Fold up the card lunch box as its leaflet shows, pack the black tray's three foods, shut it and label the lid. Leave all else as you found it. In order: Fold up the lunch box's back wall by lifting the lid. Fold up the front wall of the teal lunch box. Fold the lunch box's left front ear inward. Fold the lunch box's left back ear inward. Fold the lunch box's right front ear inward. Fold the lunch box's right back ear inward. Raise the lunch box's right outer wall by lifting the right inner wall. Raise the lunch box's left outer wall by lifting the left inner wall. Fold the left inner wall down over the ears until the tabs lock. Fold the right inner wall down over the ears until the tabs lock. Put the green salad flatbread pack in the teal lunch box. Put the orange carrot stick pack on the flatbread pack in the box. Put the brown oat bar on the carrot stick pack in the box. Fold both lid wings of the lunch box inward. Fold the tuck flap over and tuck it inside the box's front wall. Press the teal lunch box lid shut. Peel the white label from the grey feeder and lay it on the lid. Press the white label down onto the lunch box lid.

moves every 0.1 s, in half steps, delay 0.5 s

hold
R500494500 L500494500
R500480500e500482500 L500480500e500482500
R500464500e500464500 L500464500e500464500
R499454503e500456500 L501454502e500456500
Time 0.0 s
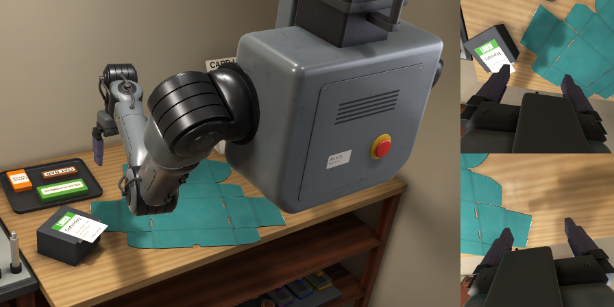C531 R570754659500600500582500557094e595702571 L460729604500600500582500557094e487691519

R500456500e500458500 L500456500e500458500
R500464500e500460500 L500464500e500460500
R500478500e500468500 L500478500e500468500
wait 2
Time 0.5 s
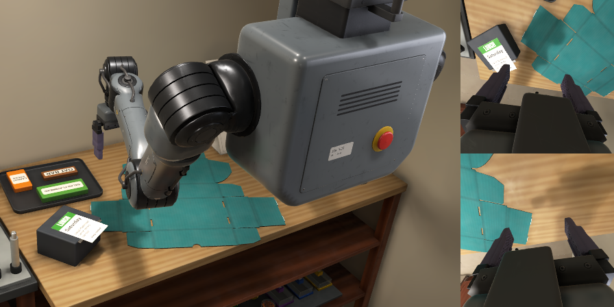C531 R570747659500600500582500557094e595695571 L460722604500600500582500557094e487685519

hold
hold
hold
hold
L493502505502502506500
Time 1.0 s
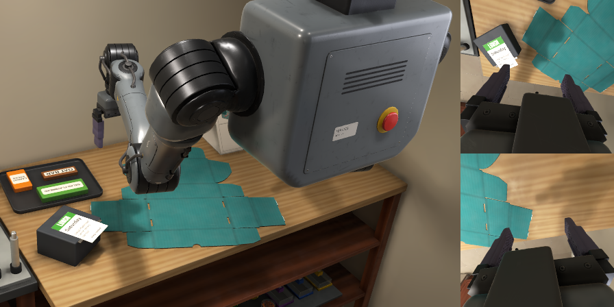C531 R570742659500600500582500557094e595689571 L460717604500600500582500557094e487679519

L484506515506504515500
L475510525510506522500
L474516533516510526500
L479522540522514528500e465502481
L492532540525520525500e457500478
L506542532524524517500e452498476
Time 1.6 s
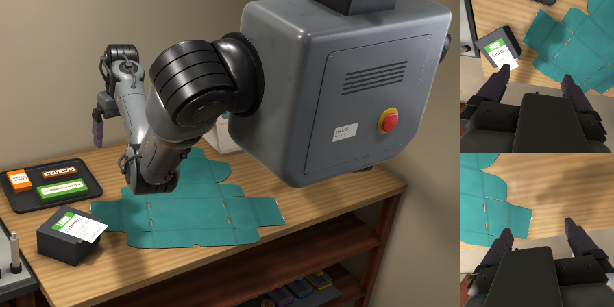C531 R570742659500600500582500557094e595689571 L458717605495600502583503556094e485679518

L525558514519528505500e451498472
L541574489513530495500e451496467
L547582461503528486500e453494467
L548584435494522479500e456492470
L541578418486516475500e461494472
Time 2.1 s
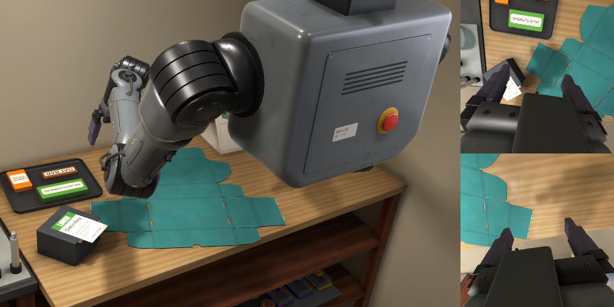C531 R570742659500600500582500557094e595689571 L455725615474594523589513544094e475679514

L533566412482512477500e468494478
L526552422482508481500e476494483
L515532445486504486500e484494491
L508516471493502492500e492496497
L501504491
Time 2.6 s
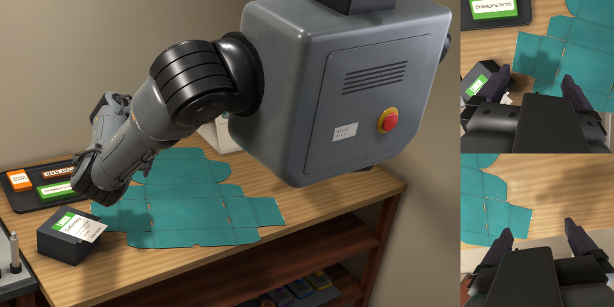C531 R570742659500600500582500557094e595689571 L466746603492596528597501523094e463677505

hold
hold
R497500499
R492500497
R481502495502504499500
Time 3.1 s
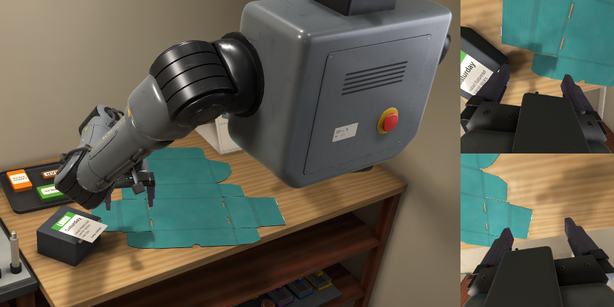C531 R570742659500600500582500557094e595689571 L470754590503598519598493519094e459676502

R466506490506506498500
R452510482507508497500
R439512474507510497500
R428514468508512499500
R420516458510512498500
R414518443513512499500
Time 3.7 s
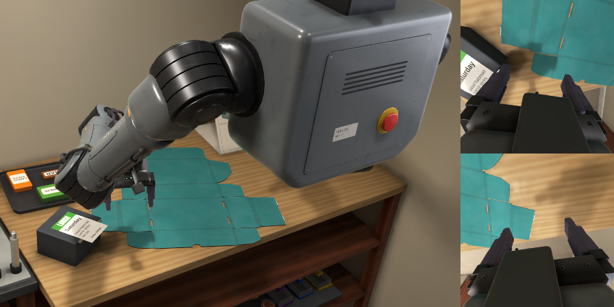C531 R566742657501600502584498555094e595689570 L470754590503598519598493519094e459676502

R410522432513514501500
R410524421512516504500e491506476
R413522413513514506500e488506475
R420522402511514506500
R429522399511514506500
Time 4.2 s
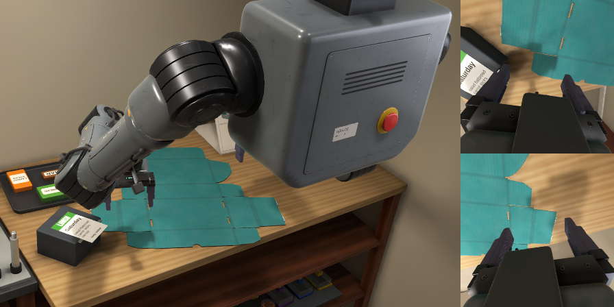C531 R546746647503599511589492545094e595691566 L470754590503598519598493519094e459676502

R438520400510512509500 L502500499
R449516400508510510500
R458514403508510510500
R468512416505508509500
R475508428505506507500
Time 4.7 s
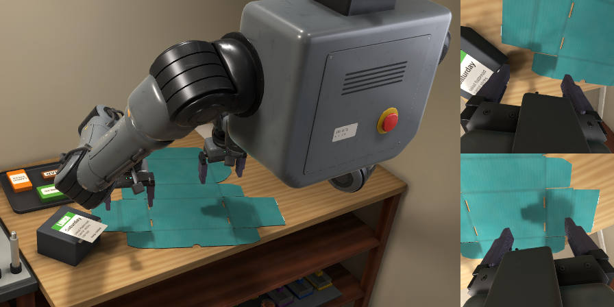C531 R523753622501597522595492530094e594692559 L470754590503598519598493519094e459676503

R483506444502506506500
R489504461501504504500
R494502479501502504500
R498500494501500502500
hold
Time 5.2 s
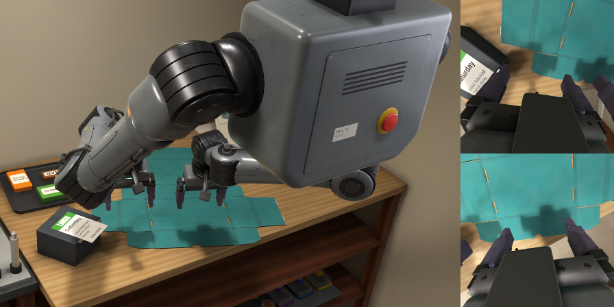C531 R512756597496595529598498522094e594693554 L470754590503598519598493519094e459676502

hold
hold
B501500500
B506497500
R500500500 B515492500
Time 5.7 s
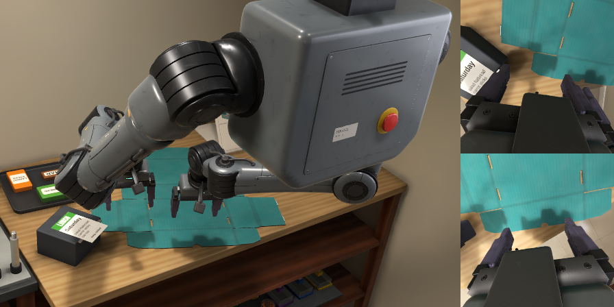C531 R510757592494595531598500519094e594694552 L470754590503598519598493519094e459676502

B525486501
B534481501
B542477501
B548474502
B553471502
B556469502
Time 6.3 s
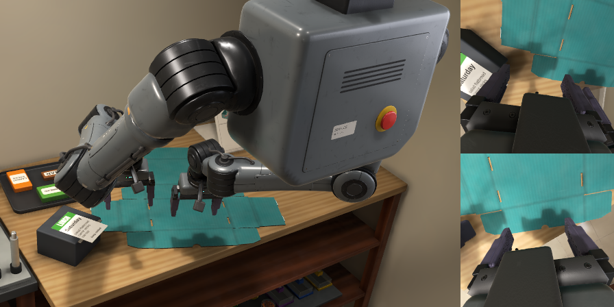C531 R510757596494595530598500520094e594694559 L470754594503598519598493519094e458676509

B557469502
B557470502
B554471501
B550473501
B544476502
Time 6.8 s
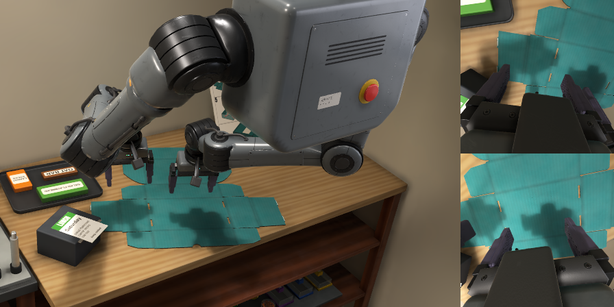C531 R506757625494595530598500520094e590694590 L466754623503598519598493520094e455676539

B537480502
B529484501
B520489500
B510495500
hold
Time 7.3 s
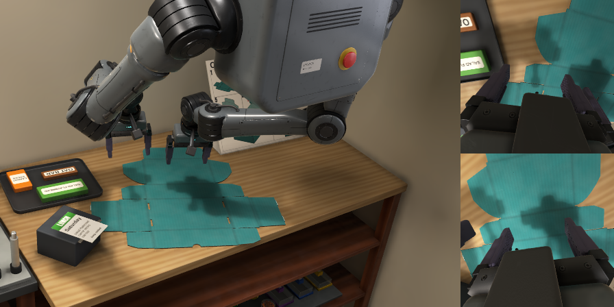C531 R502757659493595530598500521094e586694623 L462754657503598519598493521094e451676571

hold
hold
hold
hold
hold
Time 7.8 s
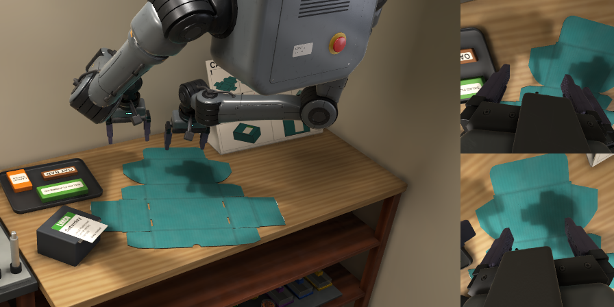C531 R500757672493595530598500521094e584694633 L460754670503598519598493521094e449676582

R499528509496500500500 L504530500499500503469
R500556517493502498500 L509560501498502505460
R504566516490502497500 L513572499498502505460
R501564519491502499500 L510572498500500506460
R501564519491502499500 L511570500500500506460
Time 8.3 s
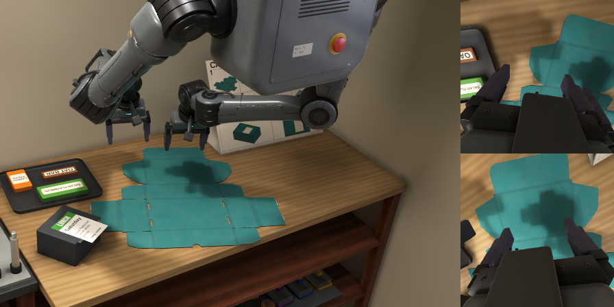C531 R500757671493595530598500521094e584694633 L460754669503598519598493521094e449676581

R501562515491500499500 L510568498498502507460
R500544511496500500500 L507548502500502504460
R500526504 L500528500501500502460
R499514498 L499516498502498499466
R500510496 L499510498
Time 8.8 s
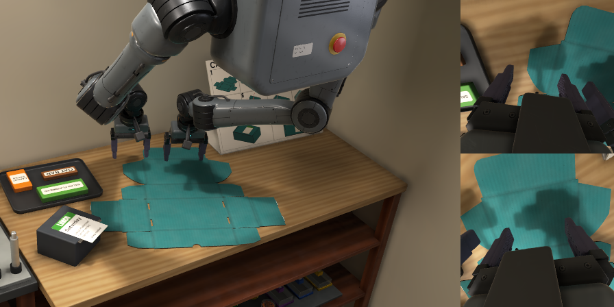C531 R500772676495597523598500520094e576693626 L462771669499598517598498520067e455678585

R500510496500498500500 L498508494
R499510496 L500508494500498500500
R497510497500496500500 L499508492500496500500
R495510498500492500500 L498508488500494500500
R492510501500488500500 L496508484498492501500
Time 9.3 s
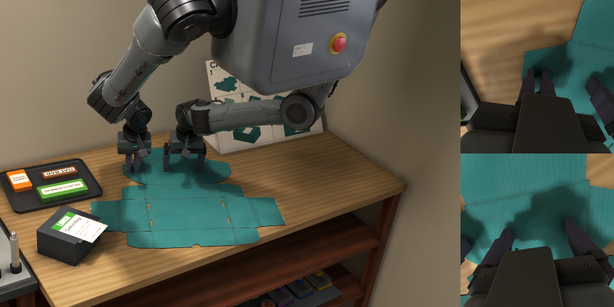C531 R500780678496598520598500519094e573692626 L463780669497598517598500520000e458678587

R492510501500488500500 L495508482498490501500
R492510501503486501500 L497510480497488499500
R493510503503486501500 L498510477497486499500
R493510503500484500500 L501510474498486501500
R493510505500482500500 L502510471498484501500
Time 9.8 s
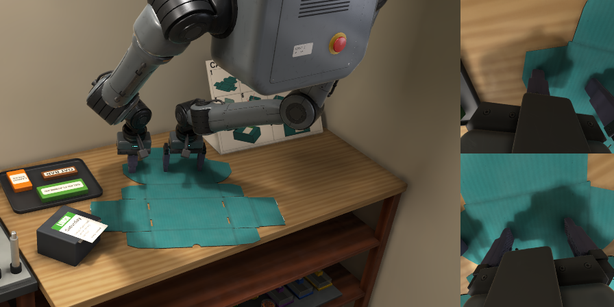C531 R500780678495598520597500522093e573692626 L463780669496598518597500523000e458679586

R495510504503482501500 L504510471497484499500
R498510505503482501500 L506510472496484500500
R498510505503482501500 L509510473496482500500
R500510504501480502500 L511510472497482499500
R501510504500480500500 L515510471497484499500e502506484
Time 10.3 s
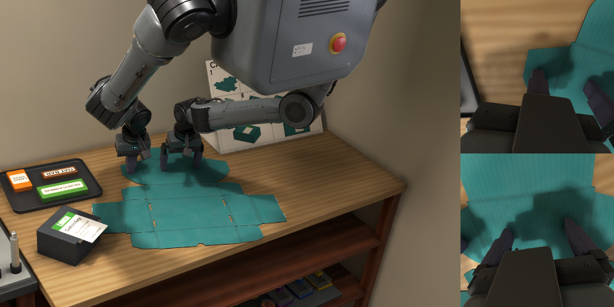C531 R497780680493598518594500534093e572692628 L462780667494598518594500535000e458681581

R501510504503482501500 L515510473497484499500
R503510503503484501500 L516510475497486499500
R504510500500484500500 L519510476497486497500
R506510500500486500500 L517510478497488497500
R506510500503488501500 L516510479497490499500
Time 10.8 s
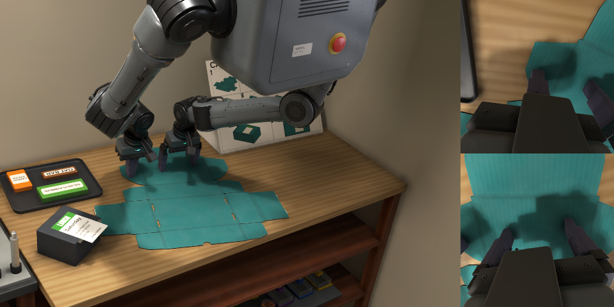C531 R496780680490598517587500549094e573692630 L463780662491598516587500550000e459683577

R506510500501490502500 L516510481497492499500
R506510500500490500500 L514510482497494499500
R506510500 L513510484497494499500
R506510500500494500500 L510508488497498499500
L502500495497508499500
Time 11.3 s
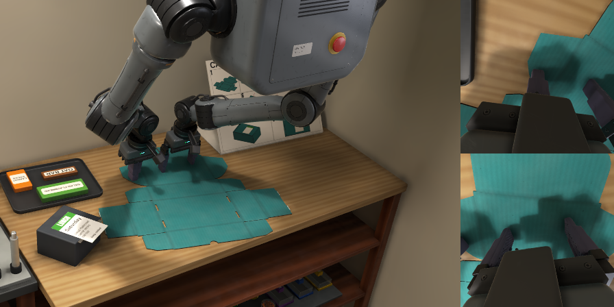C531 R495780681488598516580500559094e575692630 L465780659489598515580500560000e460685573

L489488500497514499500
L469478491487508499500
R507510497 L459476477475502501500
L461486476466498507500
L466496483466498511500
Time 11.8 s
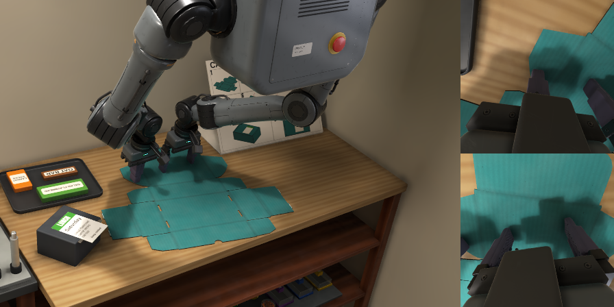C531 R495780681487598515577500564094e575692631 L467780657488598514577500563000e461686572

L484500491478498509500
L496500495
hold
hold
hold
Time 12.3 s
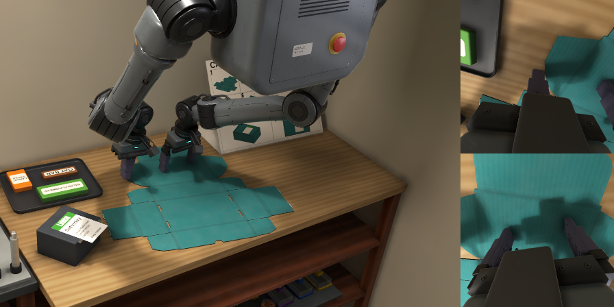C531 R495780681487598516577500564094e575692631 L458776653486599495580514559000e462683581

hold
L501502497
L503502497
hold
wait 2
R511506496504508494500 L511506462
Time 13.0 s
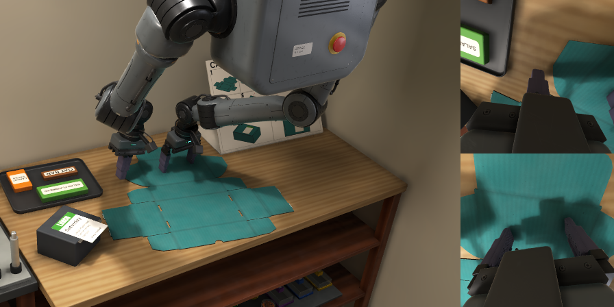C531 R495780681487598516577500564094e575692631 L456776652483598488579520558000e463682583

R512504493507516491500 L521510426500502500500
R510504494505512492500 L524514407
L523510420e494516427
R507508497 L514514447
L507520478
L504516499
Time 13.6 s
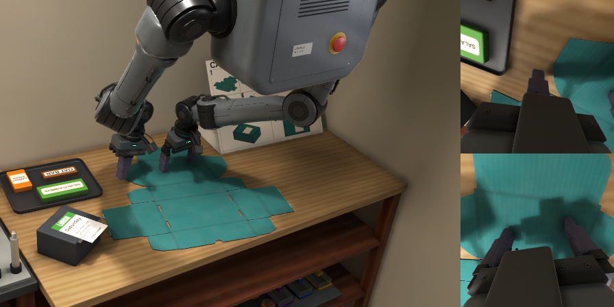C531 R496779681489598518579498561094e575692631 L458777647483598488579520558000e463686575

L506510500
L511502502
L517502500
R507508497503500497500 L518502497
L524502495
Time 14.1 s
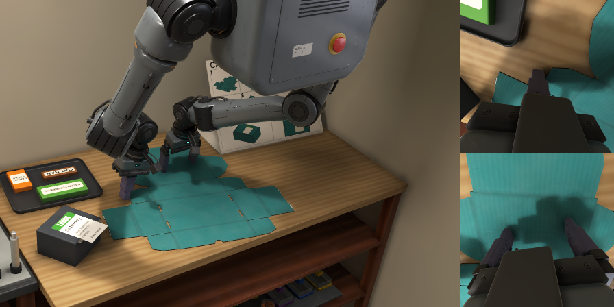C531 R496779681491598519581496558094e575692631 L462781633483598488579520557000e461687565

R506508498 L529502491
L529502491
L529502491
L529502491
L526502490
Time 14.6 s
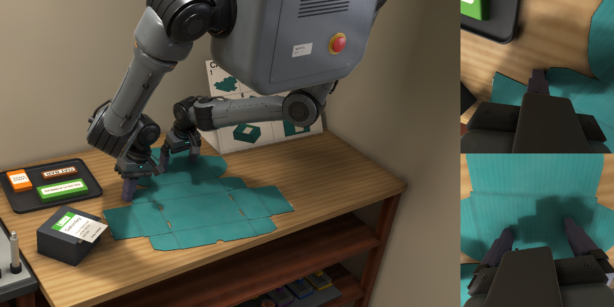C531 R496779681491598520581495558093e575692631 L464781632483598488579521557000e462688564

L522502491
L517502494
L511502496
L505496496
R505508496501500497500 L494488502
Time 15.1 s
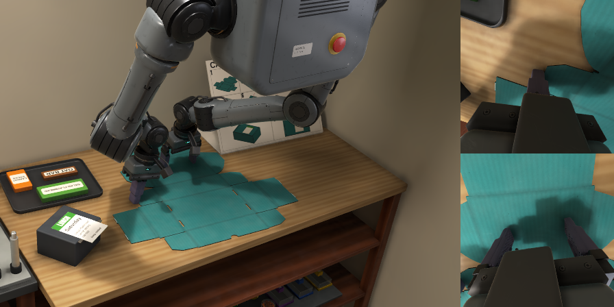C531 R496779681492598520581495558094e575692631 L470781630483598488579521557000e465689562

R503512497497500503500 L472480528
R505514496494500507500 L453476557
R506512498497500503500 L451484573
L455494573
L456498570
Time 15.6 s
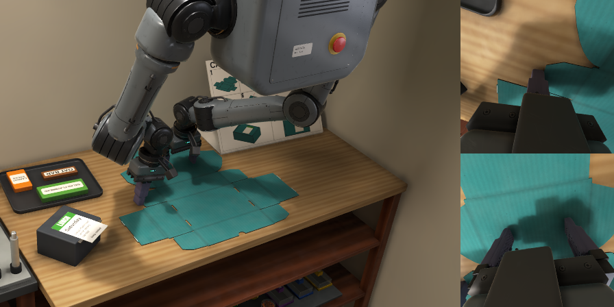C531 R496779681491598520581495558094e575692631 L472780629483598488580521557000e465690561

R503510497500500500500 L459498567
L475498540e492476550
L494498511
hold
hold
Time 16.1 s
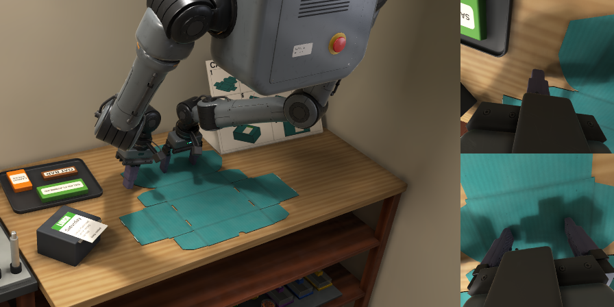C531 R496780681488598517581500558094e576693630 L460776646484598488579520557000e464685579

hold
hold
R503514497500502500500 L501508504497504503500
R503518497500506500500 L504516509496506506500
L505520509
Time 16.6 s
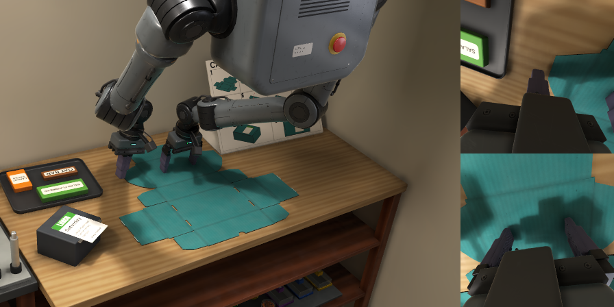C531 R496780681488598517581500558094e576693630 L456776653483598488579520557000e463682585

L503522501499500503500
L500516500
L499510498
hold
hold
L506504498
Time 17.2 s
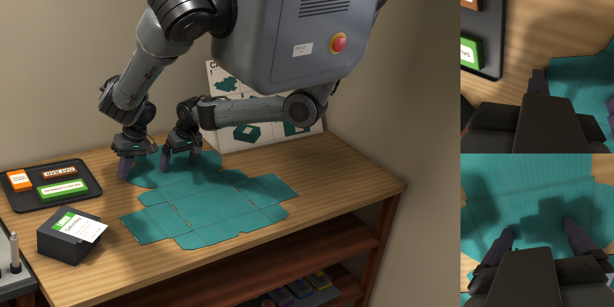C531 R496780681488598517582500557094e575693630 L457780655480597487580524555000e465680590

L511502502
L517502506
L518500508
L516496507
L515488505
L515482505
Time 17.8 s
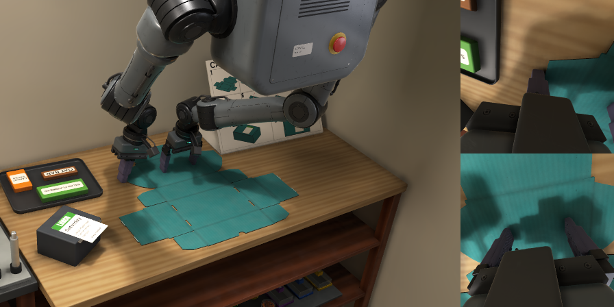C531 R496780681488598517582500557094e575693630 L457781656480597486580525555000e466680591

L515480505
L517478506
L518478508502500495500
L506492500506500489500
L495508491512500480500
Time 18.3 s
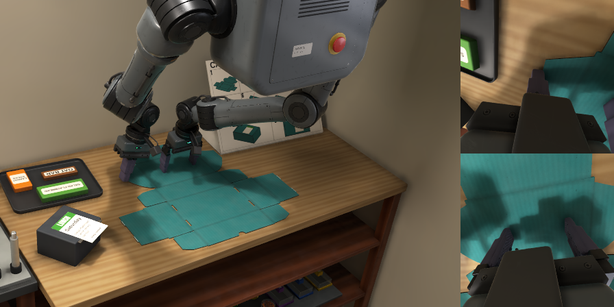C531 R496780681488598517582500557094e575693630 L458779656479597486580526555000e466680591

L489522487516500475500
L492528490518500474500
L497526497517500476500
L504518500514500480500
L510508505509500486500
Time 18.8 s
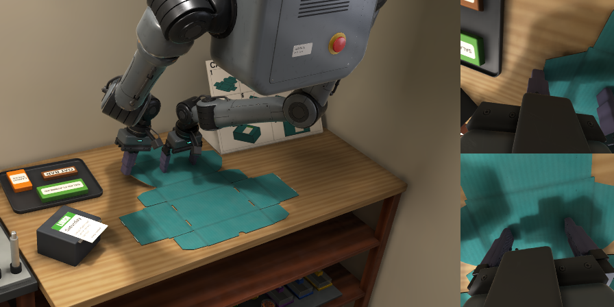C531 R496780681488598517582500557094e575693630 L459775657483598489581520555000e464681586

L511502506507500491500
L511494506508500488500
L511486506511500485500
L512480508514500482500
L514478509515500477500
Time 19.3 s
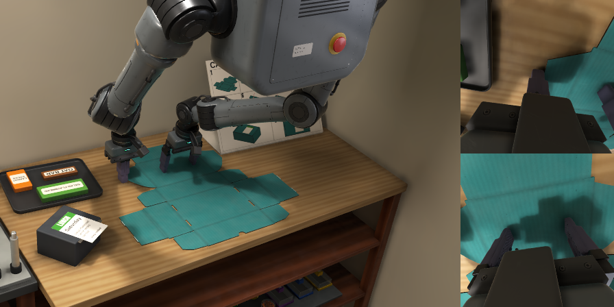C531 R496780681488598517582500557094e575693630 L458781656504600503582495556000e461683581

L518476512517500476500
L522476513519500476500
L526478518519500476500
L531482520517500476500
L536484521512500480500
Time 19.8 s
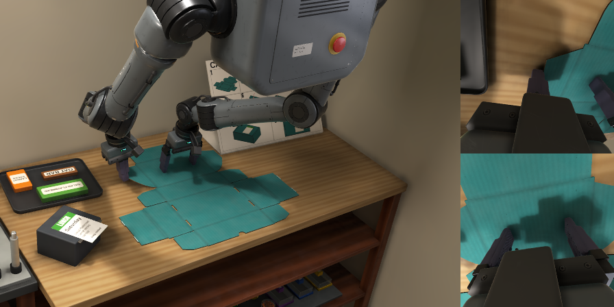C531 R496780681488598517582500557094e575693630 L459778656517598511581479555000e459683577

L530486516509498486500
L526490511509498490500
L516496502512498491500
L494502483513496491500
L473506463517494489500
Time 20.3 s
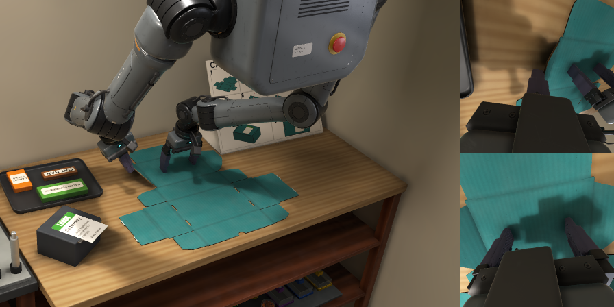C531 R496780681488598517582500557094e575693630 L465772660537589525574455550000e459684576

L465508453523490487500
L468508456525490486519
L484498470523490487500e495504455
L499488487518492487500e500504468
L506490493512496491500
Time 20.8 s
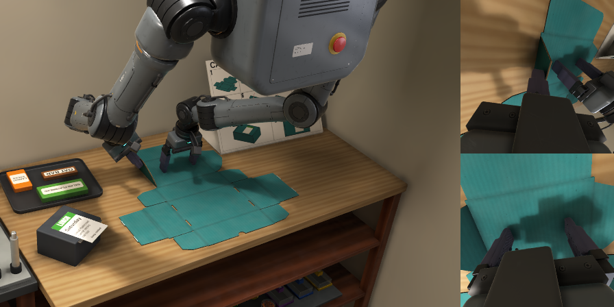C531 R496780681488598517582500557094e575693630 L467771660545582536567442546000e459686569

hold
hold
hold
hold
hold
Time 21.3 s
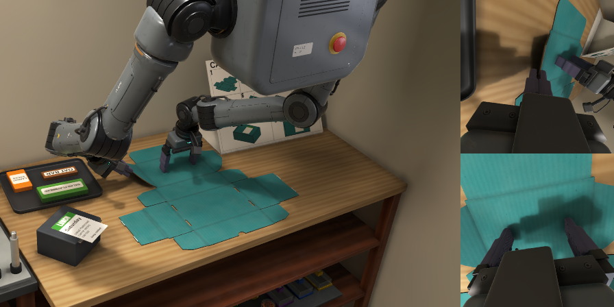C531 R496780681488598517582500557094e575693630 L462770653550567555556426538018e459687559

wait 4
L514512509
L531526520497500499497
L540532525
L537532524
L529524519499500503497
L524514512500500504500
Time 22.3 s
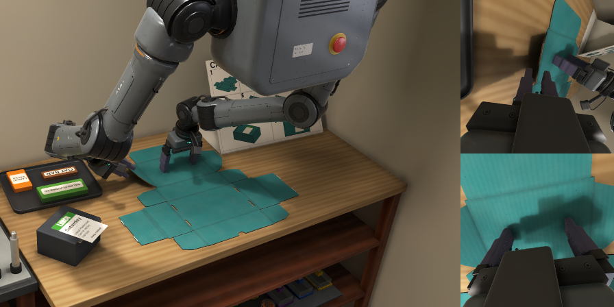C531 R496780681488598517582500557094e575693630 L463770653550566556555426538019e460688560

L513506506499500503497
hold
L497500499500500500497
L499500498
hold
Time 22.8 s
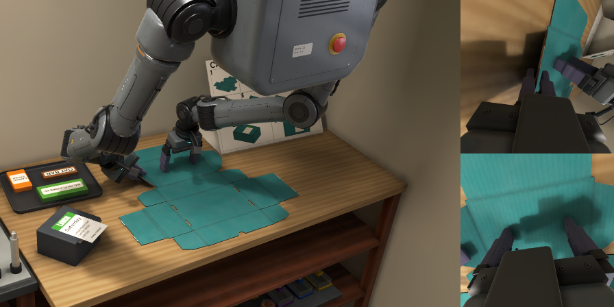C531 R496780681488598517582500557094e575693630 L472777660550567555556426538013e464688567

hold
hold
R503516497
R503500497
R508482493503504501500
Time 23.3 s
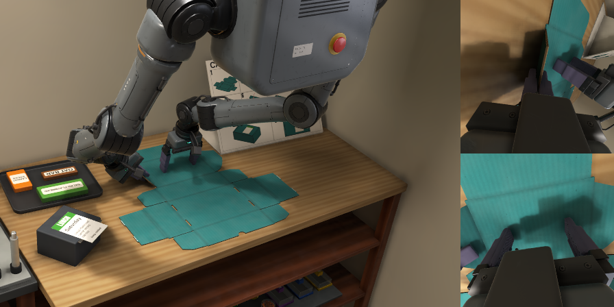C531 R496780681488598517582500557094e575693630 L473778660550567555556427538007e464688567

R538478464509502507500
R572484430517502511500
R591492403520500514500
R590492401521500516500
R589494404521500516500
R589494404521500516500e611472460
R590494401523500515500e598466460
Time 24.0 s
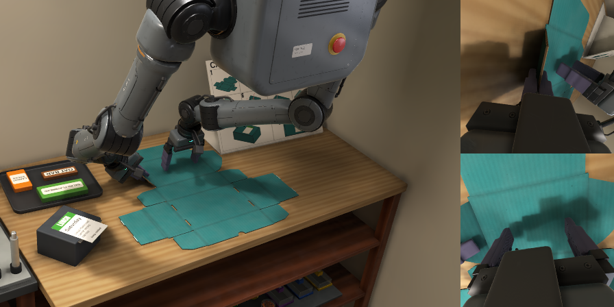C531 R502776676485596522583500556094e589695623 L473778661550567555556427538007e464688567

R588496406522500513500e582464458
R573506416518500512500e556468461
R553518432514500509500e530478467
R528524461508500505500
R508522486
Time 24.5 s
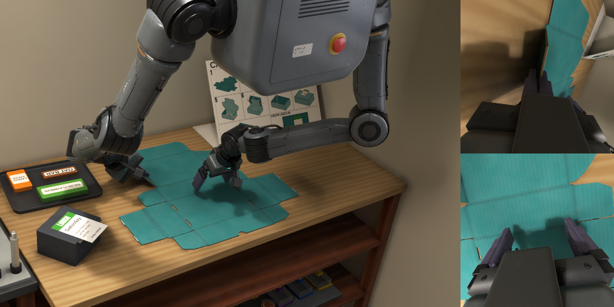C531 R526774649472587540583501556094e622689610 L473778660550567555556427539007e464688567

R501518497
R503516497
R502518495
hold
hold
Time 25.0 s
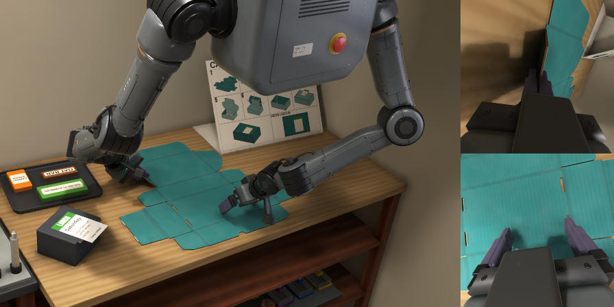C531 R541778632465579551583500556094e629685603 L473778660550567555556427539007e464688567

L499486498512502504500
L500470496525504510500
L504456488535508512500
L507446480540516515500
L513438472543526518500
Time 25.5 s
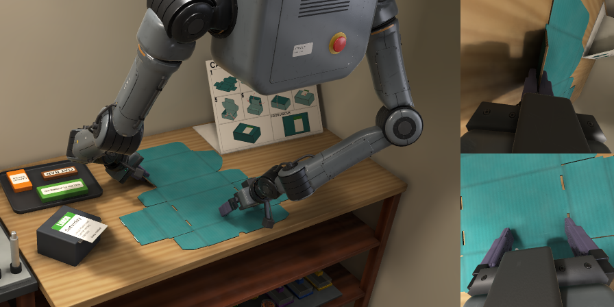C531 R541778632465578552583500556094e629685602 L473778660550567555556427539007e464688568

L518434463547532523500
L524436452551540527500
R503520497 L532442443553546533500
L539450434554548541500
L545460427555548548500
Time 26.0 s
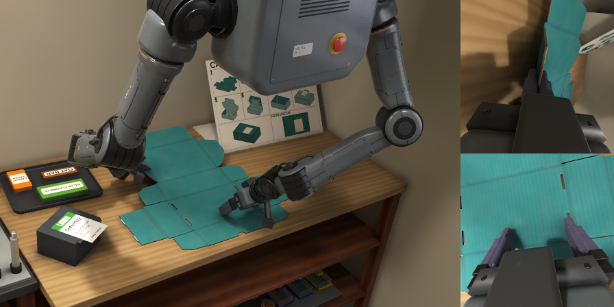C531 R541778632465578552583500556094e629685602 L475767658549555568566426512008e466690551

L550474423555544554500
L554486423556540558500
L558502422555536558500
L556514429553532559500
L553524437549528556500
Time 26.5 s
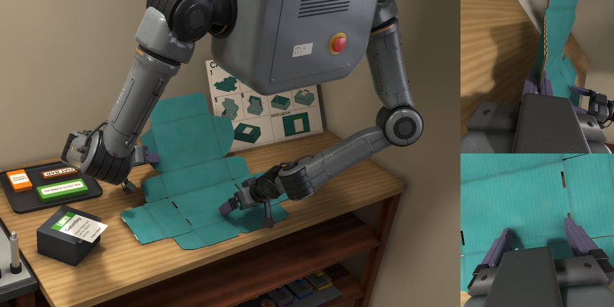C531 R541778632465578552583500556094e629684602 L483752644561538569578460452008e461686533

L549530445545524551500
L543532456541520544500
L538532466533514535500
L531524480519508523500
L521510494505502507500
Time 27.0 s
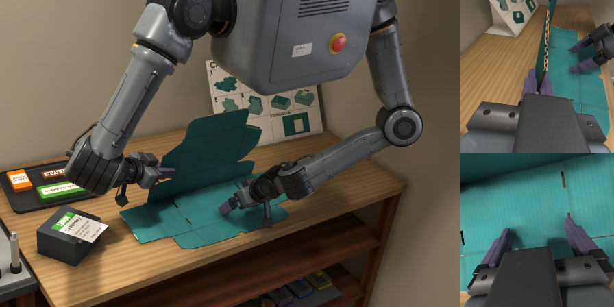C531 R541778632465578552583500555094e629684602 L495751624563538568559534427008e459679515

L503486520480496482500
L488464546454492458500e490512530
L470458567438486445500
L464464578431482439513
L458480585429478439500
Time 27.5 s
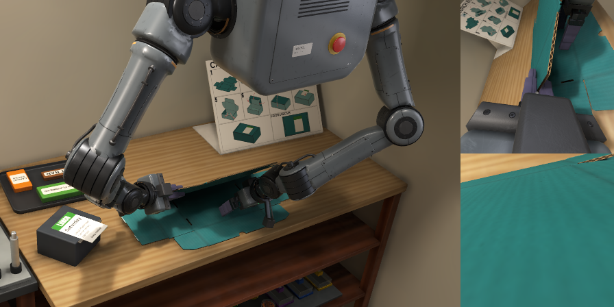C531 R541778632464578551582500557094e630684603 L501758614559537572532571437007e461677511

L454492586429478439500
L453508578433478442500
L449518562443478451504
L470512533466486472500
L486504508486496491500
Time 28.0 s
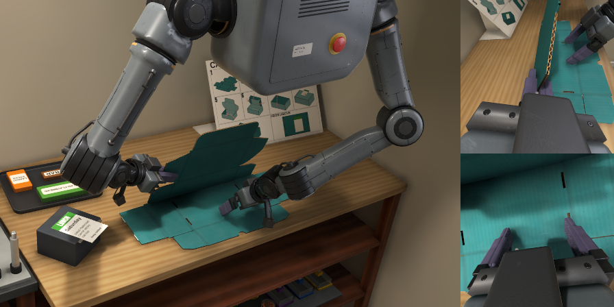C531 R541778632465578552583500555094e629684602 L492750628568541561560516422007e456682526

L471502481494500496500
L446500461495498493497
L434498433496494495500
R503516497 L442498417497492499500
R500504500 L483512412485492512500
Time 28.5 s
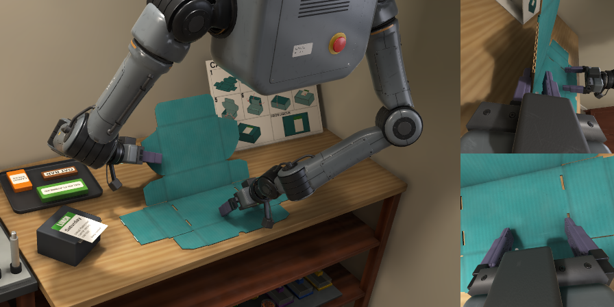C531 R541778632465578552583500555094e628685602 L482751644575539553566455440024e452684549

R497488503 L526524417473490525500
R485484523483498489500 L557532414464486535500
R467490549462500474500 L567536408458484542500e556478384
R454500565451500467500 L573536412459490544500e552480412
R452510565454500469500 L582534419461500543500e545490444
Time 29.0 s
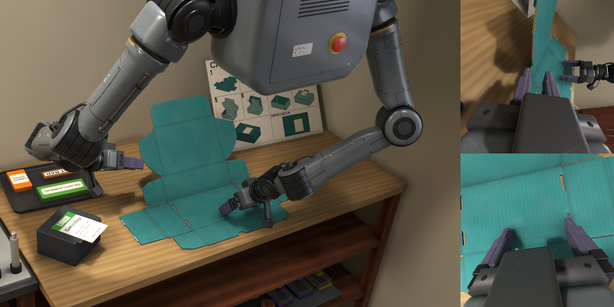C531 R541778632465578552583500555094e629685602 L469752628573540555568451445024e448680535

R471516548468500478500 L597532435468518538497e540508482
R488518520486500491500 L609530454475536535500
R503520501 L616532468478550532497
R505520496 L619530476479558529500
R505520496 L614530484480558527497
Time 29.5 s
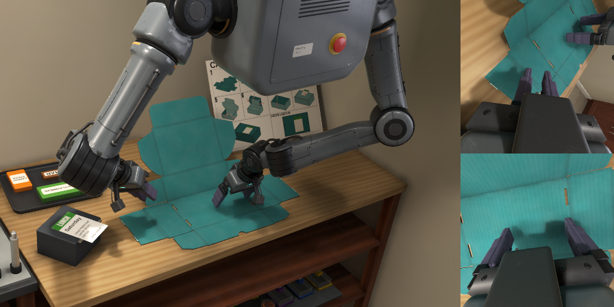C531 R534777642481594527583500556094e620690610 L486761604546580539588464469021e461675508

L608532486479556523500
L593536492479548517497
L578540502478538509500
L549536505482524503497
L517526506
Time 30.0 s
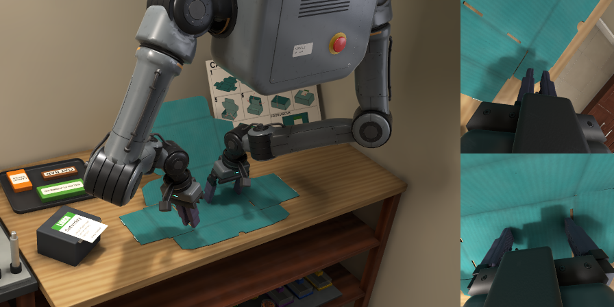C531 R531780647488598518583500556094e615691610 L517769593526596505578482440012e473686519

L495518504
L493510505
L496502506
L498500501
L499500498498500501500
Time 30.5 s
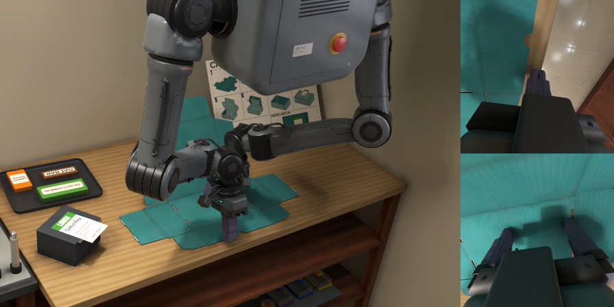C531 R531780647488598517583500556094e615691610 L537779594514597481554476420000e487694538

hold
hold
L497502499
L494504502500502500500
L492502507
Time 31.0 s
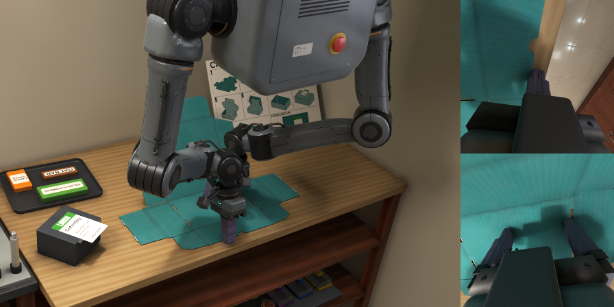C531 R531780647488598517583500556094e615691610 L536781595514597480555476420000e487694540

L489502511
L490498512
L489490511
L491480510
L492476512
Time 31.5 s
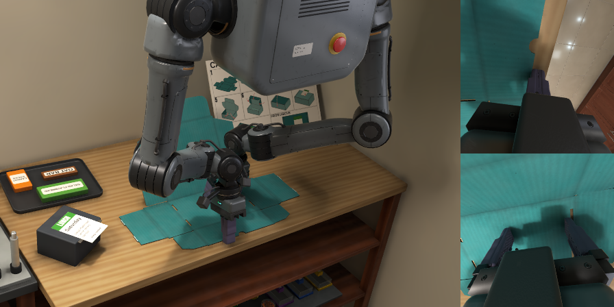C531 R531780647488598517583500556094e615691610 L536781595514597479554475419000e488694541

L492474514
L491470516
L497478510508498505500
L507496497516498509500
L512514491522500513500
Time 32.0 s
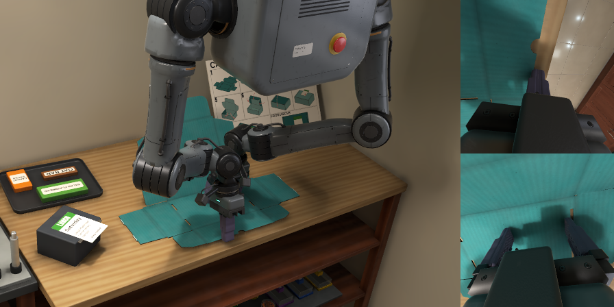C531 R531780647488598518583500556094e615691610 L535778596514597479553475419000e491694540

L509532484523500515500e393488533
L502534489525500514500e412486545
L497524497522500513500
L493514503517500511500
L490506508512500508500
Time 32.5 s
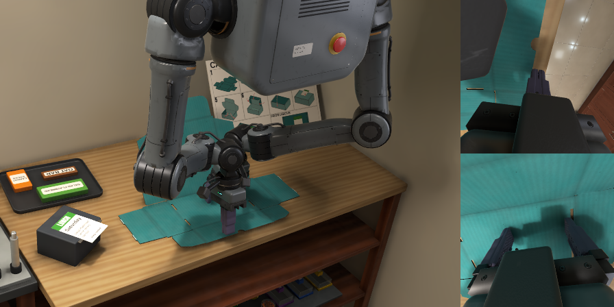C531 R531780647488598518583500555094e615691610 L536775596509599486555483418000e481693539

L493496509511500506500
L495486508514500508500
L495478508517500511500
L494474511520498514500
L491472514523498515500
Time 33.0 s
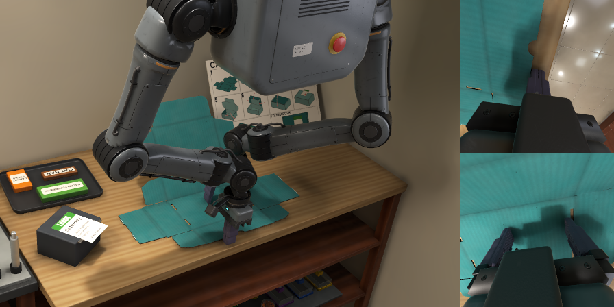C531 R531780647488598518583500555094e615691610 L536781596497600505555506417000e466690551

L488472518524500517500
L485472523524500517500
L482474526524498517500
L479476534519498504500
L473474540509500484500
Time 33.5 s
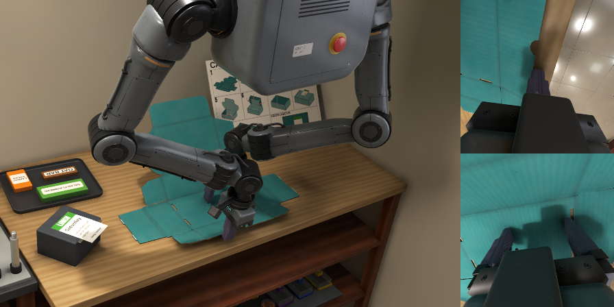C531 R531780647488598518583500555094e615691610 L535777597487597520554523419000e461687566

L469476548499500470500
L468484551492502467500
L468492551490504468500
L466502552490504469500e463494420
L466510545490504474500
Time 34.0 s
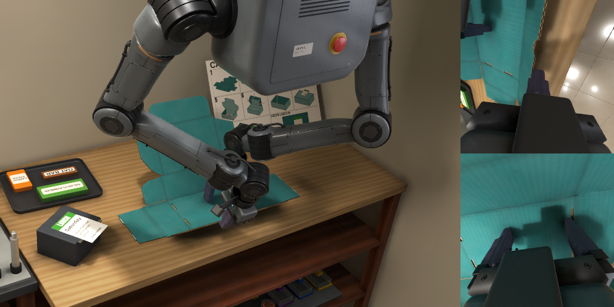C531 R531780647488598518583500555094e615691610 L531769602480591537551541425000e457680582

L471516537487504483500
L478518526488502492500
L485514517
L496500500502500499500
L509480479510498498500
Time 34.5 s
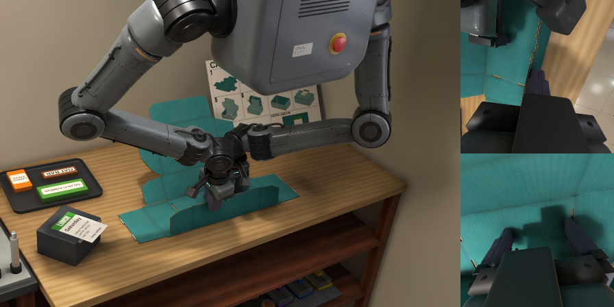C531 R531780647488598518583500555094e615691610 L523767615510595529558519421000e443678562

L522474464515496494500
L533480451516498492500
L530490439512482482500
L519502426505452468500
L502508426499434458500e496492412
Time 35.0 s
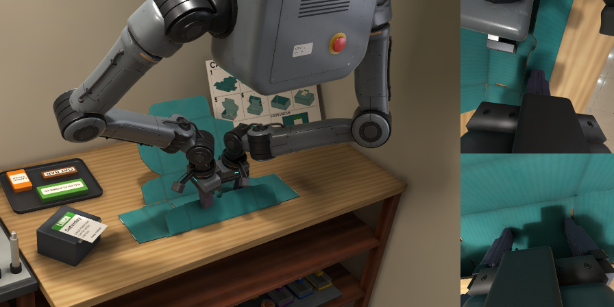C531 R531780647488598518583500555094e615691610 L520769619517595525558511419000e443677560

L489510438492432452500e493484419
L479512452486432447500e489478427
L475512458483432444500e490474435
L469514463482434443500e490474446
L464518469480436441500
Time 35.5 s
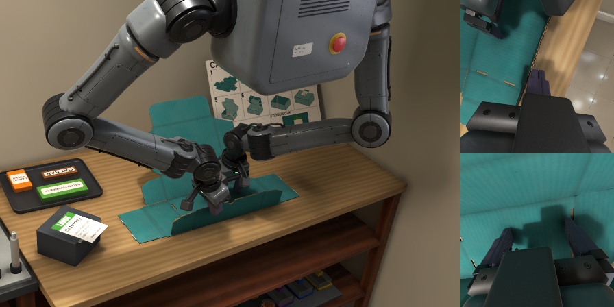C531 R531780647488598518583500555094e615691610 L526766603526588539578505437000e440675544

L460526479475438441500
L456536487471438441500
L463532493476452454500
L481514496490478478500
L497502499498494494500
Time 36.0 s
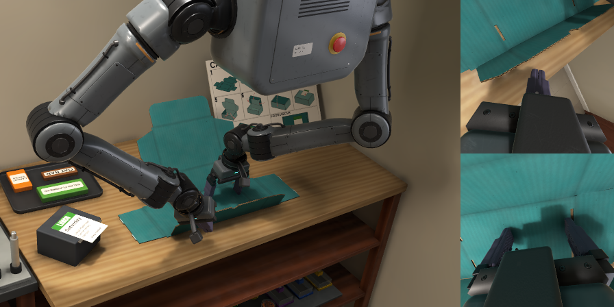C531 R531780647488598518583500555094e615691610 L519770591541577549589455498000e437669527

hold
hold
hold
L470506518500504500500
L444510539
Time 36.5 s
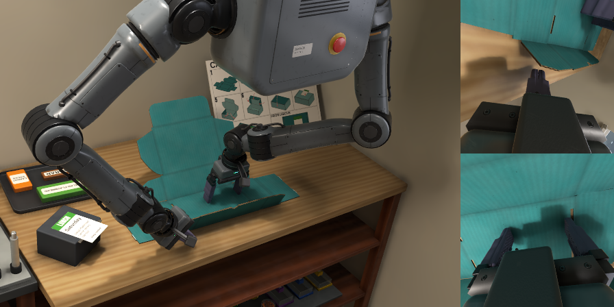C531 R531780647488598518583500555094e615691610 L511776589549569553559429539000e438668524

L450498554e480492531
L480486553498502501500
L501480564
L514482570
L520488569
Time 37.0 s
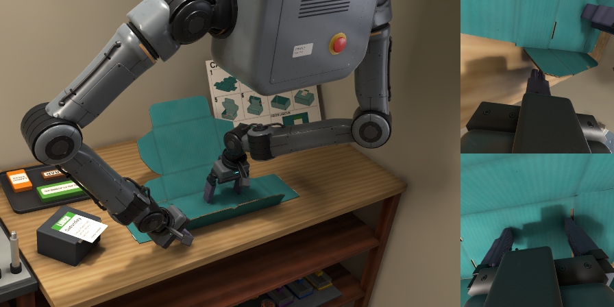C531 R531780647488598518583500555094e615691610 L505777594549569553559429538000e437668526

L526492563
L541500540
L555506515
L559506497
L544502487e514514503
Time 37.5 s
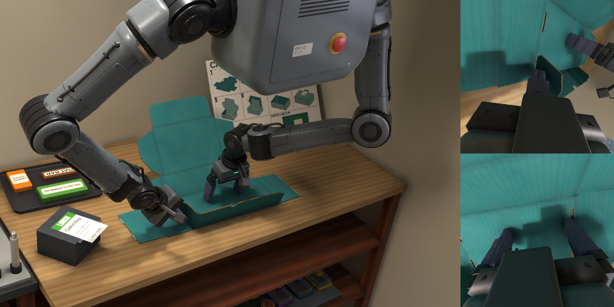C531 R531780647488598518583500555094e615691610 L505773611549570552560429538000e435670535

L492500462e489488483
L435498443e466462462
L403498449e458452463
L397496477e460454479
L397496510
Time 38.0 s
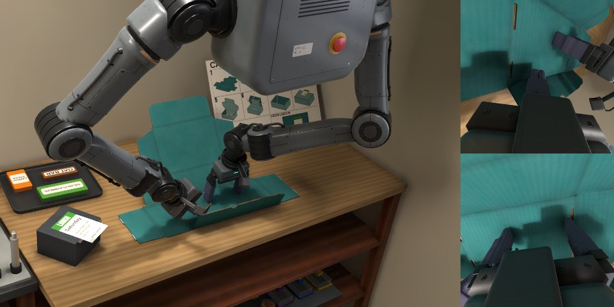C531 R531780647488598518583500555094e615691610 L518773615549570552560429538000e441676539

L400498534
L407502553
L410504562
L421506573e490500553
L431508582e495506564
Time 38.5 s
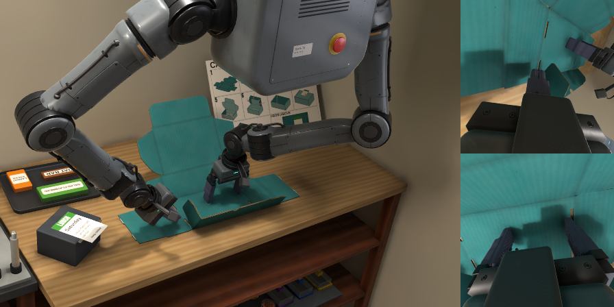C531 R531780647488598518583500555094e615691610 L494772608549570552560429538000e431665533

L447510585e503512569
L464512580
L506514566
L544514541
L557504487
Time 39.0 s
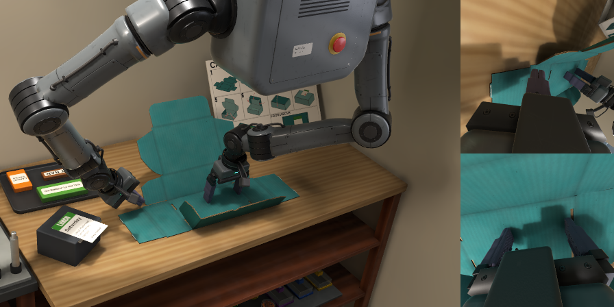C531 R531780647488598518583500555094e615691610 L471774627550570552560429538000e428664545

L550488440
L548480435e488486447
L562486448e495494465
L569486478e504504483
L570490492e511512496
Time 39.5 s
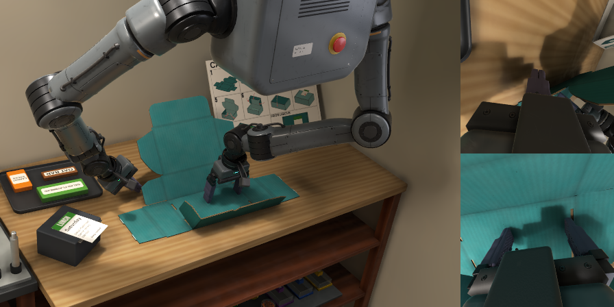C531 R531780647488598518583500555094e615691610 L474776640550570552559429538000e432669555

L575498501
L576508503
L566512515
L552514529
L533512541
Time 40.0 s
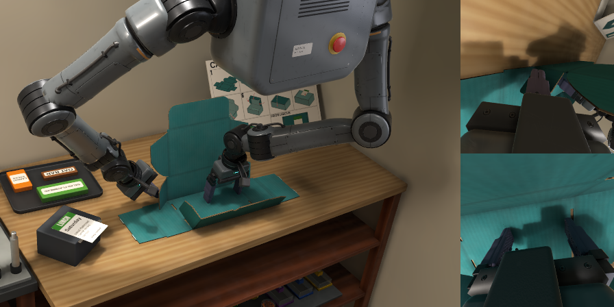C531 R531780647488598518583500555094e615691610 L489771631549570552560430538000e432668547

L516508530
L480490486e483486489
L446474437500498504500e456460446
L430466418499494513500e450448425
L442458428500490523514e461450427
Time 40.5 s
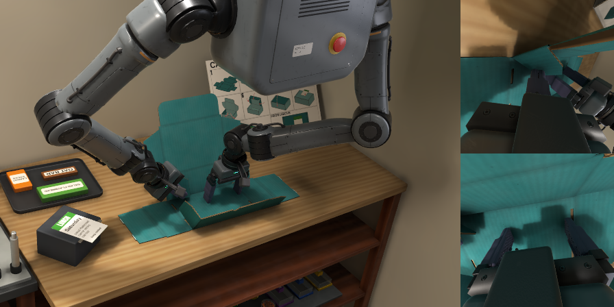C531 R531780647488598518583500555094e615691610 L504774637549570552560429538000e439675552

L482444453498488535500
R507516495500498500460 L530434478495488543539
R507492495500498500460 L565444501492490546500
R507460495499498503460 L579466515488492546540
R513424495502502521500 L587494526482494543540e576580586
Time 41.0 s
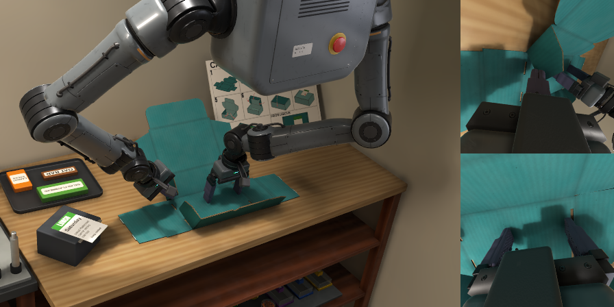C531 R531780647488598518583500555094e615691610 L492767625540574554565436541000e430666540

R526410490504506537460 L583520532476498539540e591576604
R545424478502506540460e601434429 L561552530470502527540e603570557
R552442474499506537460e597428446 L526578524465502514527e613562504
R562460466494506534460e596422465 L505590513466502507500
R580476456491504531460 L501588504473502502500
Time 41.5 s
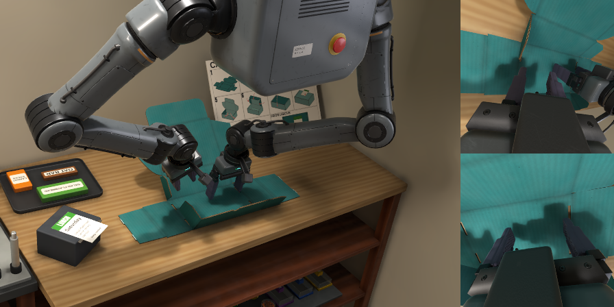C531 R532771646482597518583505555074e622689608 L507755625501588547581471551053e440676546

R591486452488502530500 L503566501483500500500
R591490452485500529500 L500538500494500500500
R587504458482498526500 L498522501
R584524468476494522500 L499516498
R578546479470488518500 L499518498
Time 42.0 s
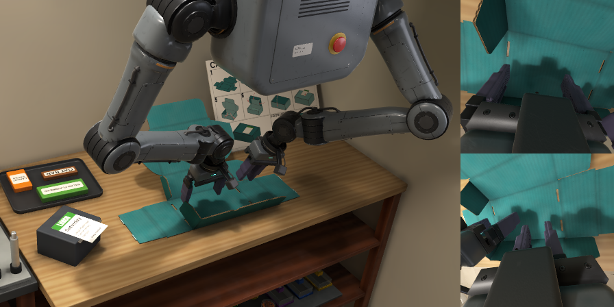C531 R549757638453586517580534550012e648669595 L515775630489597520584498554094e467691553

R568564489468484512500
R541562501473486508500
R508550510482488505500
R486546514488492502500
R478546515490494502500
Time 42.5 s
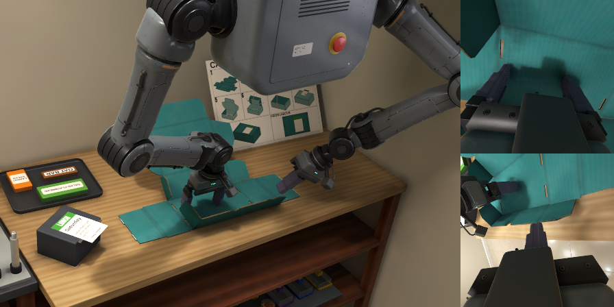C531 R572761627434575498567560543000e665653605 L516780630489598517584500554094e470691554

R485532510494494500500
R493512505
hold
hold
hold
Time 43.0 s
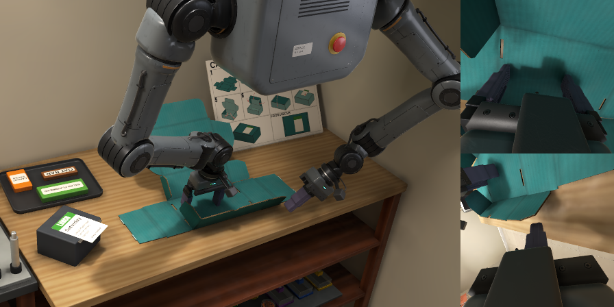C531 R575775629431570479560571538000e658665619 L516780630489598517584500554094e470691554

hold
R503498501
R504498500
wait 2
R494502530
R485502557
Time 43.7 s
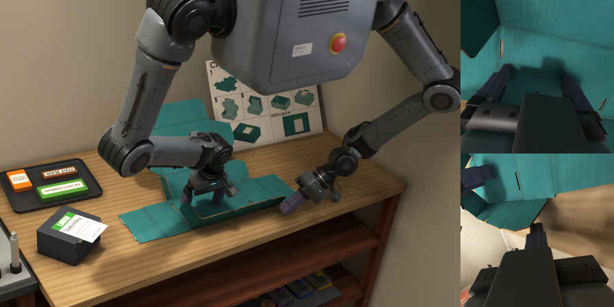C531 R574777630432569477559571538000e657667620 L516780630489598517584500554094e470692554

R471490558
R459478539
R445476525
R433478515
R428484508
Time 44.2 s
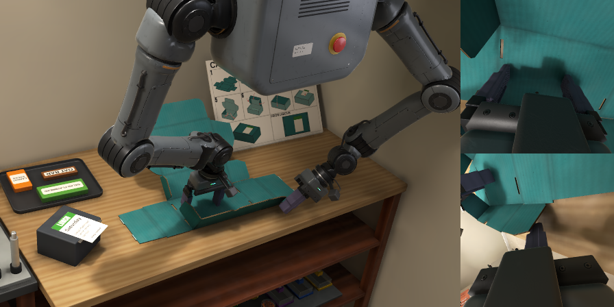C531 R572777636432569477559571538000e655668624 L516780630489598517584500554094e470692554

R430490501
R445500478
R462506457
R477506447
R492504458
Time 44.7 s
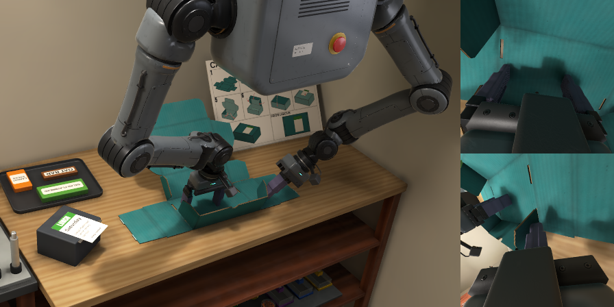C531 R557772643432570477560571538000e650673627 L516780630489598517584500554094e470692554

R535504497
R576502541
R582498574
R564496589
R535496602
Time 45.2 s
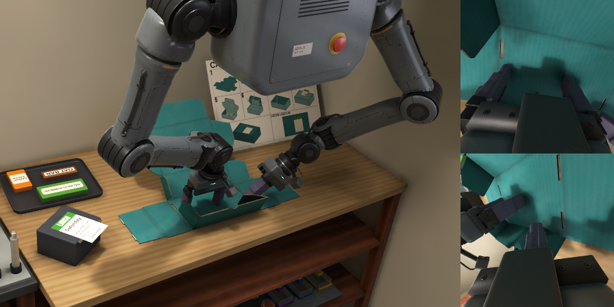C531 R547772633432569477559571538000e646677621 L516780630489598517584500554094e470692554

R509498608
R491500611
R480502609
R466506605
R453508600
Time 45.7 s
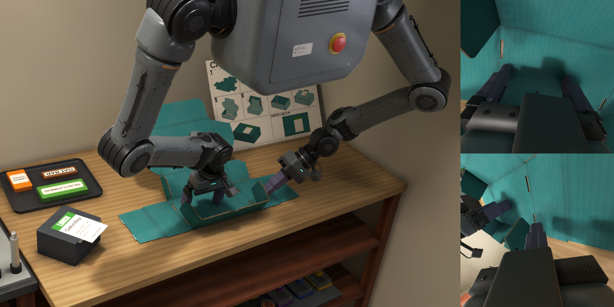C531 R563772652432569477559571538000e651672633 L516780630489598517584500554094e470691554

R442510589
R439512569
R437514524
R445514478
R489504442
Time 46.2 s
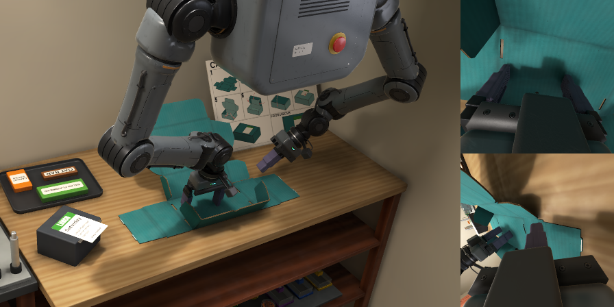C531 R555773682432569477559571538000e637677652 L516780630489598517584500554094e470692554

R535488429
R539480429
R514478430
R489478438
R476488437
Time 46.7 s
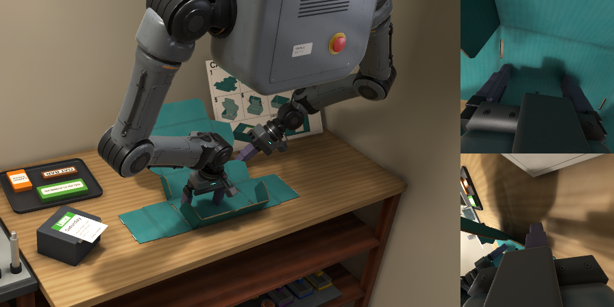C531 R542776685432569477559571538000e626681655 L516780630489598517584500554094e471692554

R469498435
R467506436
R459512449
R452514465
R450514483
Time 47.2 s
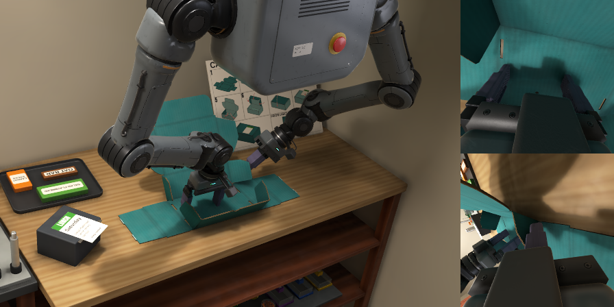C531 R544770667432570477559571538000e638680643 L516780630489598517584500554094e470692554

R466510500501498497514
R516502526503498490500
R571492546506496483528
R601490551508496476500
R604492541510494470540
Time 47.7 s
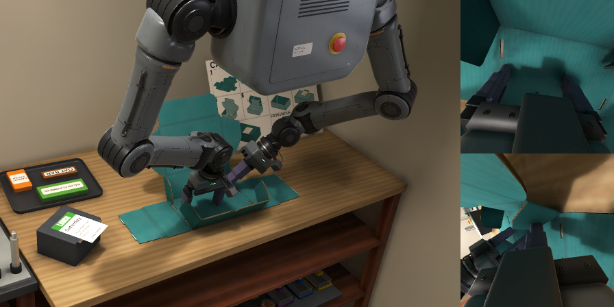C531 R532773655432569477559571538000e632684637 L516780630489598517584500554094e470692554

R608498525516494457540
R616504513522494445540
R614520507525494437528
R602534510525496437500
R562534504517498459500
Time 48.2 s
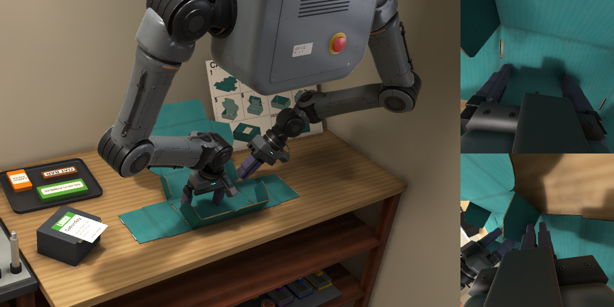C531 R549772665446582479569557545023e640678643 L516780630489598517584500554094e470692554

R519526499505500485500
R501520497500500496500
R500512500
R502506499
hold
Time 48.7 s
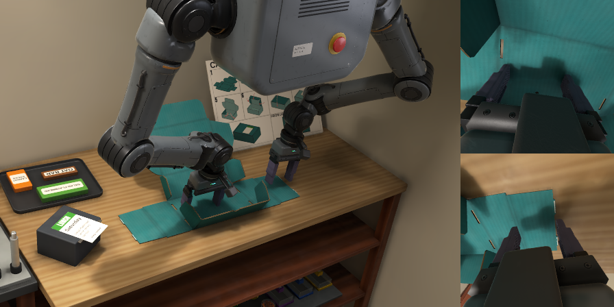C531 R575778668493600496584508554066e645674645 L516780630489598517584500554094e470692554

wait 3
R499502498
hold
hold
R495502491500496500500
R490502485501492502500
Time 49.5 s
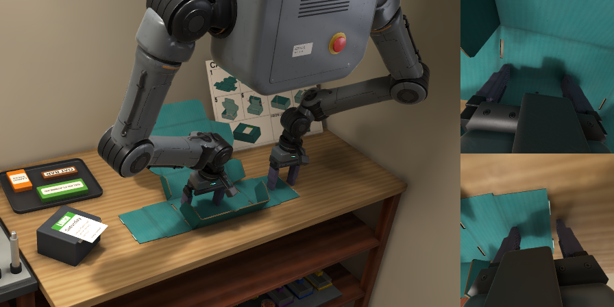C531 R575781668495600497584506554066e643675645 L516780630489598517584500554094e470692554

R488502485
R489502489
R490498491501500504500
R493496492507500508500
R493492492511500511500
R493490492509502512500
R489488494506510510500
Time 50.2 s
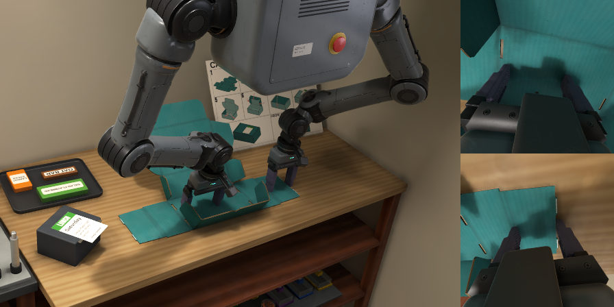C531 R574781666496600498582505557067e643676644 L516780630489598517584500554094e470691554

R489486494507514512500
R489482494508508516500e525478499
R490480491508502521500
R487474488504500528500
R486468486503502535500
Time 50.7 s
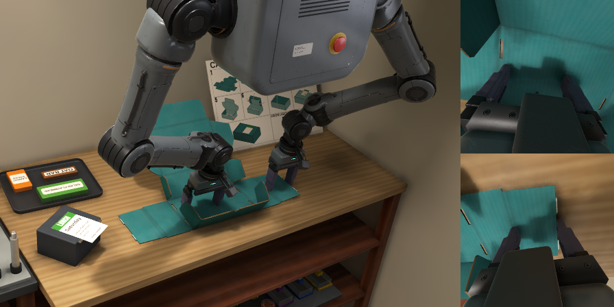C531 R573779666490599507583505555067e648672643 L516780630489598517584500554094e470691554

R483466483502504538500
R478468481502506538500
R472476477500506534500
R471482475501506530491
R476476481502504521500
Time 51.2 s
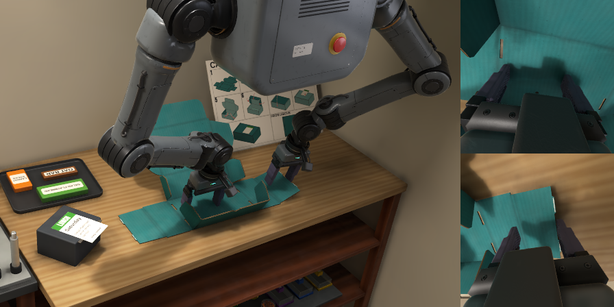C531 R572773666473595516584515552067e657663642 L516780630489598517584500554094e470692554

R478466483501500513484
R474456478
R468452474500500504479
R455452468499500503500
R444456461498500501495
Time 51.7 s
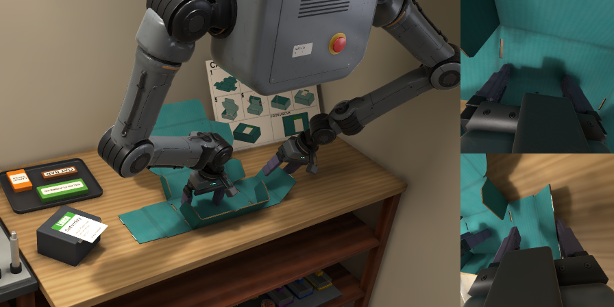C531 R567766662448583521579537549066e662659637 L516780630489598517584500554094e470692554

R437466458
R433480455
R432494456
R437502460
R452508471
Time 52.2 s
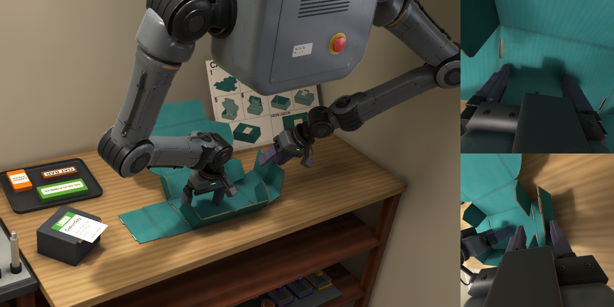C531 R557753655445581521577540549040e662659635 L516780630489598517584500554094e470692554

R471506481500500500503
R504476499502500495500e504496505
R533444513507500491504
R541430517509500486500
R530436510511500483510 L499510496504500500492
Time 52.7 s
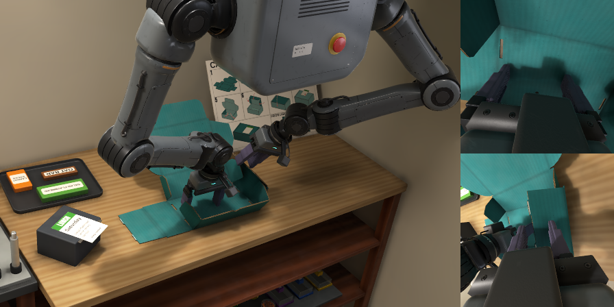C531 R540750644445581520577541549040e652671623 L516780630489598517584500554094e470692554

R502472499510500481500 L493470494516498498500
R478514481505500481516 L488424490530498495484
R463556476502498482500 L479398484536498493500
R470584484501498480517 L476400483534498493495e395444500
R476596494498498477500 L461426472526498494500e405442494
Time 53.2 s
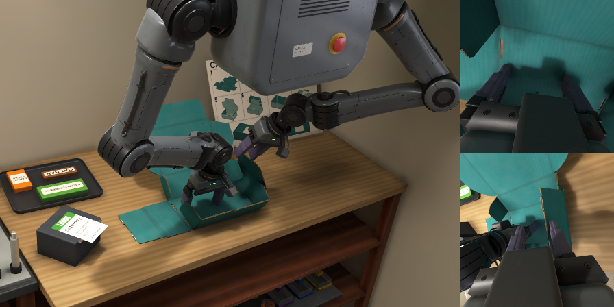C531 R543739645452584525580531551050e656668623 L516780630489598517584500554094e470691554

R474598495493498475510 L437454458515498494495e420442464
R478594500490498474500 L420478447507500495500e431442439
R485590501491498476500 L413494446e441438431
R493582503491500482500 L413514446492502497500e452438437
R498572501491500487500 L417532446483504494500e461444455
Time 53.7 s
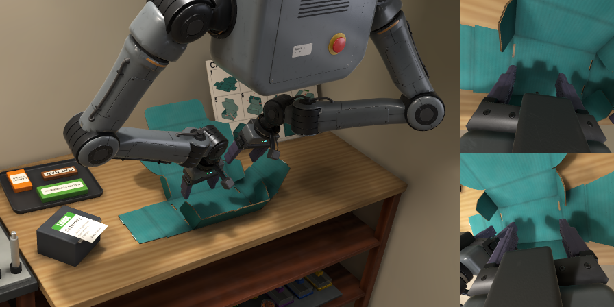C531 R538750642467590527584514553085e638682613 L511759626493590542583482553073e445680550

R503552501 L420552449471504492500e471462481
R502530499 L427566455462506491500e483484513
R504520499 L449584468452506493500e500516562
R502516499 L469590482448506494500e521544593
R504518499500500500500 L490564495466504496500e525540570
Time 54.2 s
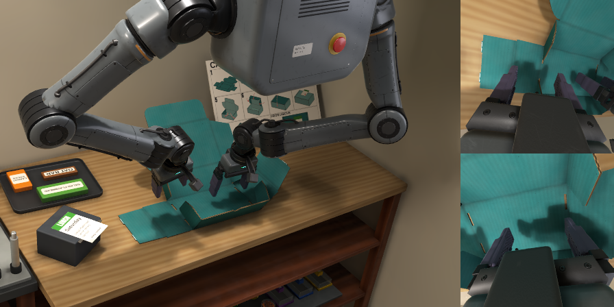C531 R534774642487597519585501553094e620690612 L489757612497591542583479552068e430663534

L499536498
L503520497496500500500
L503512501
hold
hold
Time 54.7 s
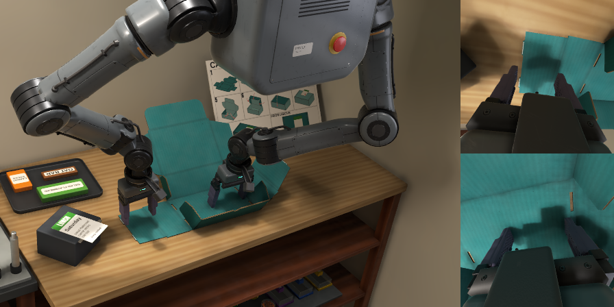C531 R534780641489598517585500553094e619690611 L474777603505600506584493553068e431667547

L507502502502504499500
L515502505502508499500
L521502509502506499497
L520502512
L511500506507500502500
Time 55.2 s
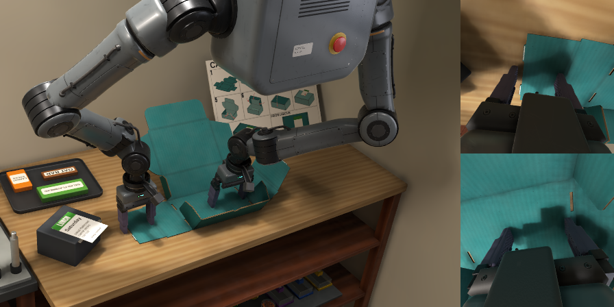C531 R534780641489598517585500553094e619690611 L475781603505600503584494554068e432669549

L508496505512500504500
L511492506514500503500
L511488506514498503500
L512484508514490503500
L511484511513486501500
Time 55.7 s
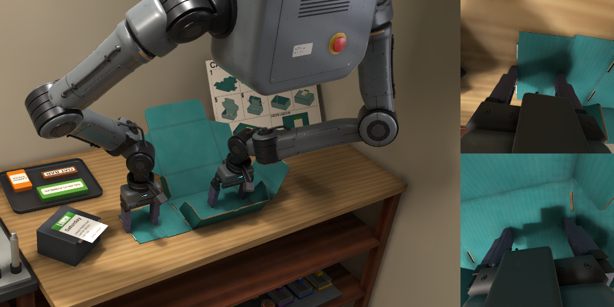C531 R534780641489598517585500553094e619690611 L477781604503600503586496551069e433670550

L512482508517492500500
L514480508523498498500
L518472508529500491500
L521466509534498487500e484472463
L523462510537496486500e488478464
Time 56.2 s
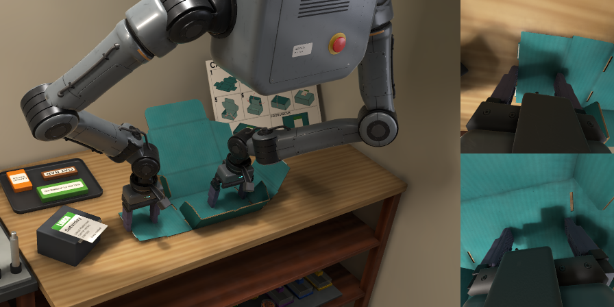C531 R534780641489598517585500553094e619690611 L476778604496599514584496555066e432668544

L527464513535494486500
L532472518531494486500
L536480521527494487492
L530476516521496492500
L527464513513500495484
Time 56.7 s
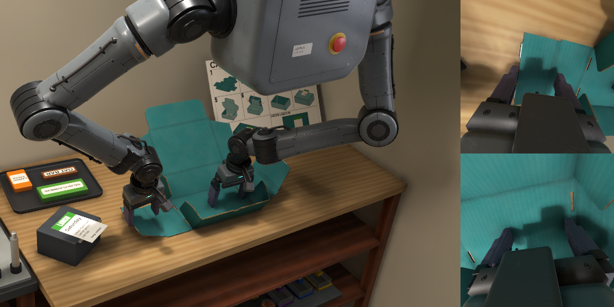C531 R534780641489598517585500553094e619690611 L477772605499593536582480554067e428662535

L531456514507500497500
L538450520504500499488
L549450528
L557454536501500497496e510520526
L565464541e520532540
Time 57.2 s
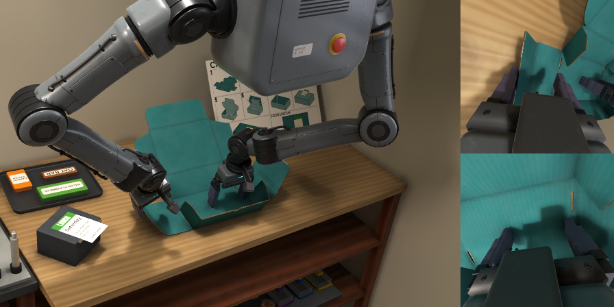C531 R534780641489598517585500553094e619691611 L484764609504582557577461551063e430663531

L570476544e532544544
L568492544e541548544
L563504540e543546544
L548508531e535536536
L529506519500500500503
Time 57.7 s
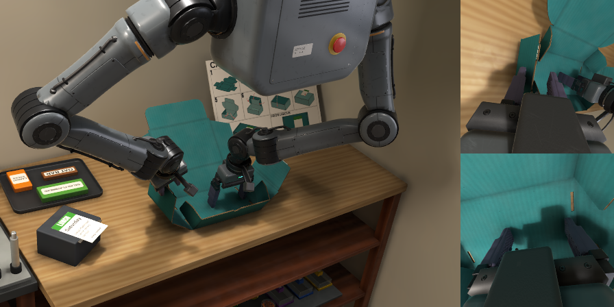C531 R534780641489598517585500553094e619690611 L496752616505581559577460549040e433667535

L496478495496500501503
L467448476493502505506
L449440462491502505500
L442448460488504502503e446438459
L430474463490504495500e443424451
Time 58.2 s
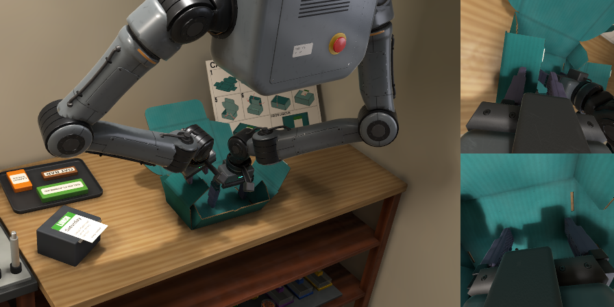C531 R534780641489598517585500553094e619691611 L512751627505581559577459549040e442678545

R503514497 L420500464492504490507e446418448
R506478498505500507500 L418516454492506486500
R510432498508500516500 L419524450491508482509
R511400502510496522500 L425530443492508479500
R514394508512488519500 L429534444497506480507
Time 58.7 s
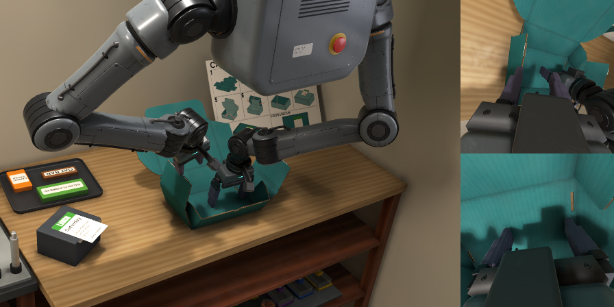C531 R534780641489598517585500553094e619690611 L501738620504585552579465550049e430664535

R516416513509472512500 L437540447497506480500
R520442518507452502500 L449544455496508478500
R523464526507438495500e551470527 L472546477495510476500
R523476526507432491500e535478512 L496550495493512477500
R526484524506432489500e519488505 L508552505494512479500
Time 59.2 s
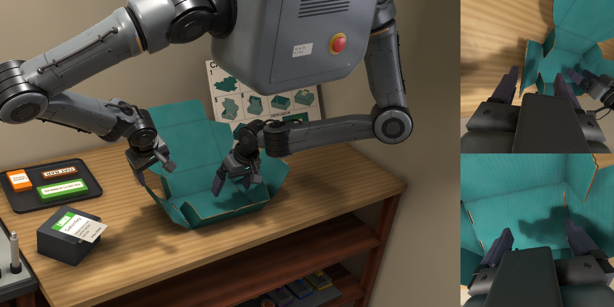C531 R536764642477595523583506556094e633685613 L479744606520587546576457548071e421643522

R522490524505432490500 L508552505495510481500
R521496522503432490500 L507546502495510482500
R517504521502430493500 L503528501498506488500
R512512521500426494500 L501510502499502496500
R509520522497420493500
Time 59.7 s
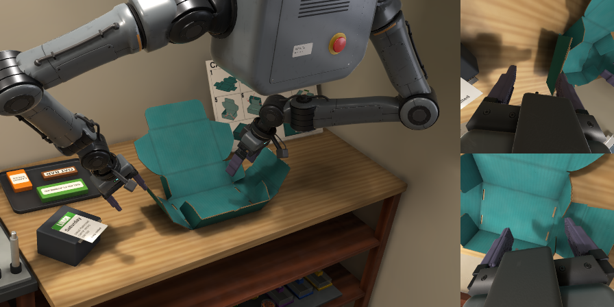C531 R542752647469594515544500590094e644678619 L471757599542582539569443544072e421646525

R507526523495418493500e452512610
R505520518494440496500e468502589
R504510509497474497500e484498543
hold
hold
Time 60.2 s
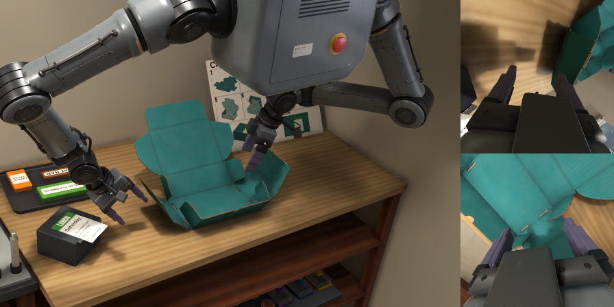C531 R547752654472596497478496597094e637683630 L472765599553578534565437542072e422651530

hold
hold
hold
R497500499 L501502502
hold
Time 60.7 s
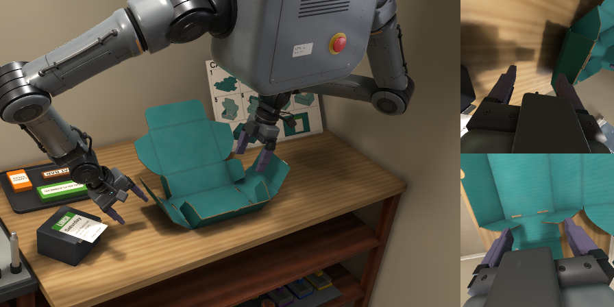C531 R548756657478597486446500584094e633683642 L472764599553578534565437542072e422651530

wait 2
R500514500495500498500e493498520
R500524500492498495500e488496535
R501522504e490498525
R502514499 L503504503501500497500
R510508488 L527520515505502492500e507524523
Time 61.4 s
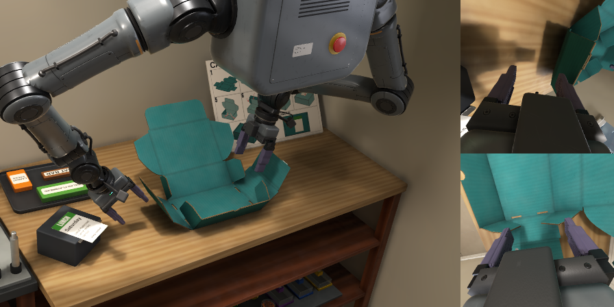C531 R547755657478597486446500584094e633683642 L472765600553578534565437542072e422651530

R517506476497500499500 L548532531508502486500
R521508471494498496500 L550514530508500486500
R516508470494498496495 L539484524508500488500
R507510478501502502500 L534472521508500488500
R501512491508504503479 L540472527506500489500
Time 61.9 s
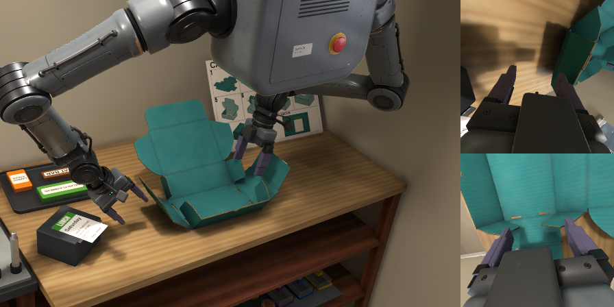C531 R547760657480596482445504584094e632682646 L473765600554577535564436542072e423653532

R500512496 L548478531506500489500
R494510496500500500477 L552484534506500489500
R491512493 L556492534506500489500
R489512494500500500477 L559500535506500489500e521530526
R489516494 L559510535508500488500e525534531
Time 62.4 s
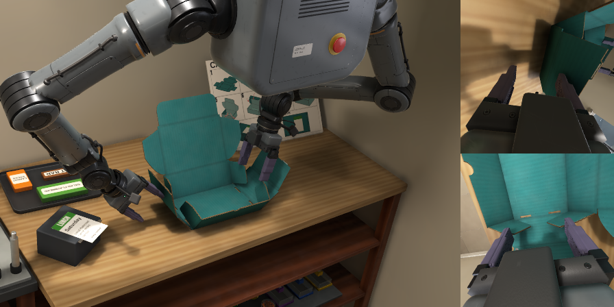C531 R551761651480596483446504584082e636681642 L485765608563567540556425536072e426659535

R489516494501500502482 L552516534508498493492
R490518495503502501500 L533516524501492513500
R492518495503502503500 L513512517491484533486
R495518493503500501500 L500514511489480549500
L494516511490478557490
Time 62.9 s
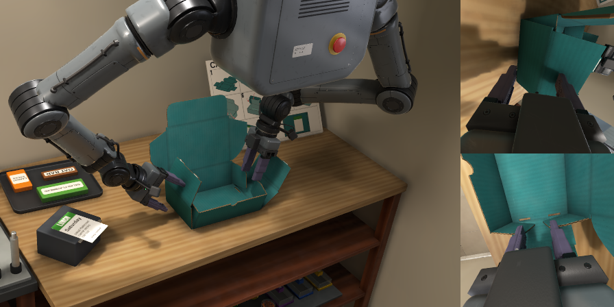C531 R549763650480597484446503584035e635682641 L500762618570557544548418531072e431667542

L492518512492478563500e526526507
R506512500 L492520512494480567493e540538521
L493522509496484568500e557550536
L493524505497488570491e563550568
L490524502496490568500e567544601
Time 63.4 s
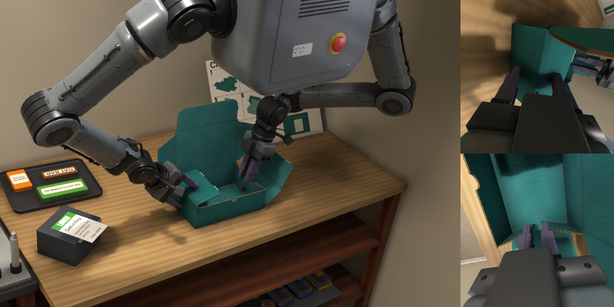C531 R546765649477596486446500584018e634683640 L506766623548573549563433539053e435671541

L488520502498494561486e569534613
L484514498498498539500
L483508496496500519494
L483506494
L479504491498500505493
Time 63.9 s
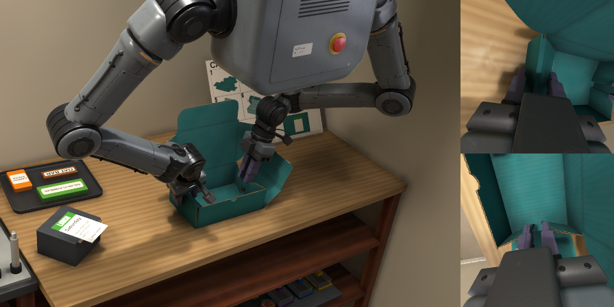C531 R546765649477596486446500584018e634683640 L504771626489587549583481552038e449682556

hold
L483506494496498506500
L486518491492498501500
L486528486488500496490
L486530486489500498490
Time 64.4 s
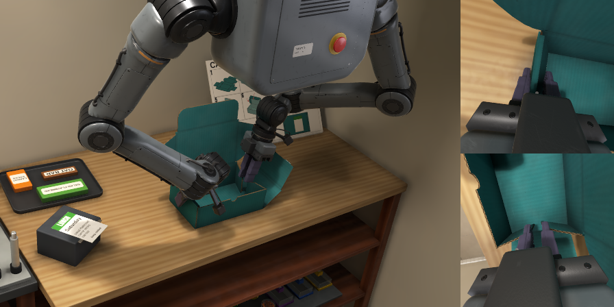C531 R546765649477596486446500584018e634683640 L503773626470582549585499553024e454684564

L483526485491500504491
L484520487497500499491
L484514487502500493491
L486514486497500503500
R506512498 L484514487491500514500
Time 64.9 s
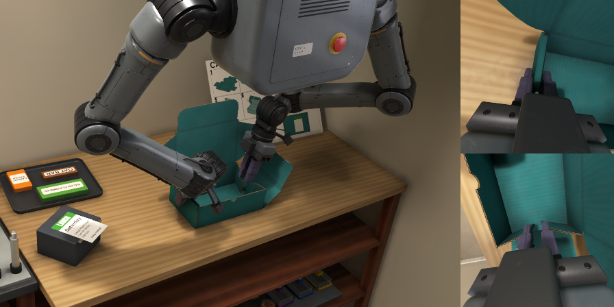C531 R546765649477596485446500584018e635682640 L503773626475585546584496554018e453684559

hold
L486514486493502509500
hold
hold
L486512486493500509500
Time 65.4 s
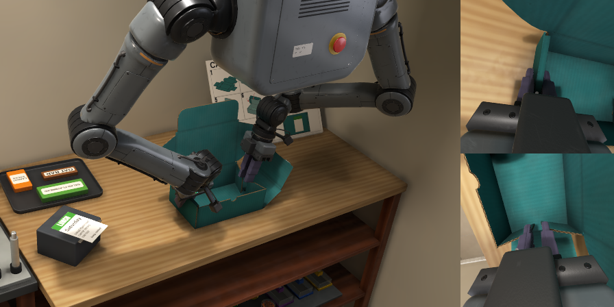C531 R546765649477596486446500584018e635683640 L502773625476585546584494554016e453684558

L486508486
L487508488501500497500
L489506489508502486500
L488506490500502496500
L488508490493500509500
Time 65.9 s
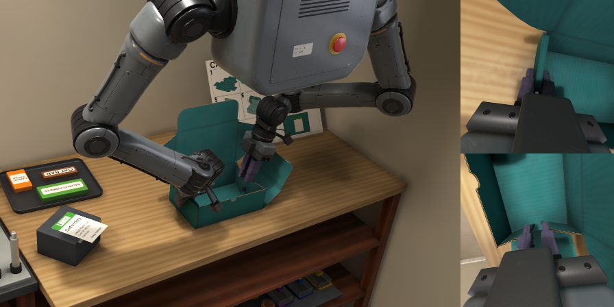C531 R546765649477596486446500584018e635683640 L502773625475585545584496554015e453684559

L491508493494500511500
hold
hold
R512508504 L490518495503500507506e505502519
R521504509501502497506 L489526498509500512500
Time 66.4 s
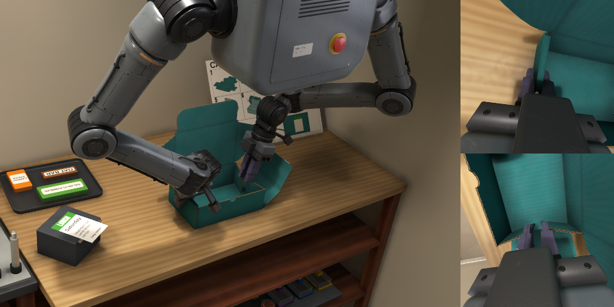C531 R546765649477596485446500584018e635683640 L502773625476586545584495554014e453684557

R524498512 L489534500508500510500
R521490509499502498509 L489542498
R515466505498512501500 L490540497
R511440506500524504517e530482484 L490532497501502504490
R510444505497546508500 L490530497
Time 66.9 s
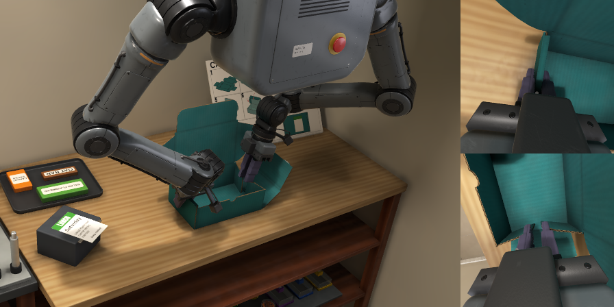C531 R547765650477596486446500584019e636682640 L501773625472584546584498554014e454684562

R510458505494566513508 L490530497
R513466506492578514500
R517468511490582512504 L490528497502502506505
R518468514484584515500e531476413 L490518497
R522470517480582514500e519480416 L490508497
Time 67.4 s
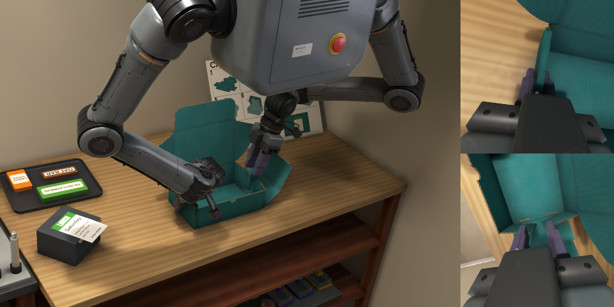C531 R551756652474596489458499591037e643678637 L501777625471583547584499554014e456685561

R524474519473580515500 L490504497
R526478522470576516504
R532486528467566515500
R544498530468554512510 L494506502
R561516536470530511500
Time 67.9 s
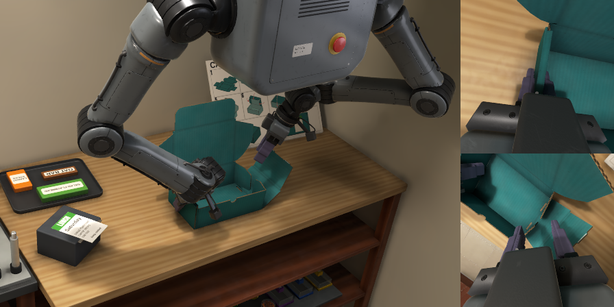C531 R555746655459591504532510594049e653671616 L501777625471583547584499554014e455685561

R579534538472506511509
R583540543474494510500
R573544534474492510500
R541552517473490508500
R507562502472486506500
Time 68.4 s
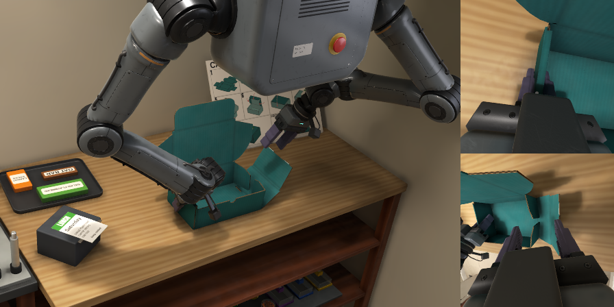C531 R565743662451587506576540552063e656667611 L501777624470583547584499554014e455685561

R491566493474484506500
R490562491475484503500
R495538493484490502500
hold
R503502497
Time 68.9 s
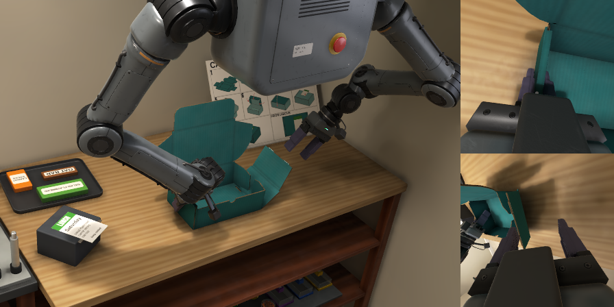C531 R582755670443580481568559543072e656668631 L501777624470583547584500554013e455685561

hold
L496506501503500503510
L496502501
L496498501
hold
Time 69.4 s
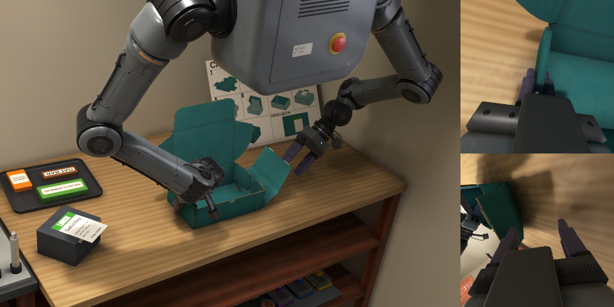C531 R580766669443574464562567540072e648673641 L501776624470583547584500554013e455685561

hold
hold
L498502501501502502497
hold
L498504501500502500500
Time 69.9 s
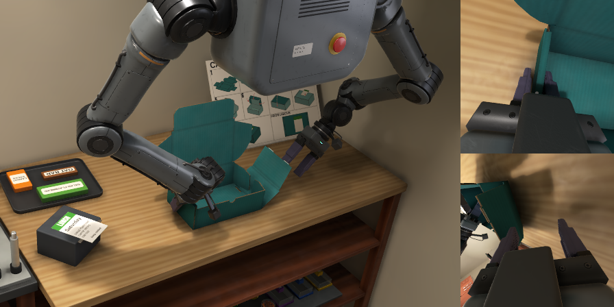C531 R580766669443574464563567540072e648673641 L500776624469583547584500554023e455685562

L502506499494500496500
L503504497491500493500
L501502497493500494500
hold
hold
L500500500500502500480
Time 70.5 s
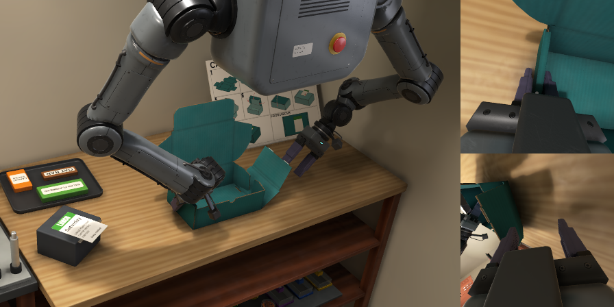C531 R580766669444574464563567540072e648673641 L501776624470584546584501554020e455685561

hold
hold
hold
hold
hold
L501500502502500499500
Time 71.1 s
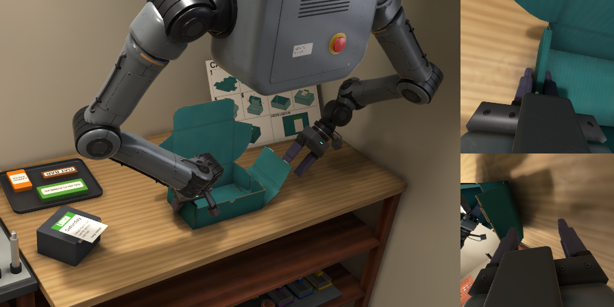C531 R580766669444574464563567540072e648673641 L501776624473586543584500554020e454685558

L500494500505500492500
L500490500508500488500e478490483
L497492499503500497500e492496501
L500498500495500508500e508504521
L503500503495500508500
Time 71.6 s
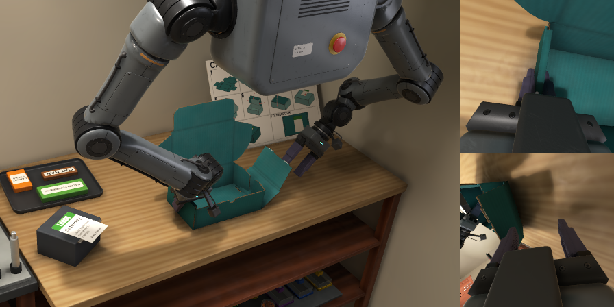C531 R580766669444574464563567540072e648673641 L501776624473586543584500554013e454685558

hold
hold
hold
hold
L499506503506498504508
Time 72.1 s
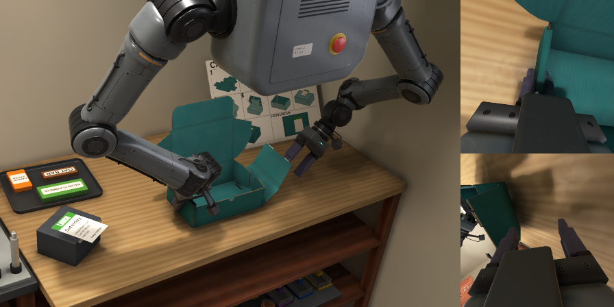C531 R581766669444574464563567540072e648673641 L501775624473586544584500553013e453684559

L496512506512498508500
L498516505510500505500
L498522501
L499528498
L499532498503502503490
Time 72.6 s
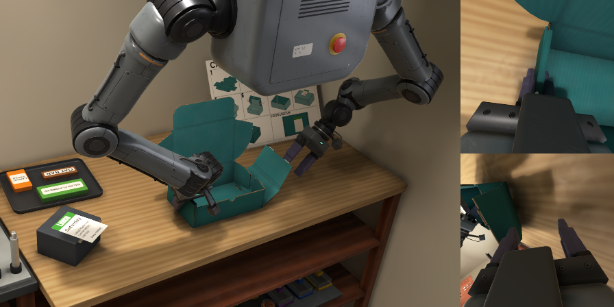C531 R580766669443574464563567540072e648673641 L500776624471585545584500554013e454685560

L497530499
hold
L498528501
hold
hold
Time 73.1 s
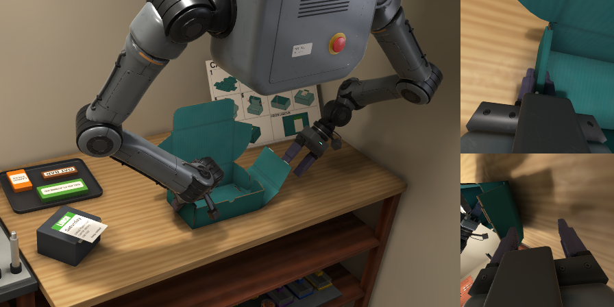C531 R580766669443574464563567540072e648673641 L500777624471584546584499554014e455685561

L498526501506500504505
L498514501
L498502501
L498500501
hold
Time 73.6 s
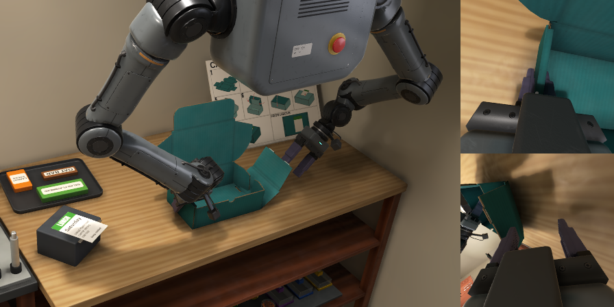C531 R580766669443574464563567540072e648673641 L500777624471584546584500554013e455685561

hold
hold
hold
hold
hold
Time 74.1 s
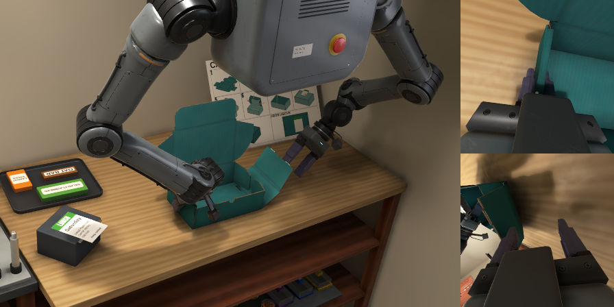C531 R580766669444574464563567540072e649673641 L500777624470583547584500554013e455685561

R474518482494500507497
R449528468491500514500
R448508466491502514500e478516500
R463482476494502511500e502496499 L496504501
R466472479495500508500
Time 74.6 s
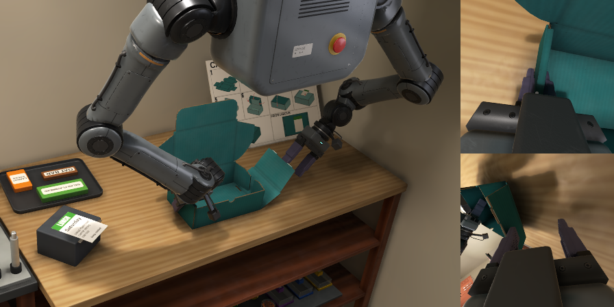C531 R580766669444574464563567540072e648673641 L500777624470583547584500554013e455685561

R460474475495500508503
R454478470495500508500
R449484468495500508500
R444492466495500508500
R441500463495500510500
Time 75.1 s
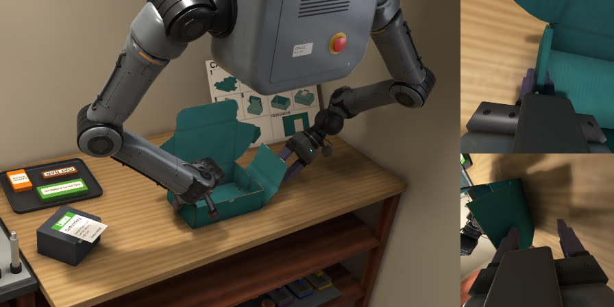C531 R569765661435565459555576534069e644676641 L500777624470583547584500554013e455685561

R441508463495500510500
R447516467496500506492
R465518481510506494500
R481514495526514479486
R490514502540520470500
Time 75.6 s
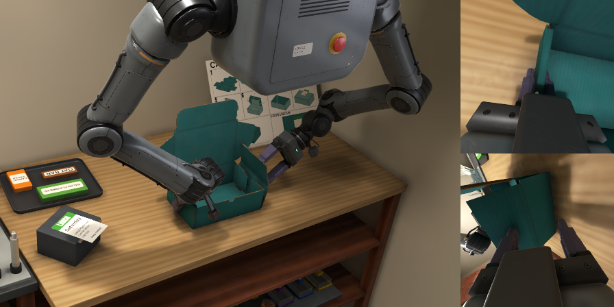C531 R554762652430557457548582530072e640680636 L500777624470583547584500554013e455685561

R490514508549522466488
R488516509554522468500
R487518509557520470490e485492384
R491522510556518472493e459498372
R490522506553512475494e439500380
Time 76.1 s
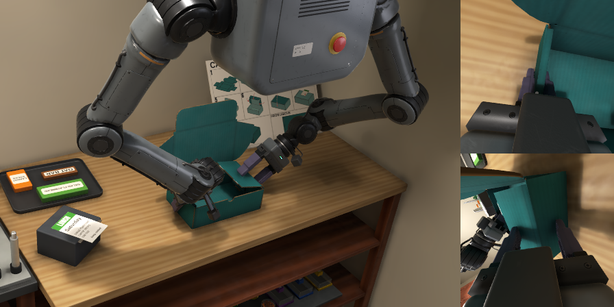C531 R546766648434570473559571538058e640681624 L500777624470583547584500554013e455685561

R496524506550508474500e432504413
R499526509552506474490e436510450
R509518512541504478490
R509512507522500485490
R511508506508500493490
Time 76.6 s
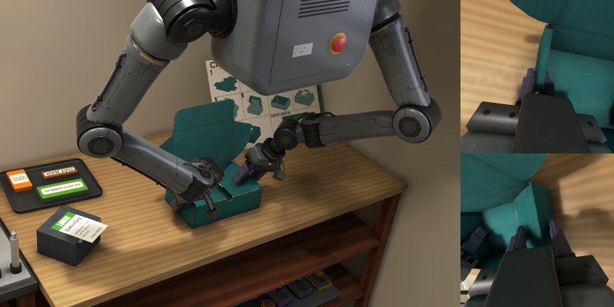C531 R543770651456587524581526552046e634679594 L500777624469584545583500556013e455685560

R509500507500500500490
hold
R506498504
R503500503502500499490
hold
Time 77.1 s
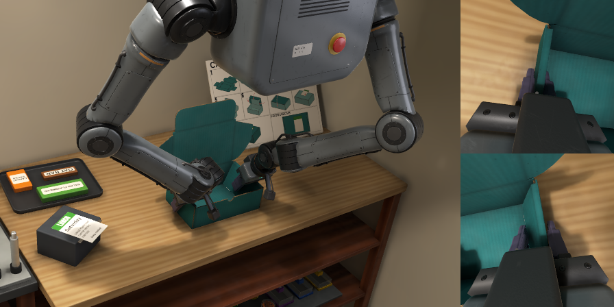C531 R544773653471582549584497554036e625681587 L500777624470583547584500555013e455685561

R503502501503502497500
hold
hold
R500500500500500500500 L500500500500500500500
hold
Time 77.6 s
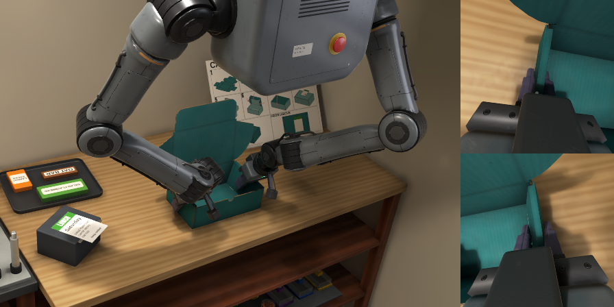C531 R545773653469582548584501554024e627680588 L500777625470583547584500554013e455685561

hold
hold
hold
R506516498495502491509 L500502500503500503500
R510528498491502487490 L500502500506500504500
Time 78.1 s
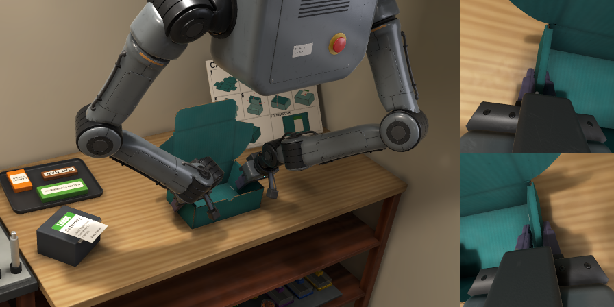C531 R545773653468582547584502554022e627680588 L500777624471583547584499554013e455685560

R509526496493502488500
R511522496
hold
hold
R509516496502500493490
R507514497502500493491
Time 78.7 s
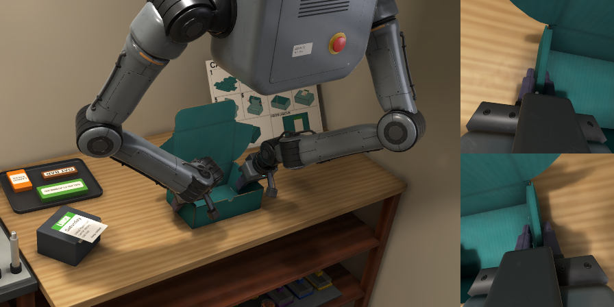C531 R545774653471585544585501553023e626681588 L500777624470583547584500554013e455685560

R507510495496502501491
R507504495492502507492
R505504496499500498493
R503504497506500487493
R501506497503500490493
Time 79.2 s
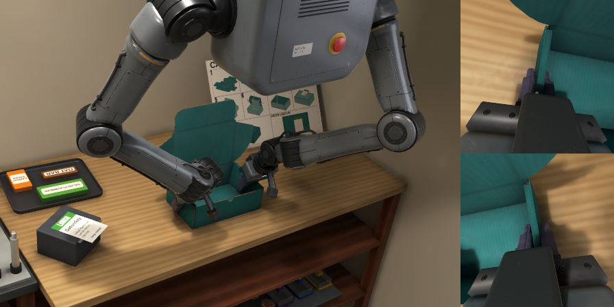C531 R546775653471585543584502554015e626681589 L500777624470583547584500554013e455685561

hold
R501504497
hold
R499506498499502498508
R496510501505500502500
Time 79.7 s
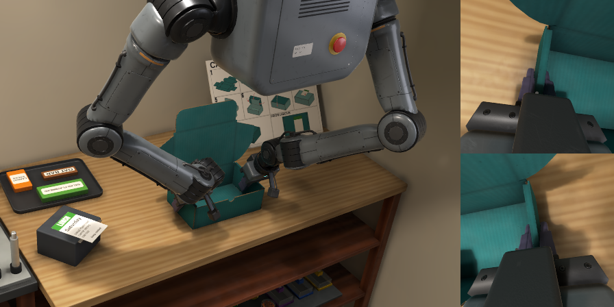C531 R547775653472585544584500554013e626681588 L500777624470583547584500554013e455685561

R495516504511500506500
R493524505511500506500
R494534502508500503500 L499502503504500505515
R496534501 L500500504
R498528501502500499506 L501498504505500502500
R498528501504500500490
hold
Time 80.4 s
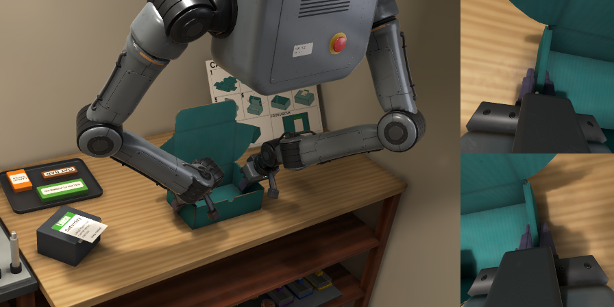C531 R547775654471583547584499554013e626681588 L500777624470583547584500554013e455685561

hold
R496526501
hold
hold
hold
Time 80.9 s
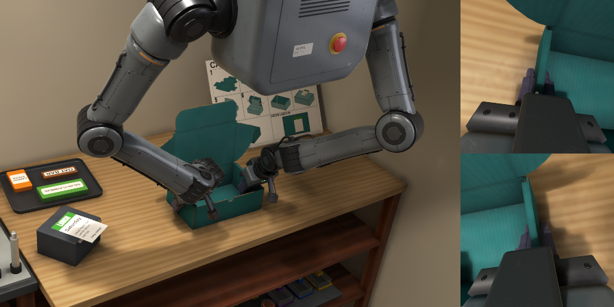C531 R546777654471583547584499554014e625681589 L500776624470583547584500554027e455685561

L498502501
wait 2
R496514501505500502505 L498492501
R496504501 L500474500501500502497
R496502501 L507444491
L514418480501500502500e484478558
L502416467500500500524e484470575
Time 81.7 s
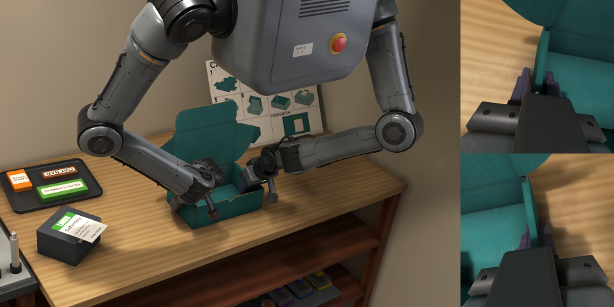C531 R546777654471583547584499554013e625681589 L501776625470582548584500554028e455685562

L469436454495498498500e462464540
L441462446490502497540e431458477
L425482456489508498540e411450412
L422492466487514499534e413446368
L424494476487520499500e427438365
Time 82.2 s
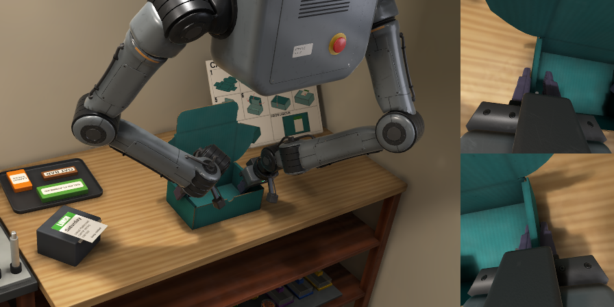C531 R546777654470583547584499554013e625681589 L502760621470582549585499553025e451681572

L431490488487526499500
L438486500487532501500
L441486501485536501500
L438488505484538502500
L430486512482544503500
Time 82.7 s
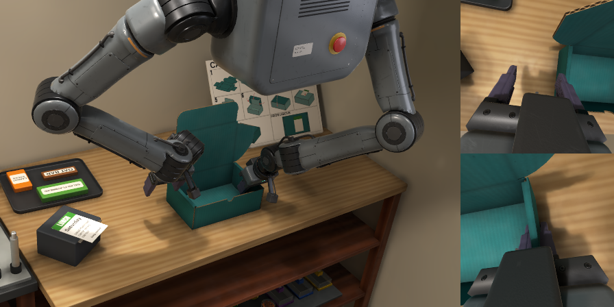C531 R546777654470583547584499554013e625681589 L484754610476587542589503545076e430667550

L425482516480548503500e469450510
L417480523478554504500e470452527
L404478539477568507500e473456547
L392476552473578508500
L387474558471580507500
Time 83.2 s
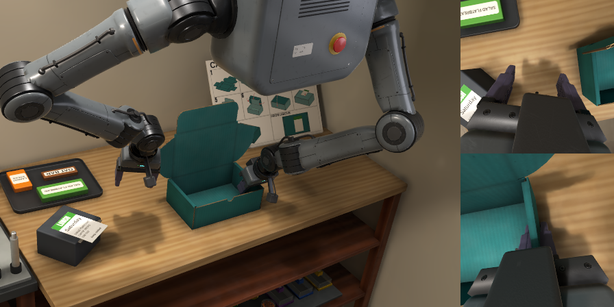C531 R546777654470583547584499554013e625681589 L466750611488593536599509510076e421651536

L388474560471580507500
L387472563471582509500
L402474553475572507500
L445484530486540503500
L484498508494512502500
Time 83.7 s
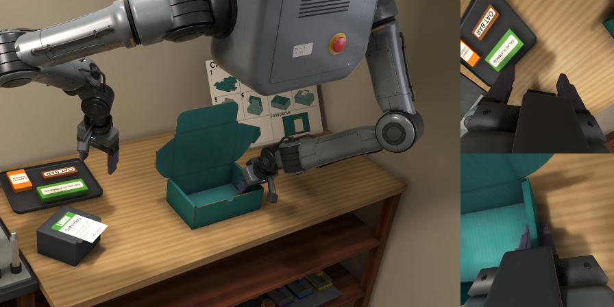C531 R546777654470583547584499554013e625681589 L439744622500598517584510446076e414640549

L499504498
hold
hold
R501502502 L500506500
Re503510497 L500512500e498508501
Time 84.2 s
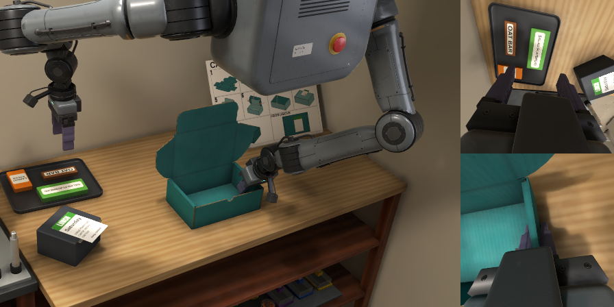C531 R546777654470583547584499554013e625681589 L420739633500600500547500412076e414635568

Re507516495 L502520499e498516501
Re508520493 L500524500e499524498
R499500503e508522493 L500530500e499530498
Re510526492 L500534500e500534500
Re512528491 L500536500e500536500
Re509530490 L500538500e499538498
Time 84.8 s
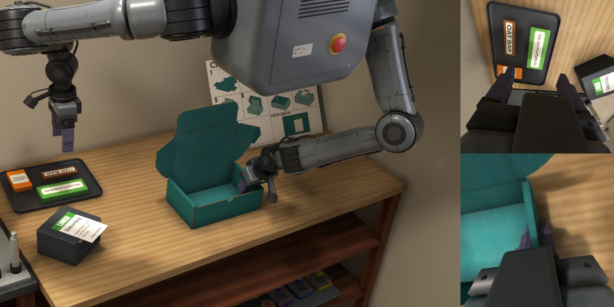C531 R546777654471583547584499554013e626683588 L420741633500600500548500412076e414637569

R499502503e509530490 L500540500e499540498
Re507530491 L500538500e500538500
Re505528492 L500536500e500536500
Re506526493 L500532500e500532500
Re504522494 L500528500e500528500
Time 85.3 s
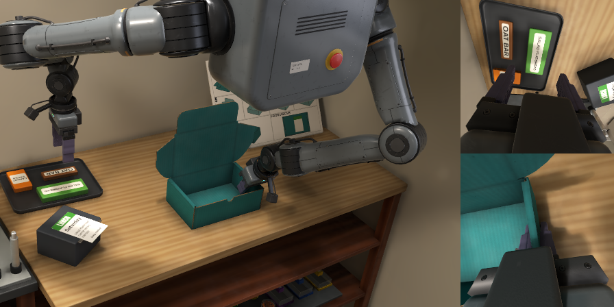C531 R546777654471583547584499554013e629690586 L420750633500600500548500412076e414647569

R497504503e502518495 L500522500e499522498
Re501512497 L500516500e499514498
L498508501e500508500
hold
hold
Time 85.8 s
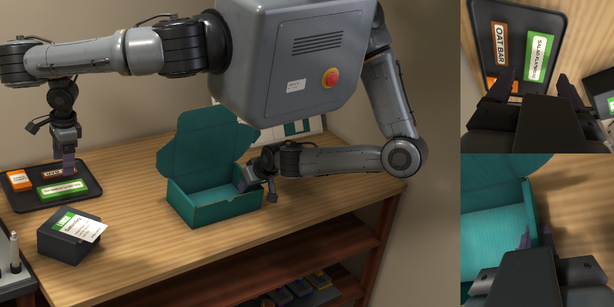C531 R546777653471583547584499554013e631697584 L420760633500600500548500412076e414656569

L498508501500500500497
L497548499500498500500
L497586497500496500500
L499576498
L498542501502500499497
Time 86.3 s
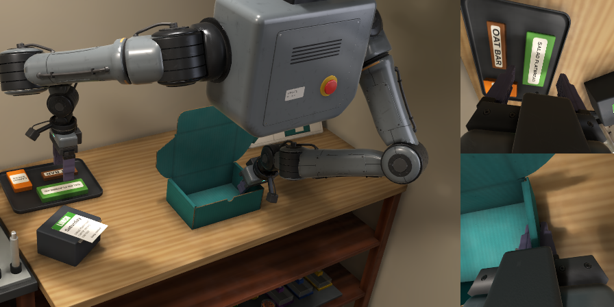C531 R546777654471583547584499554013e631699583 L420762633500600500548500412076e414659569

L496520501
L500514500500500500497
hold
L500500500500500500497
hold
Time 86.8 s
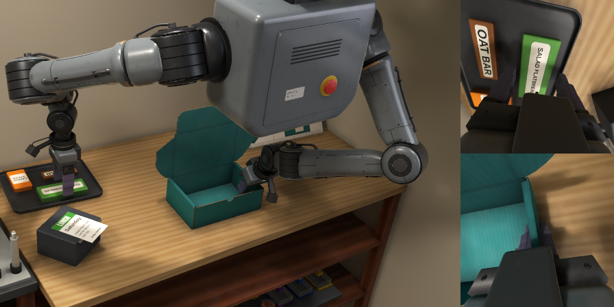C531 R546777654470583548584499554013e631699583 L420777633500600500549500413070e417666572

L498500501500500500497
hold
L500500500500500500497
hold
L499500498500500500497
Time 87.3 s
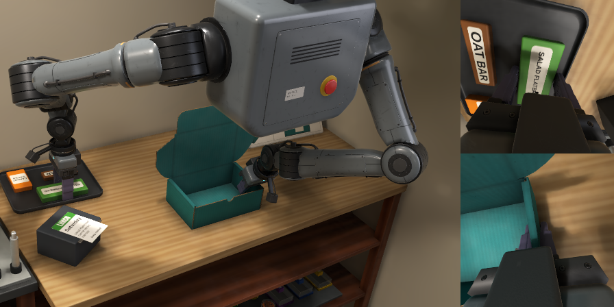C531 R546777654471583547584499554013e631699583 L420779633500600500549500413064e418667572

hold
hold
hold
hold
L500492500
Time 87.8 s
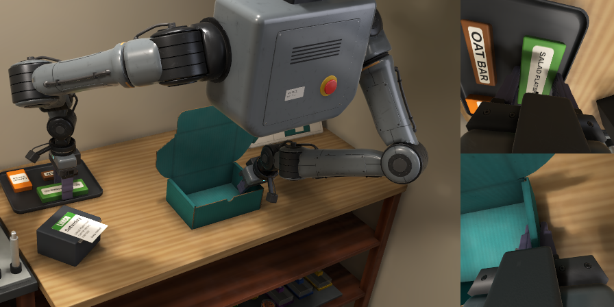C531 R546777654471583547584499554013e631699583 L420779633500600500549500413057e418667572

L500480500
L506452498
L518430491
L548436473500498500500e482470464
L581456454e488482462
L601470444500498500500e492492462
L606474442500498500500e495498470
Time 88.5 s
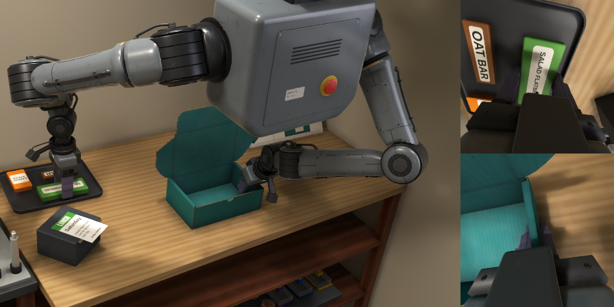C531 R546777654471583547584499554013e631699583 L420776632500600500549500413057e416665570

L608474441
L609474443499498498500
L612476452499496498500
L616478462e510506554
L621480475500498500500e516486603
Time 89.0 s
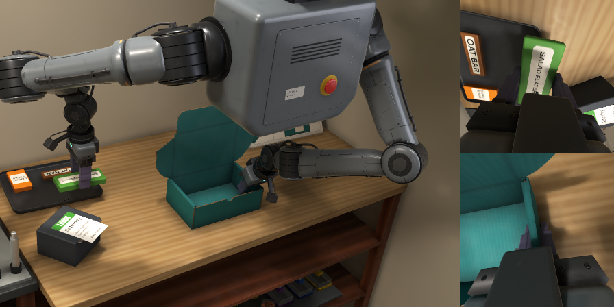C531 R546777654471583547584499554013e631699583 L439762622500600501550501414057e413660560

L622484489e531476642
L618490512497498499500e555480659
L610494535e577486655
L609498555e593482646
L605502567500498500500e601490624
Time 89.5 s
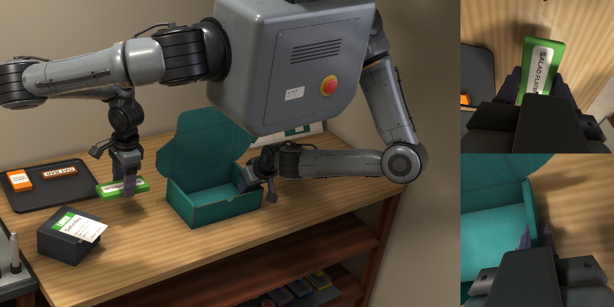C531 R546777654471583547584499554013e631699583 L470756609500600501552501415057e415661571

L598512576e599510590
L589526575e593526563
L568548560e572534537
L541568540e551542515
L516582520e529556491
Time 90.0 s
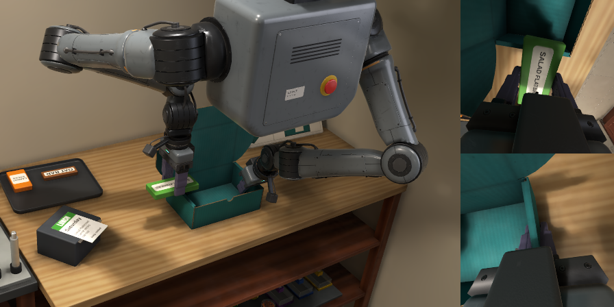C531 R546777654471583547584499554013e631699583 L502754617500600500553500415057e437657611

L502584506e516558479
L497562499
L497536499502500499515
L497518499
L497510499500500500500
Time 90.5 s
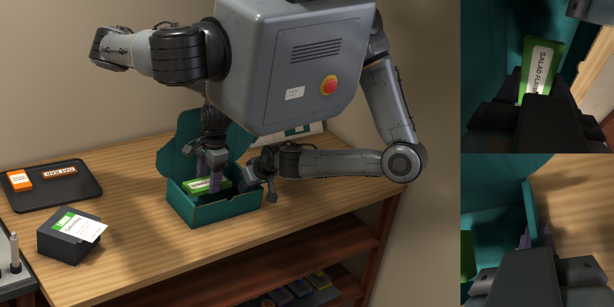C531 R546777654471583547584499554013e631699583 L520767633500600500554500416057e455668619

hold
hold
hold
hold
hold
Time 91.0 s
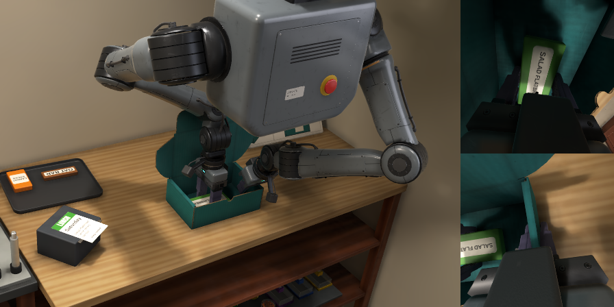C531 R546777654471583547584499554013e631699583 L520779633500600500554500416057e457674617

hold
L500462500
L499424498
L492412495e475452512
L479420480e467452504
L450436453e440460478
L419454428500500500493e412466450
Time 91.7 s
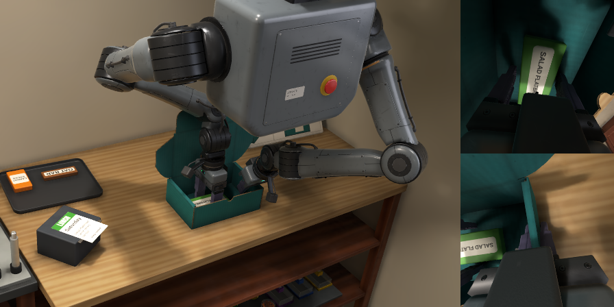C531 R546777654471583547584499554013e631699583 L520778632500600500554500416072e456673617

L397474417e398470425
L393490421498498501488e398472408
L389498434498486501500e404476389
L386500448500470500500e413474375
L383504470500442500500e428472375
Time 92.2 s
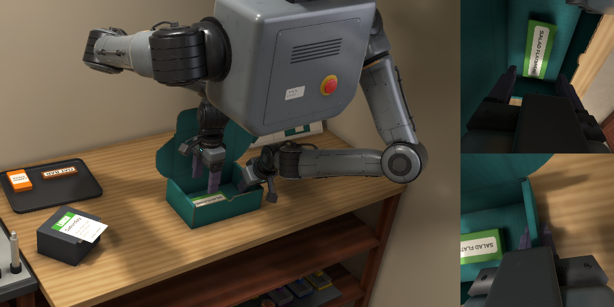C531 R546777654471583547584499554013e631699583 L512758626500600501554501416072e442661613

L383508498500418500500e448474387
L381510518499414498500e465476402
L378510528500422500500
L378510538500438500500
L379510547500452500500
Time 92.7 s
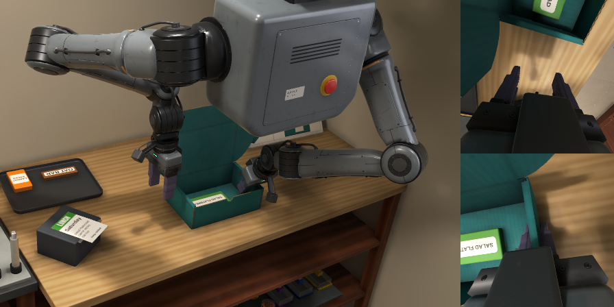C531 R546777654471583547584499554013e631699583 L482755607500600500567500426060e417654582

L378510549500460500500
L378510549500464500500e500494504
L376510550501466502500e502494523
L375508553501466502500
L376508552500464500500
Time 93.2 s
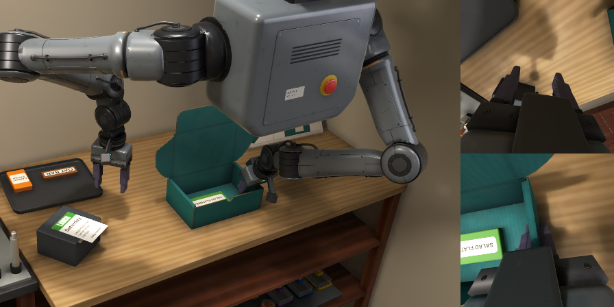C531 R546777654471583547584499554013e631699583 L448758615500600500599500488060e411649564

L380510550500464500500
L388510548501466502500
L396510542501470502500e525514572
L422506530501478502500e523508566
L462500517e513504534
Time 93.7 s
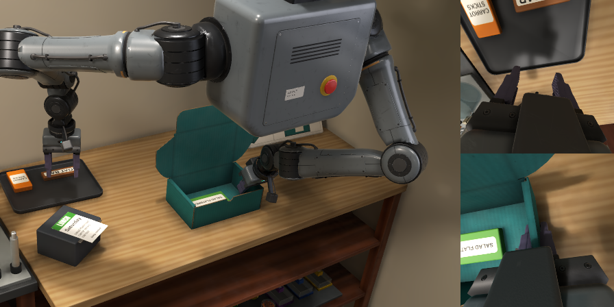C531 R546777654471583547584499554013e631699583 L414761629501600500597499523060e412649570

Le502504506
hold
L499500498
L498524501500496500500
L496568501500494500500
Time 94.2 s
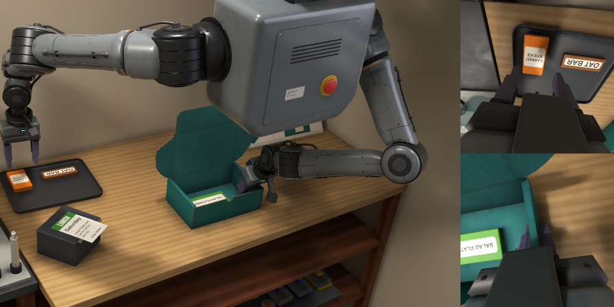C531 R546777654471583547584499554013e631699583 L388763640501600500588499548060e417652585

L501582502500494500500
L500558500
L498530501501500502497
L497518499
L499510498
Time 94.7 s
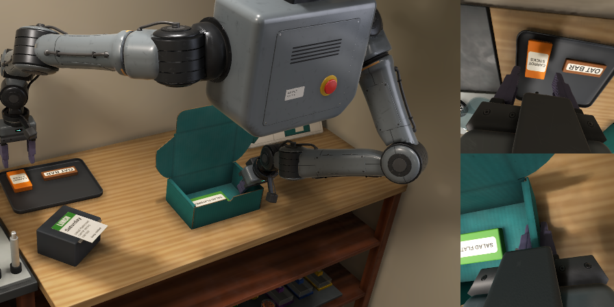C531 R546777654471583547584499554013e631699583 L387767640500600500587500549060e420658588

hold
hold
hold
hold
L500500500500500500497
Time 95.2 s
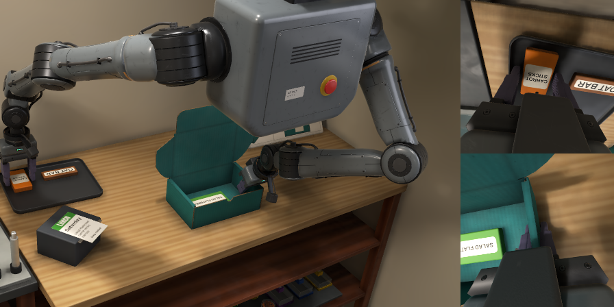C531 R546777654471583547584499554013e631699583 L388779640500600501586500551060e426665592

hold
L500500500500500500497
hold
L500500500500500500497
hold
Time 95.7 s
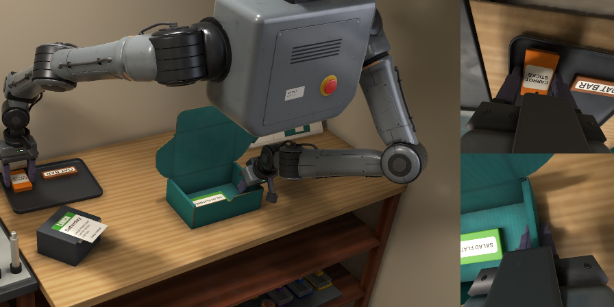C531 R546777654471583547584499554013e631699583 L388779640500600501586500551054e426665592

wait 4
L500492500
L502480499
L507452495500502500500
L522430490499508498500
L559440475499522498500
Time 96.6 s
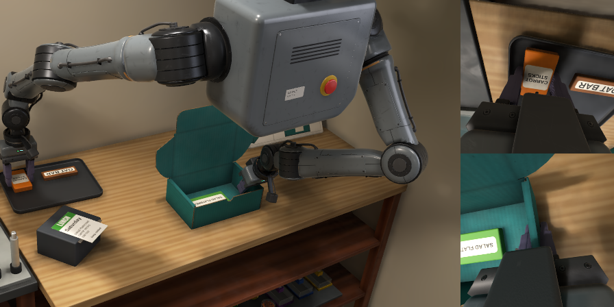C531 R546777654471583547584499554013e631699583 L388779640500600501586500551050e426665592

L598464460500534500500
L618480450500542500500
L622480451500544500500
L626482449499544498500
L628484449499544498500
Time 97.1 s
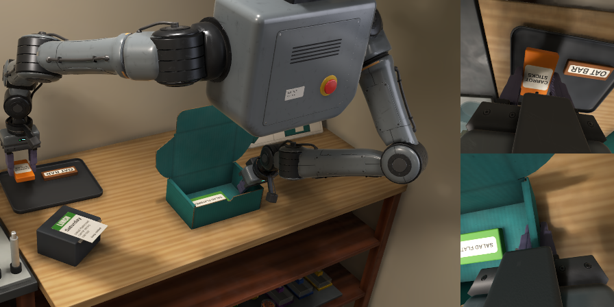C531 R546777654471583547584499554013e631699583 L394767637500600500590500543050e416655580

L626484449499544498500e496492484
L626482449499546498500e499494498
L625482452500546500500e502500510
L626484454500548500500
L626484460497560499500
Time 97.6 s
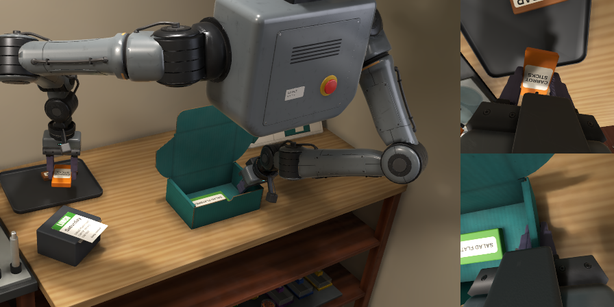C531 R546777654471583547584499554013e631699583 L428761623499600501600500504050e411650564

L630484469497572499500
L631484484500576500500
L630486499500574500500e557516632
L624492527497552499500e578512646
L614498552500526500500e591518632
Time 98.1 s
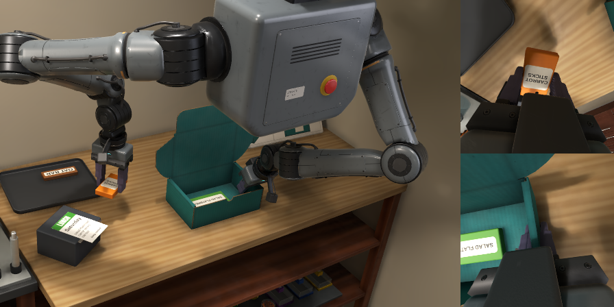C531 R546777654471583547584499554013e631699583 L462757610500600500590500457050e412651569

L611502566500510500500e601514618
L610508575e605510601
L595528579e599522573
L579550571e586536546
L547572544e556544517
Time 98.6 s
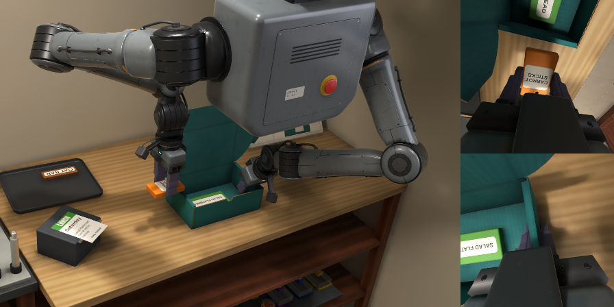C531 R546777654471583547584499554013e631699583 L497754614500600501555501416050e430657603

L517582517e531546497
L499564503e511534489
L496538500502500499514e503520492
L497518499
L497510499
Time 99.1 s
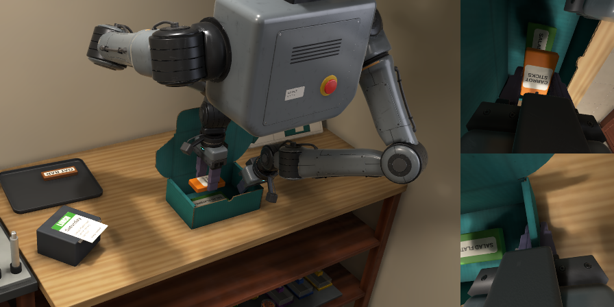C531 R546777654470583548584499554013e631699583 L520764632500600500554500416050e455665620

hold
hold
hold
hold
hold
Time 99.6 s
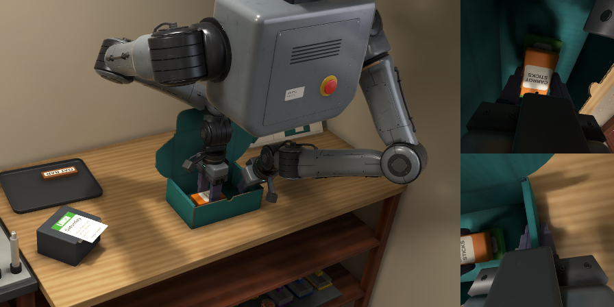C531 R546777654471583548584499554013e631699583 L520775633500600501554501416061e457670619

L500464500
L497428497
L478422481
L456436459498500501496
L429454439e426460464
L412468427500500500486e409462443
L400482423e403472420
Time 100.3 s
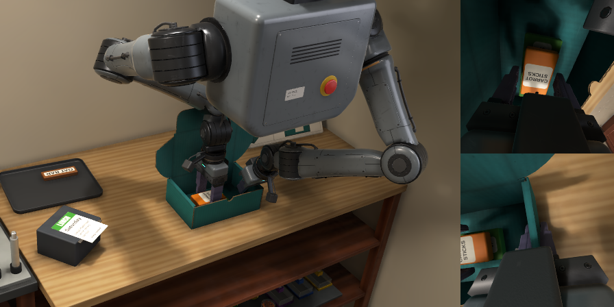C531 R546777654471583548584499554013e631699583 L520769632500600501554501416064e454666620

L395494427498500501490e403474404
L390500442e409470391
L387504462500502500500e421466383
L382508488500504500500e435462388
L379510514500504500500
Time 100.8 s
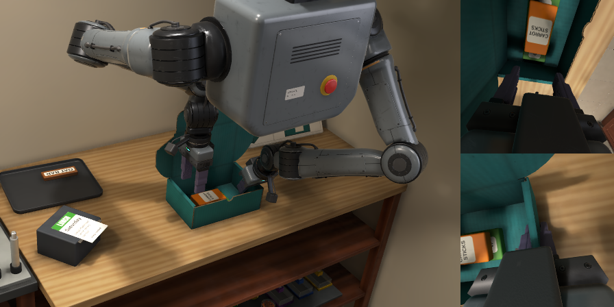C531 R546777654471583547584499554013e631699583 L503755618500600501554501416050e433657607

L384510538500504500500
L392510554500504500500
L399510571e498482501
L404512580500502500500
L406510585
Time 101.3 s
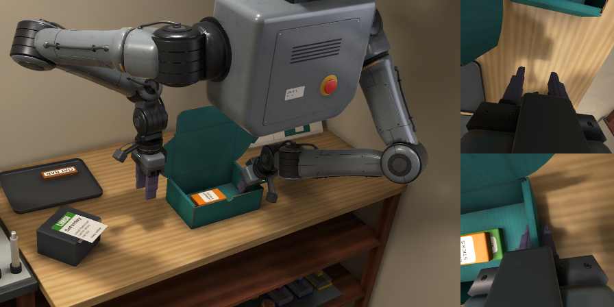C531 R546777654471583547584499554013e631699583 L472756608500600500552500415044e414647577

L408512585500502500500
L406512585e519502555
L406510585501502502500
L405508586501502502500
L412510579
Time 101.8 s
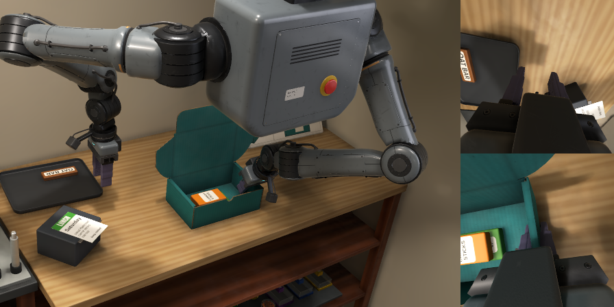C531 R546777654471583547584499554013e631699583 L443759626501600500550500413044e413644577

L447506551501500502500
L481502518
hold
hold
L500546500500496500500
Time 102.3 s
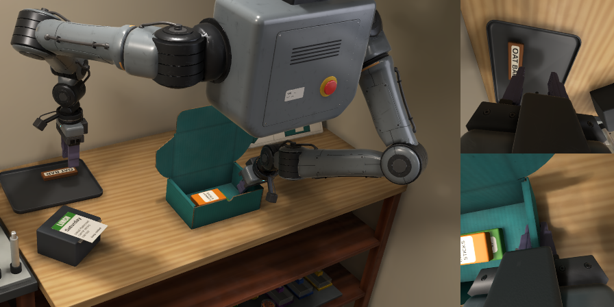C531 R546777654471583547584499554013e631699583 L417762650501600500548499412044e420647593

L499588503500494500500
L502580499500496500500
L500544500501498502497
L498520501
L500512500
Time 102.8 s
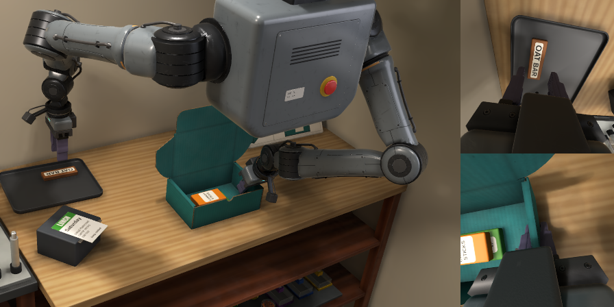C531 R546777654471583547584499554013e631699583 L412764654500600500548500412044e423651596

L499506498
hold
L500500500500500500497
L500500500
L500500500500500500497
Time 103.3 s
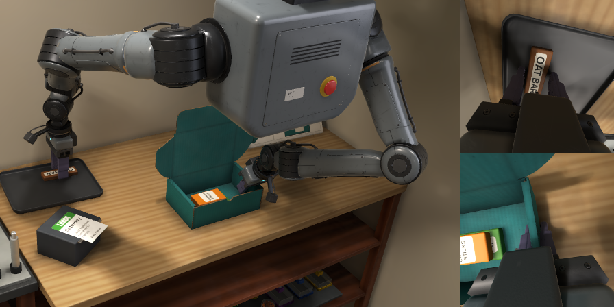C531 R546777654471583547584499554013e631699583 L413779654500600500551500414044e429660600

hold
L500500500500500500497
hold
hold
hold
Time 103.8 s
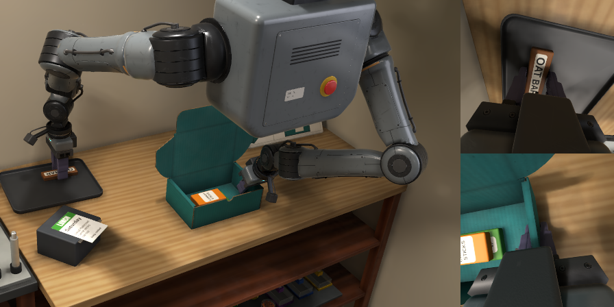C531 R546777654471583547584499554013e631699583 L413779654500600500551500414035e429661600

R500504500503500501508 L500492500500500500497
L501480497e490478497
L506452493
L515430483
L544440457
L576464430499498498500
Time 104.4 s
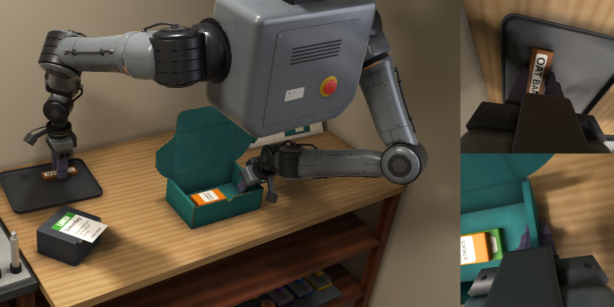C531 R546777654471583547584499554013e631699583 L413779654500600500551500414033e428660599

L592476415e463476433
L595478414e472476444
L599480413
L600482410
L599480413500498500500
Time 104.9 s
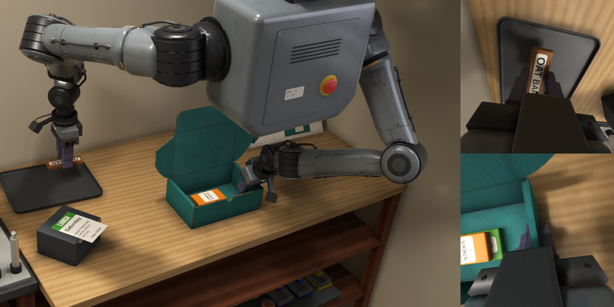C531 R546777654471583547584499554014e631699583 L422765645500600500551500414033e418648588

R500504500504500500522 L598480415e495500481
R500502500 L604482426
R500500500 L611482442
L620484462497498499500
L625486484
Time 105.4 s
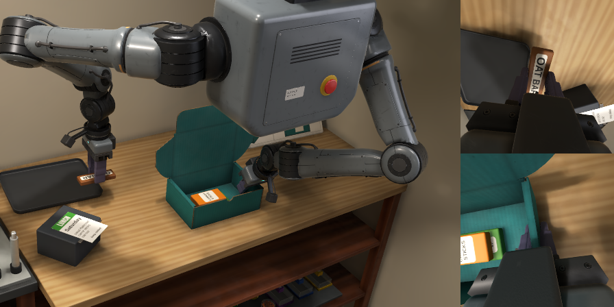C531 R546777654471583547584499554014e631699583 L449759621499600501552501415033e412646574

L623490513499498498500e564530617
L617494536e583528622
L612498558e594524616
L608504570
L601518579
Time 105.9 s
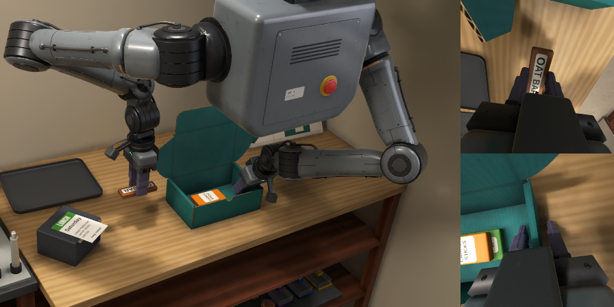C531 R546776654471582548584498554036e631699583 L480754608500600500553500415033e418651587

L592534578
L563556557
L531570531
L509558512e523528500
L501536502502500499515
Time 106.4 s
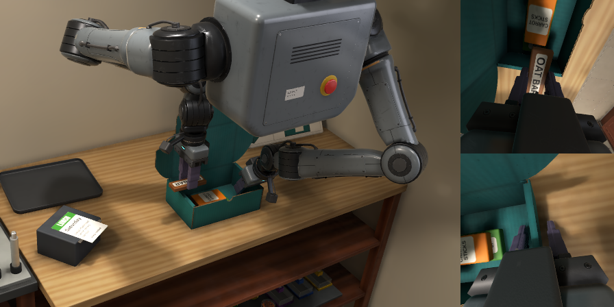C531 R546776654471582549584498554036e631699583 L511755624500600500554500416033e443659615

L497520499
L497510499500500500500
hold
hold
L499500498
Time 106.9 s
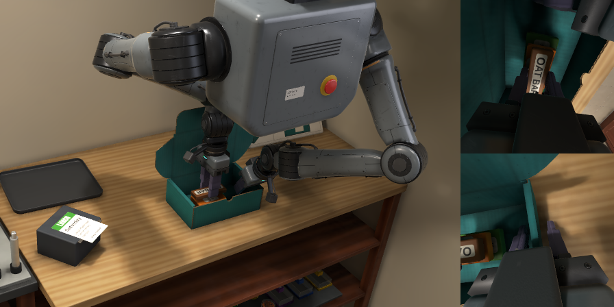C531 R546776654471582549584498554036e631699583 L521769633500600500554500416033e455668619

hold
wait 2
R500504500
L500494500
Re500490504 L500486500e501484502
R500506500e497482508 L498478501e503476501
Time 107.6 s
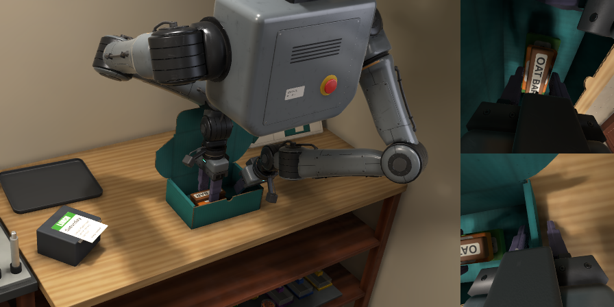C531 R546776654471582549584498554036e631699583 L520771633500600500554500416048e455668619

Re495478508 L500474500e502472499
Re495476508 L499470498e500470500
Re493474509 L499466498e500464500
Re491472510 L498462501e500462500
R500504500501500502500e491470510 L500460500e500462500
Re489470511 L500462500e502462499
Re489472511 L500464500e502462499
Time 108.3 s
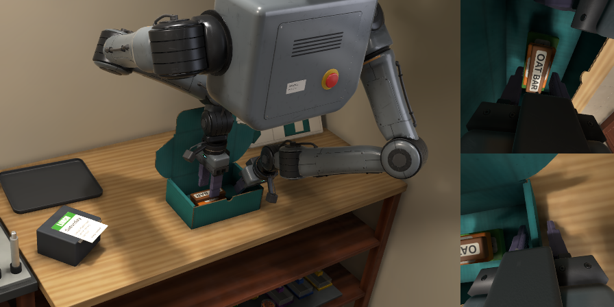C531 R546776654471582549584498554036e630694585 L520765633500600500554500416048e455662619

Re488476509 L500466500e500464500
Re490478508 L500468500e500468500
Re490482508 L500474500e500474500
R500502500e494486507 L500480500e500480500
Re495492504 L499488498e500488500
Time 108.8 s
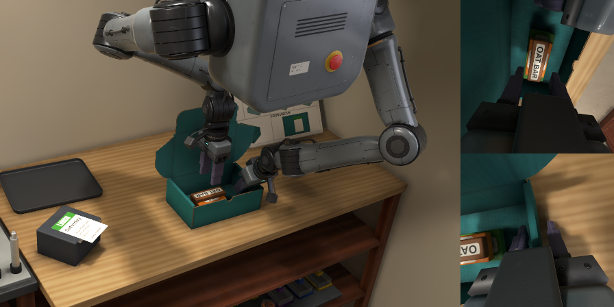C531 R546776654470582548584499554036e627686587 L520755633500600500554500416048e456651619

hold
hold
L500498500
hold
hold
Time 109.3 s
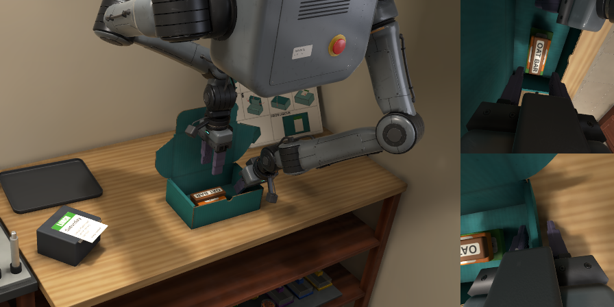C531 R546776654470582548584499554036e625681589 L520748633500600500554500416048e456645619

R501494497500500500508 L465520471509496490500
R505478492500500500511 L432536440516490479503
R507444474 L414524426520488473500e357496368
R522414468503496501515 L416502438525486469507e361474345
R531416486501476504500 L418484448526484468500e378462326
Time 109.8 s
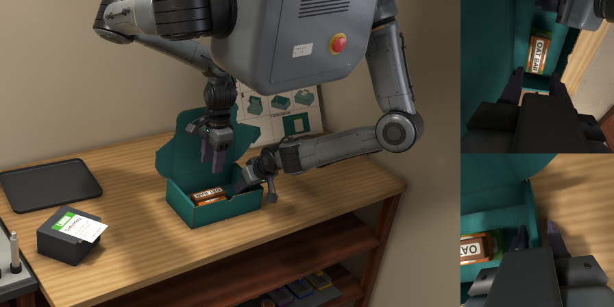C531 R546776654470582548584499554036e625681589 L520747633500600500554500416048e455644619

R534432504500452506504 L421470455526484467508e404458316
R536442522501434508500 L431456477529484465500e433454326
R536452527502426510500 L441442497529484465500e461456343
R536456531500420511500 L446438515528486466492e485470360
R528454540498414511500 L455460539523488472500e499494408
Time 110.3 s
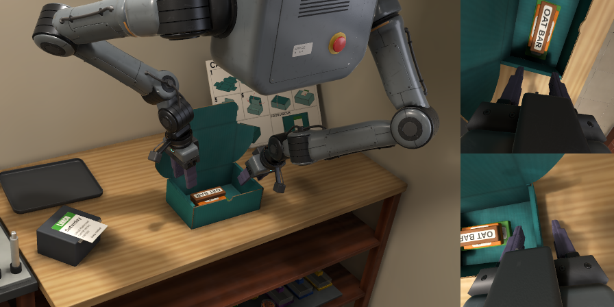C531 R550761649466582546580500560051e637672585 L499751616523595520563501423055e421641584

R520450552497410510500 L463484559518490480500e506514461
R510450560499418509500 L478496549510494488500e506518489
R500452560498428507500e474480621 L489500517e501506497
R494458556498434507493e458514587
R476476554498446507500e440546566
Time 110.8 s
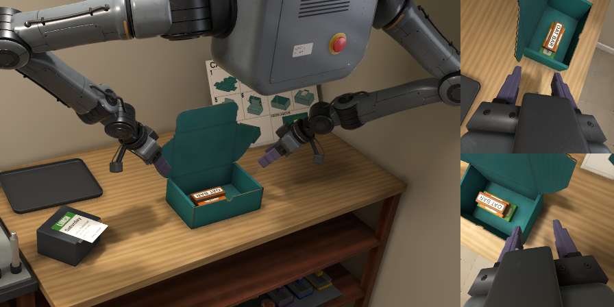C531 R559747656437577511522504598055e666655626 L483737617545576547574498432056e412633545

R455500551498460505500e422564558
R455508534499474503500
R478504515
R499502503
R502502499500500500500
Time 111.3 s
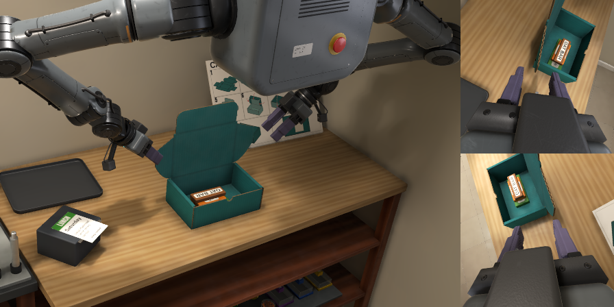C531 R559736671439573468457504590055e658654658 L480737623548571551575497434048e413635544

hold
hold
hold
hold
hold
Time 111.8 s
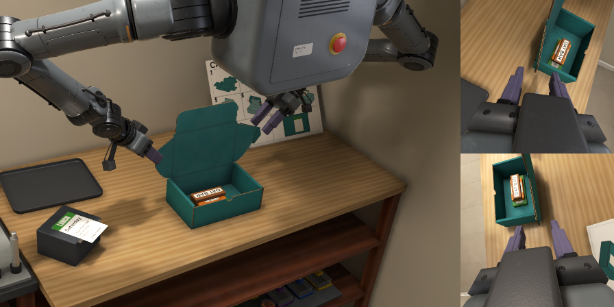C531 R553737676442572461447503585048e649660664 L480737623547572551575497434048e413635544

R501498502
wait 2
R500502500500500500488 L501502502500500500488
R492512495 L509512512500504500500
R481524490500500500478 L517524521502506499478
R471534485 L523534527
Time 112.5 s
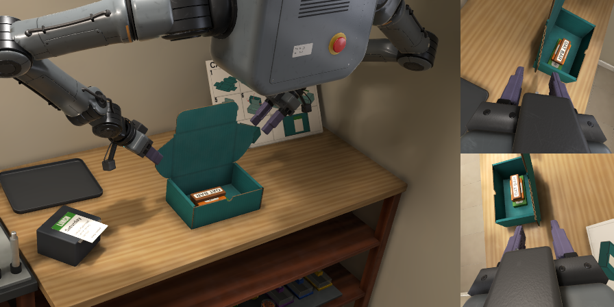C531 R553737676442572461447503585048e649660664 L480737623547572551575497434048e413635544

R469538482503500501460 L525538527500502500472
R476530483502500499460 L521528520
R488518490500500500500 L513516512
R494508496 L506512504
hold
hold
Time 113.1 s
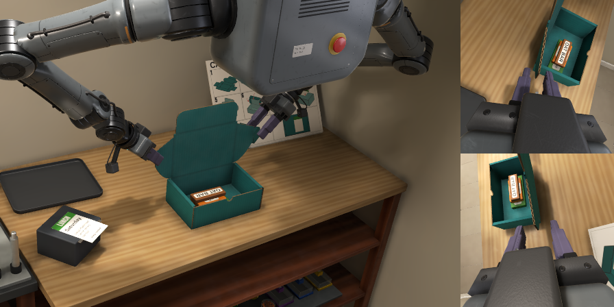C531 R548743674442571461447503585032e644666662 L484743628549571550573497432019e415641552

R502504489499518498500 L511512496498484501500
R504506481499538498500 L517512494496468501500
R506504472499552498500 L524512489496456501500e515532483
R503504469499560496500 L524510491496448501500e521542488
R500504466499566496500 L526510494494444500500
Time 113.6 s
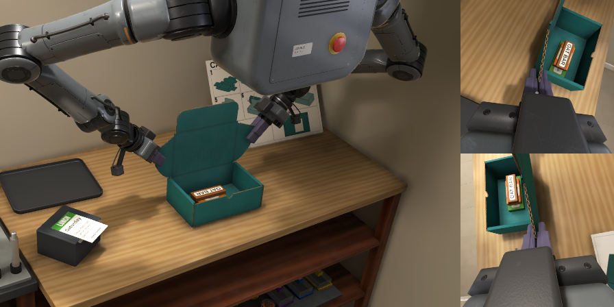C531 R546745672442571461447502585006e643667662 L485745630549571551573498432006e415643554

R496502467499568496500 L525508497494442500500
R493502466499568496500 L523508498494440502500
R490500469500568496500 L523506500496440501500
R487500473500568496500 L522506502496440501500e574588530
R484500476499568496500 L521506505494440502500e588590545
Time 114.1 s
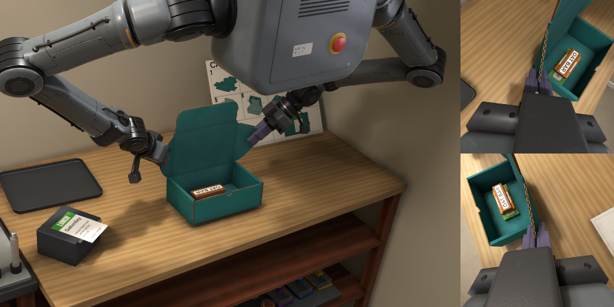C531 R547746668432572489487503599006e656665641 L489745628528572564593497463006e419651548

R483500479499566496500 L521504509494442502500e613594538
R483500479500562496500 L521504511494446502500e638596509
R485500484500548496500 L520504507496458501500e647582454
R490500491500534496500 L510504503496470501500e640558423
R492500495499528496500 L503504501496476501500e627536428
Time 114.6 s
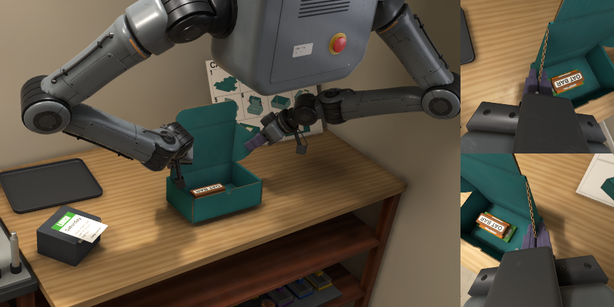C531 R545746661442575533551501586006e650670602 L495745628490574566598497518006e437673553

R492502495502524499500 L501506502499478503500e616522445
R498506490513516506500 L503510492511486511500e589508448
R508512482525508514500 L507516484524492517500e561498447
R514518480534500521500 L509522479532498522500e546492448
R514520480540496525500 L512524480540502527500e544490453
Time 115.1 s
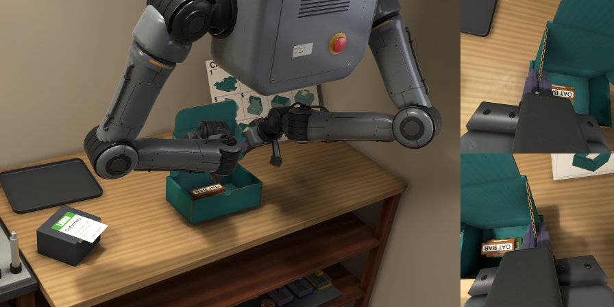C531 R542745658466576555584499554006e627674578 L500745630465576555584499555006e473692542

R514524482545494528500 L512528480544506530500e552490463
R515528483547492527500 L509530479544508530500e564490477
R514530486546490525500 L506530483542510531500e577494498
R513530489543492522516 L505530485537508531500e587496525
R508520493528492513500 L506520489525506520500e563498529
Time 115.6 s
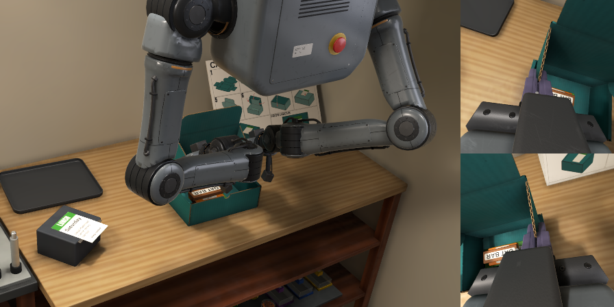C531 R543749654463558572589500546006e629672577 L502748627450558564578499562006e491692528

R504508499511492502500
L502500499
hold
hold
hold
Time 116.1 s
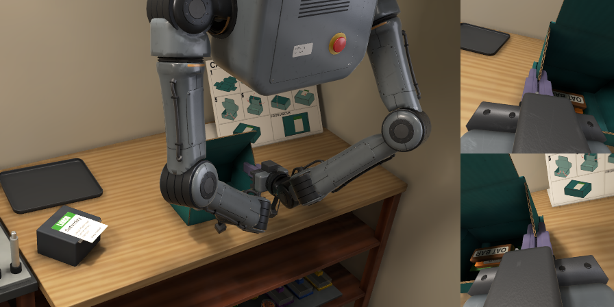C531 R547756650448515584585500553006e623678582 L504756622445514582583499556006e510690530

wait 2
R521496471
R540490444499500498505
R550482446493498492500
R549472477484496487517
R551460515473492474500e616440535
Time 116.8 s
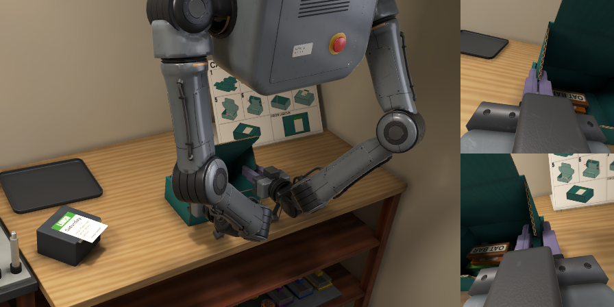C531 R547756650446513583584498555022e624678583 L504756622445512583583499555006e511690530

R546448542463484465528e637430572
R525440555463466461500
R499438552470446460514
R483442545475440463500e584442656
R480448538479440467500e553448666
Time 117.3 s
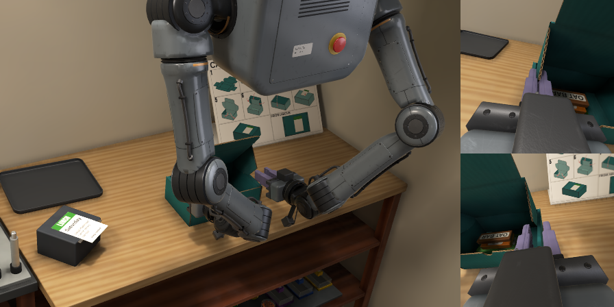C531 R558751641446525580582497557026e642666581 L504756622445512583583499555006e511690530

R479454534481442473509
R478460528486448475500
R475464518489452476500
R473468513490454478500
R469472510495456481504e459518582
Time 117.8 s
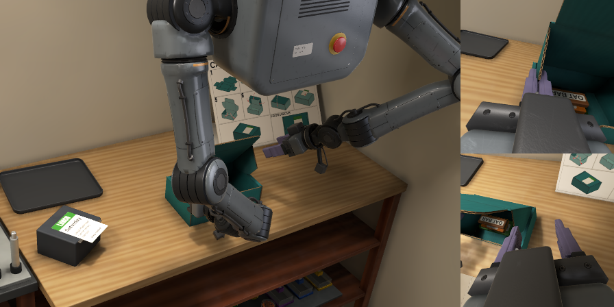C531 R561736654437565542549492587062e669649619 L504756622445512583583499555006e511690530

R457478493500454483500e446576532
R441480480504452483500e420620514
R430482473505452485503e389634517
R423484467506454487500e364618535
R416488460505458490500e351588553
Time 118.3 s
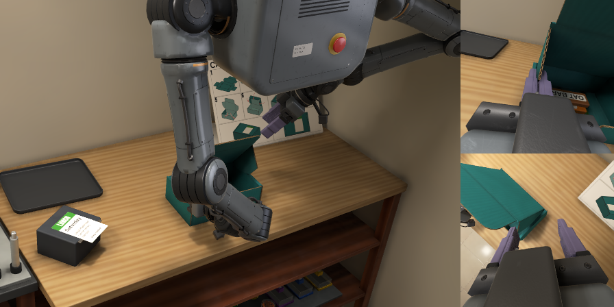C531 R554725659443582504501496600075e665643656 L504756622445512583583499555006e510690530

R408496450504472494500e358556559
R406506440500486496500e369530555
R407514435499494498500e378512551
R412514439e389500545
R448508460e433496526
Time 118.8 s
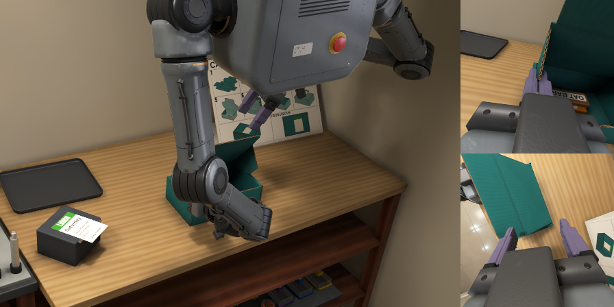C531 R537720653458590487458493591078e635671664 L504756622445512583583499555006e511690530

R483502485
hold
hold
R511510489497498499500e510494505
R523524481497496497500e518488508
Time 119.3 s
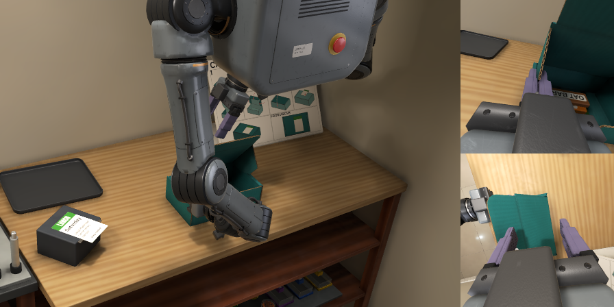C531 R513722638461591485449493586078e606675676 L504756622445512583583499555006e510690530

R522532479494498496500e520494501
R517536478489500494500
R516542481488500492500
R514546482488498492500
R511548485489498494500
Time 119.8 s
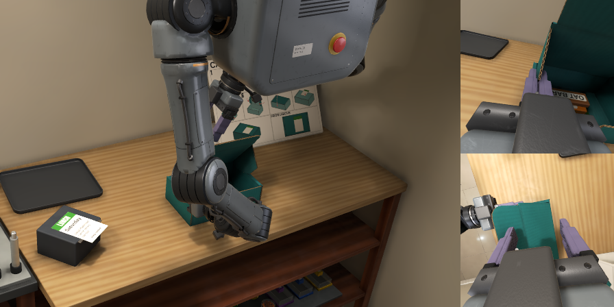C531 R514724636462591483448494585078e608674677 L504756622445512583583499555006e511690530

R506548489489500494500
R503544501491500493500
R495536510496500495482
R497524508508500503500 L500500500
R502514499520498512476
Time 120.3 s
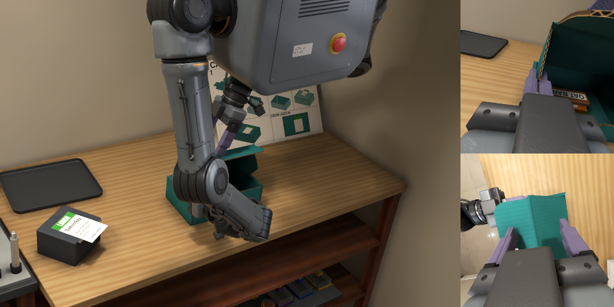C531 R518734631468591473448506585077e611675675 L504757622446512583584499555008e511690530

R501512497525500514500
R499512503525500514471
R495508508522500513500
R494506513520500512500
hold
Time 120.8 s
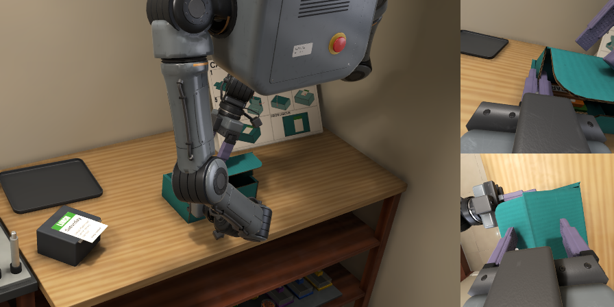C531 R518742631469591471448509585078e612676672 L504757622445512583583499555006e511690530

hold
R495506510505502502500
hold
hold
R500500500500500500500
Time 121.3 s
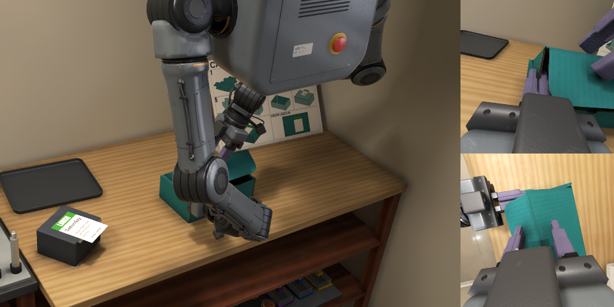C531 R518743630460590486447489584049e619676669 L504756623445512583583499556006e511690531

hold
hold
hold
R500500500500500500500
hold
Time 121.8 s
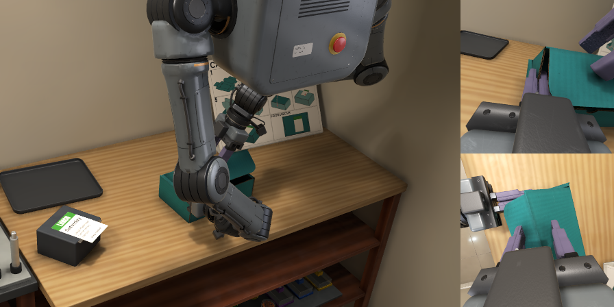C531 R518743631459590487448488585048e620676669 L504756623445512582583499556006e511690531

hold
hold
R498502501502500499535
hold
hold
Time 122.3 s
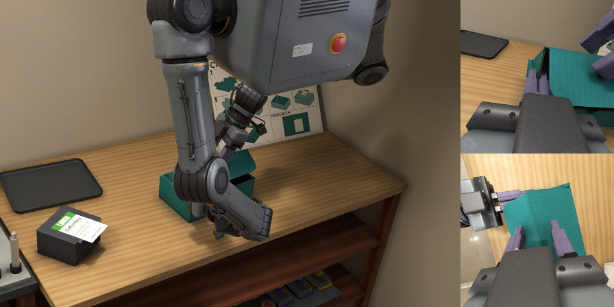C531 R519743630459590486448490584048e619676669 L504756623444512582583499556006e511690531

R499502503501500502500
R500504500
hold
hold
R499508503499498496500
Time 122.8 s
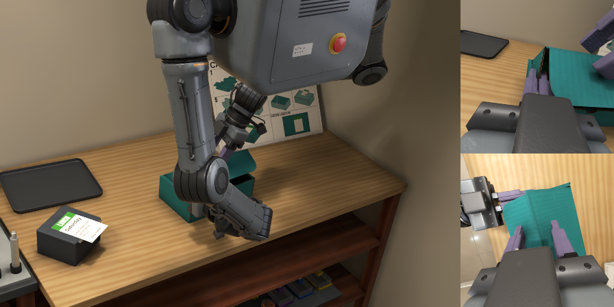C531 R519742630460591486447490584056e619676669 L504756622445512582583499556006e511690531

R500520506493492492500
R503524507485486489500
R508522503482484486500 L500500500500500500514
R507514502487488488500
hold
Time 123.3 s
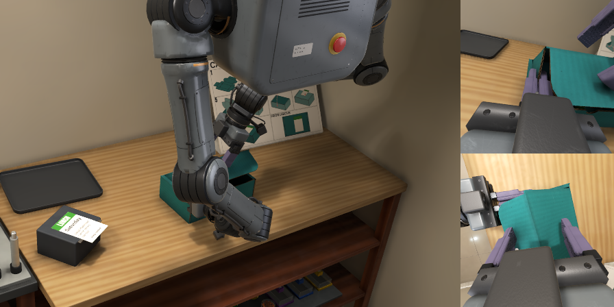C531 R519743630460591485447491584083e619676670 L504756622445512583583499556006e511690530

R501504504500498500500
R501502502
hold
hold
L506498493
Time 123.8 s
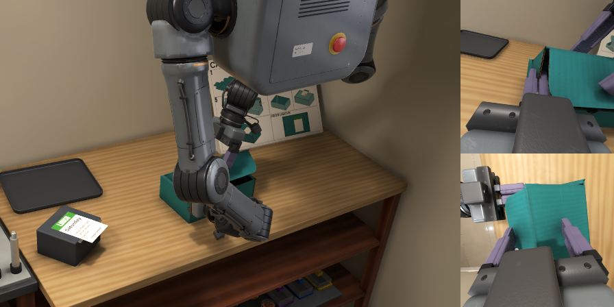C531 R520747631471591470438506579084e612677672 L504757622445512582583500556012e511690530

L514496482e516492481
L523494465e528484466
L524494452500500500497e530480461
L515494443e521476453
R498502501500500500494 L496494435500500500496e508476448
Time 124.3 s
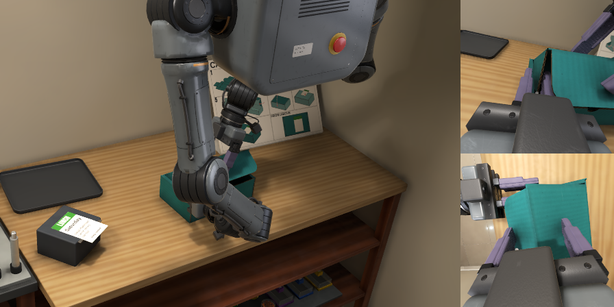C531 R520747631471591470438506578084e612677672 L504756622445512583583499555020e511690530

R498502501503500501500 L479496435
R496502501506500504488 L470496443
R496504501507500508500 L475496463
R497506503511500511496 L487498483
R498508505515500511500
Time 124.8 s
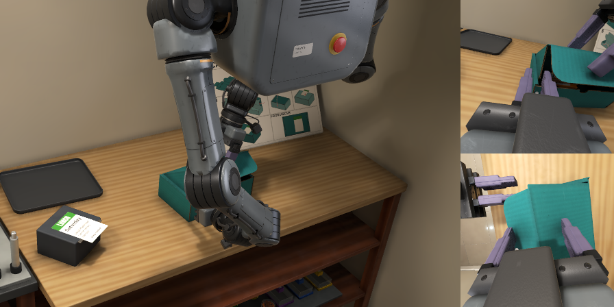C531 R520747631471591470438506578084e612677672 L508755608445512583583499555020e517685518

R498508505518500512500
R495506504516500513500
R495506504516500513500
R496504506512500510500
hold
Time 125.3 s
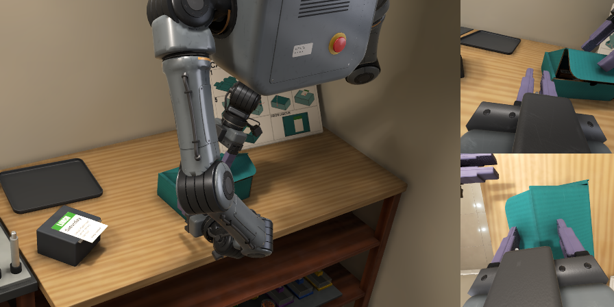C531 R519749631465591478438495578068e616677670 L504754599445512583583499555016e513682512

hold
hold
hold
L474496516488498481508e444496470
L451490529474498461500
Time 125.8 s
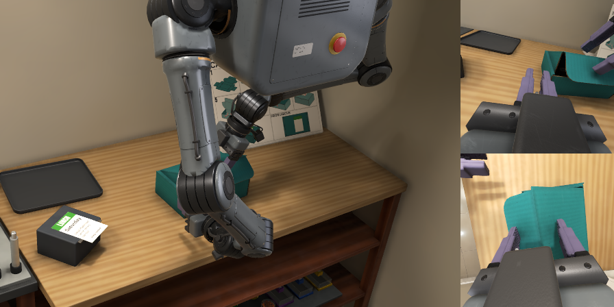C531 R519750632457589488439481577068e622676668 L503754599445512583583499555016e513682512

L444486532469500452520
L447488540465502447500e416470453
R502502499 L443486552463504442500e437472464
L442484556463508443534e449484483
L455490556468512455500
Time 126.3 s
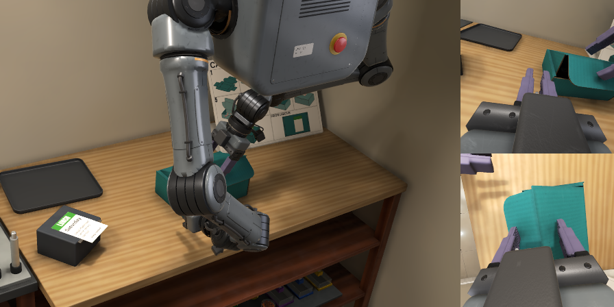C531 R519750632457589488439481577068e622676669 L498753603447528580582493557016e502681506

L465496554473514463500e404510535
L469498553476512466525e381506552
L469500548480512469500e386504561
L472504543481510473500e409506569
L475504540481510473500e428510579
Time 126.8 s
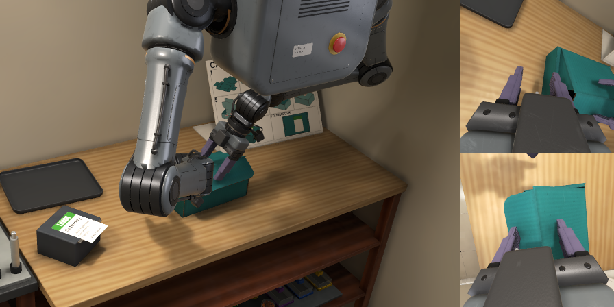C531 R519750632457589488439481577068e622676668 L484750616476572565576472559061e484677500

L476502544481510473508e437510593
L488506558478512470500e456520620
L507512579474516467500e480532655
L534516594474516467500e501530671
L556522596478514472500
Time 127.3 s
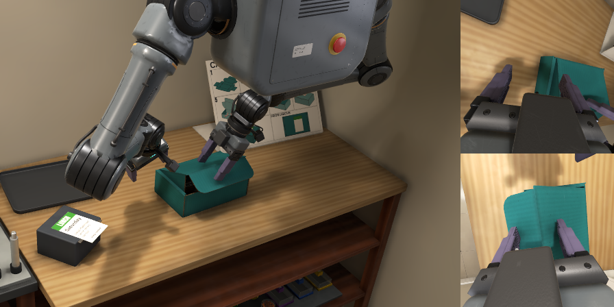C531 R519750632457589488439481577068e622676668 L476749629504586551574463557086e458679517

L560536578485510482500
R501500502502500499516 L548554548492506490500
R502500499503500503500 L538566526
R503498497507500506500 L533570519
R507496495508500505500 L530556512
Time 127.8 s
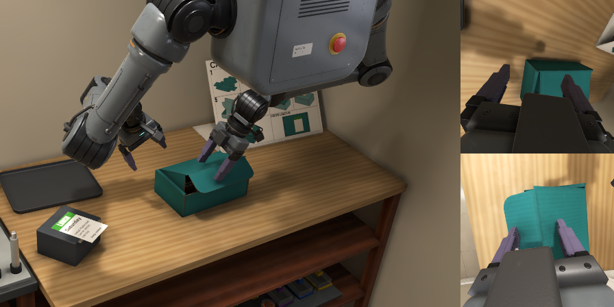C531 R518750632457589488439481577068e622676668 L480753651533590530570456556094e454685556

R507498491508500505500 L521534498
R503504492510500509500 L510516492
R498514501513498512500 L504506494
R494518511515500511500
R491514514513500512500
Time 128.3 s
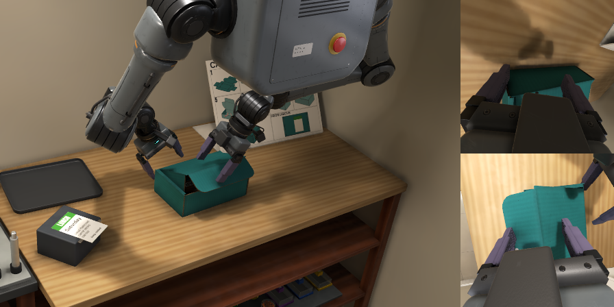C531 R519749632454589492440476576084e624675668 L491769659538589526570455555094e461687569

R487508516510500509500
R484502521507500506500
R482494520
R483486522503502501500
R487486516
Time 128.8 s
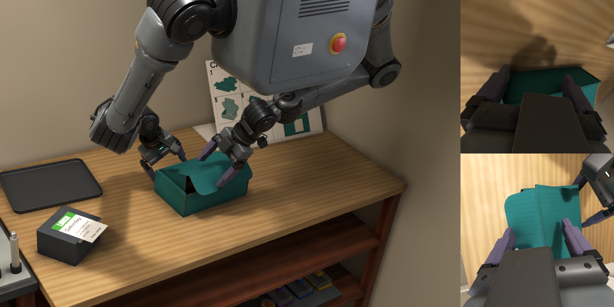C531 R519752633446584501442462572085e627675666 L492771658537589526570455555094e462687568

hold
hold
R495500504501500502491
R495502508501498502500
R494504511501498502477
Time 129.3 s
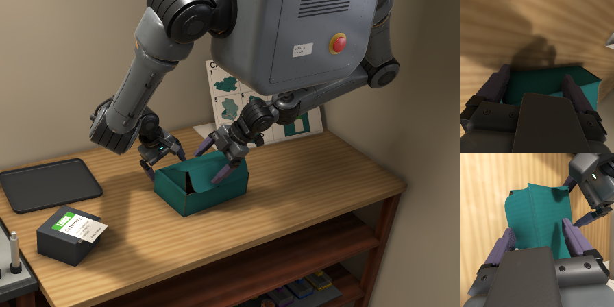C531 R516751637445583504443459571085e626675667 L492771658537589526570455556094e462687568

R494504511
R494504511502500499466
R494502511503500501500
R495502508503500503492
R496506501506500504500
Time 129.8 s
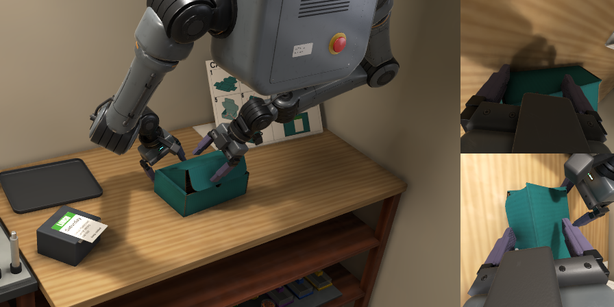C531 R515751638444583503442459571084e625675667 L492771658537589526569455556094e462687568

R497510499507500506497
R499512496509500507500
R502514493512500508500
R502516493511500511500
R502516493511500511500
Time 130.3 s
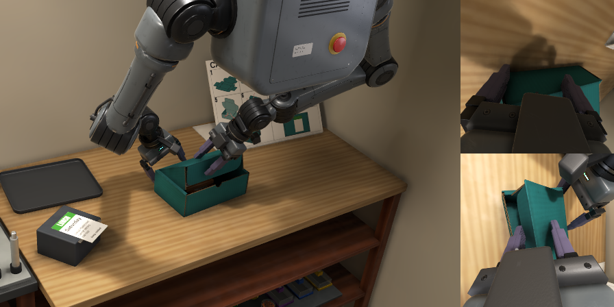C531 R514751639443582505443455569048e625676667 L492771658537589526569455556094e462687568

R500516496510500509500
R501512497509500507500
R499508498
hold
hold
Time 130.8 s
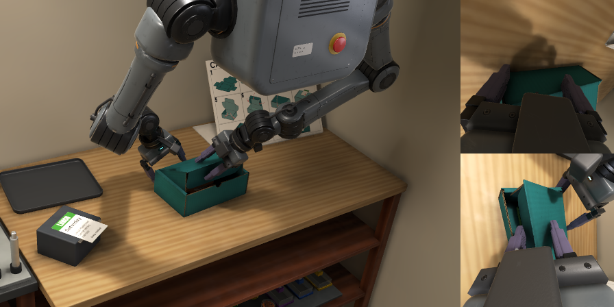C531 R514755638436575514448444564046e626678663 L492771658537589526570455556094e462687568

L476474492500500500496
R499502498497500497516e495498508 L450446481500498500487
R500504489484498487500e493490522 L431432465503496501500
R503506480469498475529e490486530 L433430449506494504470
R505502479463500471500e482484537 L447444439515488511500
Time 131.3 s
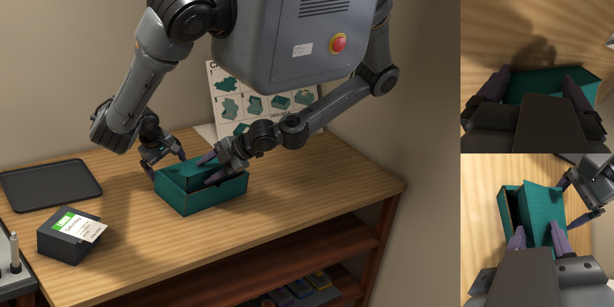C531 R515756638433573517449439561046e625679661 L492771658537589526570455556094e462687568

R509498484463500469500e476490533 L463462433526482518500
R511494489465500471500e471498524 L475472430531480520482
R510496494470500473500 L480476433535480523500
R506500498474500478500 L486478435536478527500
R507504495478500481500 L493480432535478529488
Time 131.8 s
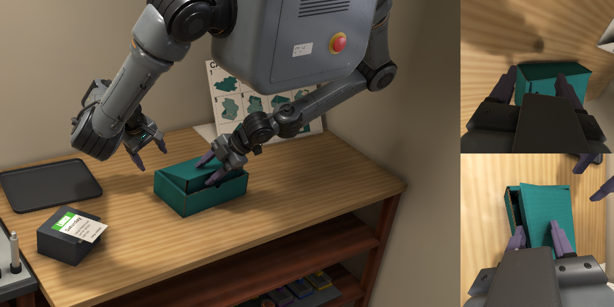C531 R515757635444583502442459570056e623677666 L476755648531589533568454557064e453685550

R507512495483500485500 L503484430534478534500e583468387
R507516495488500490500 L508490426532478539500e630482403
R509520495491498493500 L515494417531476546490e643482421
R507526495 L521494404531474559500
R505528496499500496500 L529494390525478570495
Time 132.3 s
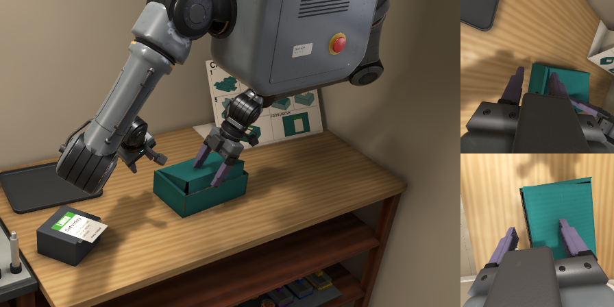C531 R517756633463591480437492577076e615677671 L472748629503578563568453555034e459676510

R505522496 L529494390505490575500
R504512499 L518494403486500574500
L509498413472508571500
L505500419460514569500
L498500423451516568500
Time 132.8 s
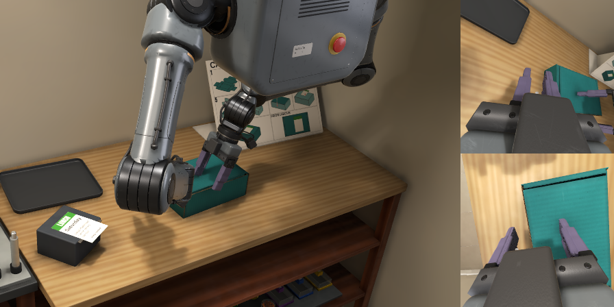C531 R518761633468591474436500577076e611679670 L477746605459548578576471558019e492670491

R503510497 L494502427447518568500
L487508432442518567500
L476514438442518565500
L465524449441516559500
L453536462445512553500
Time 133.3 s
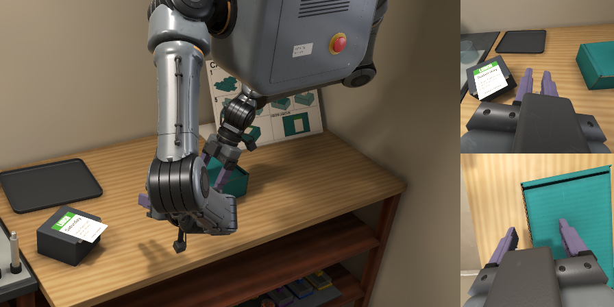C531 R518762633468591474436499577075e612679670 L479745581439534572578541547019e500665487

L437554488463506544500
L438560505482504532500
L462536506493502516500
L489510500497500503500
hold
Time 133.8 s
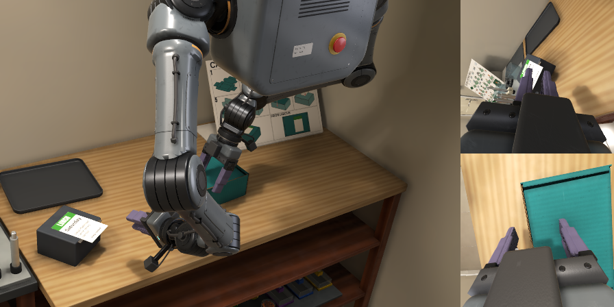C531 R518762633468591475436499577075e612679670 L472750566431533564541591498019e499665487

hold
hold
R502486499 L484514504504500509500
R502464506499500496495 L471526509506500517500
R502454538 L472520515504500511500
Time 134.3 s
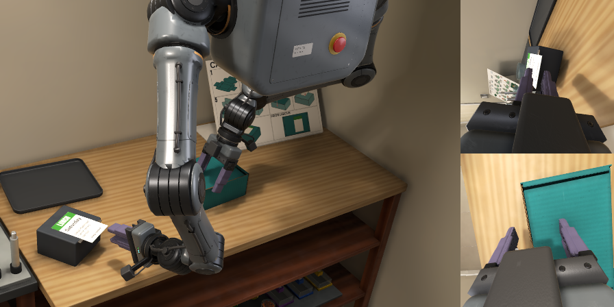C531 R518762633468591475436499577075e612679670 L463758567428528563527596489019e499672494

R502460568502500495500 L472508511501498504497
R501468585504502494500 L473502508
R500470594504502494495 L476500509500500500495
R505472601504500494500 L481500507
R502474594504500494495 L489500504
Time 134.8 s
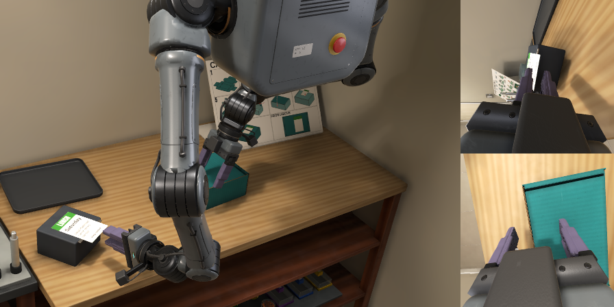C531 R518756636469591474436500577075e612677672 L459762569426520564519598492019e501678501

R501484558 L494500502500500500497
R500494517501500497495
hold
R499502498502500499495 L501502497500500500497
L500502500
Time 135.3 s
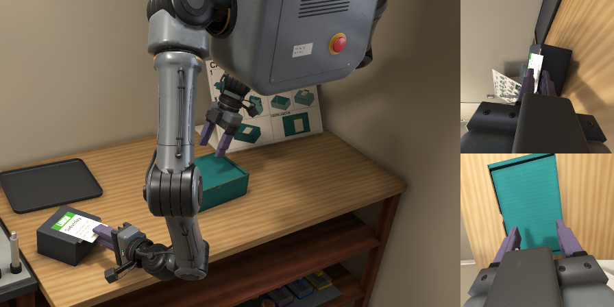C531 R519747661474594478437500578060e610669682 L453762571425519564519598493014e498678501

R500500500500500500495 L500500500500500500497
hold
R500500500500500500495
hold
R500500500500500500495
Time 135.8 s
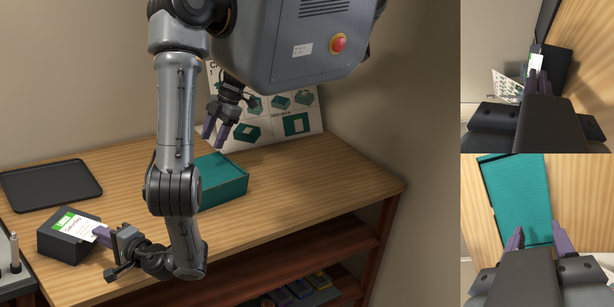C531 R519747663475594479437500578050e609668683 L453762571425519564519598493006e498679502

hold
R500500500500500500495
hold
R500500500500500500495
hold
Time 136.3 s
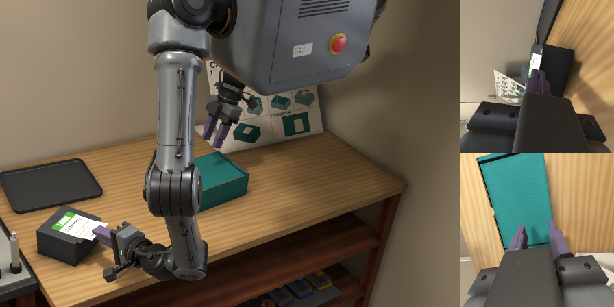C531 R519747663475594479437501578035e609668683 L453762571425518564518598493001e499679502

R500500500500500500495
hold
R502500499500500500495
hold
R501500502 L502502499e488498496
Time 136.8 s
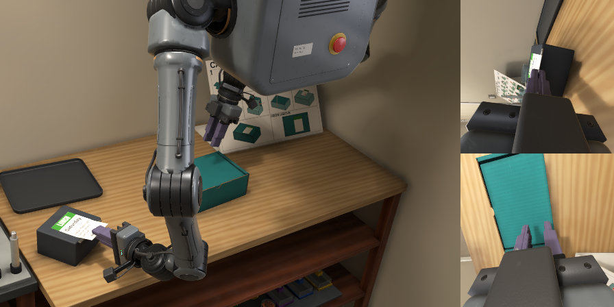C531 R519747663475594479437501578025e609668683 L453762571425518564517598493001e499679502

L504494499e486492491
R500500500 L507476495
L513452491
L526442496499504498500
L541446517500512500500
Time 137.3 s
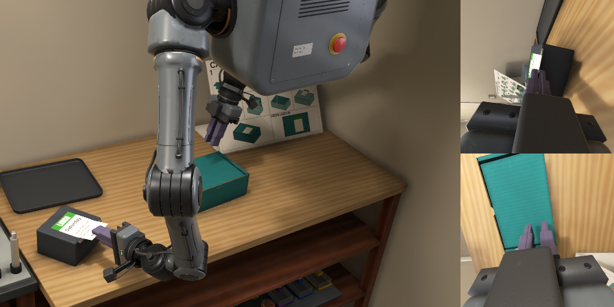C531 R519747663475594479437501578015e609668683 L453761571425518564518598493001e498679502

L563460547500520500500
L591476574500530500500
L604486593500536500500
L605490599503536501500
L601494601503530501500
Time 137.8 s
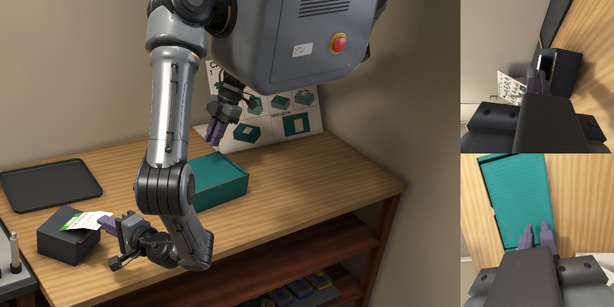C531 R519747663475594479437501578015e609668683 L458750571428520566519598491000e494671493

L593498603500524500500
L588500607500520500500
L581502610500516500500
L580504613500512500500
L578504614500512500500
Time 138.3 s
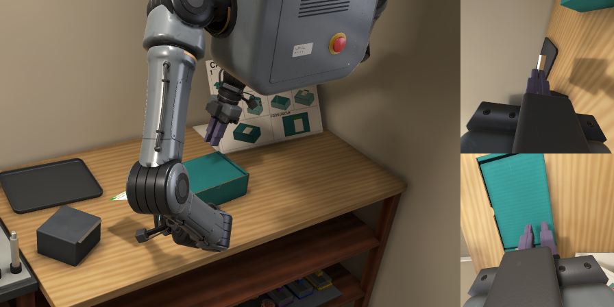C531 R519747663475594479437501578015e609668683 L485746595450519584515598487000e492675497

L577504605499510498500
L572508592497508499500e538528576
L567510575500506500500
L556510558
L541508535
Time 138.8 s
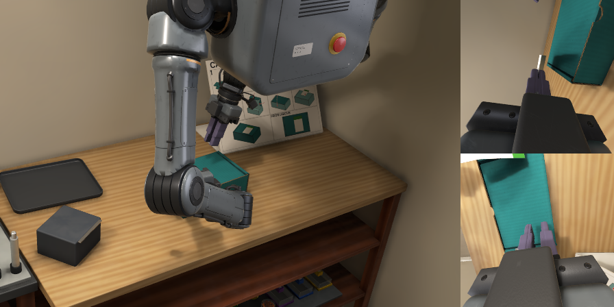C531 R519747663475594479437501578015e609668683 L508746626462519591513598485000e501686514

L518504514
hold
L499502498
hold
hold
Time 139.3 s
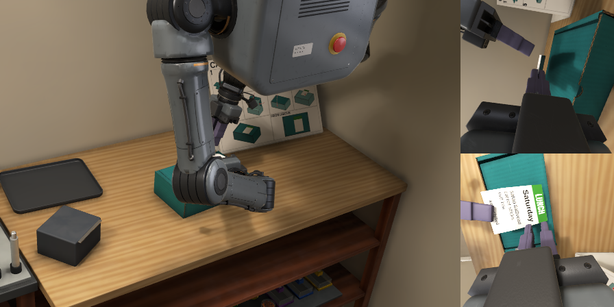C531 R519747663475594479437501578015e609668683 L525748645466519592513598485000e513690531

L501512497
R497502499500500500496 L502524495
R485514489504500494500 L503526497
R472526478509500490495 L501524497
R463530471510498488500 L500524494
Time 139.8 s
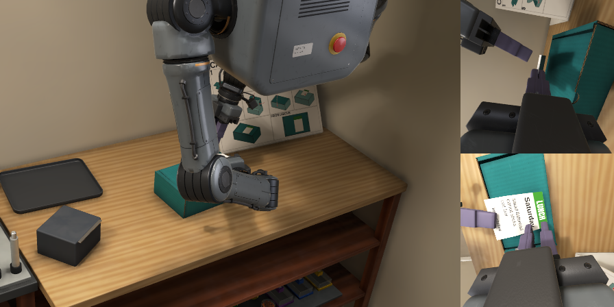C531 R519747663475594479437501578015e609668683 L525748645466519592513598484000e513690532

R469534475510498488500 L504526494
R479540484507500491500 L507524495
R491546493505500496500 L507520495
R499540496 L503512497
R499526498 L499504498497500499509
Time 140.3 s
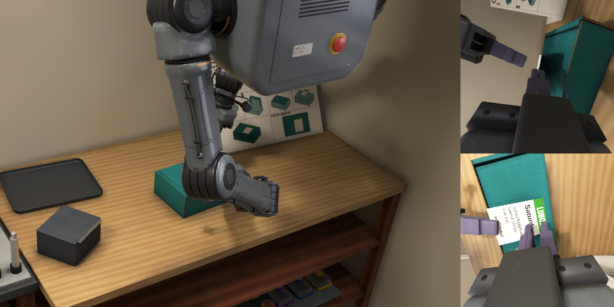C531 R514751659481597484437501578015e599672681 L526755644466519592513598485000e516690535

R500516500 L498496501
R500510500 L500494500500500500500
hold
R502510499500500500503
R502510499498500501503
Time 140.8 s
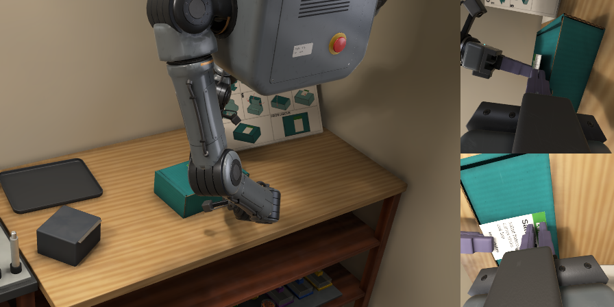C531 R511762657485598487437500577010e593675677 L527759643466520592513598484000e518690537

R500510500498500501503
R500510500500500500503
R502510499500500500503
R502510499500500500497
hold
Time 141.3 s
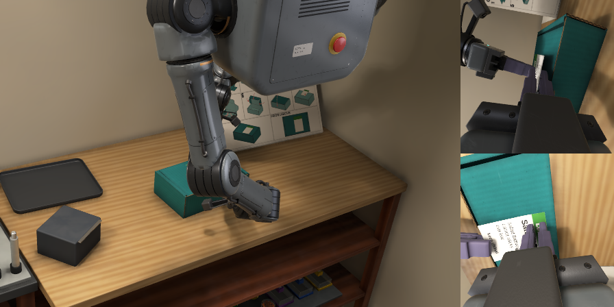C531 R511762657485598487436500577010e593675677 L527759643466520592513598484009e518690537

hold
R501510497497500499500 L502498489
R503510497 L505498474
L502498454
R503508497498500501508 L493494438500502500512
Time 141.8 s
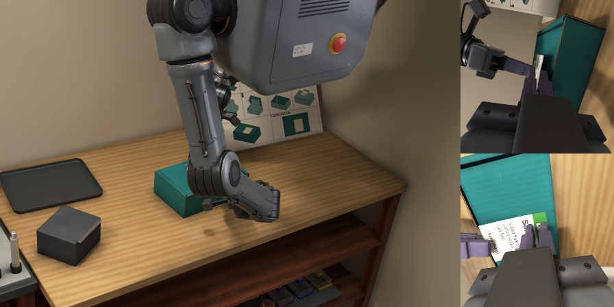C531 R511762657485598488436499577009e593675677 L527759643466520592513598484009e518690537

R505496496 L477486429497510497500
R507480491500500500520 L462480424492516495524
R518470474 L453476422489518494500
R533474457497500499500 L454474425491516493532
R541492452497500497500 L452474426488508490500
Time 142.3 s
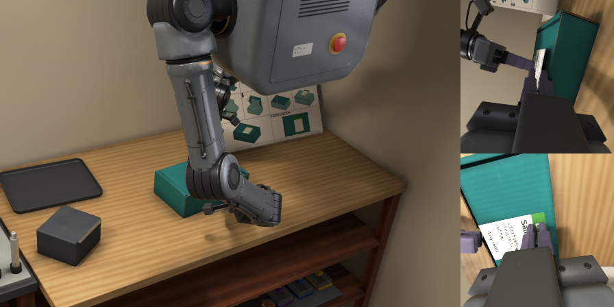C531 R511762657485598488436500577008e593675677 L527758634467520592513598484009e516689529

R535510459494500496500 L447474428482502488514
R520524475494498496500 L445474429480500488500
R506528493497498497500 L447476435481500490500
R500524500 L468484461489500494500
R500518500 L489494487
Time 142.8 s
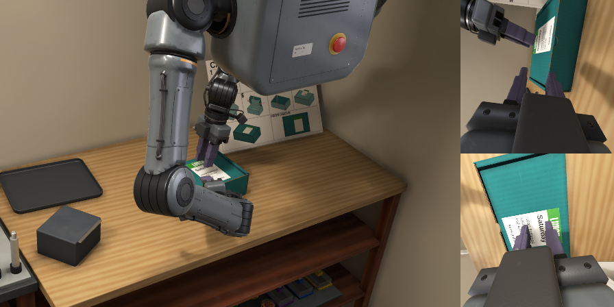C531 R517757649486598487437501577028e598676677 L515751613481531593517594472041e490681505

R503512501
R502512499503502503500 L500502500
R502512499516504513500e534498500
R502512499525506520500
R504510499518506514500
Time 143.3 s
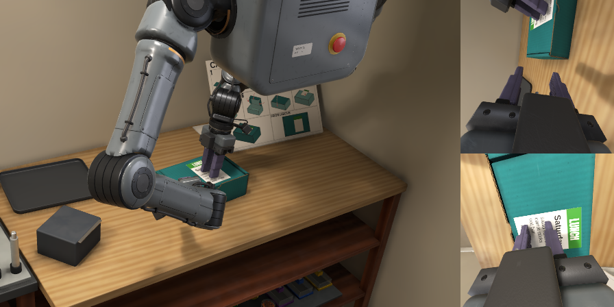C531 R520762646488598484436505577028e599677675 L504746600484545588524588460050e475670494

hold
R502512499
hold
R502508499501500502510
R504484500
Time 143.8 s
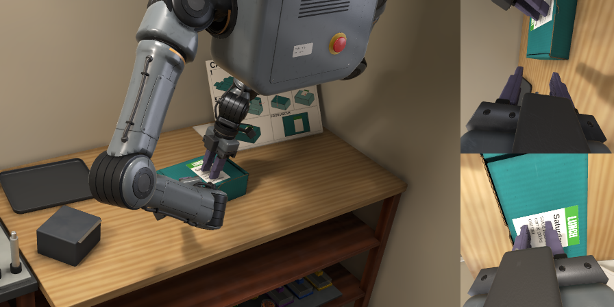C531 R520762646477597498439487578028e607676674 L504746600484544588524588460050e476670494

R508458503501502502517
R524444512496510506500
R545446523494516511508
R565450531491522514500
R571452535489526517507
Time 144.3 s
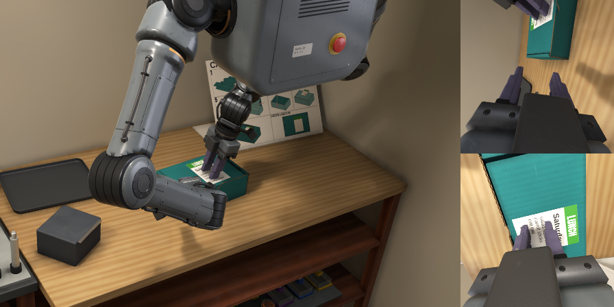C531 R520761646477597498439487578034e608676675 L504746600484544588524588460050e476670494

R574454536488526520500
R569456534489524517500
R543472522494514511500
hold
hold
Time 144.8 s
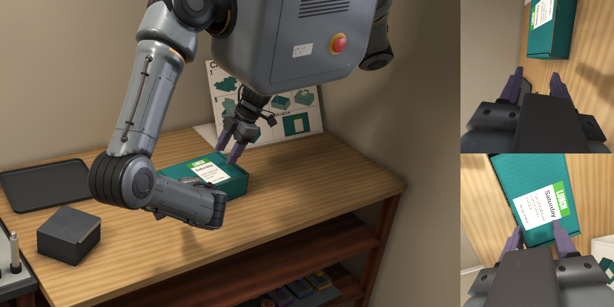C531 R533746652466594496454487588060e630664678 L504746600484544588524588460050e476670494

hold
hold
hold
hold
R500502500
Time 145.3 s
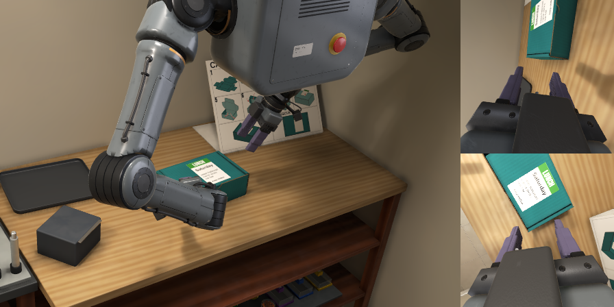C531 R543740657457590496466488593060e644652677 L504746600484544588524588460050e476670494

hold
hold
hold
hold
hold
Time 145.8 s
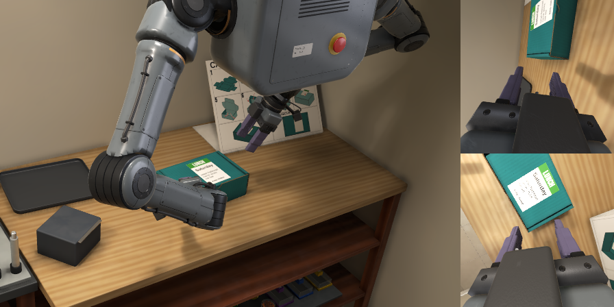C531 R543740657458590496466488593060e644652677 L504746600484544588524588460050e476670494

hold
hold
hold
hold
hold
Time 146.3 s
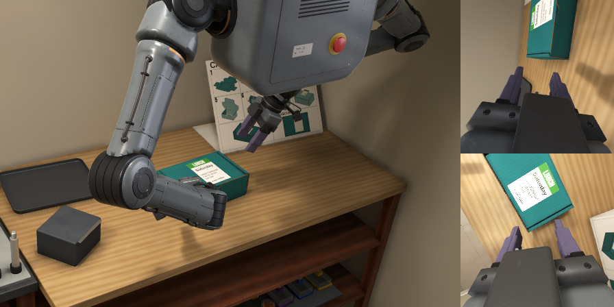C531 R543740657458590496466488593060e644652677 L504746600484544588524588460050e476670494

done
